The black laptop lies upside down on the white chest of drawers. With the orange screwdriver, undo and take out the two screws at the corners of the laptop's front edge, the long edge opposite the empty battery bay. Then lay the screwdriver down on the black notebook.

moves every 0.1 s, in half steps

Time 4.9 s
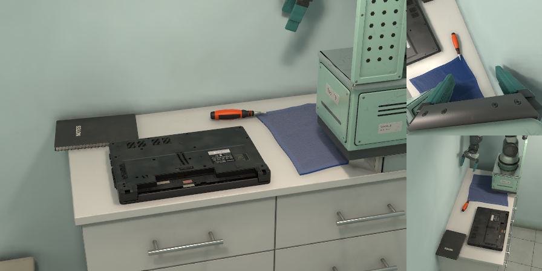C528 R549641668468594513502486599094e596519624

R500500500500500500464
R496504498502492496500
R489512495507478488500
R484518494509468485500
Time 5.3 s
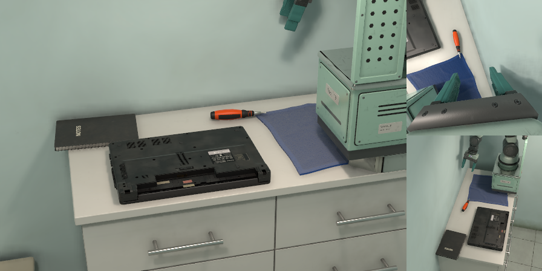C528 R547643668471595513491484598061e595520625

R482520495511466483500
R482518495509466485500
R481518493508464483500
R481518493508464483500
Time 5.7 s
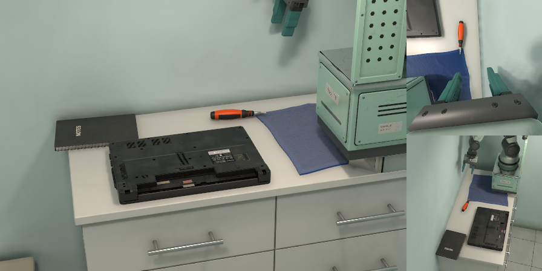C528 R544647667479597513465480592058e589521628

R478518493508464483500
R480518492506466484500
R480518492504466485500
R481518493503466483500
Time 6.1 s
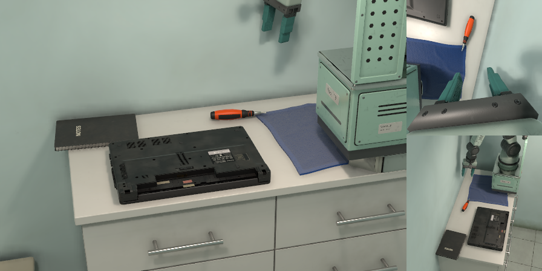C528 R539651665487598513441482579058e581523629

R479518494503464483500
R480518492502464484500
R478518493502464484500
R478516493501464483500
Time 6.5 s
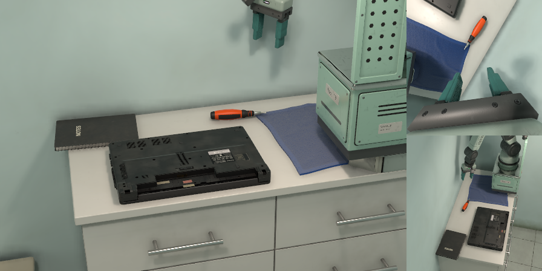C528 R535654664496599512421489560058e573526631

R478516493501464483500
R478518493499464484500
R478518493497464485500
R480518492497464485500
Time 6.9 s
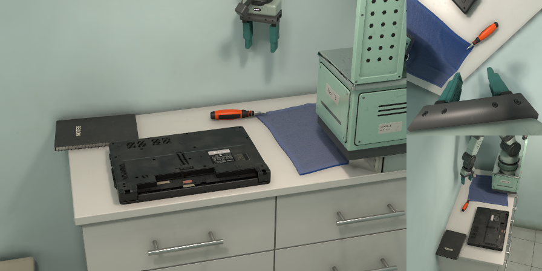C528 R531658662505599511408500538058e566530633

R480516492497464485500
R477516491496464483500
R478516493496464483500
R480518492495464484500
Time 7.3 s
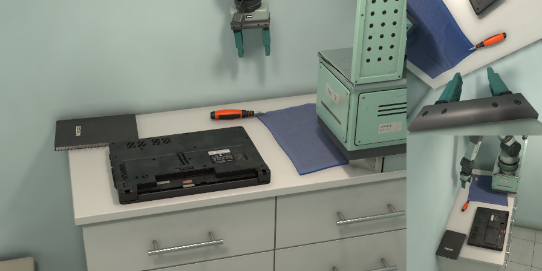C528 R526661660514598511402512513058e559534635

R480518492493464486500
R479516494493466486500
R479516494493466486500
R480518492492464484500
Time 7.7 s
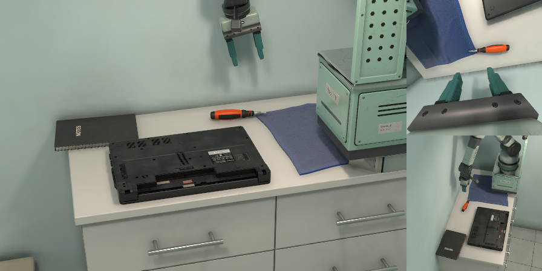C528 R522665659522597510404523487058e553539638

R481518493490464485500
R481518493490466485500
R483518492490466485500
R483518492487466484500
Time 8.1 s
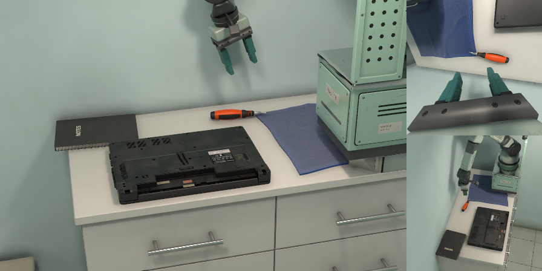C528 R518669657530595509413531461058e548546641

R482516495487466484500
R482516495487466484500
R483518492486466486500
R484520494486468486500
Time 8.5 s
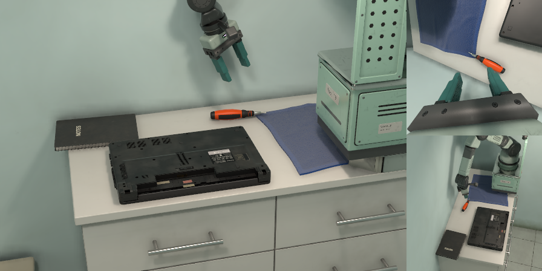C528 R515672656537592508427535441058e542553644

R484520494484468487500
R484518494484468487500e480540520
R487518494483466485500
R487518494483466485500
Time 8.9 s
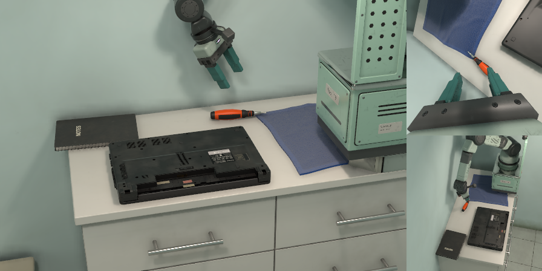C528 R512676655546589507450533420058e538561648

R488520496481468486500
R488520496481470486500
R489520495481470486500
R489520495480470487500
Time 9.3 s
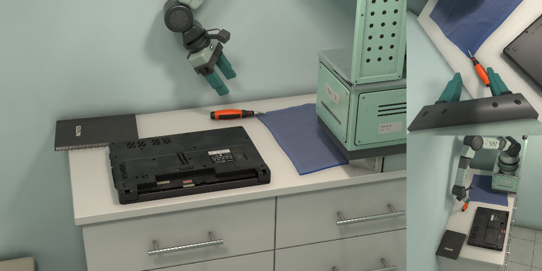C528 R509680654553584506472525407058e534569650

R491520497478470485500
R493520497478470485500
R493520497478470485500
R493522497477472487500
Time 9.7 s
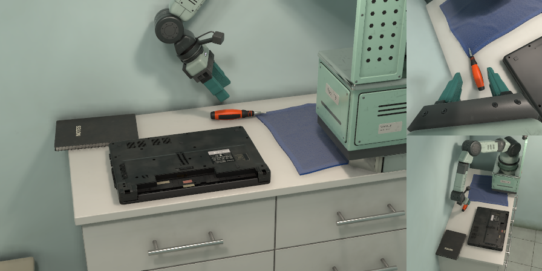C528 R508684653560580505495511401058e530579652

R493522497477472487500
R496516498482478491500
hold
R500502500
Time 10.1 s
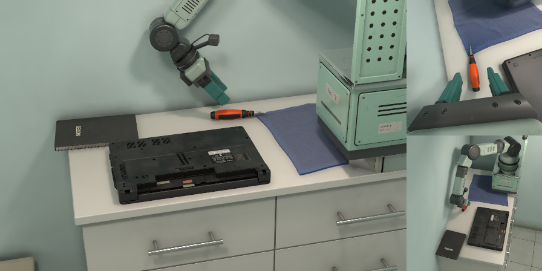C528 R507687653564577505507500400058e528585653

hold
R500500500500500500494
R501514502
R502540506500502500500
R503558508
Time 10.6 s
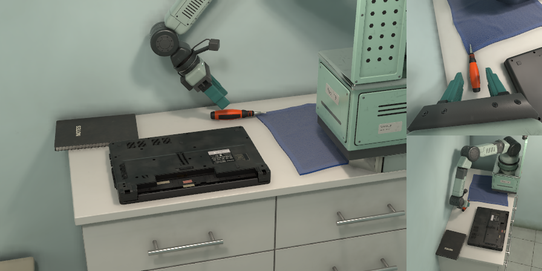C528 R507692654564577504506500400052e528588653

R502564506500502500490
R499552503500500500500
R500536500
R500518500
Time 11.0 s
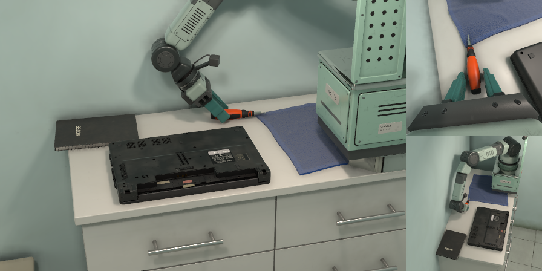C528 R507702654564576504506500400042e526597653

hold
hold
R500500500500500500460
R500500500500500500460
R500500500500500500460
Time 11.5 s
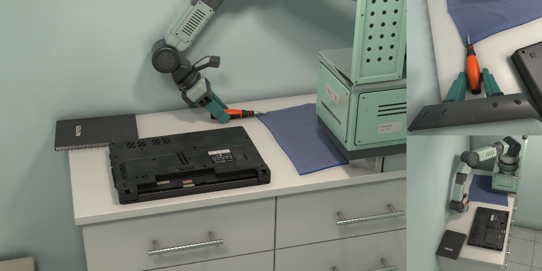C528 R507702654564576504506500400032e526598653

R500500500500500500468
hold
hold
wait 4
R491472497497500517500
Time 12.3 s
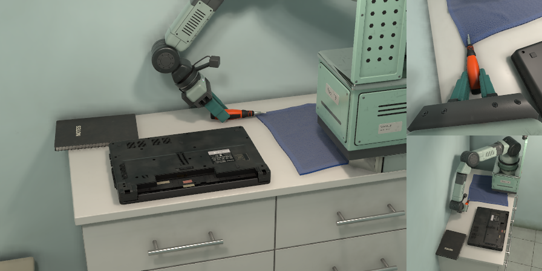C528 R507702654564577504506500400026e526598653

R480442492495498532500e537406526
R472426490494498542500
R469434489495498539500
R465438487495498539500
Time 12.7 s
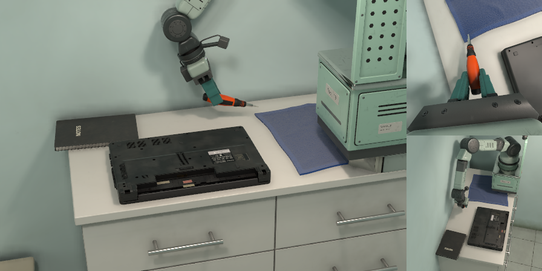C528 R501688652539592502508498400026e534578657

R462444487495498539500
R460448486493498540500
R457450485493496540500
R457456485493496540500
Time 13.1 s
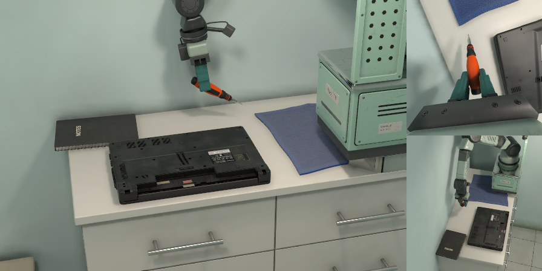C528 R493677649512599498511497401026e543564658

R456460484493498540500
R456466484493498540500
R457470483495498539500
R458476484493496540500
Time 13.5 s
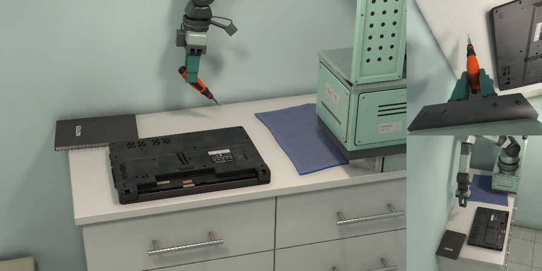C528 R484671646483598494514497401026e550556658

R461480485493496540500
R462486487494498542500
R467492486495498539500
R470498487493498540500
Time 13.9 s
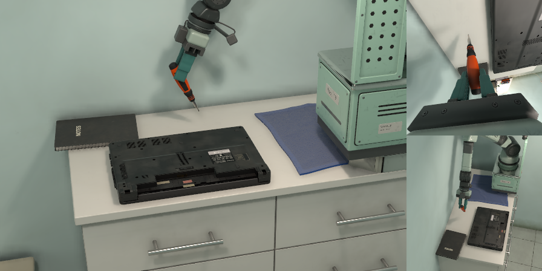C528 R476668643456589490517497401026e552552656

R474500486493498540500
R481504489493498540500
R485508491494496542500
R489516495496498541500
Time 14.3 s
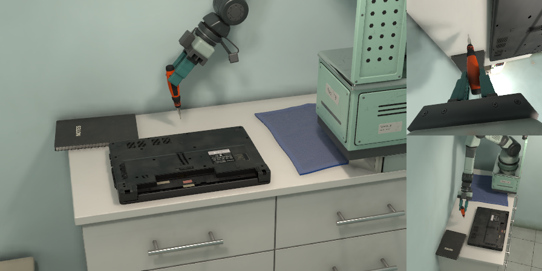C528 R473670641432572485520498402026e546552648

R495520496494498542500
R503524498493498540500
R512528499495498539500e474572541
R509518499498498526500e482550524
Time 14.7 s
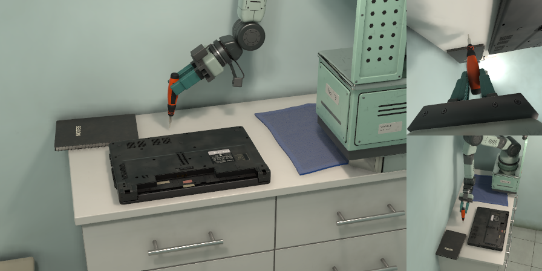C528 R474675640416551482521500402026e540564654

R504506499
hold
hold
R500506500500500500508
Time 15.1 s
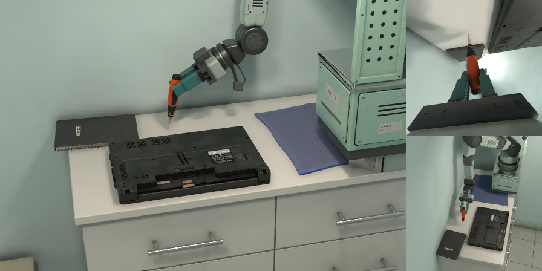C528 R474675640415549481522500402026e539566655

R500512500
R500510500501500497500
R500504500502500492500
R500504500503500479508
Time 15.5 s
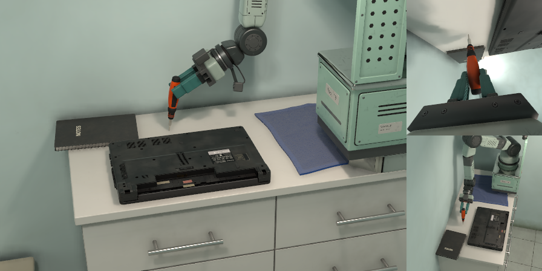C528 R474677640417552481522500402027e538567655

R502504499507500467500
R504504499509500463508
R504504499510500460500
R503504501508500461500
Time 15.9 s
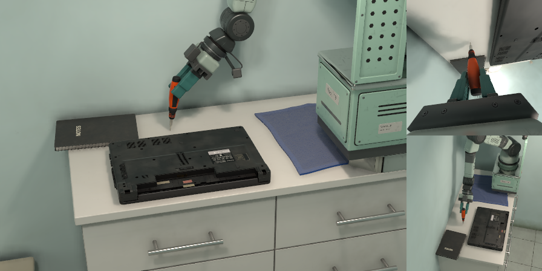C528 R474677640433573485522500402028e540558648

R503504501508502461500
R504504499508500461500
R504504499509500463500
R504504502509500463500
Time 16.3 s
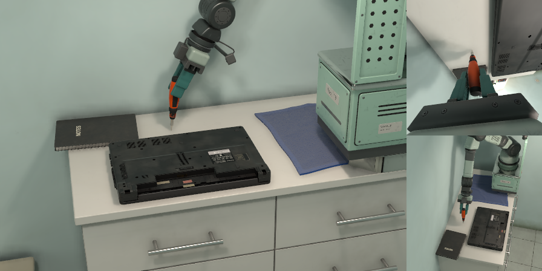C528 R475678640455589490521500402028e543555648

R504506502511500462500
R505506504510500460500
R505504504509500463500
R504506502506500470500
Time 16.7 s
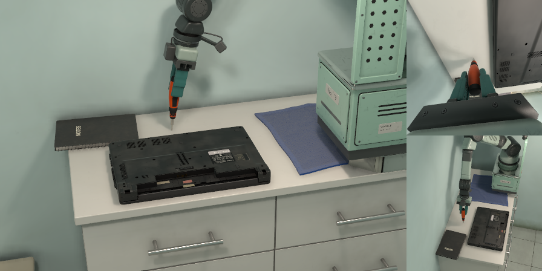C528 R475678641479598495521500402028e542560654

R503506501506500479500
R504506499502500489500
hold
hold
R506506501
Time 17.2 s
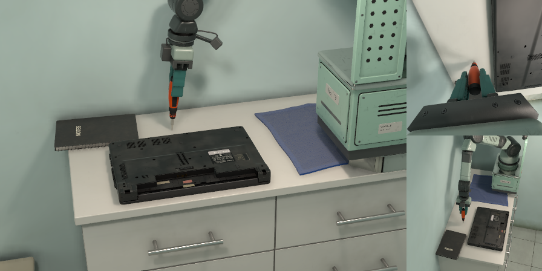C528 R475678641485599497521500402027e541562653

R509506503
hold
hold
hold
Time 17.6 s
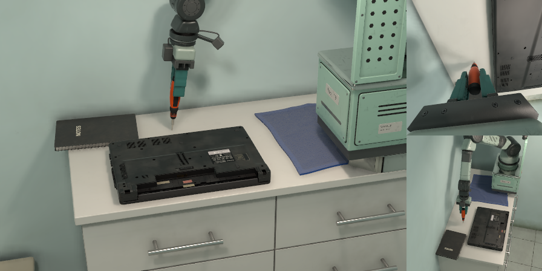C528 R476678641486599496521500402027e541562654

R478476481499512496490
R453450462500524493500
R430440445502528492500
R425454441500526493500e460518450
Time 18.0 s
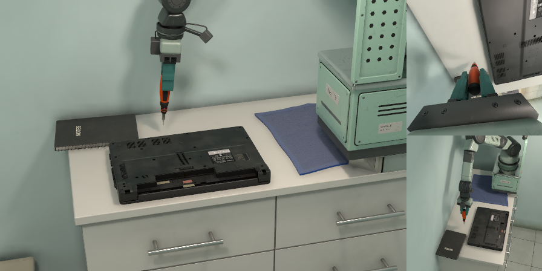C528 R469670635490599499509499400027e537561647

R420470438500524493500
R418478437500524493500
R415484434500524493500
R416490438498526494500
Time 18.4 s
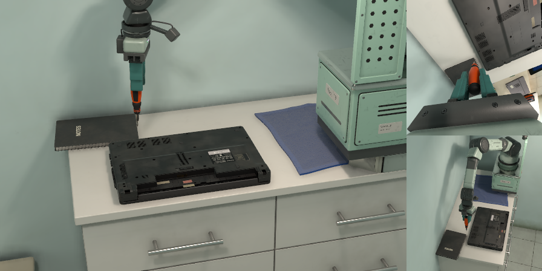C528 R452665622496600500491499400027e526570635

R419496443501528494500
R429498451500530493500
R455498468499522496500
hold
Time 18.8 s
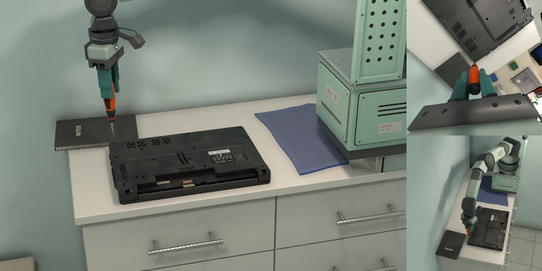C528 R438665612501600500473500404027e517587621

hold
hold
R499500498500546500500
R499500498500592500500
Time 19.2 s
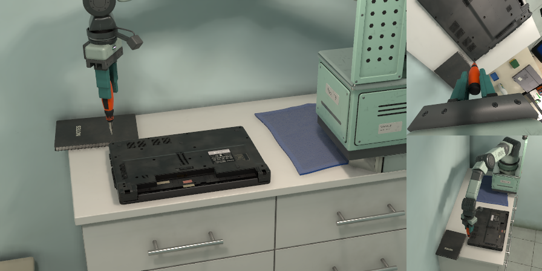C528 R438665612500600500461500408027e517587621

R496500498500614500500
R497498499500614500500
R497498499500618500500
R497498499500616500500
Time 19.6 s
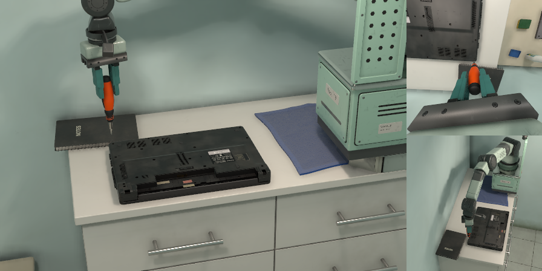C528 R437665611500600500406500465027e516586617

R497500499500620500500e498502489
R497500499500618500500e499502491
R498500501500618500500e498502489
R498500501500616500500e498502487
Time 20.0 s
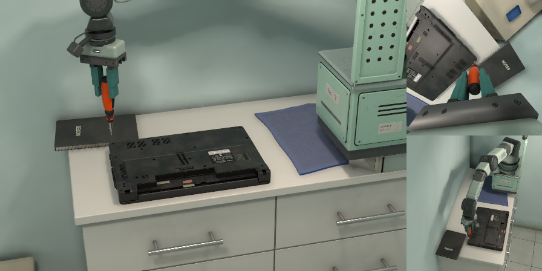C528 R437665611500600499411500546027e516586615

R498498504500618500500e498502487
R498498501500612500500e499502488
R498500501502572499500
hold
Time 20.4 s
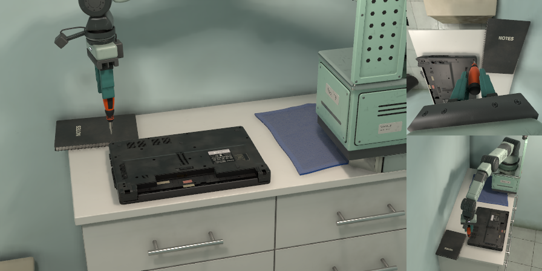C528 R437665612500600500461500592027e516587613

R500500500500504500500
hold
hold
R503520498
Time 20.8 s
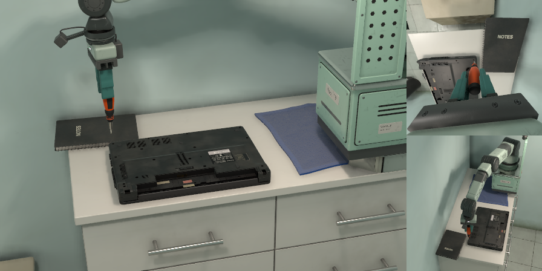C528 R436665612500600500466500594027e516587613

R504536495
R503534498
R500520500
R500514500
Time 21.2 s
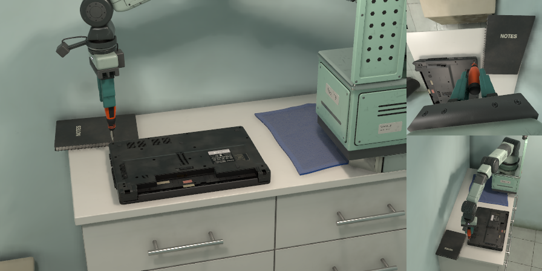C528 R437670611500600500466500594027e515589613

R500514500
hold
R500506500
hold
hold
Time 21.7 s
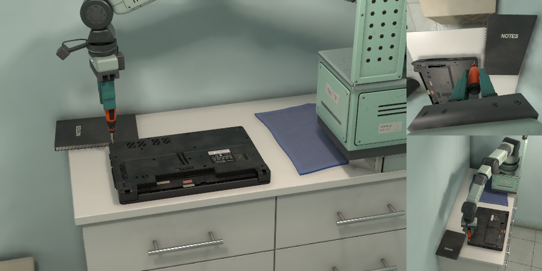C528 R437672611500600500465500594027e515590613

R500508500501486502500
R500510500500464500500
R502510499500430500500
R502510499500404500500
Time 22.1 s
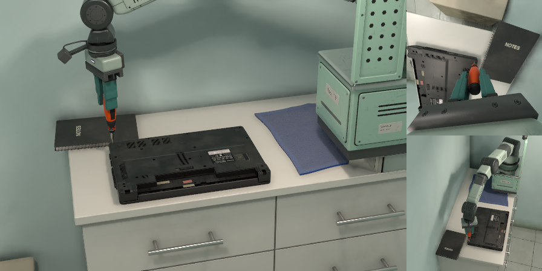C528 R437672611500600500436500577027e515590613

R502510499500390500500
R503510501500386500500
R503510501500380500500
R503510501500384500500
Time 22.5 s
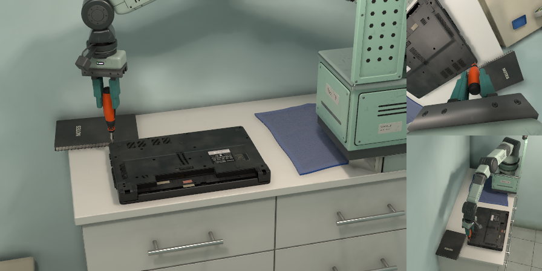C528 R437672611500600500400500508027e515590615

R504510502500382500500
R504510502498382501500
R504508502500382500500
R502508503500384500500e500508522
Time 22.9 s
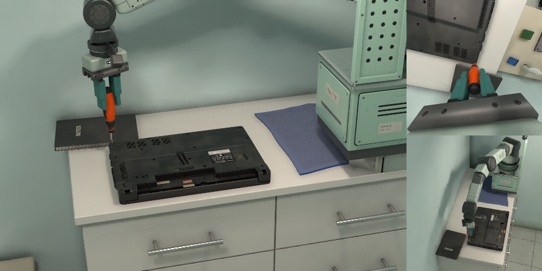C528 R438671611500600500427500432027e516590618

R502508503500384500500e501510523
R502508503500384500500
R501508502501384502500
R499508503500384500500
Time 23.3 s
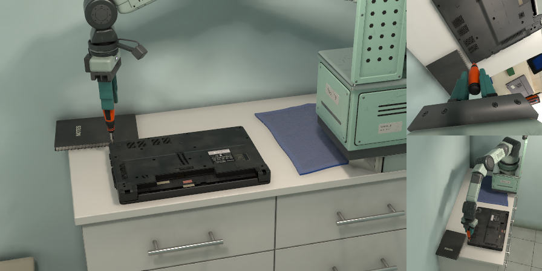C528 R438671611500600500498500400027e516591622

R501508504500382500500
R499508503500382500500
R499508503501382502500
R499508503500382500500
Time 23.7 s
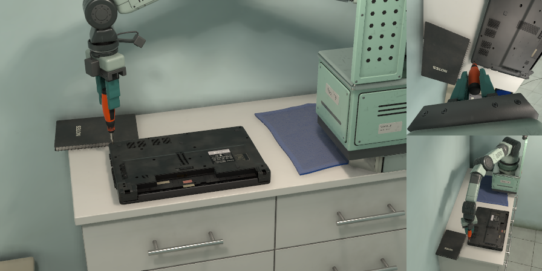C528 R438671612500600500572500431027e516592624

R498508504500384500500
R498508501500384500500
R498508501501382502500
R498506501501384502500
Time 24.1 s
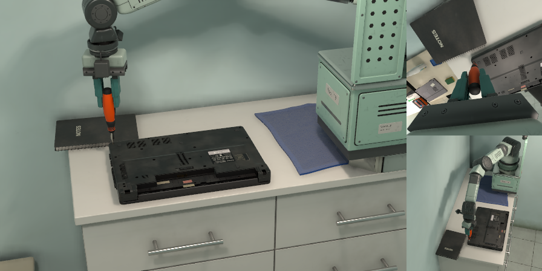C528 R438671612500600500600500505027e516594625

R497506499500384500500e499518510
R497506499500382500500
R497506499500382500500
R499506498500384500500
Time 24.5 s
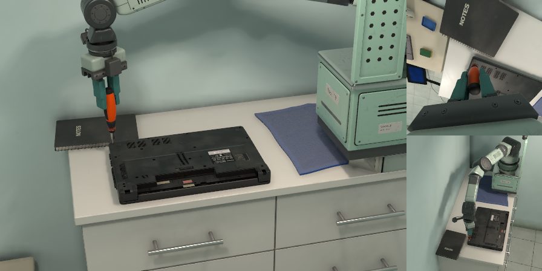C528 R437671612500600500565500576027e516597626

R499506498500382500500
R499506498500390500500
R500506500498428501500
R500506500500470500500
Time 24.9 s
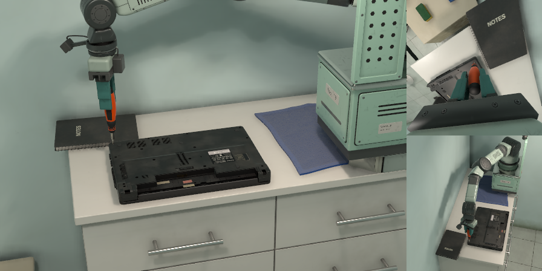C528 R437671611500600500510500600027e516598627

hold
hold
R501500502
R501496502500508500500
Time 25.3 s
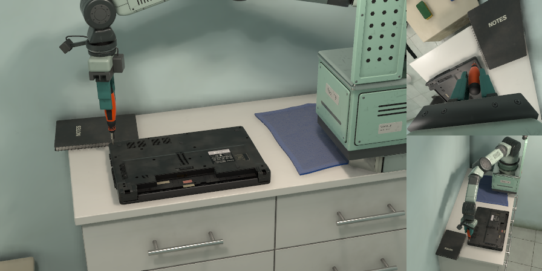C528 R437671611500600500509500600027e516598627

R501496502500546500500
R501496502500588500500
R501498502500610500500e501494502
R501500502500616500500e501496502
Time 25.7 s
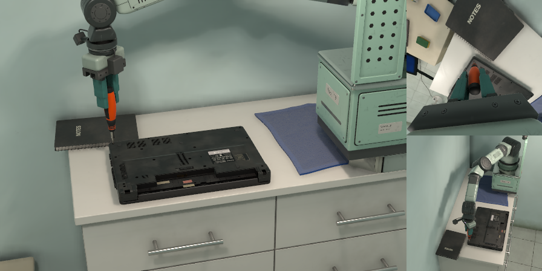C528 R437671612500600500565500576027e516597627

R501500502500616500500e500494500
R503498501500616500500
R503500501500616500500
R502500499500616500500
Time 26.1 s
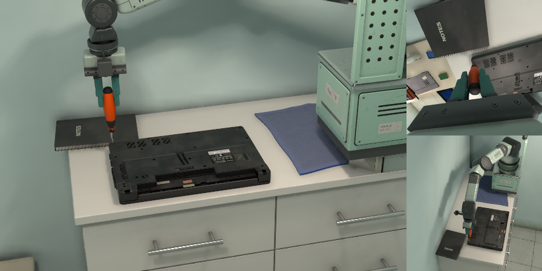C528 R438671612500600500600500503027e516595626

R502498499500616500500
R502498499500616500500
R502500499500616500500
R502500499500618500500
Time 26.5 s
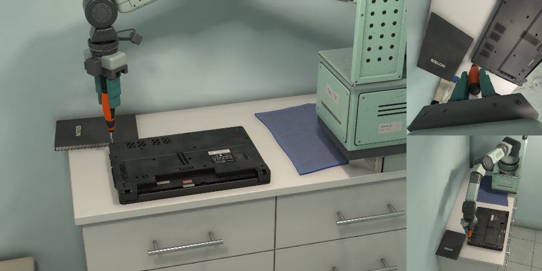C528 R438671612500600500570500429027e516592624

R502500499500618500500
R502498499500618500500e501494494
R501498497500618500500
R501500497500618500500
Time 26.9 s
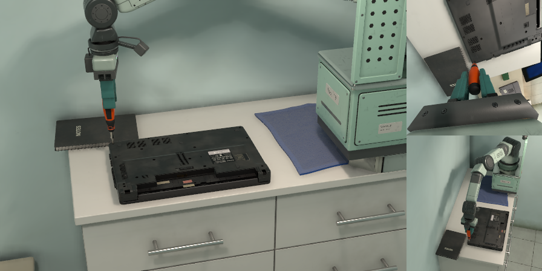C528 R438671611500600500493500400027e516591623

R498500497500618500500
R499500498498616501500
R499500498498616501500
R499500498500618500500
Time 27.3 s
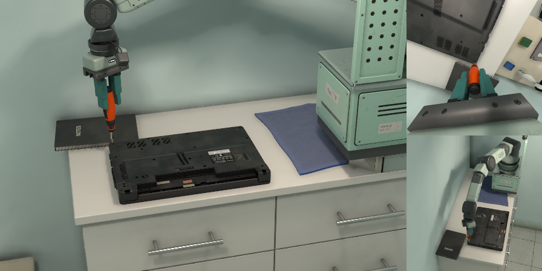C528 R438671611500600500422500438027e516589620

R496498498500620500500
R497498499500618500500
R498500501500618500500
R498500501500618500500
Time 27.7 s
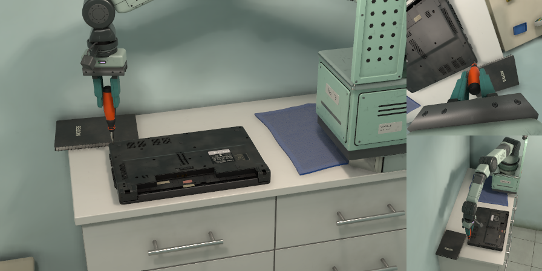C528 R437671611500600500402500518027e516589616

R497500499500618500500e499502491
R498498501500614500500
R498500501500618500500
R498500501500610500500
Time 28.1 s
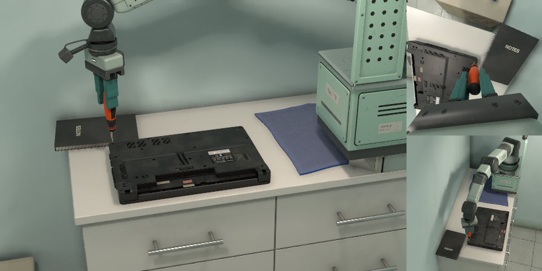C528 R437671611500600500446500584027e515589614

R498506501500572500500
R501508502500520500500
R502506499500458500500
R502506499502410499500
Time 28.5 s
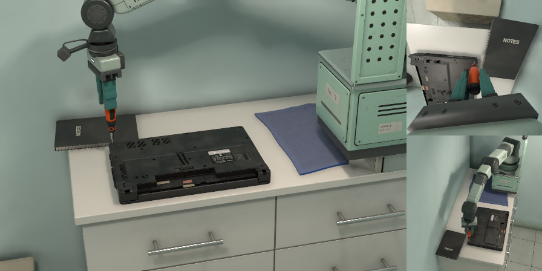C528 R437671611500600500447500585027e515589613

R502506499502388499500
R503506501500380500500
R503506501500380500500
R503506501500380500500
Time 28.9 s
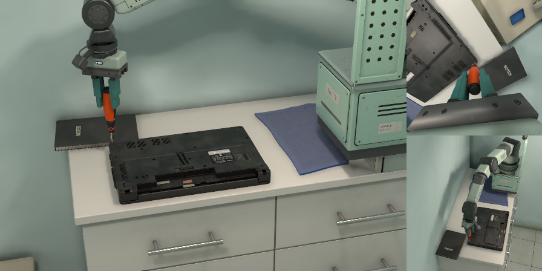C528 R437671611500600500402500519027e515589615

R503506501500382500500
R504506502500380500500e501506523
R504506502500378500500
R502506503500378500500
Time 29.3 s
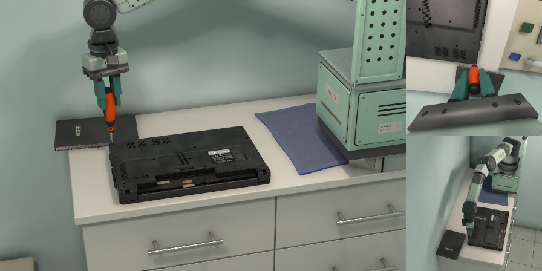C528 R438671611500600500420500440027e516590619

R502506503500378500500
R502506503500378500500
R501506504500378500500
R499506503501380502500
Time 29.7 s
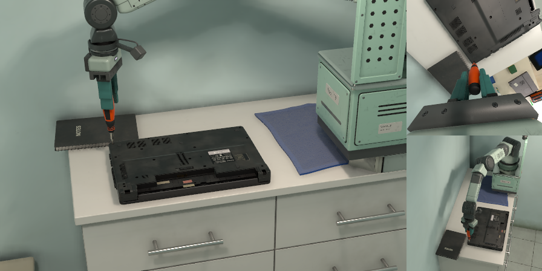C528 R438671611500600500491500400027e516591622

R499506503501380502500
R499506503501380502500
R499506503500380500500
R498506504500378500500
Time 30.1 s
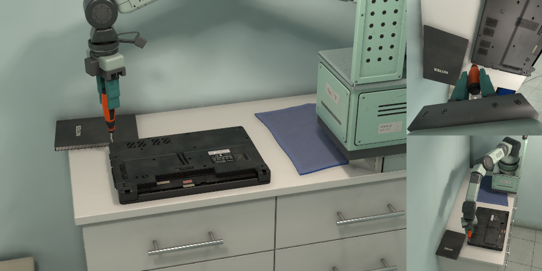C528 R438671612500600500568500427027e516592624

R497506502500380500500
R498506501501380502500e500518514
R498506501501380502500
R498506501500378500500
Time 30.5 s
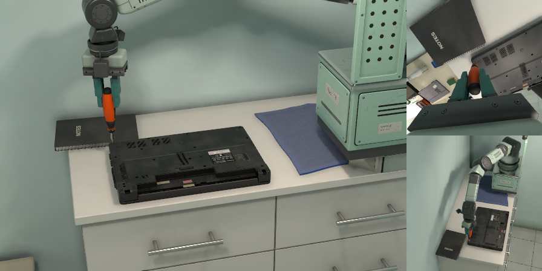C528 R438671612500600500600500501027e516595626

R497506499500378500500
R497506499500380500500
R497506499500378500500
R499506498500382500500
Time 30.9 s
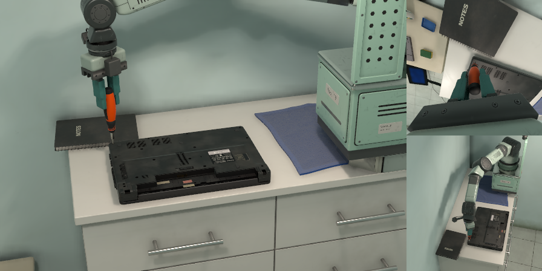C528 R437671612500600500566500575027e516597626

R499506498500378500500
R500504500500388500500
R500500500500424500500
R500498500500468500500
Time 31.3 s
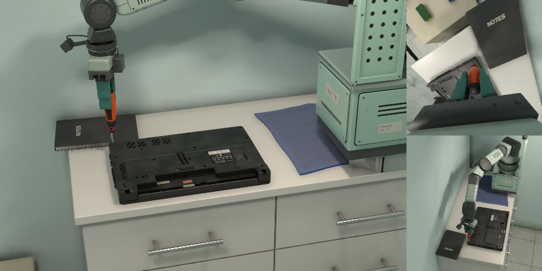C528 R437671611500600500512500599027e516598627

R500496500500492500500
hold
hold
hold
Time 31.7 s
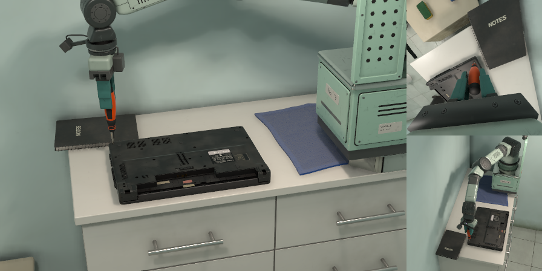C528 R437671611500600500508500600027e516598627

R501500502500546500500
R501500502500592500500e501498502
R501498502500614500500e501496502
R501500502500616500500
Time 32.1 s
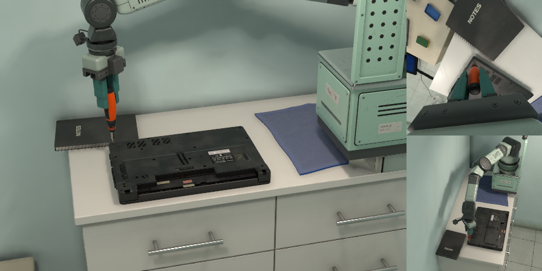C528 R437671612500600500565500576027e516597627

R501498502500618500500
R503500501500616500500
R503500501500618500500
R503500501500618500500
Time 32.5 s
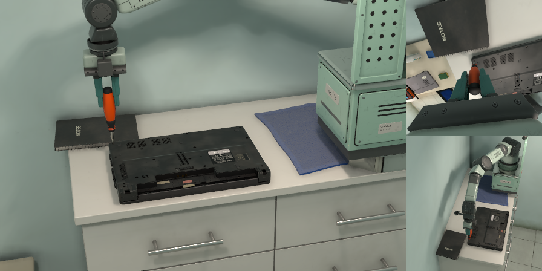C528 R438671612500600500600500503027e516595626

R502498499500618500500
R502500499500618500500
R502500499500618500500e499494496
R502500499500618500500
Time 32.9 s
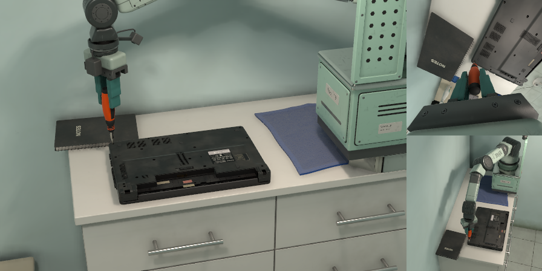C528 R438671612500600500570500428027e516592625

R502498499500618500500
R501498497500618500500
R501500497500616500500
R501500497500616500500
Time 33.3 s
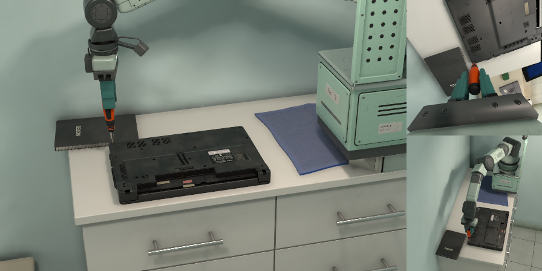C528 R438671611500600500493500400027e516591622

R499498498500616500500
R499500498500618500500
R499500498498618501500
R499500498500616500500e500496493
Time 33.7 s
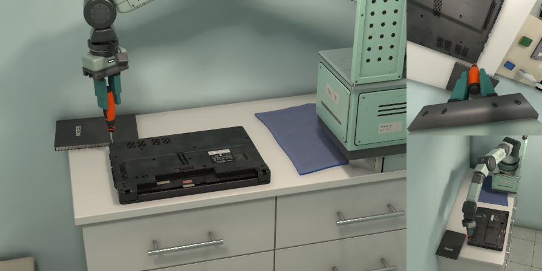C528 R438671611500600500421500438027e516589619

R498498501500618500500
R497500499500618500500
R497500499500616500500
R497500499500618500500
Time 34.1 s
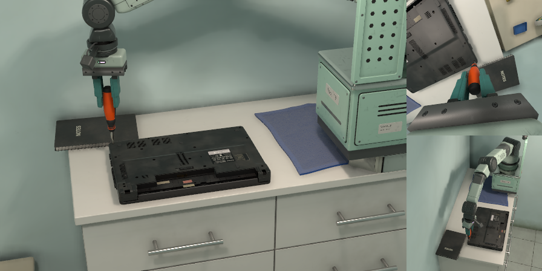C528 R437671611500600500401500517027e516589617

R497498499500616500500
R498498501501618502500
R498500501500618500500
R498500501500610500500
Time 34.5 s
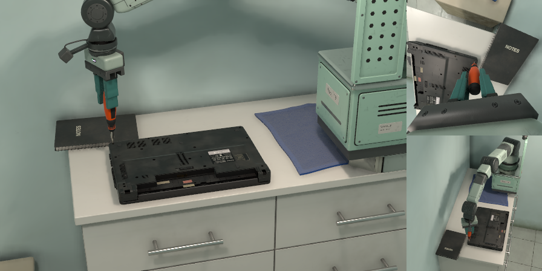C528 R437671611500600500446500584027e515589613

R499506503500572500500
R500508500500520500500
R502508499500458500500
R502506499500410500500
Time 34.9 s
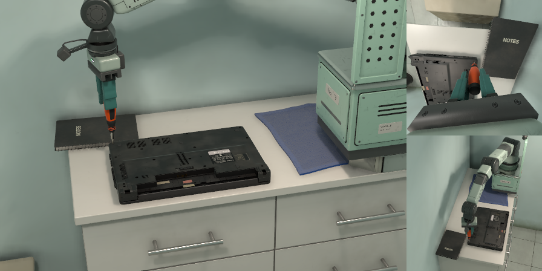C528 R437671611500600500447500585027e515589612

R502506499500386500500
R502506499500382500500e500506522
R503506501500380500500
R503506501500380500500
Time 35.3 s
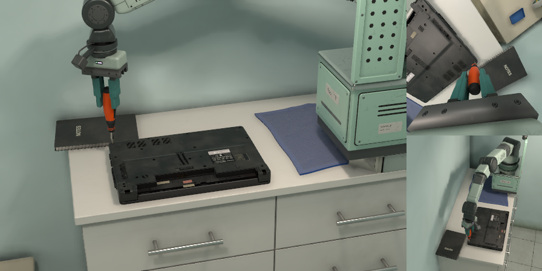C528 R437671611500600500402500519027e515589616

R503506501500378500500
R503506501500378500500
R504506502500380500500
R502506503500380500500
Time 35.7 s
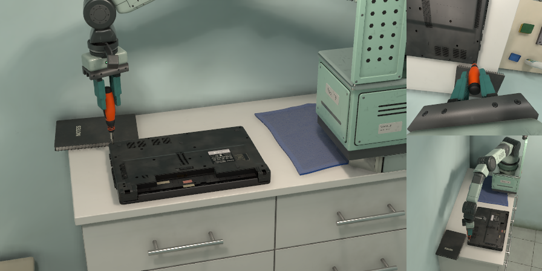C528 R438671611500600500420500440027e516590619

R502506503500380500500
R502506503500378500500
R502506503501380502500
R499506503501382502500
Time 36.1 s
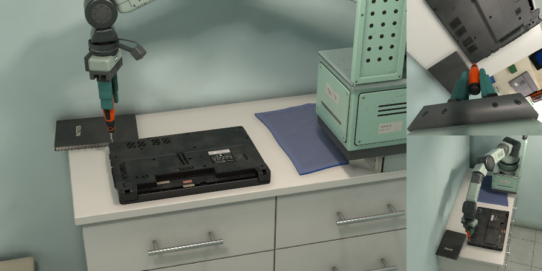C528 R438671611500600500491500400027e516590621

R499506503500380500500e499516517
R499506503500380500500e499518517
R499506503500378500500
R499506503500380500500
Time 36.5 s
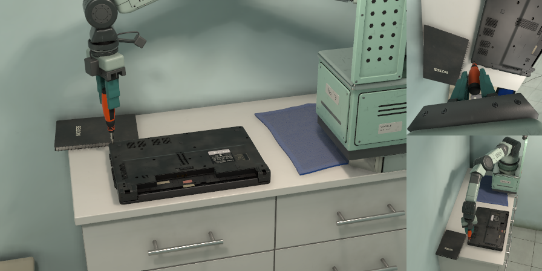C528 R438671612500600500568500427027e516592624

R497506502500380500500
R498506501500380500500
R498506501501380502500
R498506501501378502500
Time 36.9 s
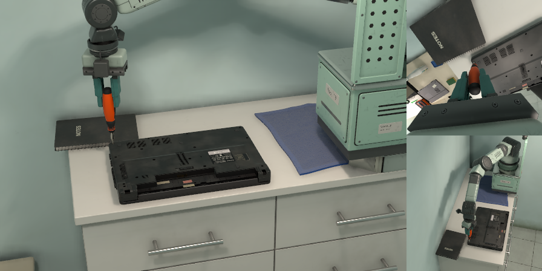C528 R438671612500600500600500501027e516594625

R497506499500380500500
R497506499500380500500
R497506499500378500500
R499506498500382500500e499518510
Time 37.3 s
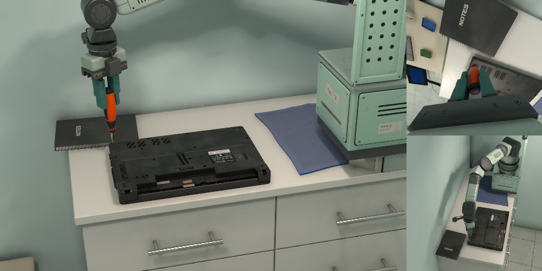C528 R437671612500600500566500575027e516596626

R499506498500380500500
R499506498498388501500
R500502500498426501500
R500496500500466500500
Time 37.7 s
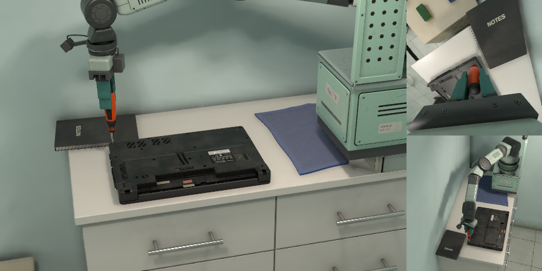C528 R437671611500600500510500600027e516598627

hold
hold
hold
R501500502500546500500
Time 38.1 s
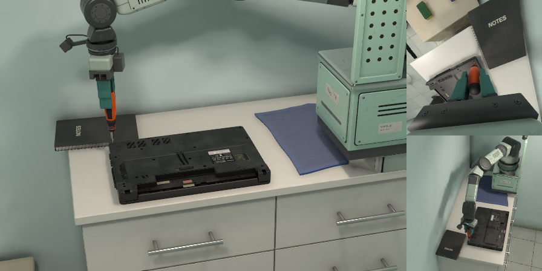C528 R437671611500600500511500599027e516598627

R501500502500594500500
R501498502500614500500
R501498502500616500500
R501498502500618500500
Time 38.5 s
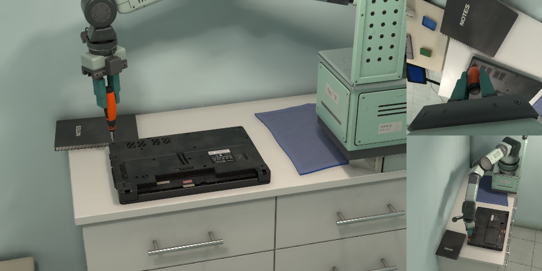C528 R437671612500600500579500561027e516596626

R501500502500618500500e500494500
R501498502500616500500
R503500501500616500500
R503498498500616500500
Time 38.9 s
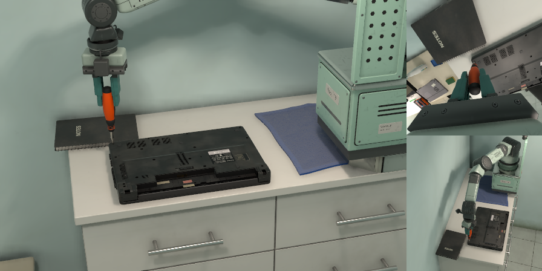C528 R438671612500600500598500482027e516594626

R502500499500618500500
R502500499500616500500
R502500499500616500500
R502500499500616500500
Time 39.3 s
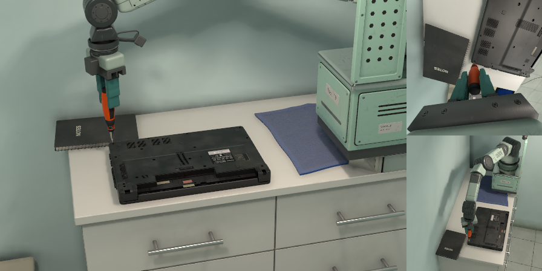C528 R438671612500600500553500415027e516592624

R501500497500618500500e501494494
R501498497500618500500
R501498497500618500500
R499498498500618500500
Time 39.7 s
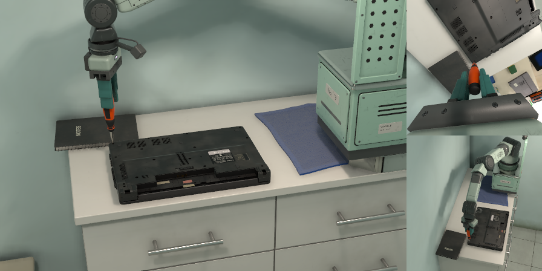C528 R438671611500600500473500404027e516590622

R499500498500614500500
R499500498500618500500
R498500497498618501500
R497500499500618500500
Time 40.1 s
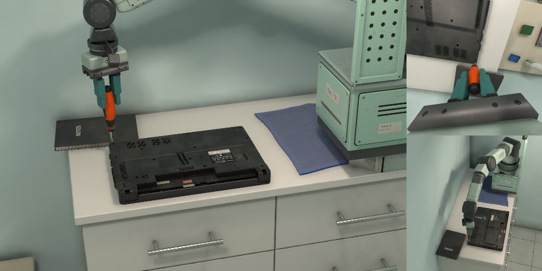C528 R438671611500600500410500456027e516589619

R498500501500618500500
R499500498500618500500
R498498501501616502500
R497500499500618500500e499502491
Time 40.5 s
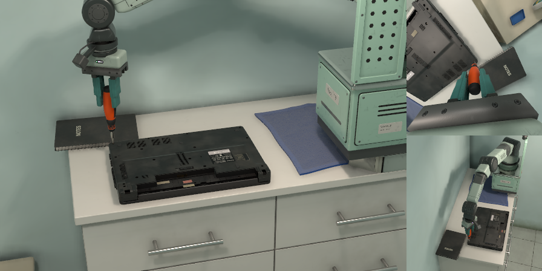C528 R437671611500600500407500537027e516589615

R497500502500616500500
R498502501500618500500
R498498501500610500500
R498504501500570500500
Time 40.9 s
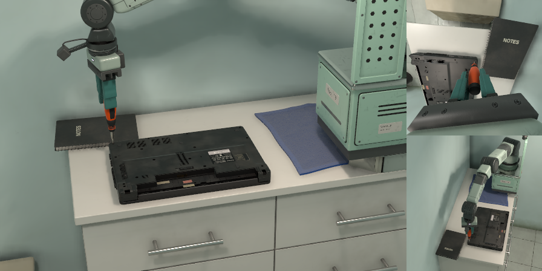C528 R437671611500600500460500592027e515589613

R499508503500522500500
R502508499500460500500
R502506499500412500500
R503506498500386500500
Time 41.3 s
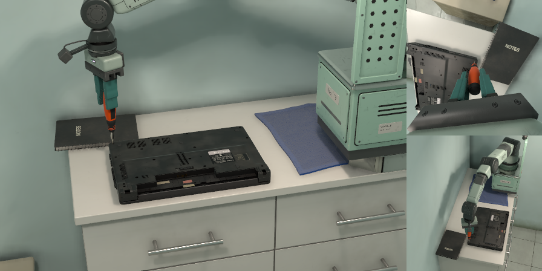C528 R437671611500600500440500580027e515589613

R503506498500380500500
R503506501500382500500
R503506501500380500500
R503506501500380500500
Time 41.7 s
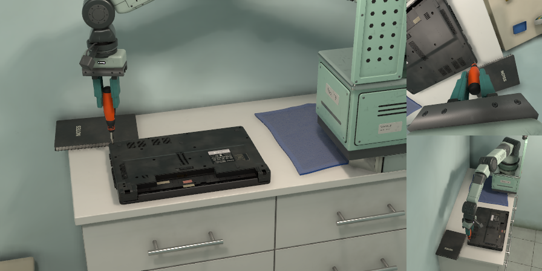C528 R437671611500600500400500499027e515589616

R503506501500380500500e500506522
R503506501500376500500
R502506503500376500500
R502506503500380500500
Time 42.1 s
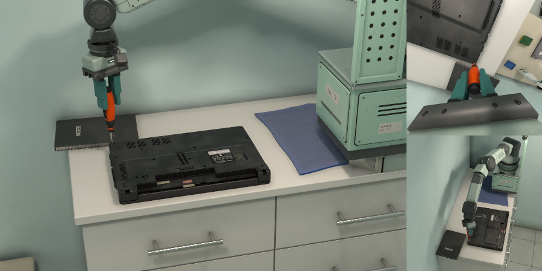C528 R438671611500600500435500424027e516590620

R502506503500380500500
R502506503501380502500
R499506503501380502500
R499506503500380500500
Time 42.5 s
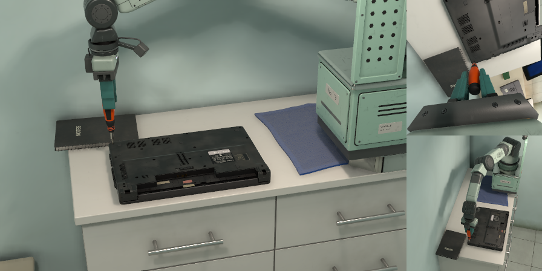C528 R438671611500600500512500401027e516591622

R499506503500378500500
R499506503501380502500
R499506503500380500500e501516516
R497506502500378500500
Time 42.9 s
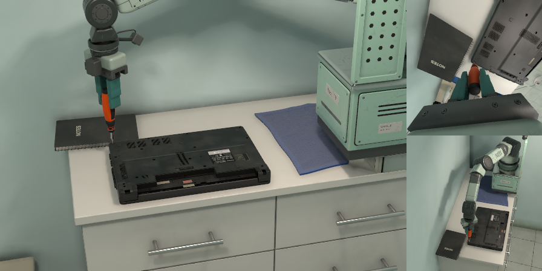C528 R438671612500600500581500442027e516593625

R497506502500378500500
R498506501501378502500
R498506501500380500500
R497506499500380500500
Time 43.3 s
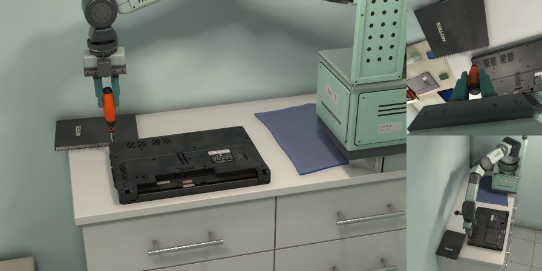C528 R437671612500600500598500522027e516595626

R497506499500380500500
R499506498500378500500
R499506498500378500500
R499506498500378500500e501514512
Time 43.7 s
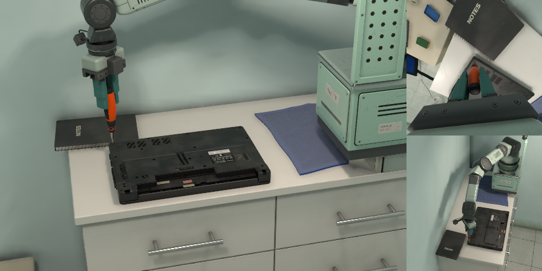C528 R437671612500600501549499587027e516597626

R499506498500388500500
R500506500500426500500
hold
R501506502500492500500
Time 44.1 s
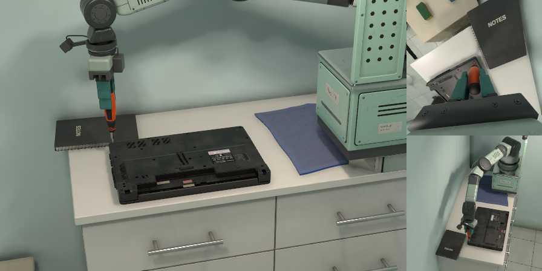C528 R437671611500600500509500600027e516598627

hold
hold
R500500500500498500500
R500496500500506500500
R501496502500544500500
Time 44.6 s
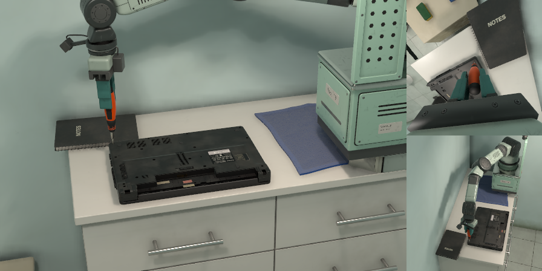C528 R437671611500600500513500599027e516598627

R499498503500588500500
R499498503500614500500
R501498502500616500500
R503498501500618500500
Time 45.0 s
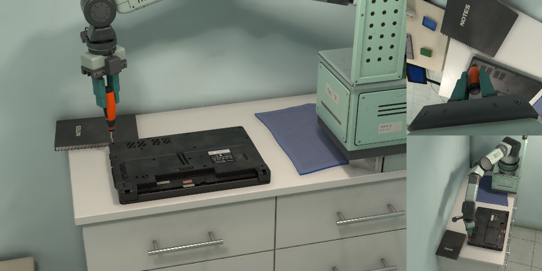C528 R437671612500600500579500562027e516596626

R503500501500618500500
R503500501500618500500e501494502
R503498501500616500500
R503500501500618500500
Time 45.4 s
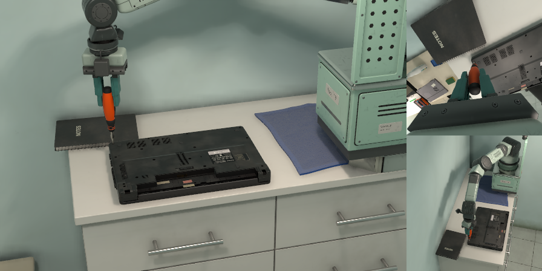C528 R438671612500600500598500482027e516594626

R502498499500618500500
R502500499500616500500
R502498499500618500500
R501500497500616500500
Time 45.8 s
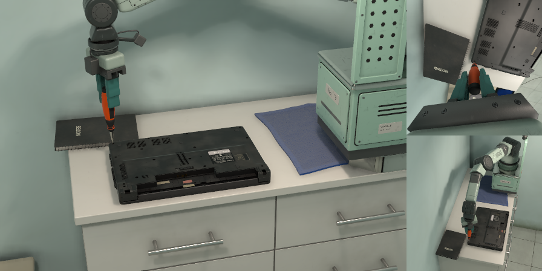C528 R438671612500600500553500415027e516592624

R501500497500620500500
R501500497500618500500
R501498497500616500500e501494494
R499500498500614500500
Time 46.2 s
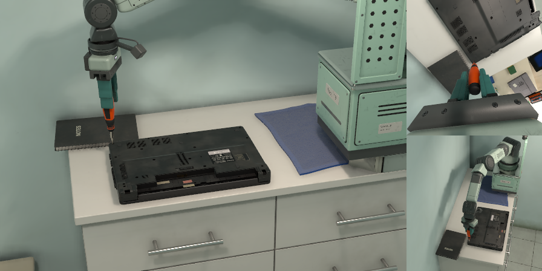C528 R438671611500600500472500404027e516590622

R500500500500618500500
R499500498500616500500
R499498498500618500500
R497500499500618500500
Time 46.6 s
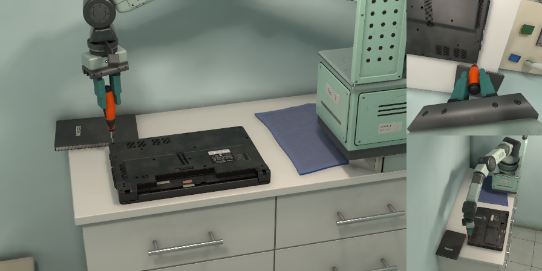C528 R438671611500600500410500456027e516590619

R497500499501618502500
R497500499501616502500
R497498499500616500500
R497498499498618501500
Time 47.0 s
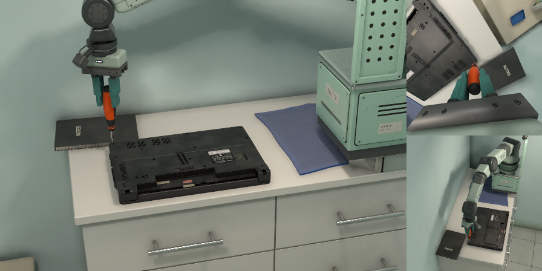C528 R437671611500600500407500538027e515589616

R498500501500618500500
R498500504500614500500
R498502501500610500500e498504494
R498504501500574500500
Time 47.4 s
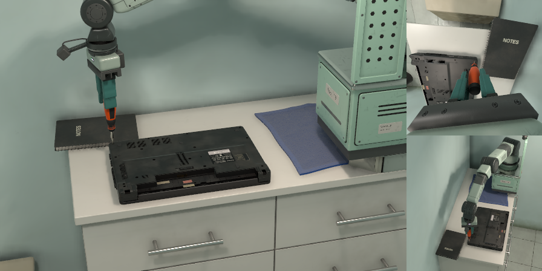C528 R437671611500600500461500592027e515589613

R500508500500520500500
R502506499500458500500
R502506499500412500500
R502506499500386500500
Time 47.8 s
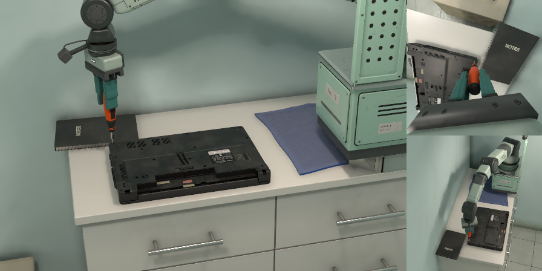C528 R437671611500600500432500573027e515590614

R502506499500378500500
R503506501500378500500
R503506501500378500500
R503506501500380500500
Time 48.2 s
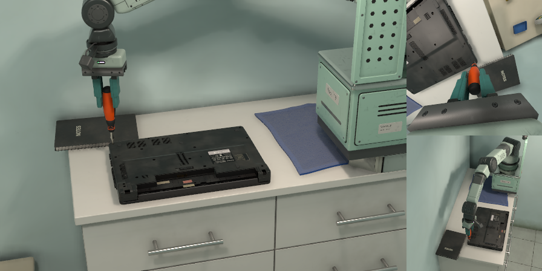C528 R437671611500600500400500498027e515590616

R503506501501380502500
R504506502501380502500
R502506503500378500500
R502506503500380500500e500512522
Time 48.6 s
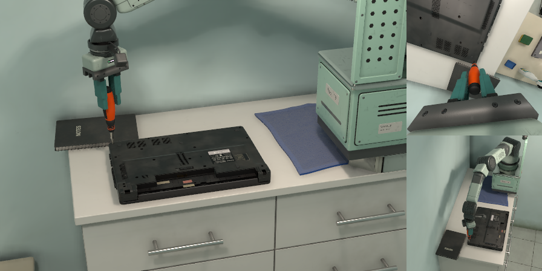C528 R438671611500600500434500425027e516589619

R502506503500378500500
R501506504500380500500
R499506503500380500500
R499506503500378500500
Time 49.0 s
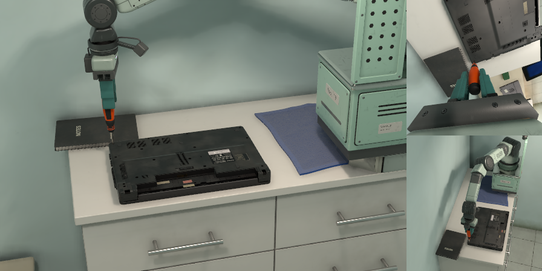C528 R438671611500600500512500401027e516591623

R499506503501380502500
R499506503501378502500
R499506503500380500500
R497506502500380500500
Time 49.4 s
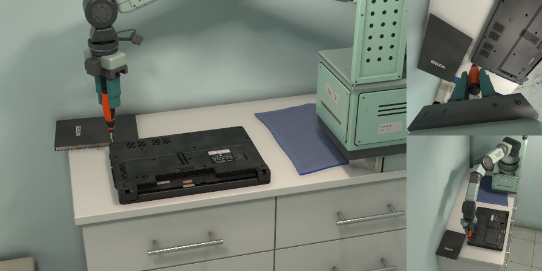C528 R438671612500600500581500442027e516593625

R498506501500378500500
R498506501501378502500e501516512
R497506499501378502500
R497506499500382500500
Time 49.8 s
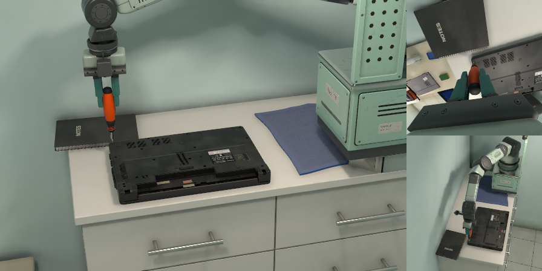C528 R437671612500600500598500522027e516595626

R497506499500378500500
R497506499500380500500
R499506498500380500500
R499506498500380500500
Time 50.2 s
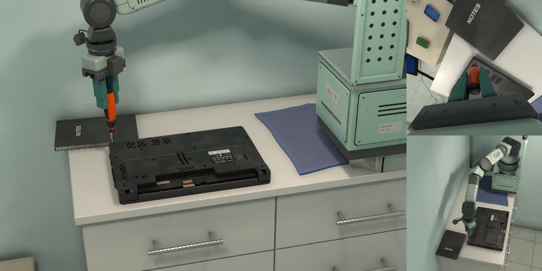C528 R437671612500600500550500587027e516597626

R499504498500388500500
R500500500500424500500
R500496500
hold
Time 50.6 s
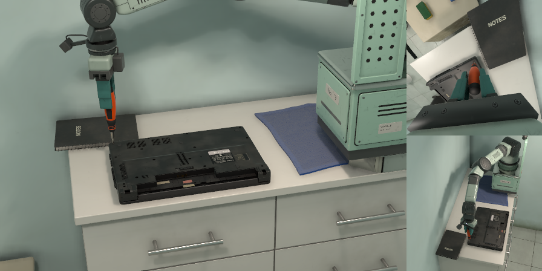C528 R437671612500600500508500600027e516598627

hold
hold
R500498500500546500500e502500506
R501498502500592500500
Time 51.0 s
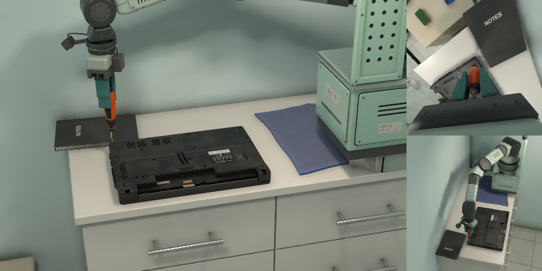C528 R437670611500600500529500596027e516598627

R501500502500616500500
R501500502500616500500
R501500502500618500500
R503500501500616500500
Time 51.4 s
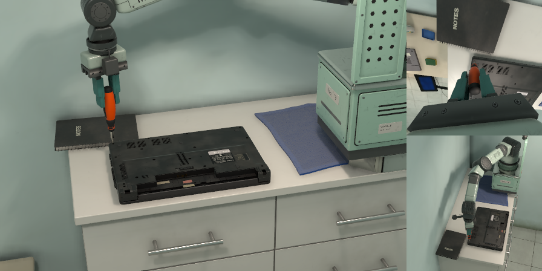C528 R437671612500600500590500544027e516596626

R503500501500618500500
R503498501500618500500
R503498501500618500500e502492499
R502500499500618500500
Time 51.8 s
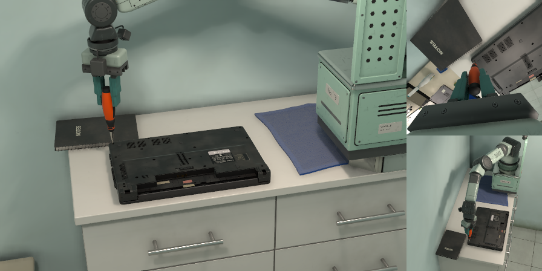C528 R438670612500600500592500462027e516594626

R502500499500618500500
R503500498500616500500
R503498498500620500500
R501500497500616500500
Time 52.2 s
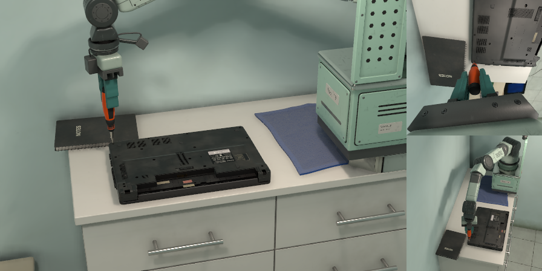C528 R438671611500600500534500406027e516591624

R501500497500618500500
R499500498500616500500
R499498498500618500500
R499500498500616500500e500498493
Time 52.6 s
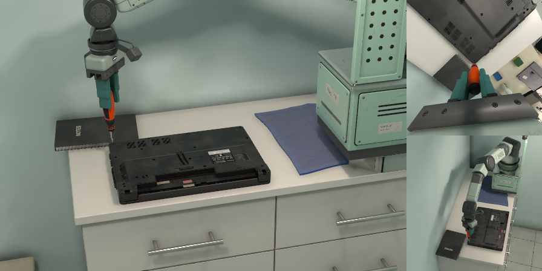C528 R438671611500600500453501411027e516590621

R499500498498618501500
R499500498498618501500
R497498499500616500500
R497498499500618500500
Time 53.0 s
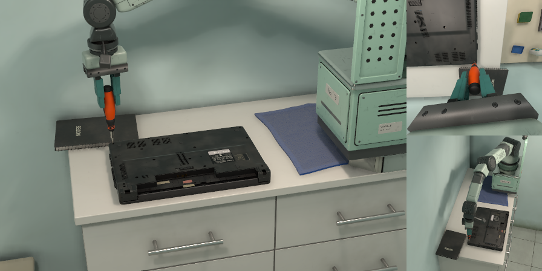C528 R438671611500600500403500476027e516589619

R497500499500618500500
R497500499500616500500
R497500499500618500500
R498498501500616500500
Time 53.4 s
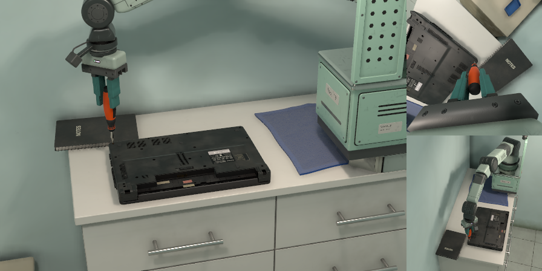C528 R437671611500600500417500556027e515589615

R498498504500616500500
R498500501500608500500
R500506500500572500500
R500508500500520500500
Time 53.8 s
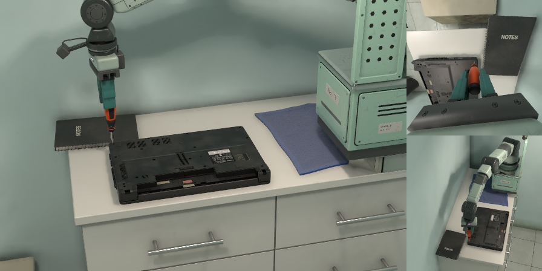C528 R437671611500600500465500594027e515589612

R500508500502458499500e498508511
R502506499502410499500
R502506499500386500500
R503506501500382500500
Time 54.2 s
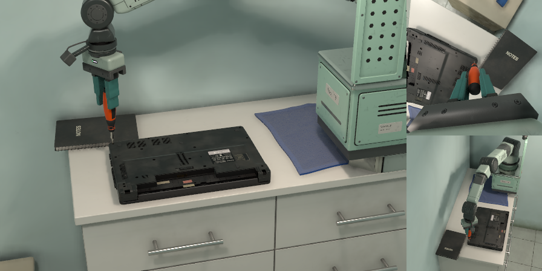C528 R437671611500600500418500557027e515590615

R503506501500380500500
R503506501500380500500
R503506501500380500500
R503506501500378500500
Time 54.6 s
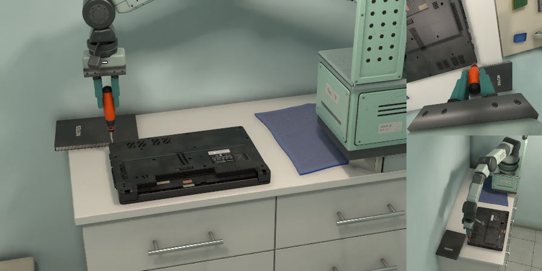C528 R438671611500600500402500478027e516589617

R504506502500378500500
R502506503500378500500
R502506503500380500500
R502506503500378500500
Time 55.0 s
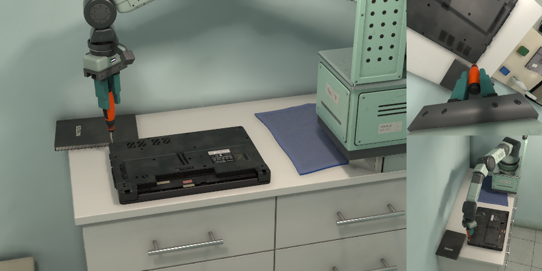C528 R438671611500600500451500413027e516590620

R502506503500378500500e500512522
R499506503501378502500
R499506503500380500500
R499506503500378500500
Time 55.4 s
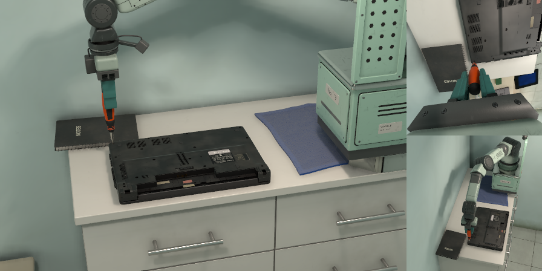C528 R438671611500600500533500406027e516592623

R499506503500380500500
R498506504500382500500
R497506502500380500500
R498506501500378500500
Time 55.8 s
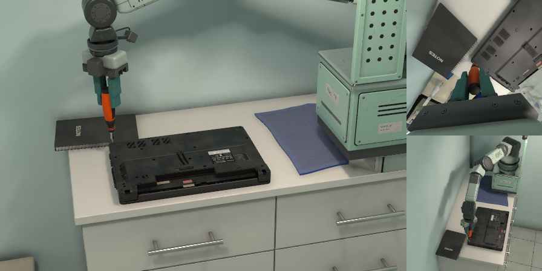C528 R438671612501600500592499461027e516594625

R498506501501380502500
R498506501500380500500
R497506499500380500500e499518510
R497506499500380500500
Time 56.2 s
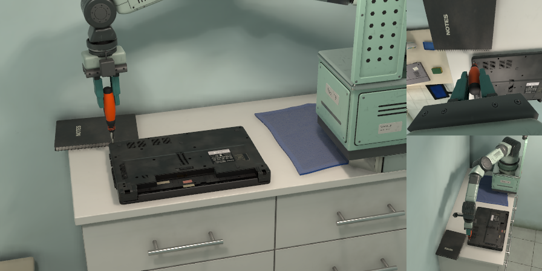C528 R437671612500600500595499532027e516596626

R497506499498380501500
R499506498498380501500
R499506498500380500500
R499504498500386500500
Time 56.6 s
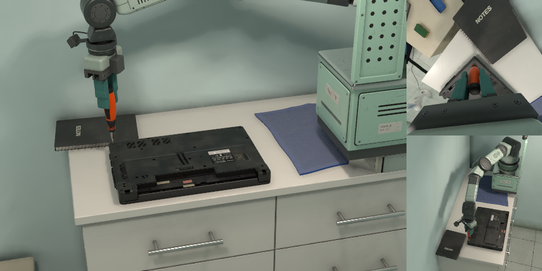C528 R437671611500600500531500595027e516598627

R499500498500426500500
R500496500
R500496500500492500500
hold
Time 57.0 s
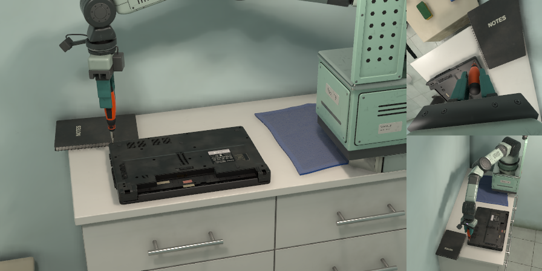C528 R437671611500600500508500600027e516598627

hold
R500500500500546500500
R501500502500594500500
R501498502500616500500e502494503
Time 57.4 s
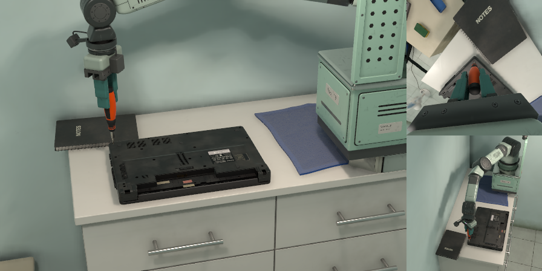C528 R437671612500600500548500588027e516597626

R501498502500614500500
R502500503500616500500
R501500502500618500500
R503500501500616500500
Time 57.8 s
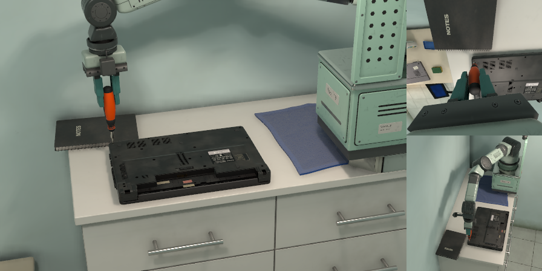C528 R437671612500600500597500524027e516595626

R502498499500616500500
R503498501500618500500
R503500501500618500500
R502500499500618500500e501494497
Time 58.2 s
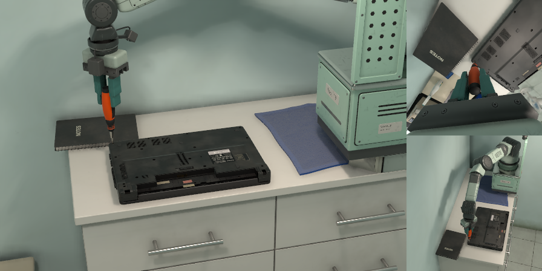C528 R438670612500600500582500443027e516593625

R502498496500618500500
R503500498500614500500
R501500497500616500500
R501500497500618500500
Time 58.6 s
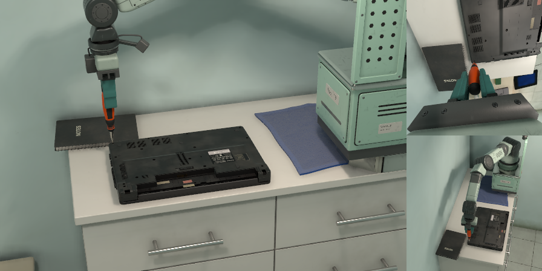C528 R438671611500600500514500401027e516591624

R499498498500618500500
R499498498500618500500
R499500498500616500500
R499500498500616500500
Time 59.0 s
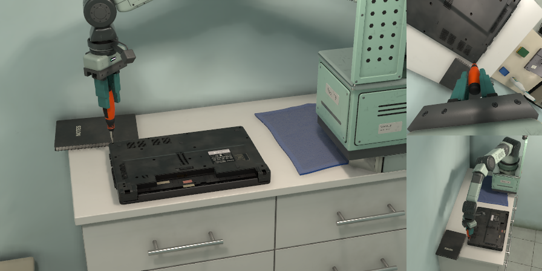C528 R438670611500600500444500417027e516590620

R499500498498616501500
R497500499500616500500e500498493
R497500499500618500500e499500491
R497500499500620500500e499500488
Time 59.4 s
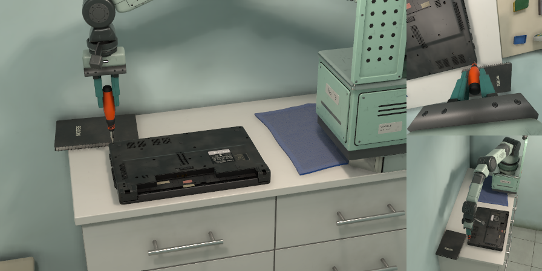C528 R437671611500600500400500496027e516589618

R497498499500618500500
R498498501500616500500
R498500501500608500500
R498504501500570500500
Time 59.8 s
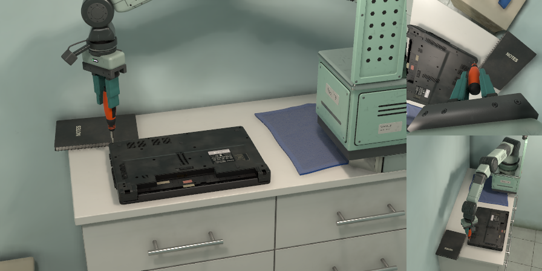C528 R437670611500600500426500568027e515589615

R498508501500522500500
R502508499500458500500
R502506499501410502500
R503506498501386502500
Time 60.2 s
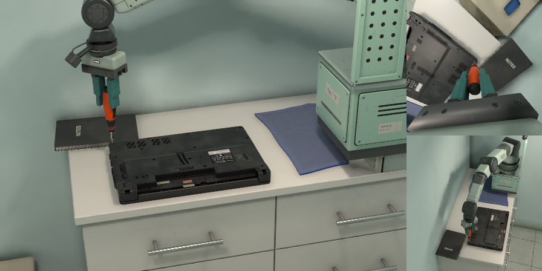C528 R437671611500600500408500538027e515589615

R503506501500380500500
R503506501500382500500
R503506501500380500500
R503506501500378500500e500508522
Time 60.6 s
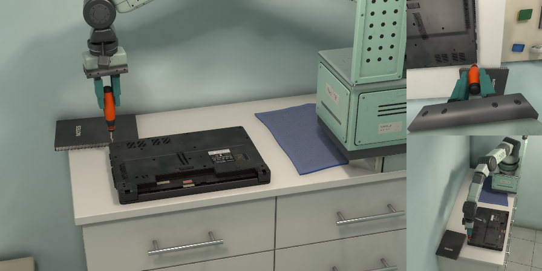C528 R438671611500600500409500458027e516589618

R502506503500378500500
R502506503500378500500
R502506503500382500500
R499506503500380500500
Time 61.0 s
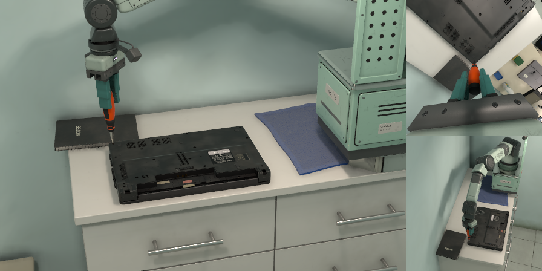C528 R438671611500600500470500405027e516590621

R499506503500378500500
R499506503500378500500
R499506503501378502500
R499506503501378502500
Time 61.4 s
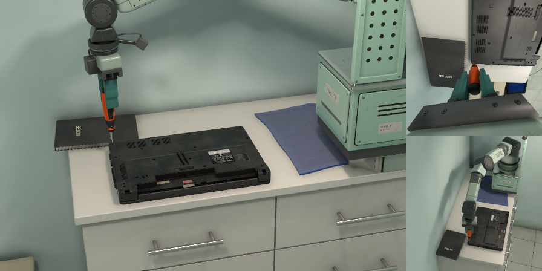C528 R438671611500600500551500414027e516592624

R498506504500380500500
R497506502500378500500e500520514
R497506502500378500500
R498506501500380500500
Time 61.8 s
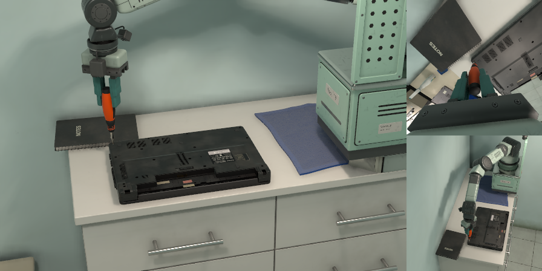C528 R438671612501600500598500480027e516594626

R498506501498378501500
R497506499498378501500
R497506499500380500500
R498506497501378502500
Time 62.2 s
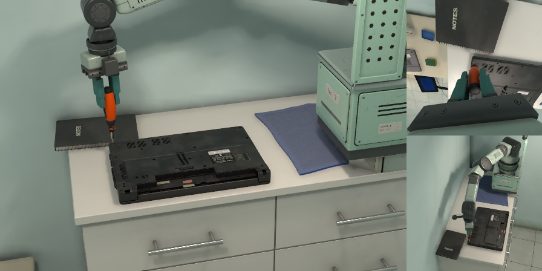C528 R437671612500600500580500560027e516596626

R499506498501380502500
R499506498500380500500
R499506498500388500500
R499504498500430500500
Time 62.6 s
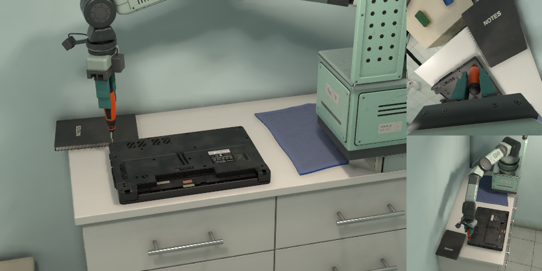C528 R437671611500600500514500599027e516598627

R500502500500470500500
hold
hold
R500502500500498500509
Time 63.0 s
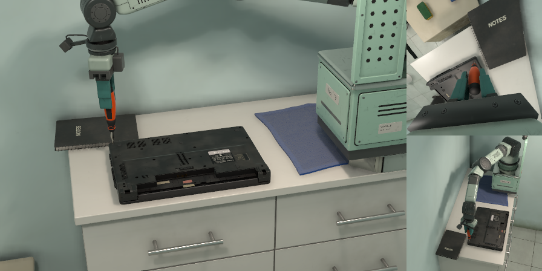C528 R437671611500600500508500600027e516598627

R500500500
hold
R500500500500500500509
R500500500500500500509
hold
R500498500500500500509
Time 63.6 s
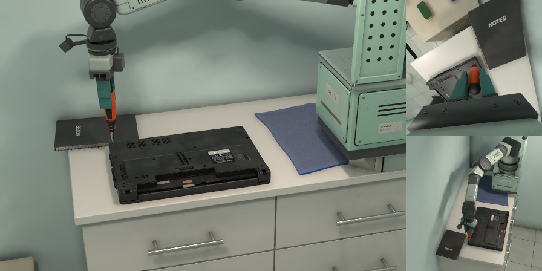C528 R437671611500600500508500600027e516598627

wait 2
R500498500
hold
R500498500
R500498500
hold
R500498500
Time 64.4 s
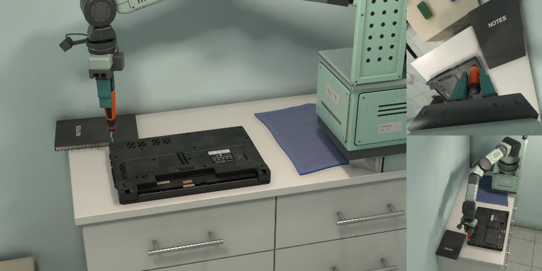C528 R437670611500600500508500600027e516597627

R500498500
hold
R500498500e501504504
hold
hold
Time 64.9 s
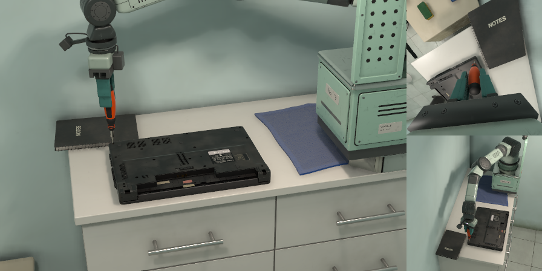C528 R437670611500600500508500600027e516598627

hold
R500494500500500500490
R500488500
R500474500
R500464500
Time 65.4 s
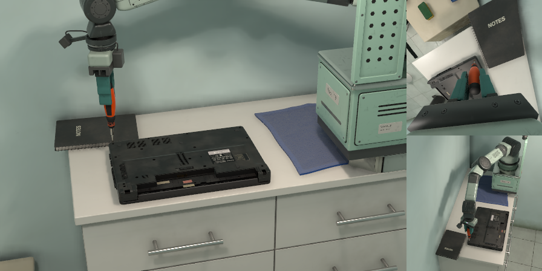C528 R437667611500600500508500600027e516596627

R500472500
hold
hold
hold
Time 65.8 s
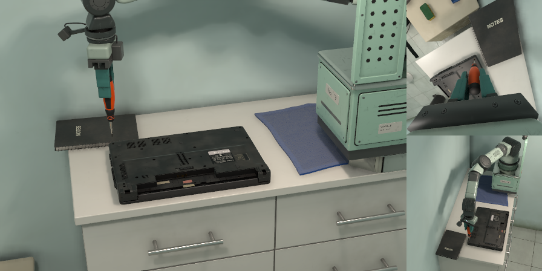C528 R437664611500600500508500600027e516594627

R516492499516500499500
R533486500531500499500
R550490510537500497500
R563504523537500497500
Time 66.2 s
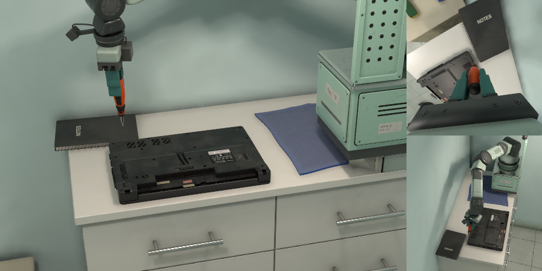C528 R444662613501598520508480598027e518586627

R574518532537500497500e517452515
R580528534538500496500e514462507
R577540533538502496500e507478496
R572554529539502498500
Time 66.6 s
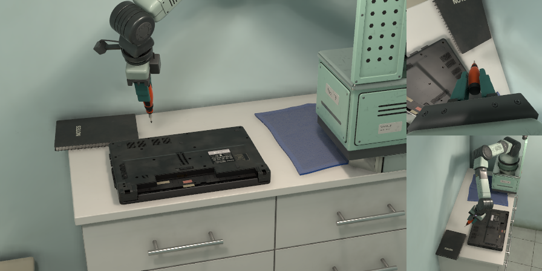C528 R460669620503589546508454588027e521578629

R557566520537500497500
R544572509534500497500
R526558502522500497500
R509532499509500499500
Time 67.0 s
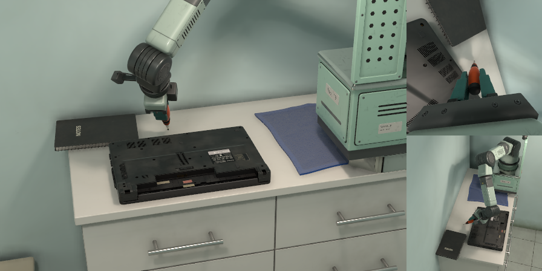C528 R468682622504578563507437578027e518584622

R499512496
R499504488
R499502484
R498496482
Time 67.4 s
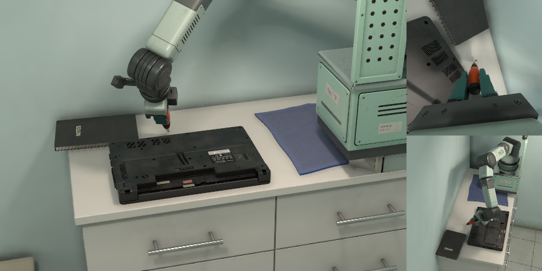C528 R468683619504578563507437578027e517585620

R497480481
R498466479
R500472486
R501488494
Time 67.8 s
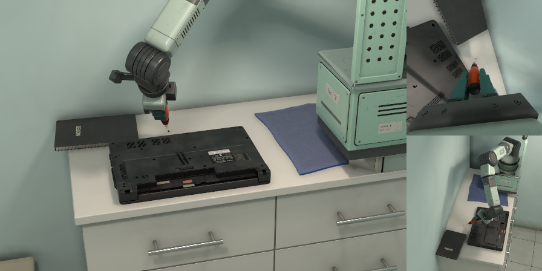C528 R468678616504578562507437578027e517583618

hold
hold
R515472509489508505500
R535448517477518508500
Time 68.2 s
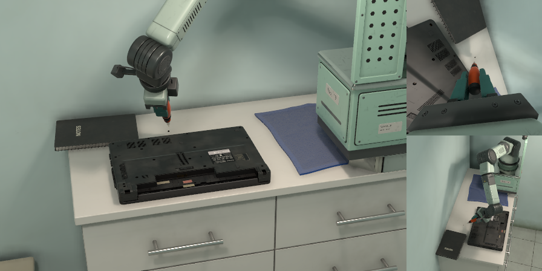C528 R470674617504581559511441580027e518580620

R555442521471522510500e551420584
R571454520469522508500
R585464520469522508500
R594474519469524508500
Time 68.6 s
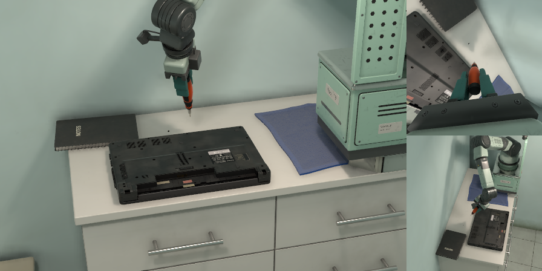C528 R485665621506592539528461588027e530564636

R600484520469524508500
R601490522469524508500
R595496521469522508500
R590500520468522509500
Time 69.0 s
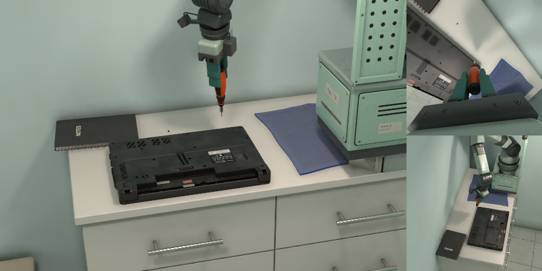C528 R505664625504598517544483588027e548551650

R575504522468522509500
R559506524469522508500
R533504514482514505500
hold
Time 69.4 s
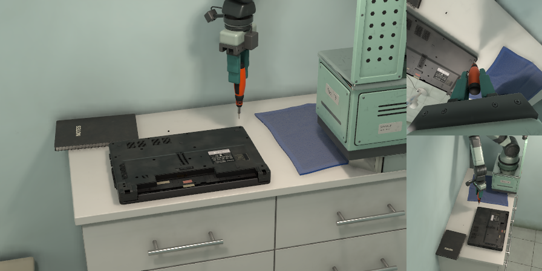C528 R515665629500600500555500584027e562547660

hold
hold
R501500502500546500500
R501500502500592500500e496482476
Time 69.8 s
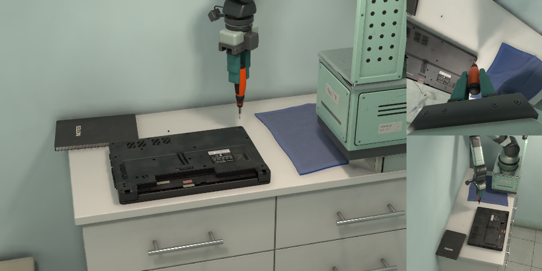C528 R515665629500600500571500570027e562546659

R501498502500616500500e494478466
R501500502500616500500e493476461
R501500502500616500500e492474455
R503500501500618500500
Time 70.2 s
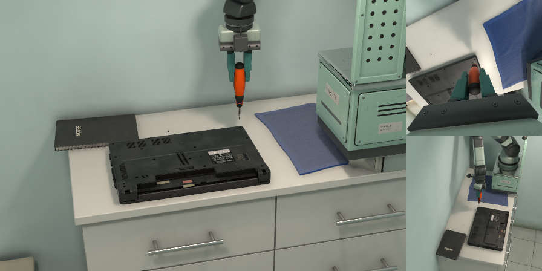C528 R515665629500600500600500505027e560542651

R504498499500616500500
R504498499500614500500
R502500499500618500500
R501500497500618500500
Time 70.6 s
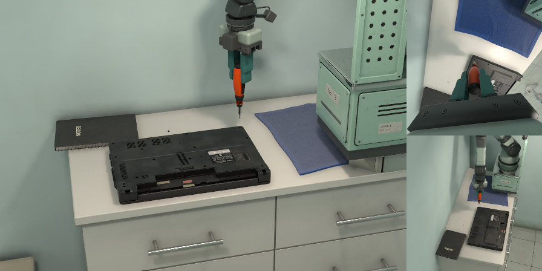C528 R516665629500600500563500422027e559537642

R501500497500616500500
R501500497500616500500
R501500497500616500500
R501498497500616500500
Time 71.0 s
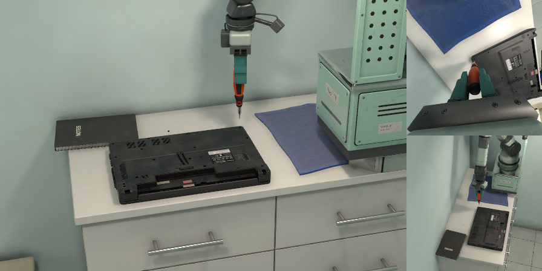C528 R516665628500600500485500401027e556535633

R499498498500614500500
R499500498500618500500
R499500498500616500500
R499500498500618500500
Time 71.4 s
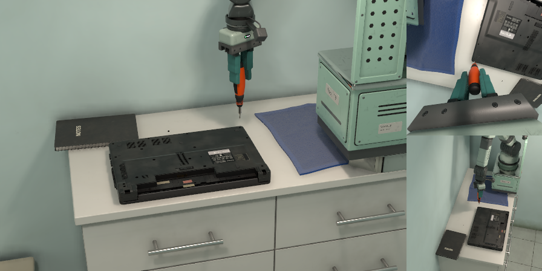C528 R516665628500600500417500445027e555534625

R497500499501616502500
R497500499501618502500
R497500499500616500500
R497500499500608500500
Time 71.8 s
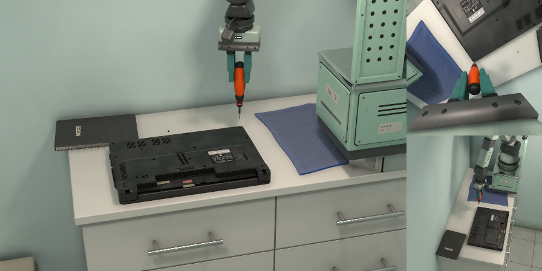C528 R515665628500600500403500526027e553534617

R498500501500568500500
R500498500500526500500
hold
R500500500
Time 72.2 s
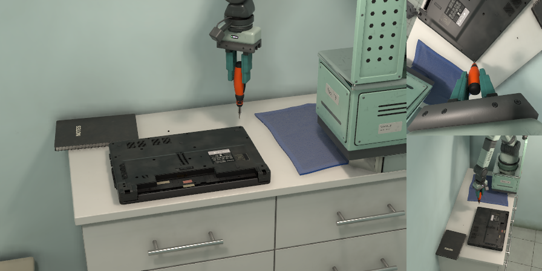C528 R515664628500600500411500545027e552534615

R501504502
R501520502
R501534502
R503532501
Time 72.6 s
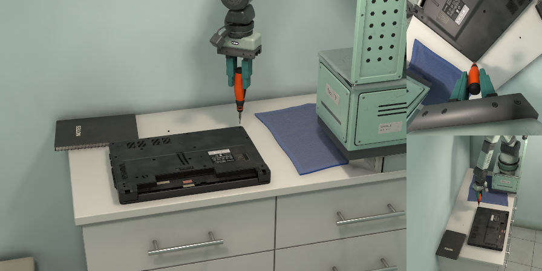C528 R515669628500600500411500545027e549536616

R500518500
R499512498
R500512500
R500508500
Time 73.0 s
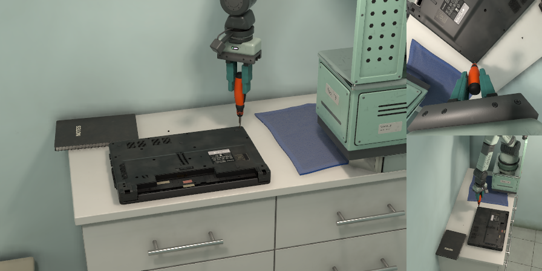C528 R515671628500600500410500545027e547538616

hold
R500506500
hold
R500506500500498500500
R500508500500486500500
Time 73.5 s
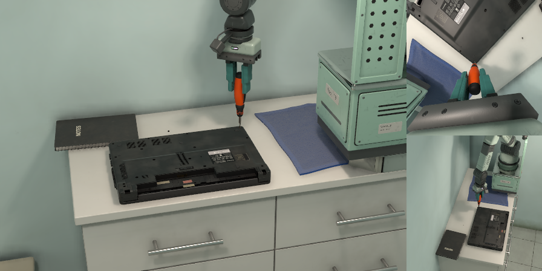C528 R515671628501600500410500544027e547538616

R503510501500466500500
R503510501498432501500
R504510499498404501500
R504510499500388500500
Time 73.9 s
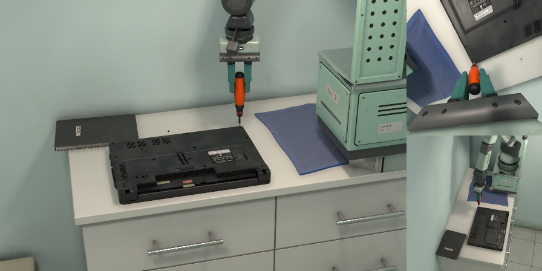C528 R516671628500600500400500493027e548538621

R504510499500384500500
R504510502500384500500
R504510502500382500500
R504510502500386500500e504510543
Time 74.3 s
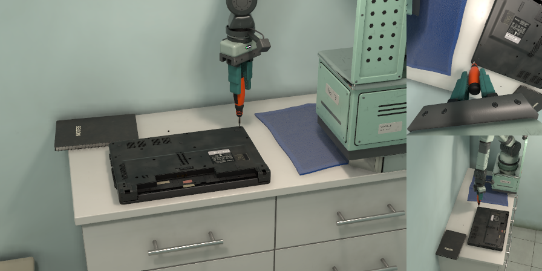C528 R516671628500600500436500423027e550538627

R502508503500386500500e504512545
R502508503500384500500e504512543
R502508503500384500500e503514541
R502508503500382500500e503514541
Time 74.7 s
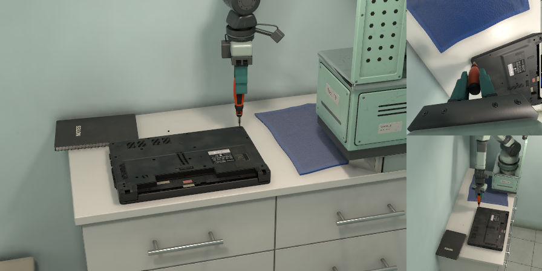C528 R516671629500600499512499401027e552540636

R501508504502386499500e503516541
R499508503502386499500
R499508503500384500500
R499508503500382500500
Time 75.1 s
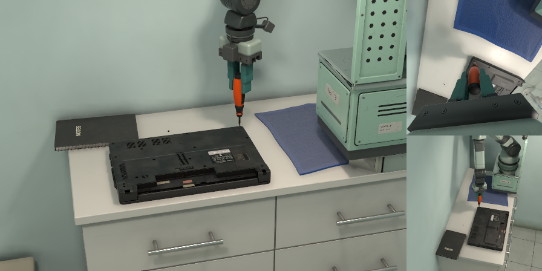C528 R516671629500600500580500441027e554542645

R499508503500384500500
R499508503501386502500
R499508503501384502500
R498506501501386502500
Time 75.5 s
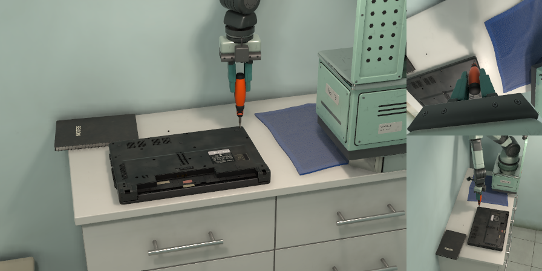C528 R516671629500600500599500517027e556546654

R498506501500386500500
R498506501500384500500
R498506501500392500500
R498502501501428502500
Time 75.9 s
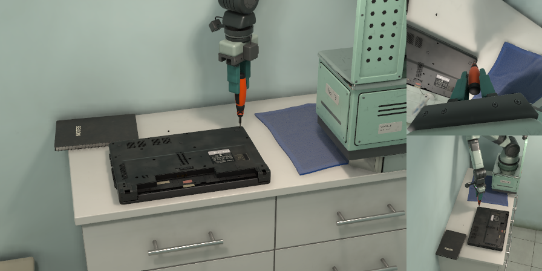C528 R515671629501600500560500580027e558551661

R500498500501476502500
R501496502500538500500
R501498502500588500500
R501498502500614500500
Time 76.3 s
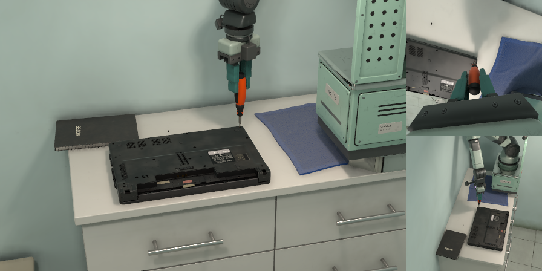C528 R515671629500600500584500554027e558550659

R503498501500618500500
R503498501500616500500
R503500501500616500500
R502500499500618500500e490482463
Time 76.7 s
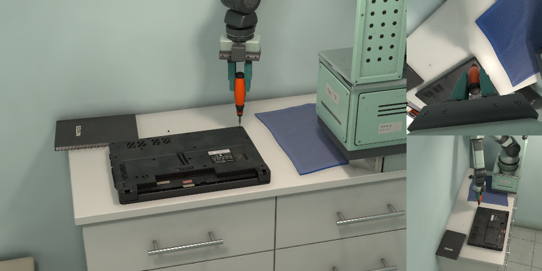C528 R516671629500600500597500474027e556544650

R502500499500616500500e490484463
R502498499499616498500
R502498499499616498500
R501500497500616500500
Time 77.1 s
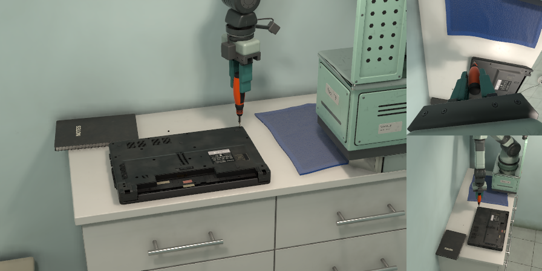C528 R516671629500600500546500411027e554541643

R501500497500618500500
R501500497500618500500
R501500497500616500500
R501500497500616500500
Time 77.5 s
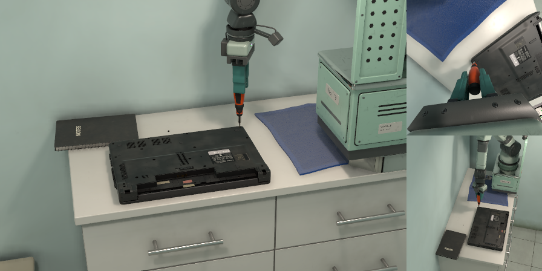C528 R516671628500600500464500407027e552539633

R499498498500618500500
R499498498500616500500
R497500499500618500500
R497500499500616500500
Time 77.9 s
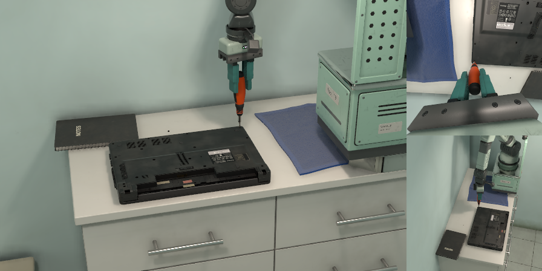C528 R516671628500600500407500464027e550538625

R497500499500614500500
R497500499500616500500
R497500499500610500500
R500504500500570500500
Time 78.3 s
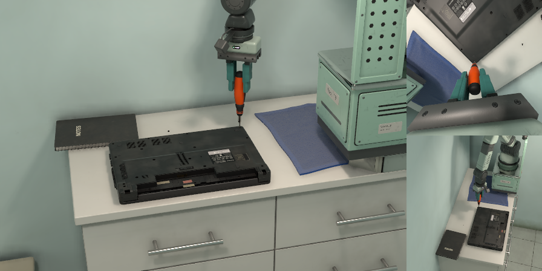C528 R515671628500600500406500533027e548538618

R500508500500520500500
R502508499500458500500
R503506501500410500500
R503506501500386500500
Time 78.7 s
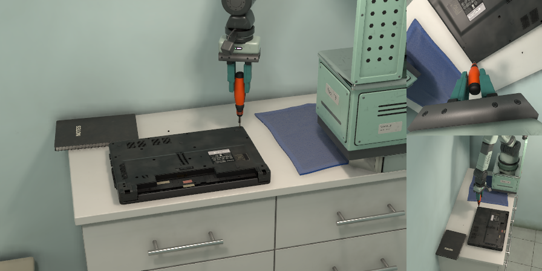C528 R516671628500600500400500507027e548538619

R503506501500378500500
R503506501500378500500
R504506502500378500500e505506544
R504506502500378500500e506508546
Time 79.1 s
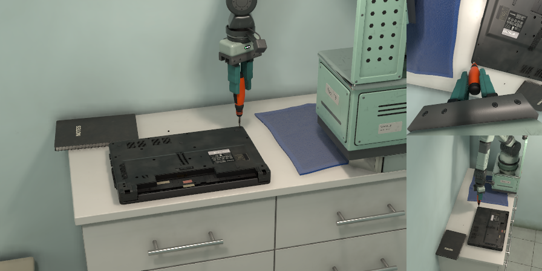C528 R516671628500600500428500431027e550538627

R502506503500380500500e505510544
R502506503502376499500e506510542
R502506503502376499500
R502506503502380499500
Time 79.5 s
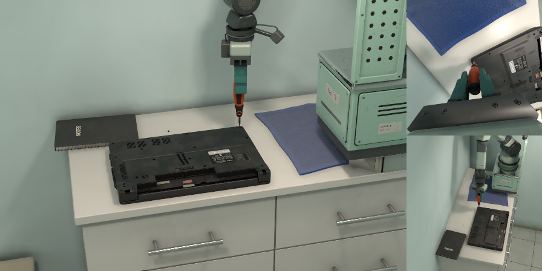C528 R516671629500600500504500400027e552540636

R501506504500380500500
R501506504502378499500
R499506503502378499500
R499506503502378499500
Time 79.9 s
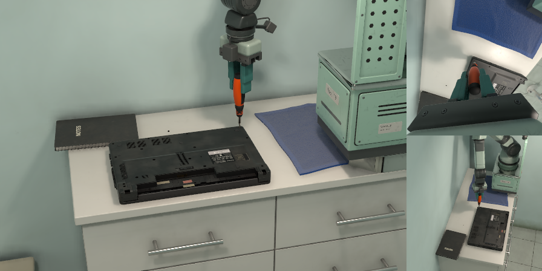C528 R516671629500600500569500428027e554542644

R499506503500378500500
R499506503500380500500
R498506501500378500500
R498506501502380499500
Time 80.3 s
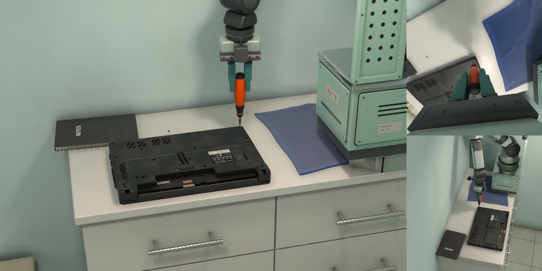C528 R516671629500600500599500513027e556546654

R498506501500376500500
R498506501500378500500
R498506501500386500500
R498506501501426502500
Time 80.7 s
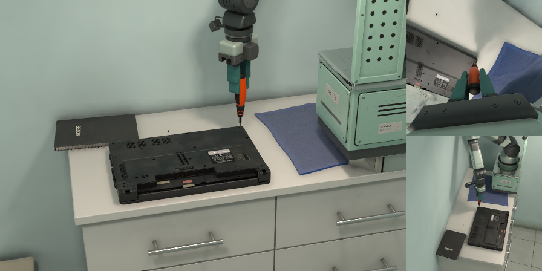C528 R515671629500600500560500580027e558551662

R498506501501470502500
hold
hold
hold
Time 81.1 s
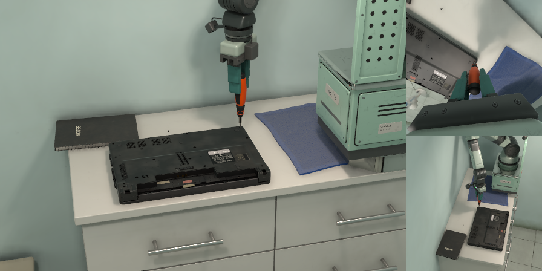C528 R515671629501600500556500583027e558552662

R501502502
R501498502501504502500
R501496502500544500500
R500496500500588500500
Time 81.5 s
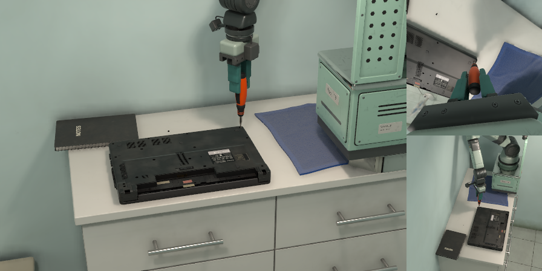C528 R516671629500600500571500570027e558551661

R498498501500612500500
R501500502500618500500
R501500502500616500500
R503498501500618500500e492478462
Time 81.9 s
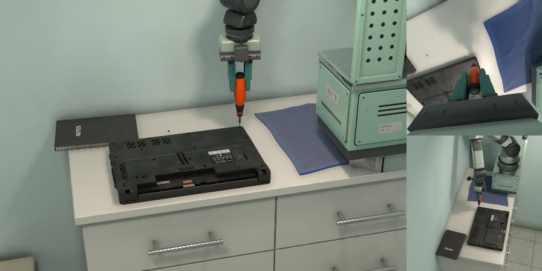C528 R516671629500600500600500495027e556546653

R502498499500618500500e492480462
R502498499500616500500
R502500499500614500500
R502500499500616500500
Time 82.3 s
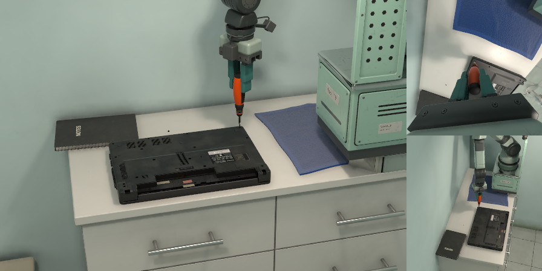C528 R516671629500600500564500423027e555542645

R502500499500618500500
R502500499500618500500
R501500497500614500500
R501498497500616500500
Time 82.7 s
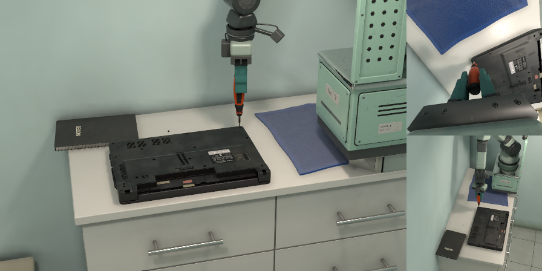C528 R516671629500600500485500401027e552539635

R501498497500618500500
R499500498500614500500
R499500498500616500500
R499500498500618500500
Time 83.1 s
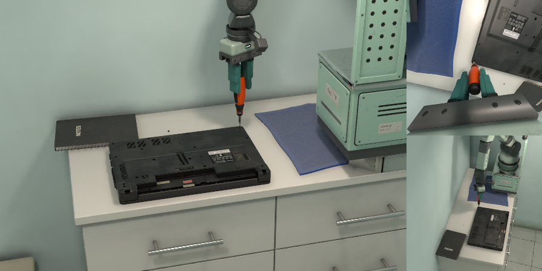C528 R516671628500600500417500445027e550538627

R497500499500618500500
R497500499500618500500
R497500499500614500500
R499500498500606500500
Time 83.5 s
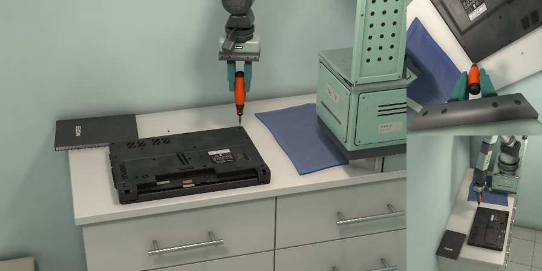C528 R516671628500600500403500525027e548538620

R500504500500570500500
R500508500500520500500
R500506500500458500500
R502506499500410500500
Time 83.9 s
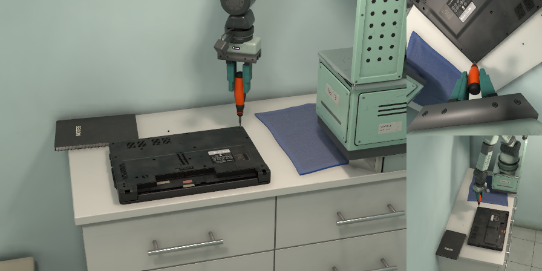C528 R515671628500600500404500527027e547538618

R503506501500386500500
R503506501500378500500e506504546
R504506502500380500500e508506548
R504506502500378500500e506506546
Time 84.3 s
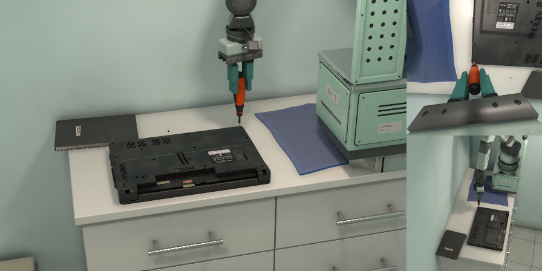C528 R516671628500600500410500455027e549538626

R502506503500380500500e505508540
R502506503500380500500e504510538
R501506502500378500500
R501506502500380500500
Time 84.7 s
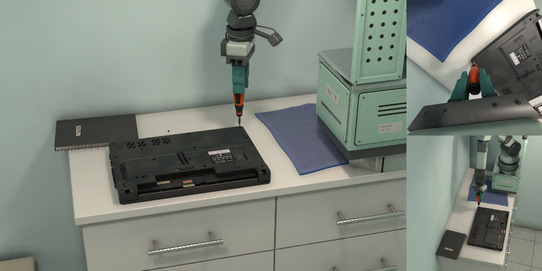C528 R516671629500600500483500401027e552539634

R501506502502378499500
R499506503500378500500
R499506503500376500500
R499506503500376500500
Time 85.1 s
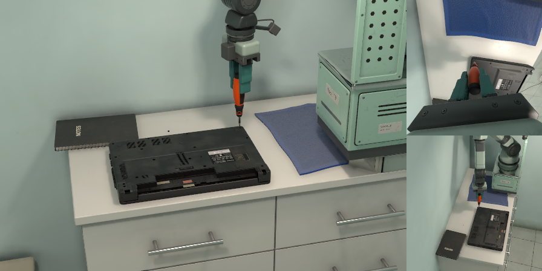C528 R516671629500600500561500421027e554541642

R499506503500378500500
R499506503500378500500
R498506501500380500500
R498506501502378499500
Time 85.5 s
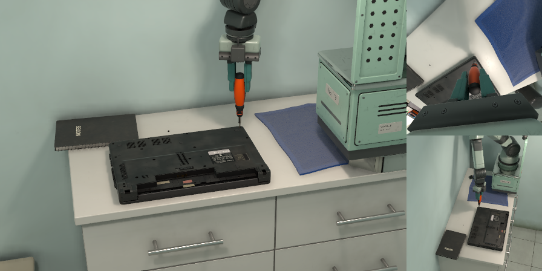C528 R516671629500600500600500493027e556545652

R498506501502380499500
R498506501500380500500
R498506501500382500500
R498506501500388500500
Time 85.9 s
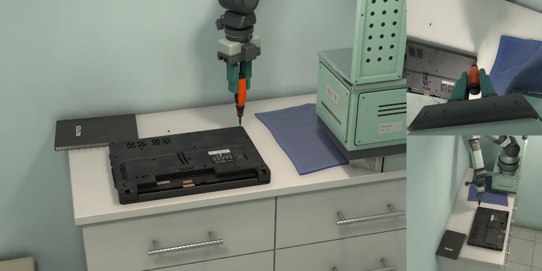C528 R515671629500600500573500568027e558550660

R500502500500424500500
R500498500501474502500
R501496502501538502500
R499496503500586500500
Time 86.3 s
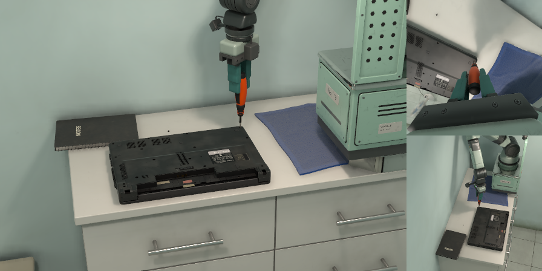C528 R515671629500600500572500570027e558551661

R499498503500610500500e496480472
R501500502500614500500
R503500501500618500500
R502498499500616500500
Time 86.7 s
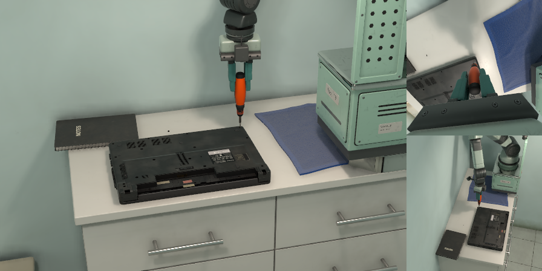C528 R516671629500600500600500495027e557546654

R502498499500618500500
R502500499500618500500
R502500499500618500500
R502498499500616500500
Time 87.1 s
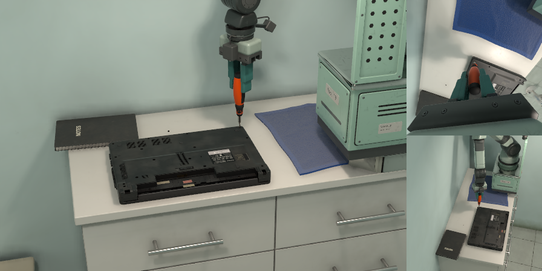C528 R516671629500600500563500422027e555542645

R502498499500616500500
R502500499500614500500
R501500497500614500500
R499500498500618500500
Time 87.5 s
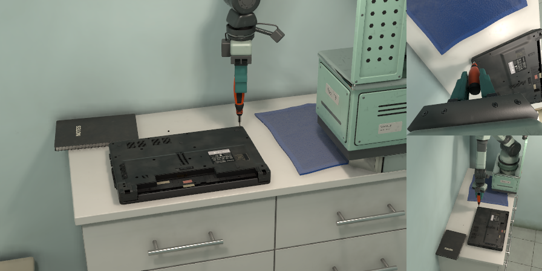C528 R516671629500600500485500401027e552539636

R499500498500620500500
R499500498500616500500
R499500498500614500500
R499500498500614500500
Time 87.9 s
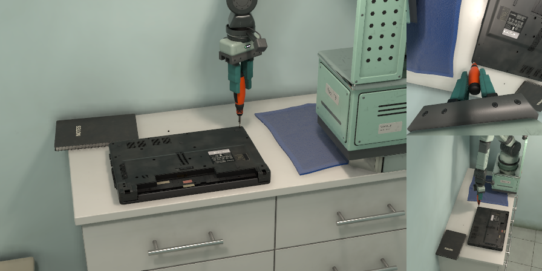C528 R516671628500600500416500445027e550538628

R499498498500614500500
R499498498500616500500
R497500499500618500500
R497500499500610500500
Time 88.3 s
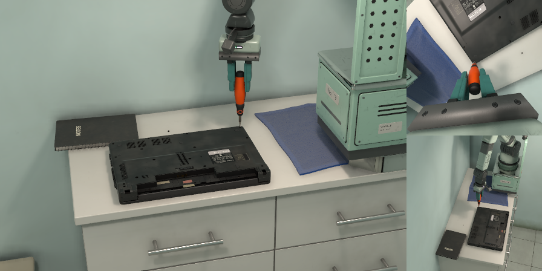C528 R516671628500600500403500526027e548538620

R498500501500568500500
R500500500500526500500
hold
hold
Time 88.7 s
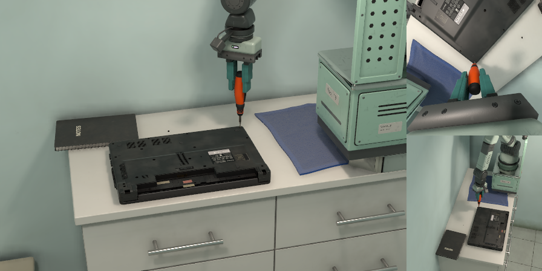C528 R515671628500600500411500545027e548538617

R500504500
R500508500500492500500
R500508500500454500500
R502506499500412500500
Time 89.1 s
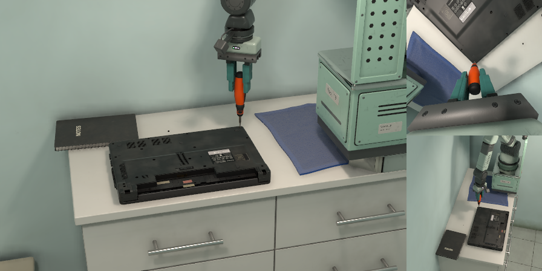C528 R515671628500600500403500526027e548538618

R503506501500386500500e506504542
R503506501500380500500
R504506502500380500500
R504506502500382500500
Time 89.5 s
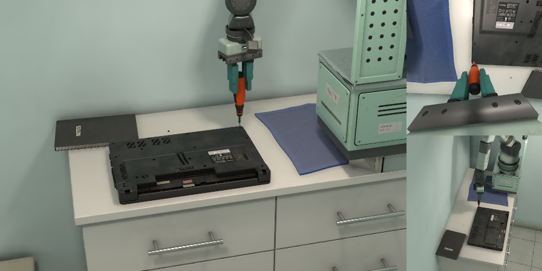C528 R516671628500600500416500446027e549538626

R502506503500378500500
R502506503500380500500
R502506503500378500500
R501506502500382500500
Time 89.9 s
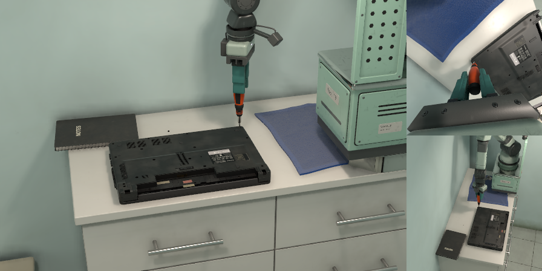C528 R516671629500600500484500401027e552539634

R499506503500380500500
R499506503500380500500
R499506503500382500500
R499506503500382500500
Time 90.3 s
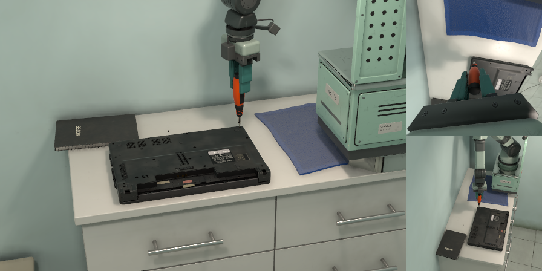C528 R516671629500600500562500421027e554541643

R499506503500382500500
R499506503500380500500
R498506501500380500500
R498506501500380500500e507530551
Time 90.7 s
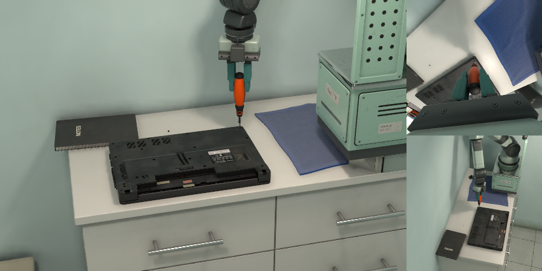C528 R516671629500600500600500493027e556545652

R498506501501380502500e508530548
R500506500501378502500
R500506500500380500500
R498506501500388500500
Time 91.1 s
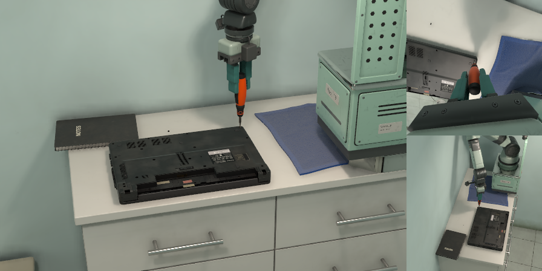C528 R515671629500600500572500569027e558551661

R498502501500428500500
R500498500500476500500
R501496502501538502500
R501498502500588500500
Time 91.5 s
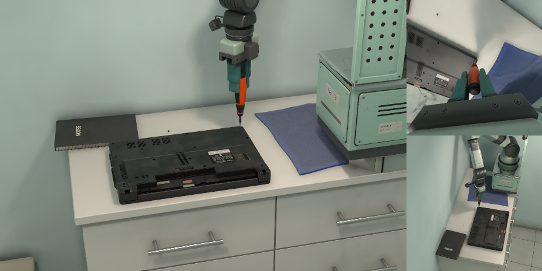C528 R515671629500600500571500570027e559552662

R501498502500612500500
R501498502500616500500
R503498501500616500500
R503500501500616500500
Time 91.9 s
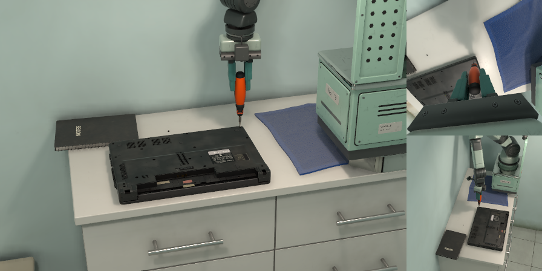C528 R516671629500600500600500494027e557546654

R502500499500618500500
R502500499500616500500
R502500499500618500500
R502498499500616500500
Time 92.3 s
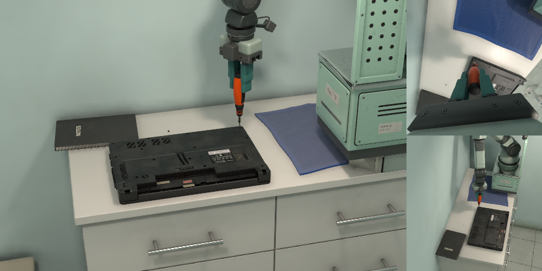C528 R516671629500600500563500422027e555542645

R502498499500618500500
R502500499499616498500
R501500497499614498500e491492468
R499500498500618500500e491492465
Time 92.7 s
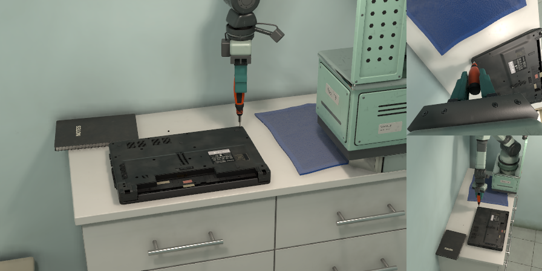C528 R516671629500600500485500401027e552539636

R499500498500616500500e492492462
R501500497500618500500e491494461
R499498498500616500500e492494462
R499498498500616500500e490496463
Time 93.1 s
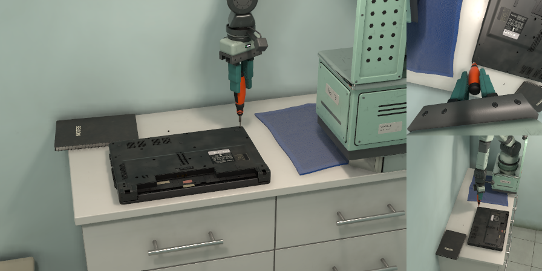C528 R516671628500600500423500436027e551538628

R497500499500618500500e491498465
R497500499500616500500e491500465
R497500499500614500500e491500465
R497500499500606500500e491500468
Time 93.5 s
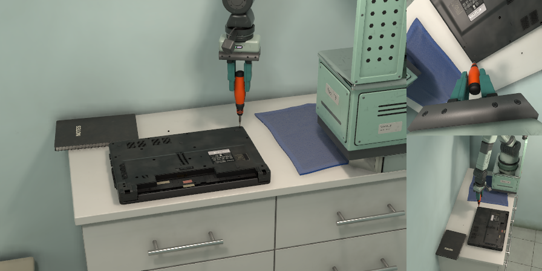C528 R516671628500600500403500525027e549538621

R500504500500568500500e492504481
R500508500500522500500e492506496
R502508499500458500500e497504514
R502506499500410500500e502504528
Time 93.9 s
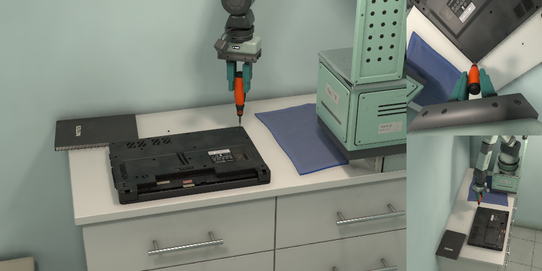C528 R515671628500600500406500534027e548538619

R503506501500386500500e504504536
R503506501500378500500e505504540
R503506501500378500500
R504506502500378500500
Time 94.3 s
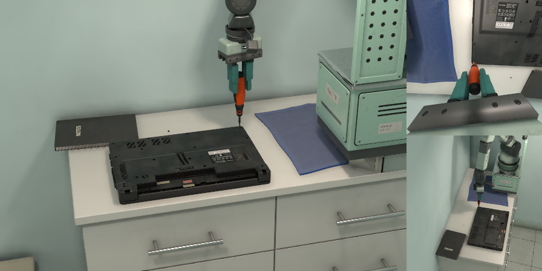C528 R516671628500600500415500447027e550538626

R504506502500378500500
R502506503500380500500
R501506502502378499500
R502506503502378499500
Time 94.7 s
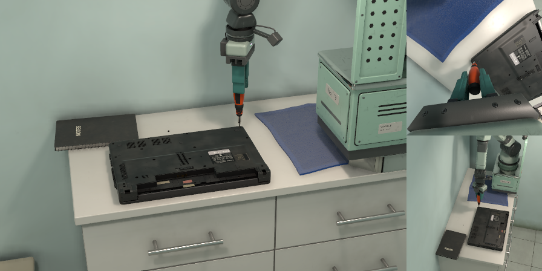C528 R516671628500600500483500401027e552539634

R502506503500378500500
R501506504500380500500
R499506503500378500500
R499506503502380499500
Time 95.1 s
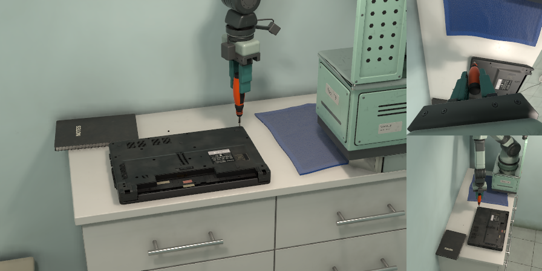C528 R516671629500600500562500421027e554541643

R499506503500380500500e507524551
R499506503500378500500e508526552
R498506501500380500500e507528551
R498506501501378502500e506528546
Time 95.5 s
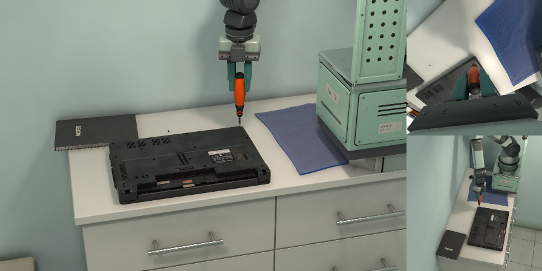C528 R516671629500600500600500493027e556546653

R498506501500380500500
R498506501500380500500
R497506499500378500500
R500506500501386502500
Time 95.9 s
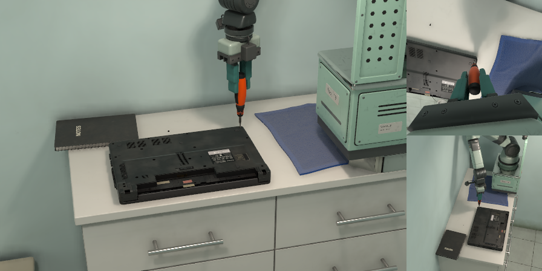C528 R515671629500600500573500569027e558551661

R500506500501422502500
hold
hold
hold
R498502501
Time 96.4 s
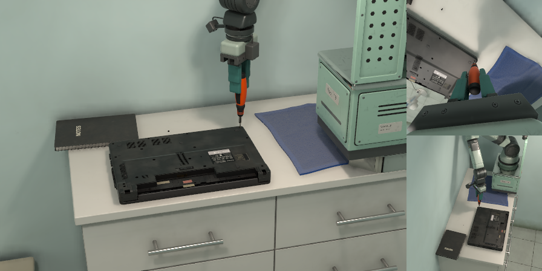C528 R515671629500600500556500583027e559552663

R498498501500504500500
R499496503500544500500
R501496502500586500500
R501498502500610500500
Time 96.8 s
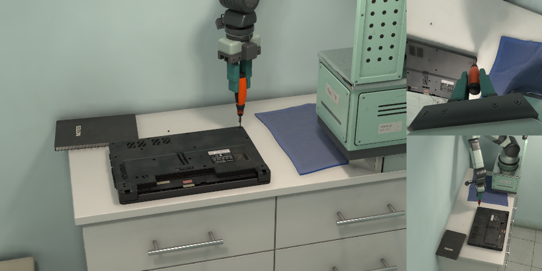C528 R515671629500600500584500554027e558550661

R501500502500616500500
R500500500500616500500
R502498499500614500500e492480462
R502498499500616500500
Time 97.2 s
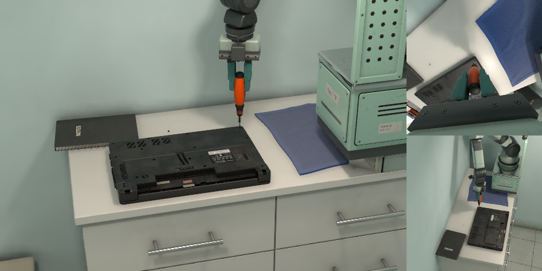C528 R516671629500600500599500485027e556545652

R503500501500618500500
R502500499500616500500
R502498499500616500500
R502498499500616500500
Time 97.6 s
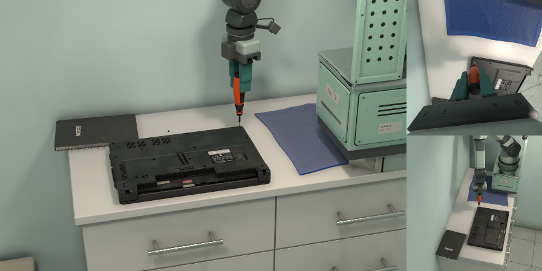C528 R516671629500600500545500411027e554541643

R502500499500616500500
R501500497500616500500
R501500497500616500500
R499500498499616498500
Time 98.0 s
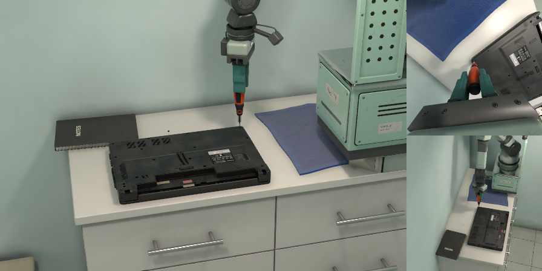C528 R516671629500600500475500403027e552539634

R499500498500616500500
R499498498500618500500
R499498498500616500500
R497500499500618500500
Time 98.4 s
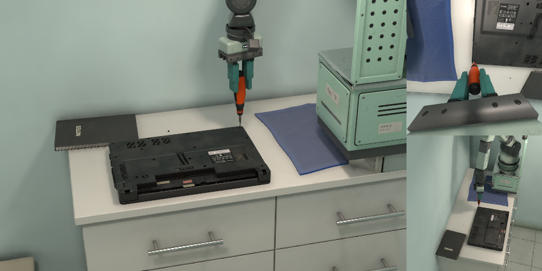C528 R516671628500600500407500464027e550538626

R497500499500616500500
R497500499500614500500
R497500499500610500500
R500504500500570500500
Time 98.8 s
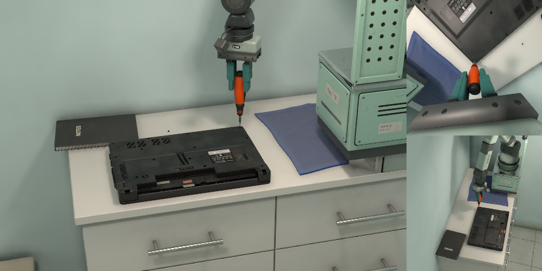C528 R515671628500600500409500540027e548538619

R500508500500520500500
R503508501500458500500e499504520
R502506499500410500500e503504534
R503506501500386500500e505504540
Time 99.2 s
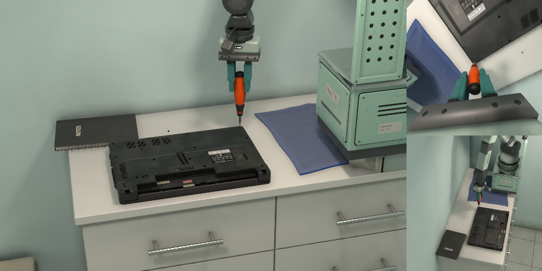C528 R516671628500600500400500507027e548538621

R503506501500378500500
R503506501500378500500
R503506501500378500500
R504506502500378500500
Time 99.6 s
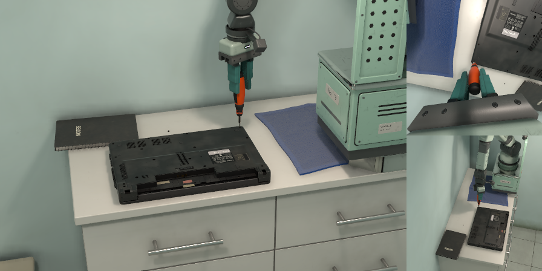C528 R516671628500600500428500430027e550538628

R502506503500380500500
R502506503500378500500
R501506502500378500500
R499506503500378500500
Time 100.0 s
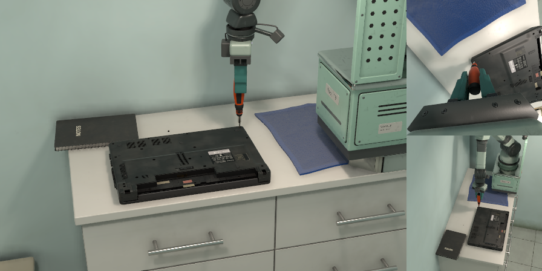C528 R516671629500600500503500400027e552540637

R499506503502378499500
R499506503500378500500
R499506503500378500500
R499506503500378500500
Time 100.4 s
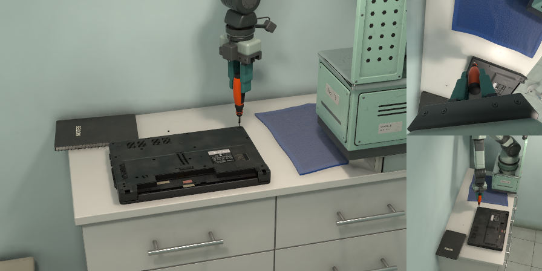C528 R516671629500600500576500435027e555542645

R499506503500378500500e508526552
R498506501500378500500e508528552
R498506501500380500500e508530548
R498506501501380502500e505530544
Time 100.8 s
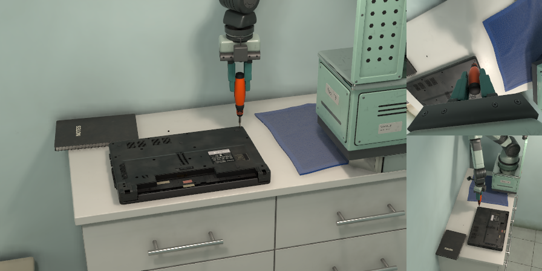C528 R515671629500600500599500514027e557547655

R498506501501378502500
R498506501500380500500
R498506501500388500500
R500502500500424500500
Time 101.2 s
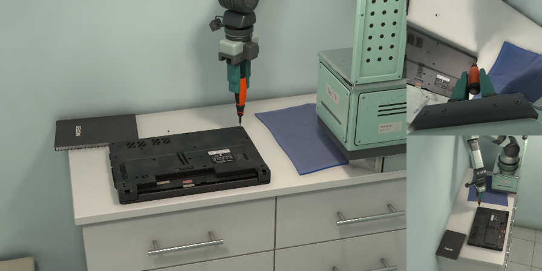C528 R515671629500600500560500580027e559552663

R500498500501474502500
R501496502500538500500
R501496502500586500500
R499498503500612500500
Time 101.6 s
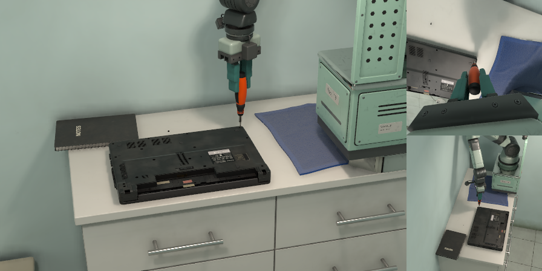C528 R516671629500600500584500554027e559551661

R500500500500614500500
R500500500500616500500
R502498499500618500500
R503498501500618500500
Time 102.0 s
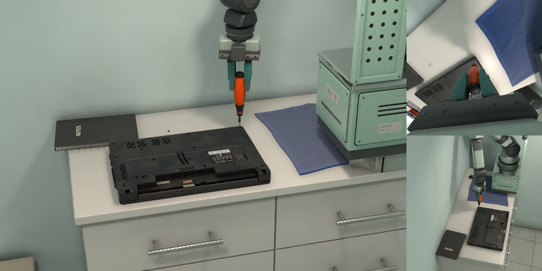C528 R516671629500600500597500474027e557545652

R503500501500616500500
R502500499500618500500e489484462
R502498499500618500500
R502500499500616500500
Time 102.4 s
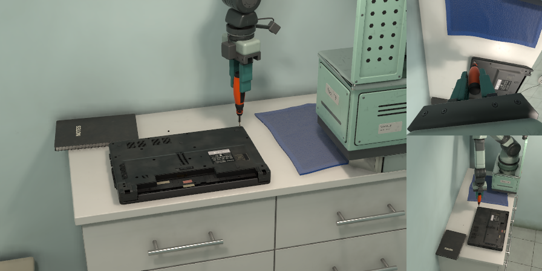C528 R516671629500600500555500416027e555541644

R501500497500618500500
R501500497499618498500
R499498498500616500500
R499500498500618500500
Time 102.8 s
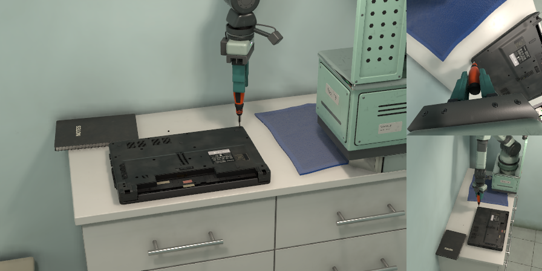C528 R516671629500600500466500406027e552539635

R501500497500618500500
R499500498500618500500
R499498498500614500500
R497500499500616500500
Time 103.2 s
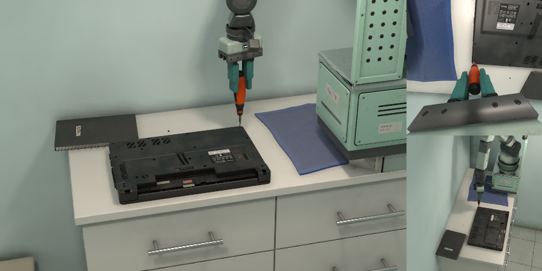C528 R516670628500600500407500464027e550538627

R497500499500618500500
R497500499500616500500
R497498499500606500500
R500500500500572500500
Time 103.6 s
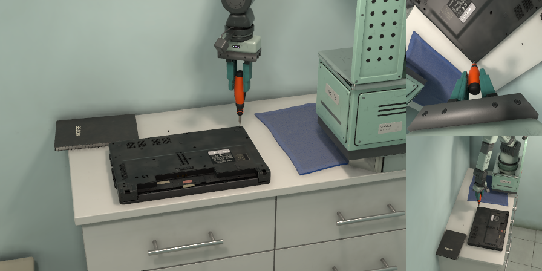C528 R515670628500600500408500540027e548538619

R500500500
hold
hold
R500504500500500500500
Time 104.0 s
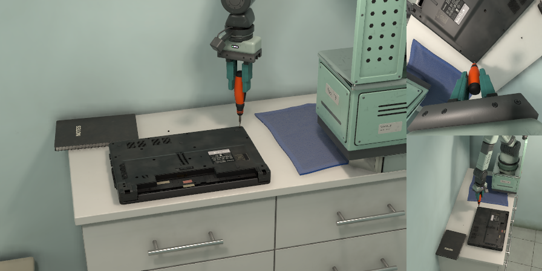C528 R515671628500600500411500545027e548538618

R500508500500492500500
R503508501500454500500
R503506501500410500500
R503506501500386500500e506504542
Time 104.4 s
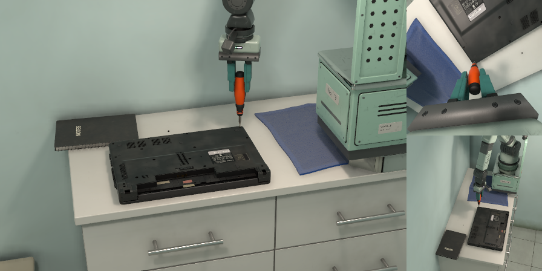C528 R516671628500600500400500506027e548538621

R503506501500380500500
R503506501500380500500
R503506501500382500500
R504506502500382500500
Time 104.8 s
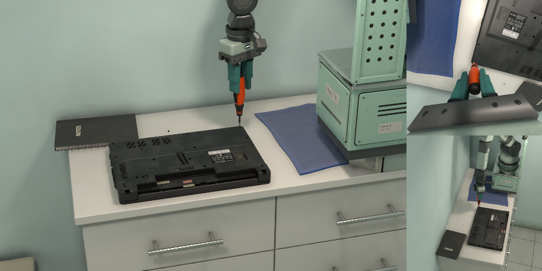C528 R516671628500600500428500430027e550538629

R502506503500382500500
R502506503500378500500
R501506502500380500500
R501506502500382500500
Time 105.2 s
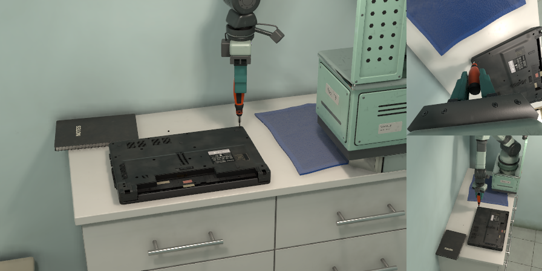C528 R516671629500600500504500400027e553540637

R499506503502380499500
R499506503500382500500
R499506503500382500500
R499506503500380500500e508524552
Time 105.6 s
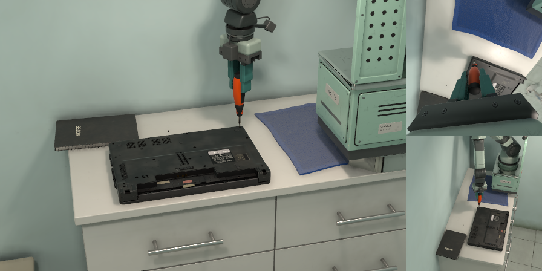C528 R516671629500600500577500436027e555542646

R498506501500380500500e507526551
R498506501500380500500e508528548
R498506501500380500500e505528544
R498506501500380500500e508530545
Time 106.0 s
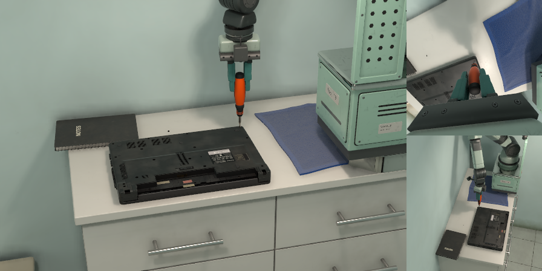C528 R515671629501600500599499514027e557547656

R498506501501382502500
R500506500501380502500
R500506500500386500500
R500502500500426500500
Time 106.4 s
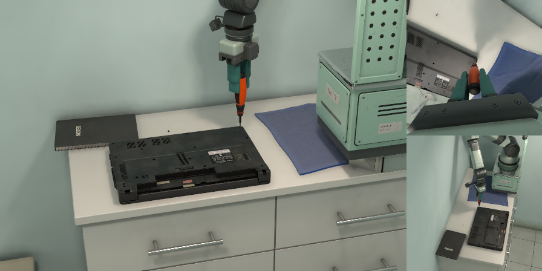C528 R515671629500600500560500580027e559552663

R500498500500476500500
R501496502500538500500
R501498502500588500500
R501498502500612500500
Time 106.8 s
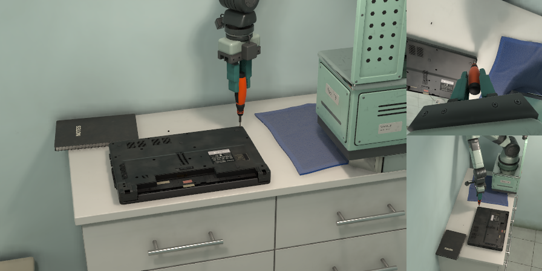C528 R515671629500600500584500554027e559551661

R501498502500618500500
R501500502500616500500
R503500501500618500500e492478462
R502498499500616500500e492480462
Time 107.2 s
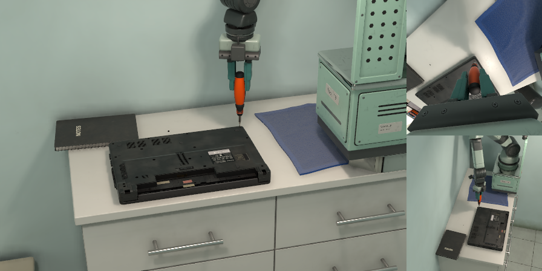C528 R516671629500600500596500474027e557545653

R502498499500614500500e491480461
R502500499500616500500
R502500499500616500500
R502500499500616500500
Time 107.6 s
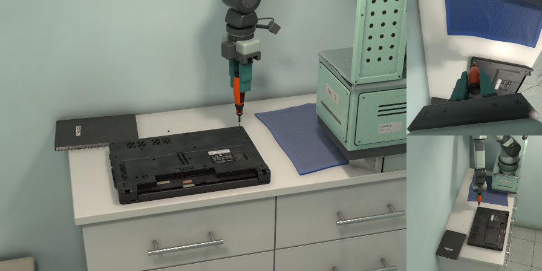C528 R516671629500600500546500411027e555541644

R502500499500618500500
R501500497500616500500
R501498497500616500500
R499498498500616500500
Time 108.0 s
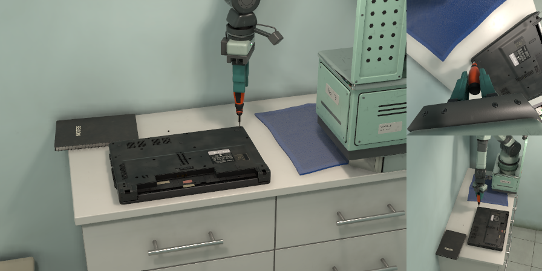C528 R516670629500600500465500406027e552539635

R499500498500616500500
R499500498500616500500
R499500498500616500500
R497500499500616500500
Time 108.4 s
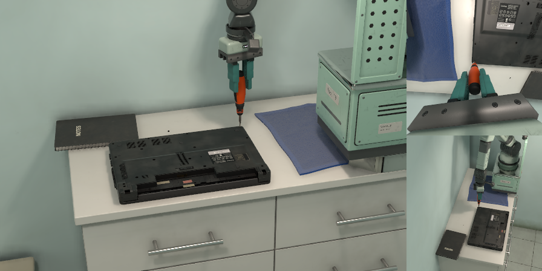C528 R516671628500600500407500463027e550538627

R497500499500616500500
R497500499500618500500
R497500499500608500500
R500504500500570500500
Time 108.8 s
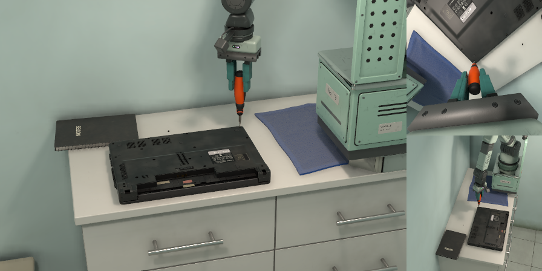C528 R515671628500600500408500540027e548538619

R500508500500522500500
R502506499500458500500
R503506501500410500500e504504536
R503506501500386500500
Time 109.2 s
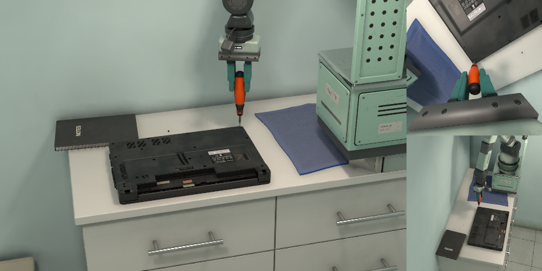C528 R516671628500600500400500507027e549538621

R503506501500378500500
R503506501500378500500
R504506502500380500500
R504506502500378500500
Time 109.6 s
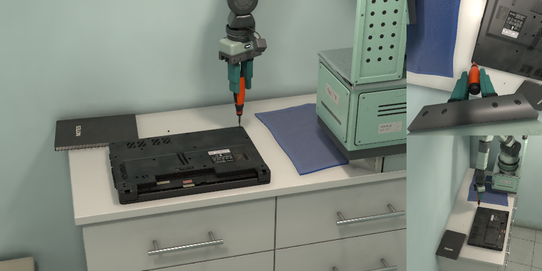C528 R516671628500600500421500438027e551538629

R502506503500378500500
R502506503500378500500
R502506503502378499500
R501506502502378499500
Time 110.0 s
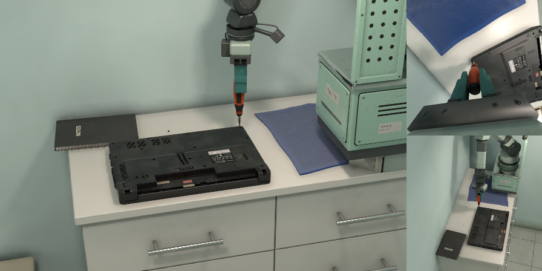C528 R516671629500600500504500400027e553539637

R499506503502378499500
R499506503500380500500e508522555
R499506503500378500500
R499506503500378500500
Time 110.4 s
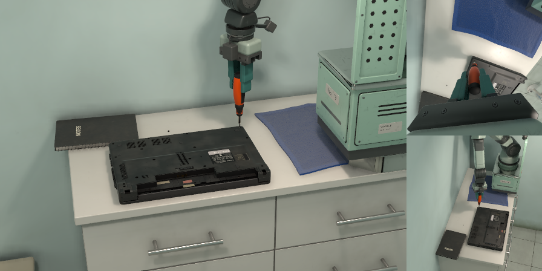C528 R516671629500600500576500435027e555543647

R499506503500378500500
R498506501500378500500
R498506501502378499500
R498506501500378500500
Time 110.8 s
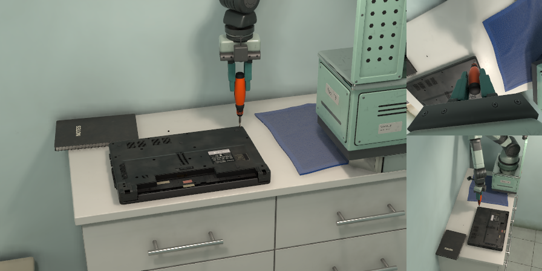C528 R516671629500600500599500513027e557547656

R498506501500378500500
R498506501500378500500
R497506499500384500500
R500506500500426500500
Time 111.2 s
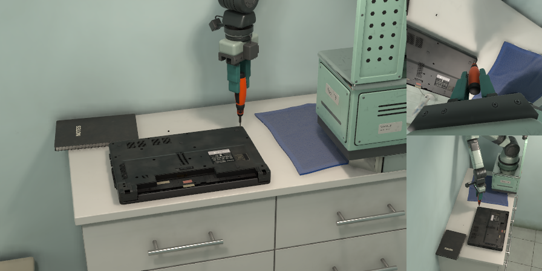C528 R515671629501600500560500580027e559552663

R500506500501466502500
hold
hold
R499502503
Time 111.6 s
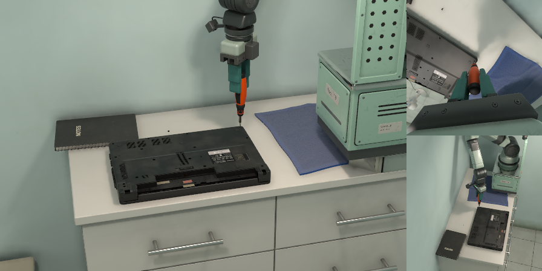C528 R515671629500600500555500583027e559553664

R499498503500506500500
R501496502500544500500
R501498502500588500500
R501498502500610500500e495476470
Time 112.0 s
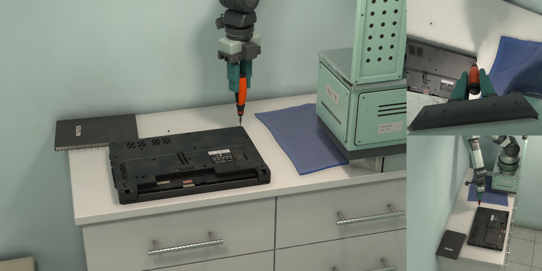C528 R516671629500600500584500554027e559551661

R501498502500616500500e493476468
R500498500500616500500e492476462
R500500500500618500500e491476458
R502500499500618500500e490476456
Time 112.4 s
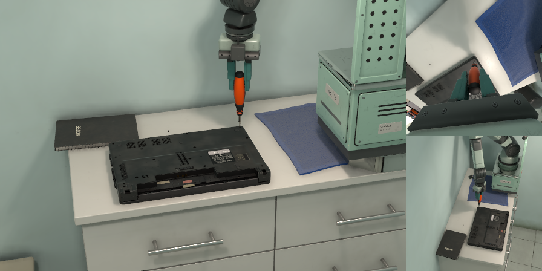C528 R516671629500600500596500473027e557546654

R503500501500616500500e490478456
R502498499500614500500e490480456
R502498499500618500500e490482456
R502500499500618500500
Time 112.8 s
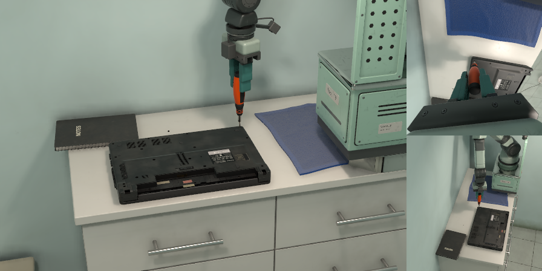C528 R516670629500600500546500411027e555541645

R502500499500616500500
R501500497500616500500
R499498498500616500500
R499500498500618500500
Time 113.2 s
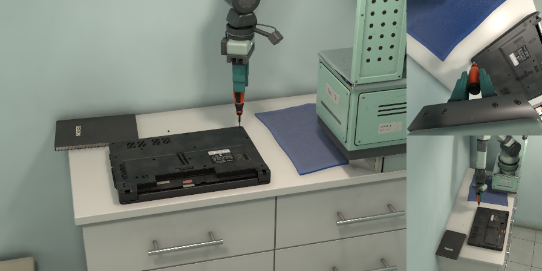C528 R516670629500600500465500406027e553539635

R499500498500616500500
R499500498500618500500
R499500498500616500500
R499500498500614500500
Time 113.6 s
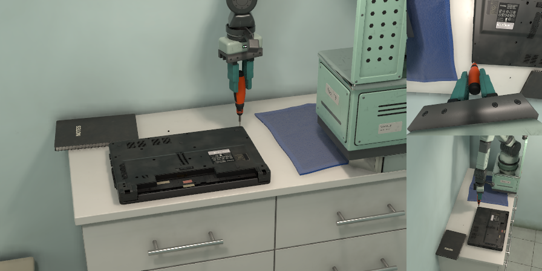C528 R516671628500600500407500464027e550538627

R499500498500606500500
R500504500500570500500
R500508500500518500500
R501506502500458500500
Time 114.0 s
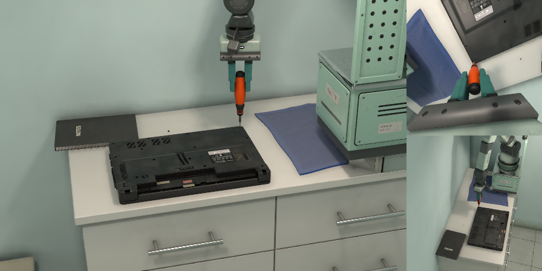C528 R516671628500600500400500500027e549538622

R501506502500410500500
R503506501500386500500e505508544
R503506501500378500500e506508546
R501506502500378500500
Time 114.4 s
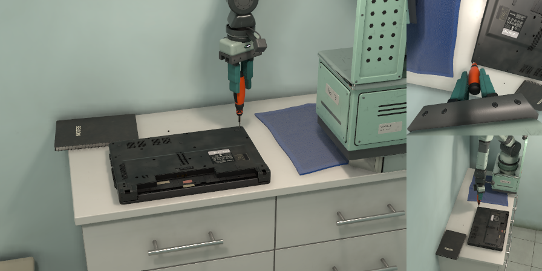C528 R516671628500600500421500438027e551538629

R501506502500380500500
R501506502500380500500
R502506503500376500500
R501506502500380500500
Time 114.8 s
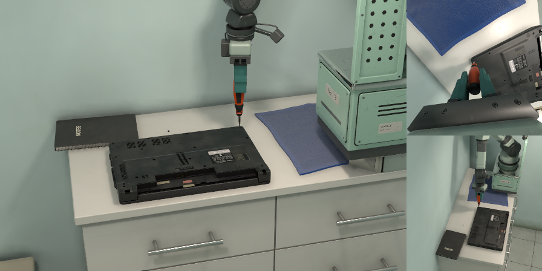C528 R516671629500600500504500400027e553540637

R499506503500378500500
R499506503500380500500
R499506503500378500500
R499506503500376500500
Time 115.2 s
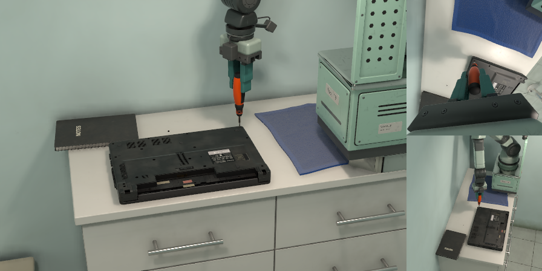C528 R516671629500600500577500436027e555542647

R498506501502376499500
R498506501500380500500
R498506501500380500500
R498506501500378500500e509534549
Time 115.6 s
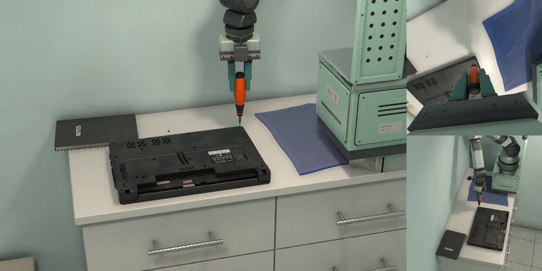C528 R516671629500600500600500503027e557547656

R498506501500378500500
R500506500500378500500
R499506498500388500500
R500504500500426500500
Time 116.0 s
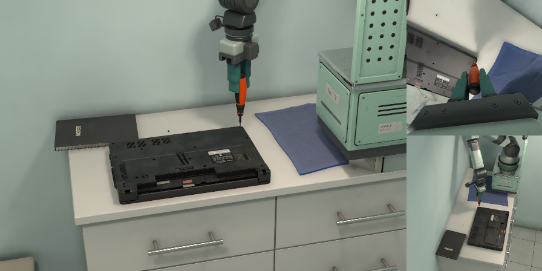C528 R515671629500600500560499580027e559552663

R500504500498468501500
R501502502
hold
R500502500500498500500
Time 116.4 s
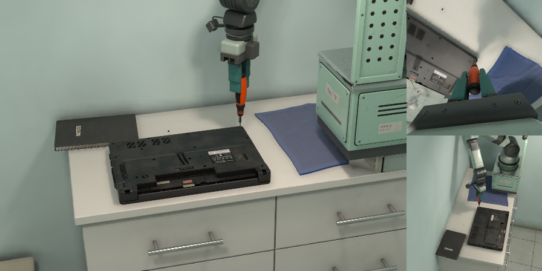C528 R515671629500600500555500583027e560553665

hold
R500502500500498500509
hold
hold
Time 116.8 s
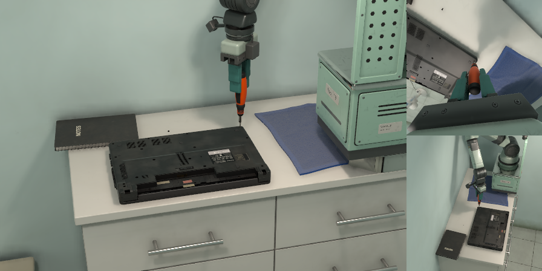C528 R515671629500600500555500583027e559553665

R498500501500498500509
R498500501500498500509
R498500501500498500509
hold
R500500500500500500509
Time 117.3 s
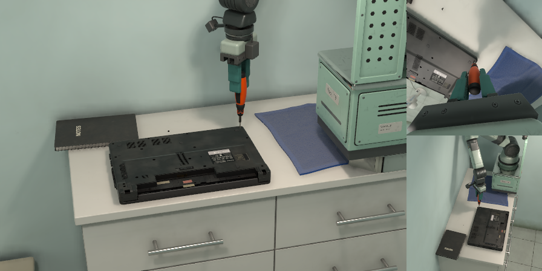C528 R515671629500600500555500584027e559554665

R500498500
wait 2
R500498500
hold
R500498500
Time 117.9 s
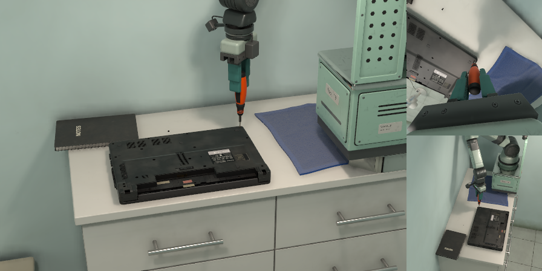C528 R515670629500600500555500584027e560553665

hold
R500498500
hold
R500498500
R500498500
hold
R500498500
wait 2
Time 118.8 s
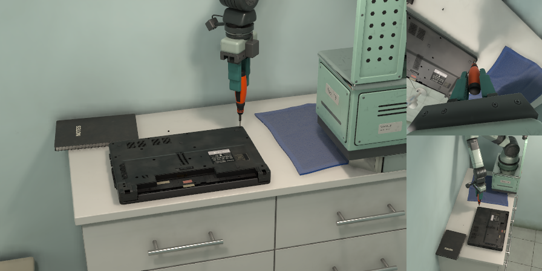C528 R515670629500600500555500584027e560553665

R500496500500500500490
R500488500
R500474500
R500464500
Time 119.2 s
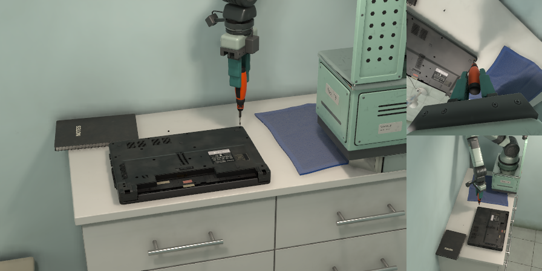C528 R515666629500600500555500584027e562551664

R500474500
R500490500
hold
hold
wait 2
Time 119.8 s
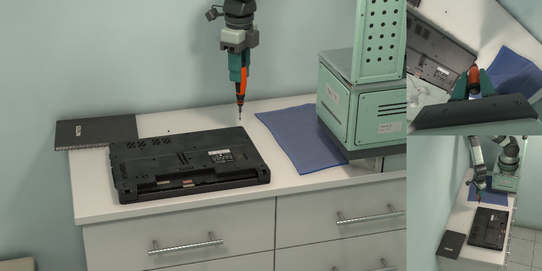C528 R515664629500600500555500584027e564549664

R492492496513500508500
R485488491525500517500
R474492493533500521500
R464502500533500521500e457484435
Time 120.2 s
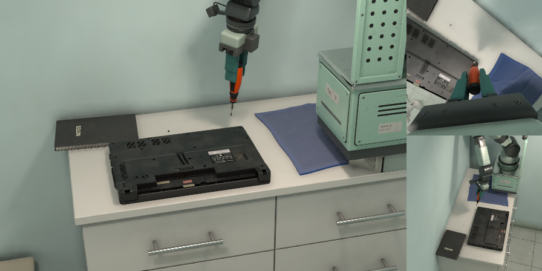C528 R511663628489598517555492583027e560543653

R455514504532500520500
R451526506530500521500
R451540506532500522500
R455554504533500521500
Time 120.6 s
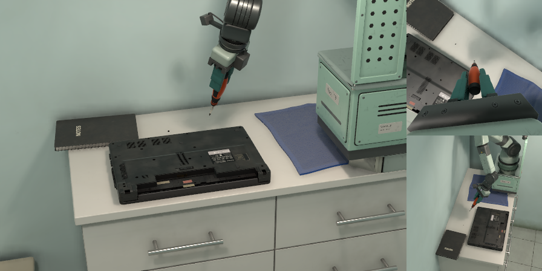C528 R502669629475589538557482580027e547548644

R464568500533500521500
R475572495530500521500
R489556495519500514500
R498532497
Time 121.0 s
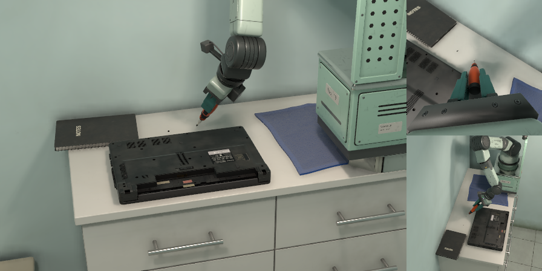C528 R497681628466578553560475576027e530564637

R502514496
R506506491
R511502488
R510496486
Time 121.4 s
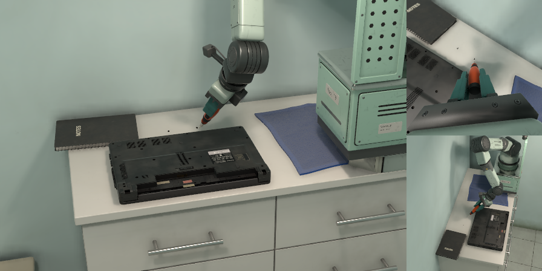C528 R498683627466578553560475576027e529566636

R511480483
R511468483e513476494
R508474490
hold
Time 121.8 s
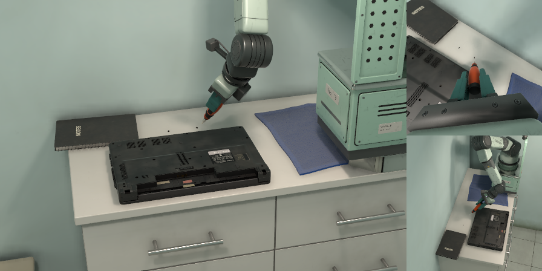C528 R500678624466578553560475576027e530563635

R500498500
hold
R494496502500498500500
R462484508496486501500
R424468516489476502500
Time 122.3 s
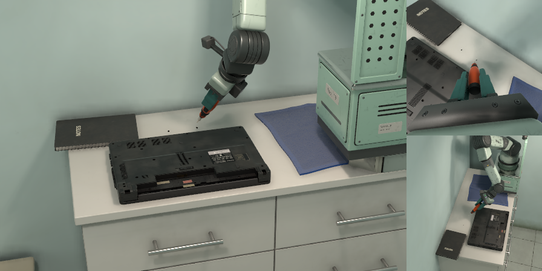C528 R495676625463579549555476580027e532561636

R399466521488472503500
R390474518489476505500
R387484517491478504500
R386488516492480503500
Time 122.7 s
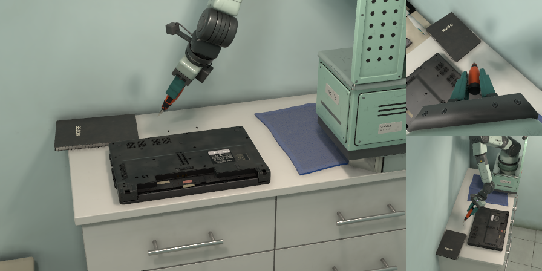C528 R473671629454581536541484590027e536558641

R386494516492482503500e488530518
R382496513492482503500
R385500514491482504500
R385504514491480504500
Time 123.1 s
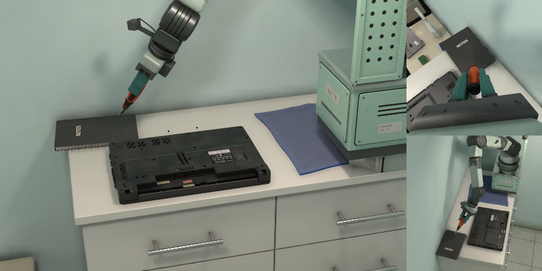C528 R449670632449582525530490595027e533565644

R386510516491480504500
R387516517491478504500e469580518
R391526520491474504500e472602530
R406534524489474505500
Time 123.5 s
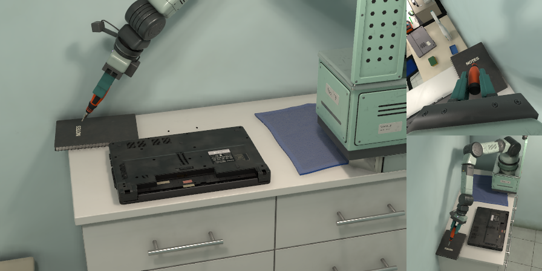C528 R426674636444582510513497599027e527581647

R442528517491482504500
R478512507
hold
hold
hold
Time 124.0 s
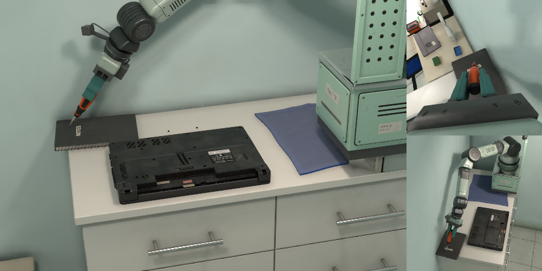C528 R421677638443582504508500600027e526591650

hold
hold
R502502499
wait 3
R500508500500500500509
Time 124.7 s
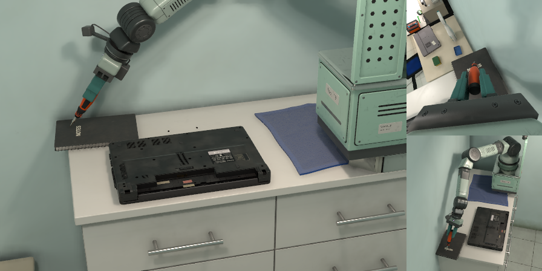C528 R421677637443582504508500600027e525591650

R500516500
R507520500
R518518498
R529528497502500499509
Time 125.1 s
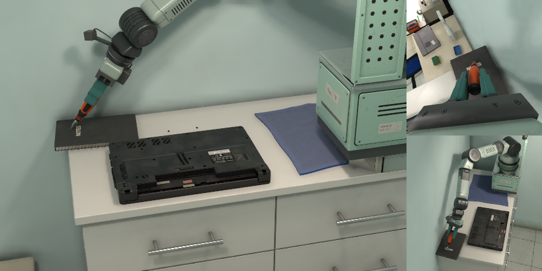C528 R423680637442582505508500600028e525591650

R537538497
R537544497
R532550498
R528556498
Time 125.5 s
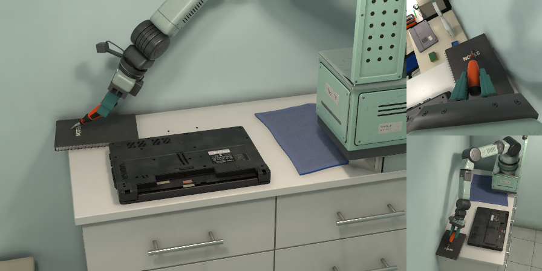C528 R430689637443582505508499600028e525590650

R522554497
R513544498
R509532499
R503514501
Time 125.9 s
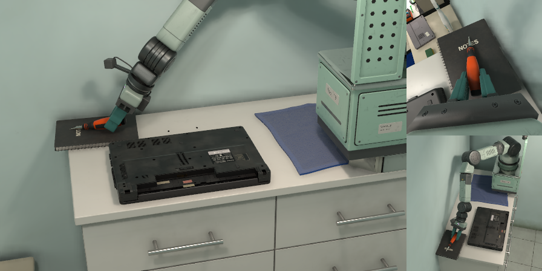C528 R433698637443582505508499600028e524595650

hold
hold
hold
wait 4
R501500502500500500515
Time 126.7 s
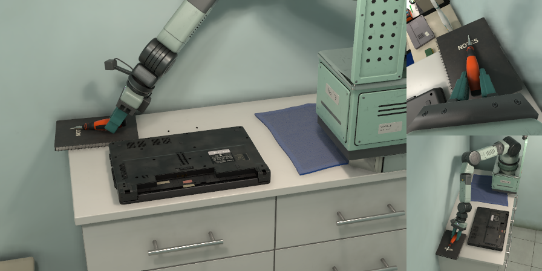C528 R433699637443582505508499600027e524595650

hold
hold
hold
R500500500500500500505
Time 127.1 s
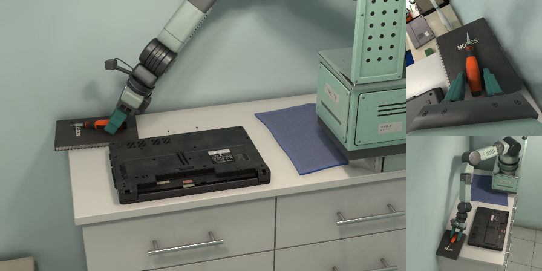C528 R433699637443582505508499600047e524595650

R500498500
R504484499500500500509e507488510
R516460499
R532434498500500500519
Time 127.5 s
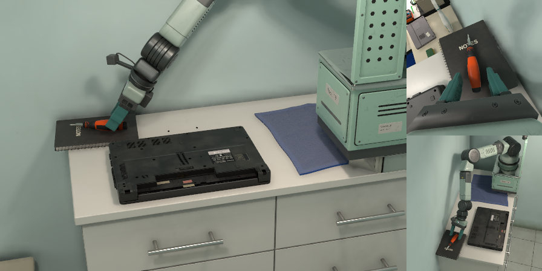C528 R435693637443582505508499600063e526592652

R545414496
R554406495499500498524
R557402496e552404514
R547426495e543428510
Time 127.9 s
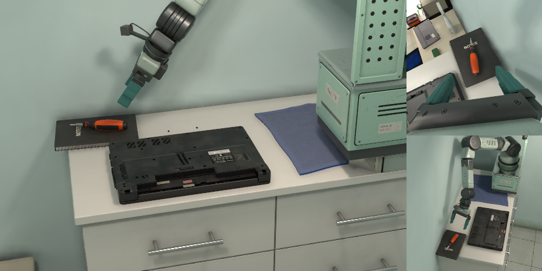C528 R446674636443582505508500600094e535573655

R525464498500500500500e522464505
hold
hold
hold
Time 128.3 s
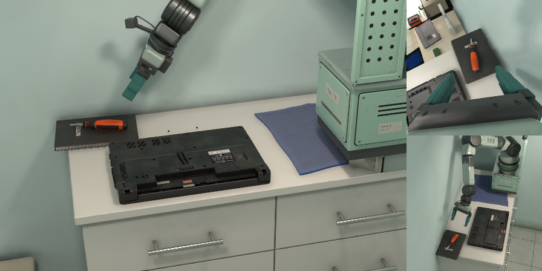C528 R448672635443582505508500600094e537569655

hold
hold
hold
hold
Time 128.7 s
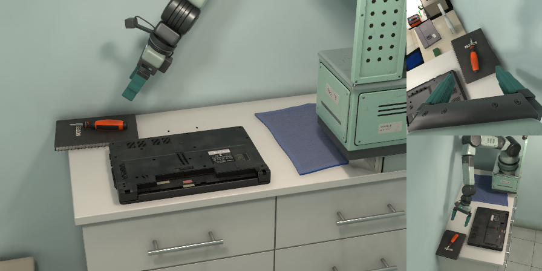C528 R448672635443582505508500600094e537569655

hold
hold
hold
hold
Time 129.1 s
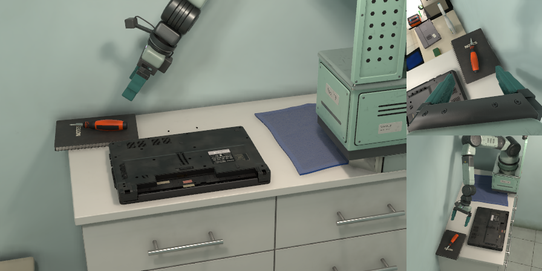C528 R448672635443582505508500600094e537569655

done
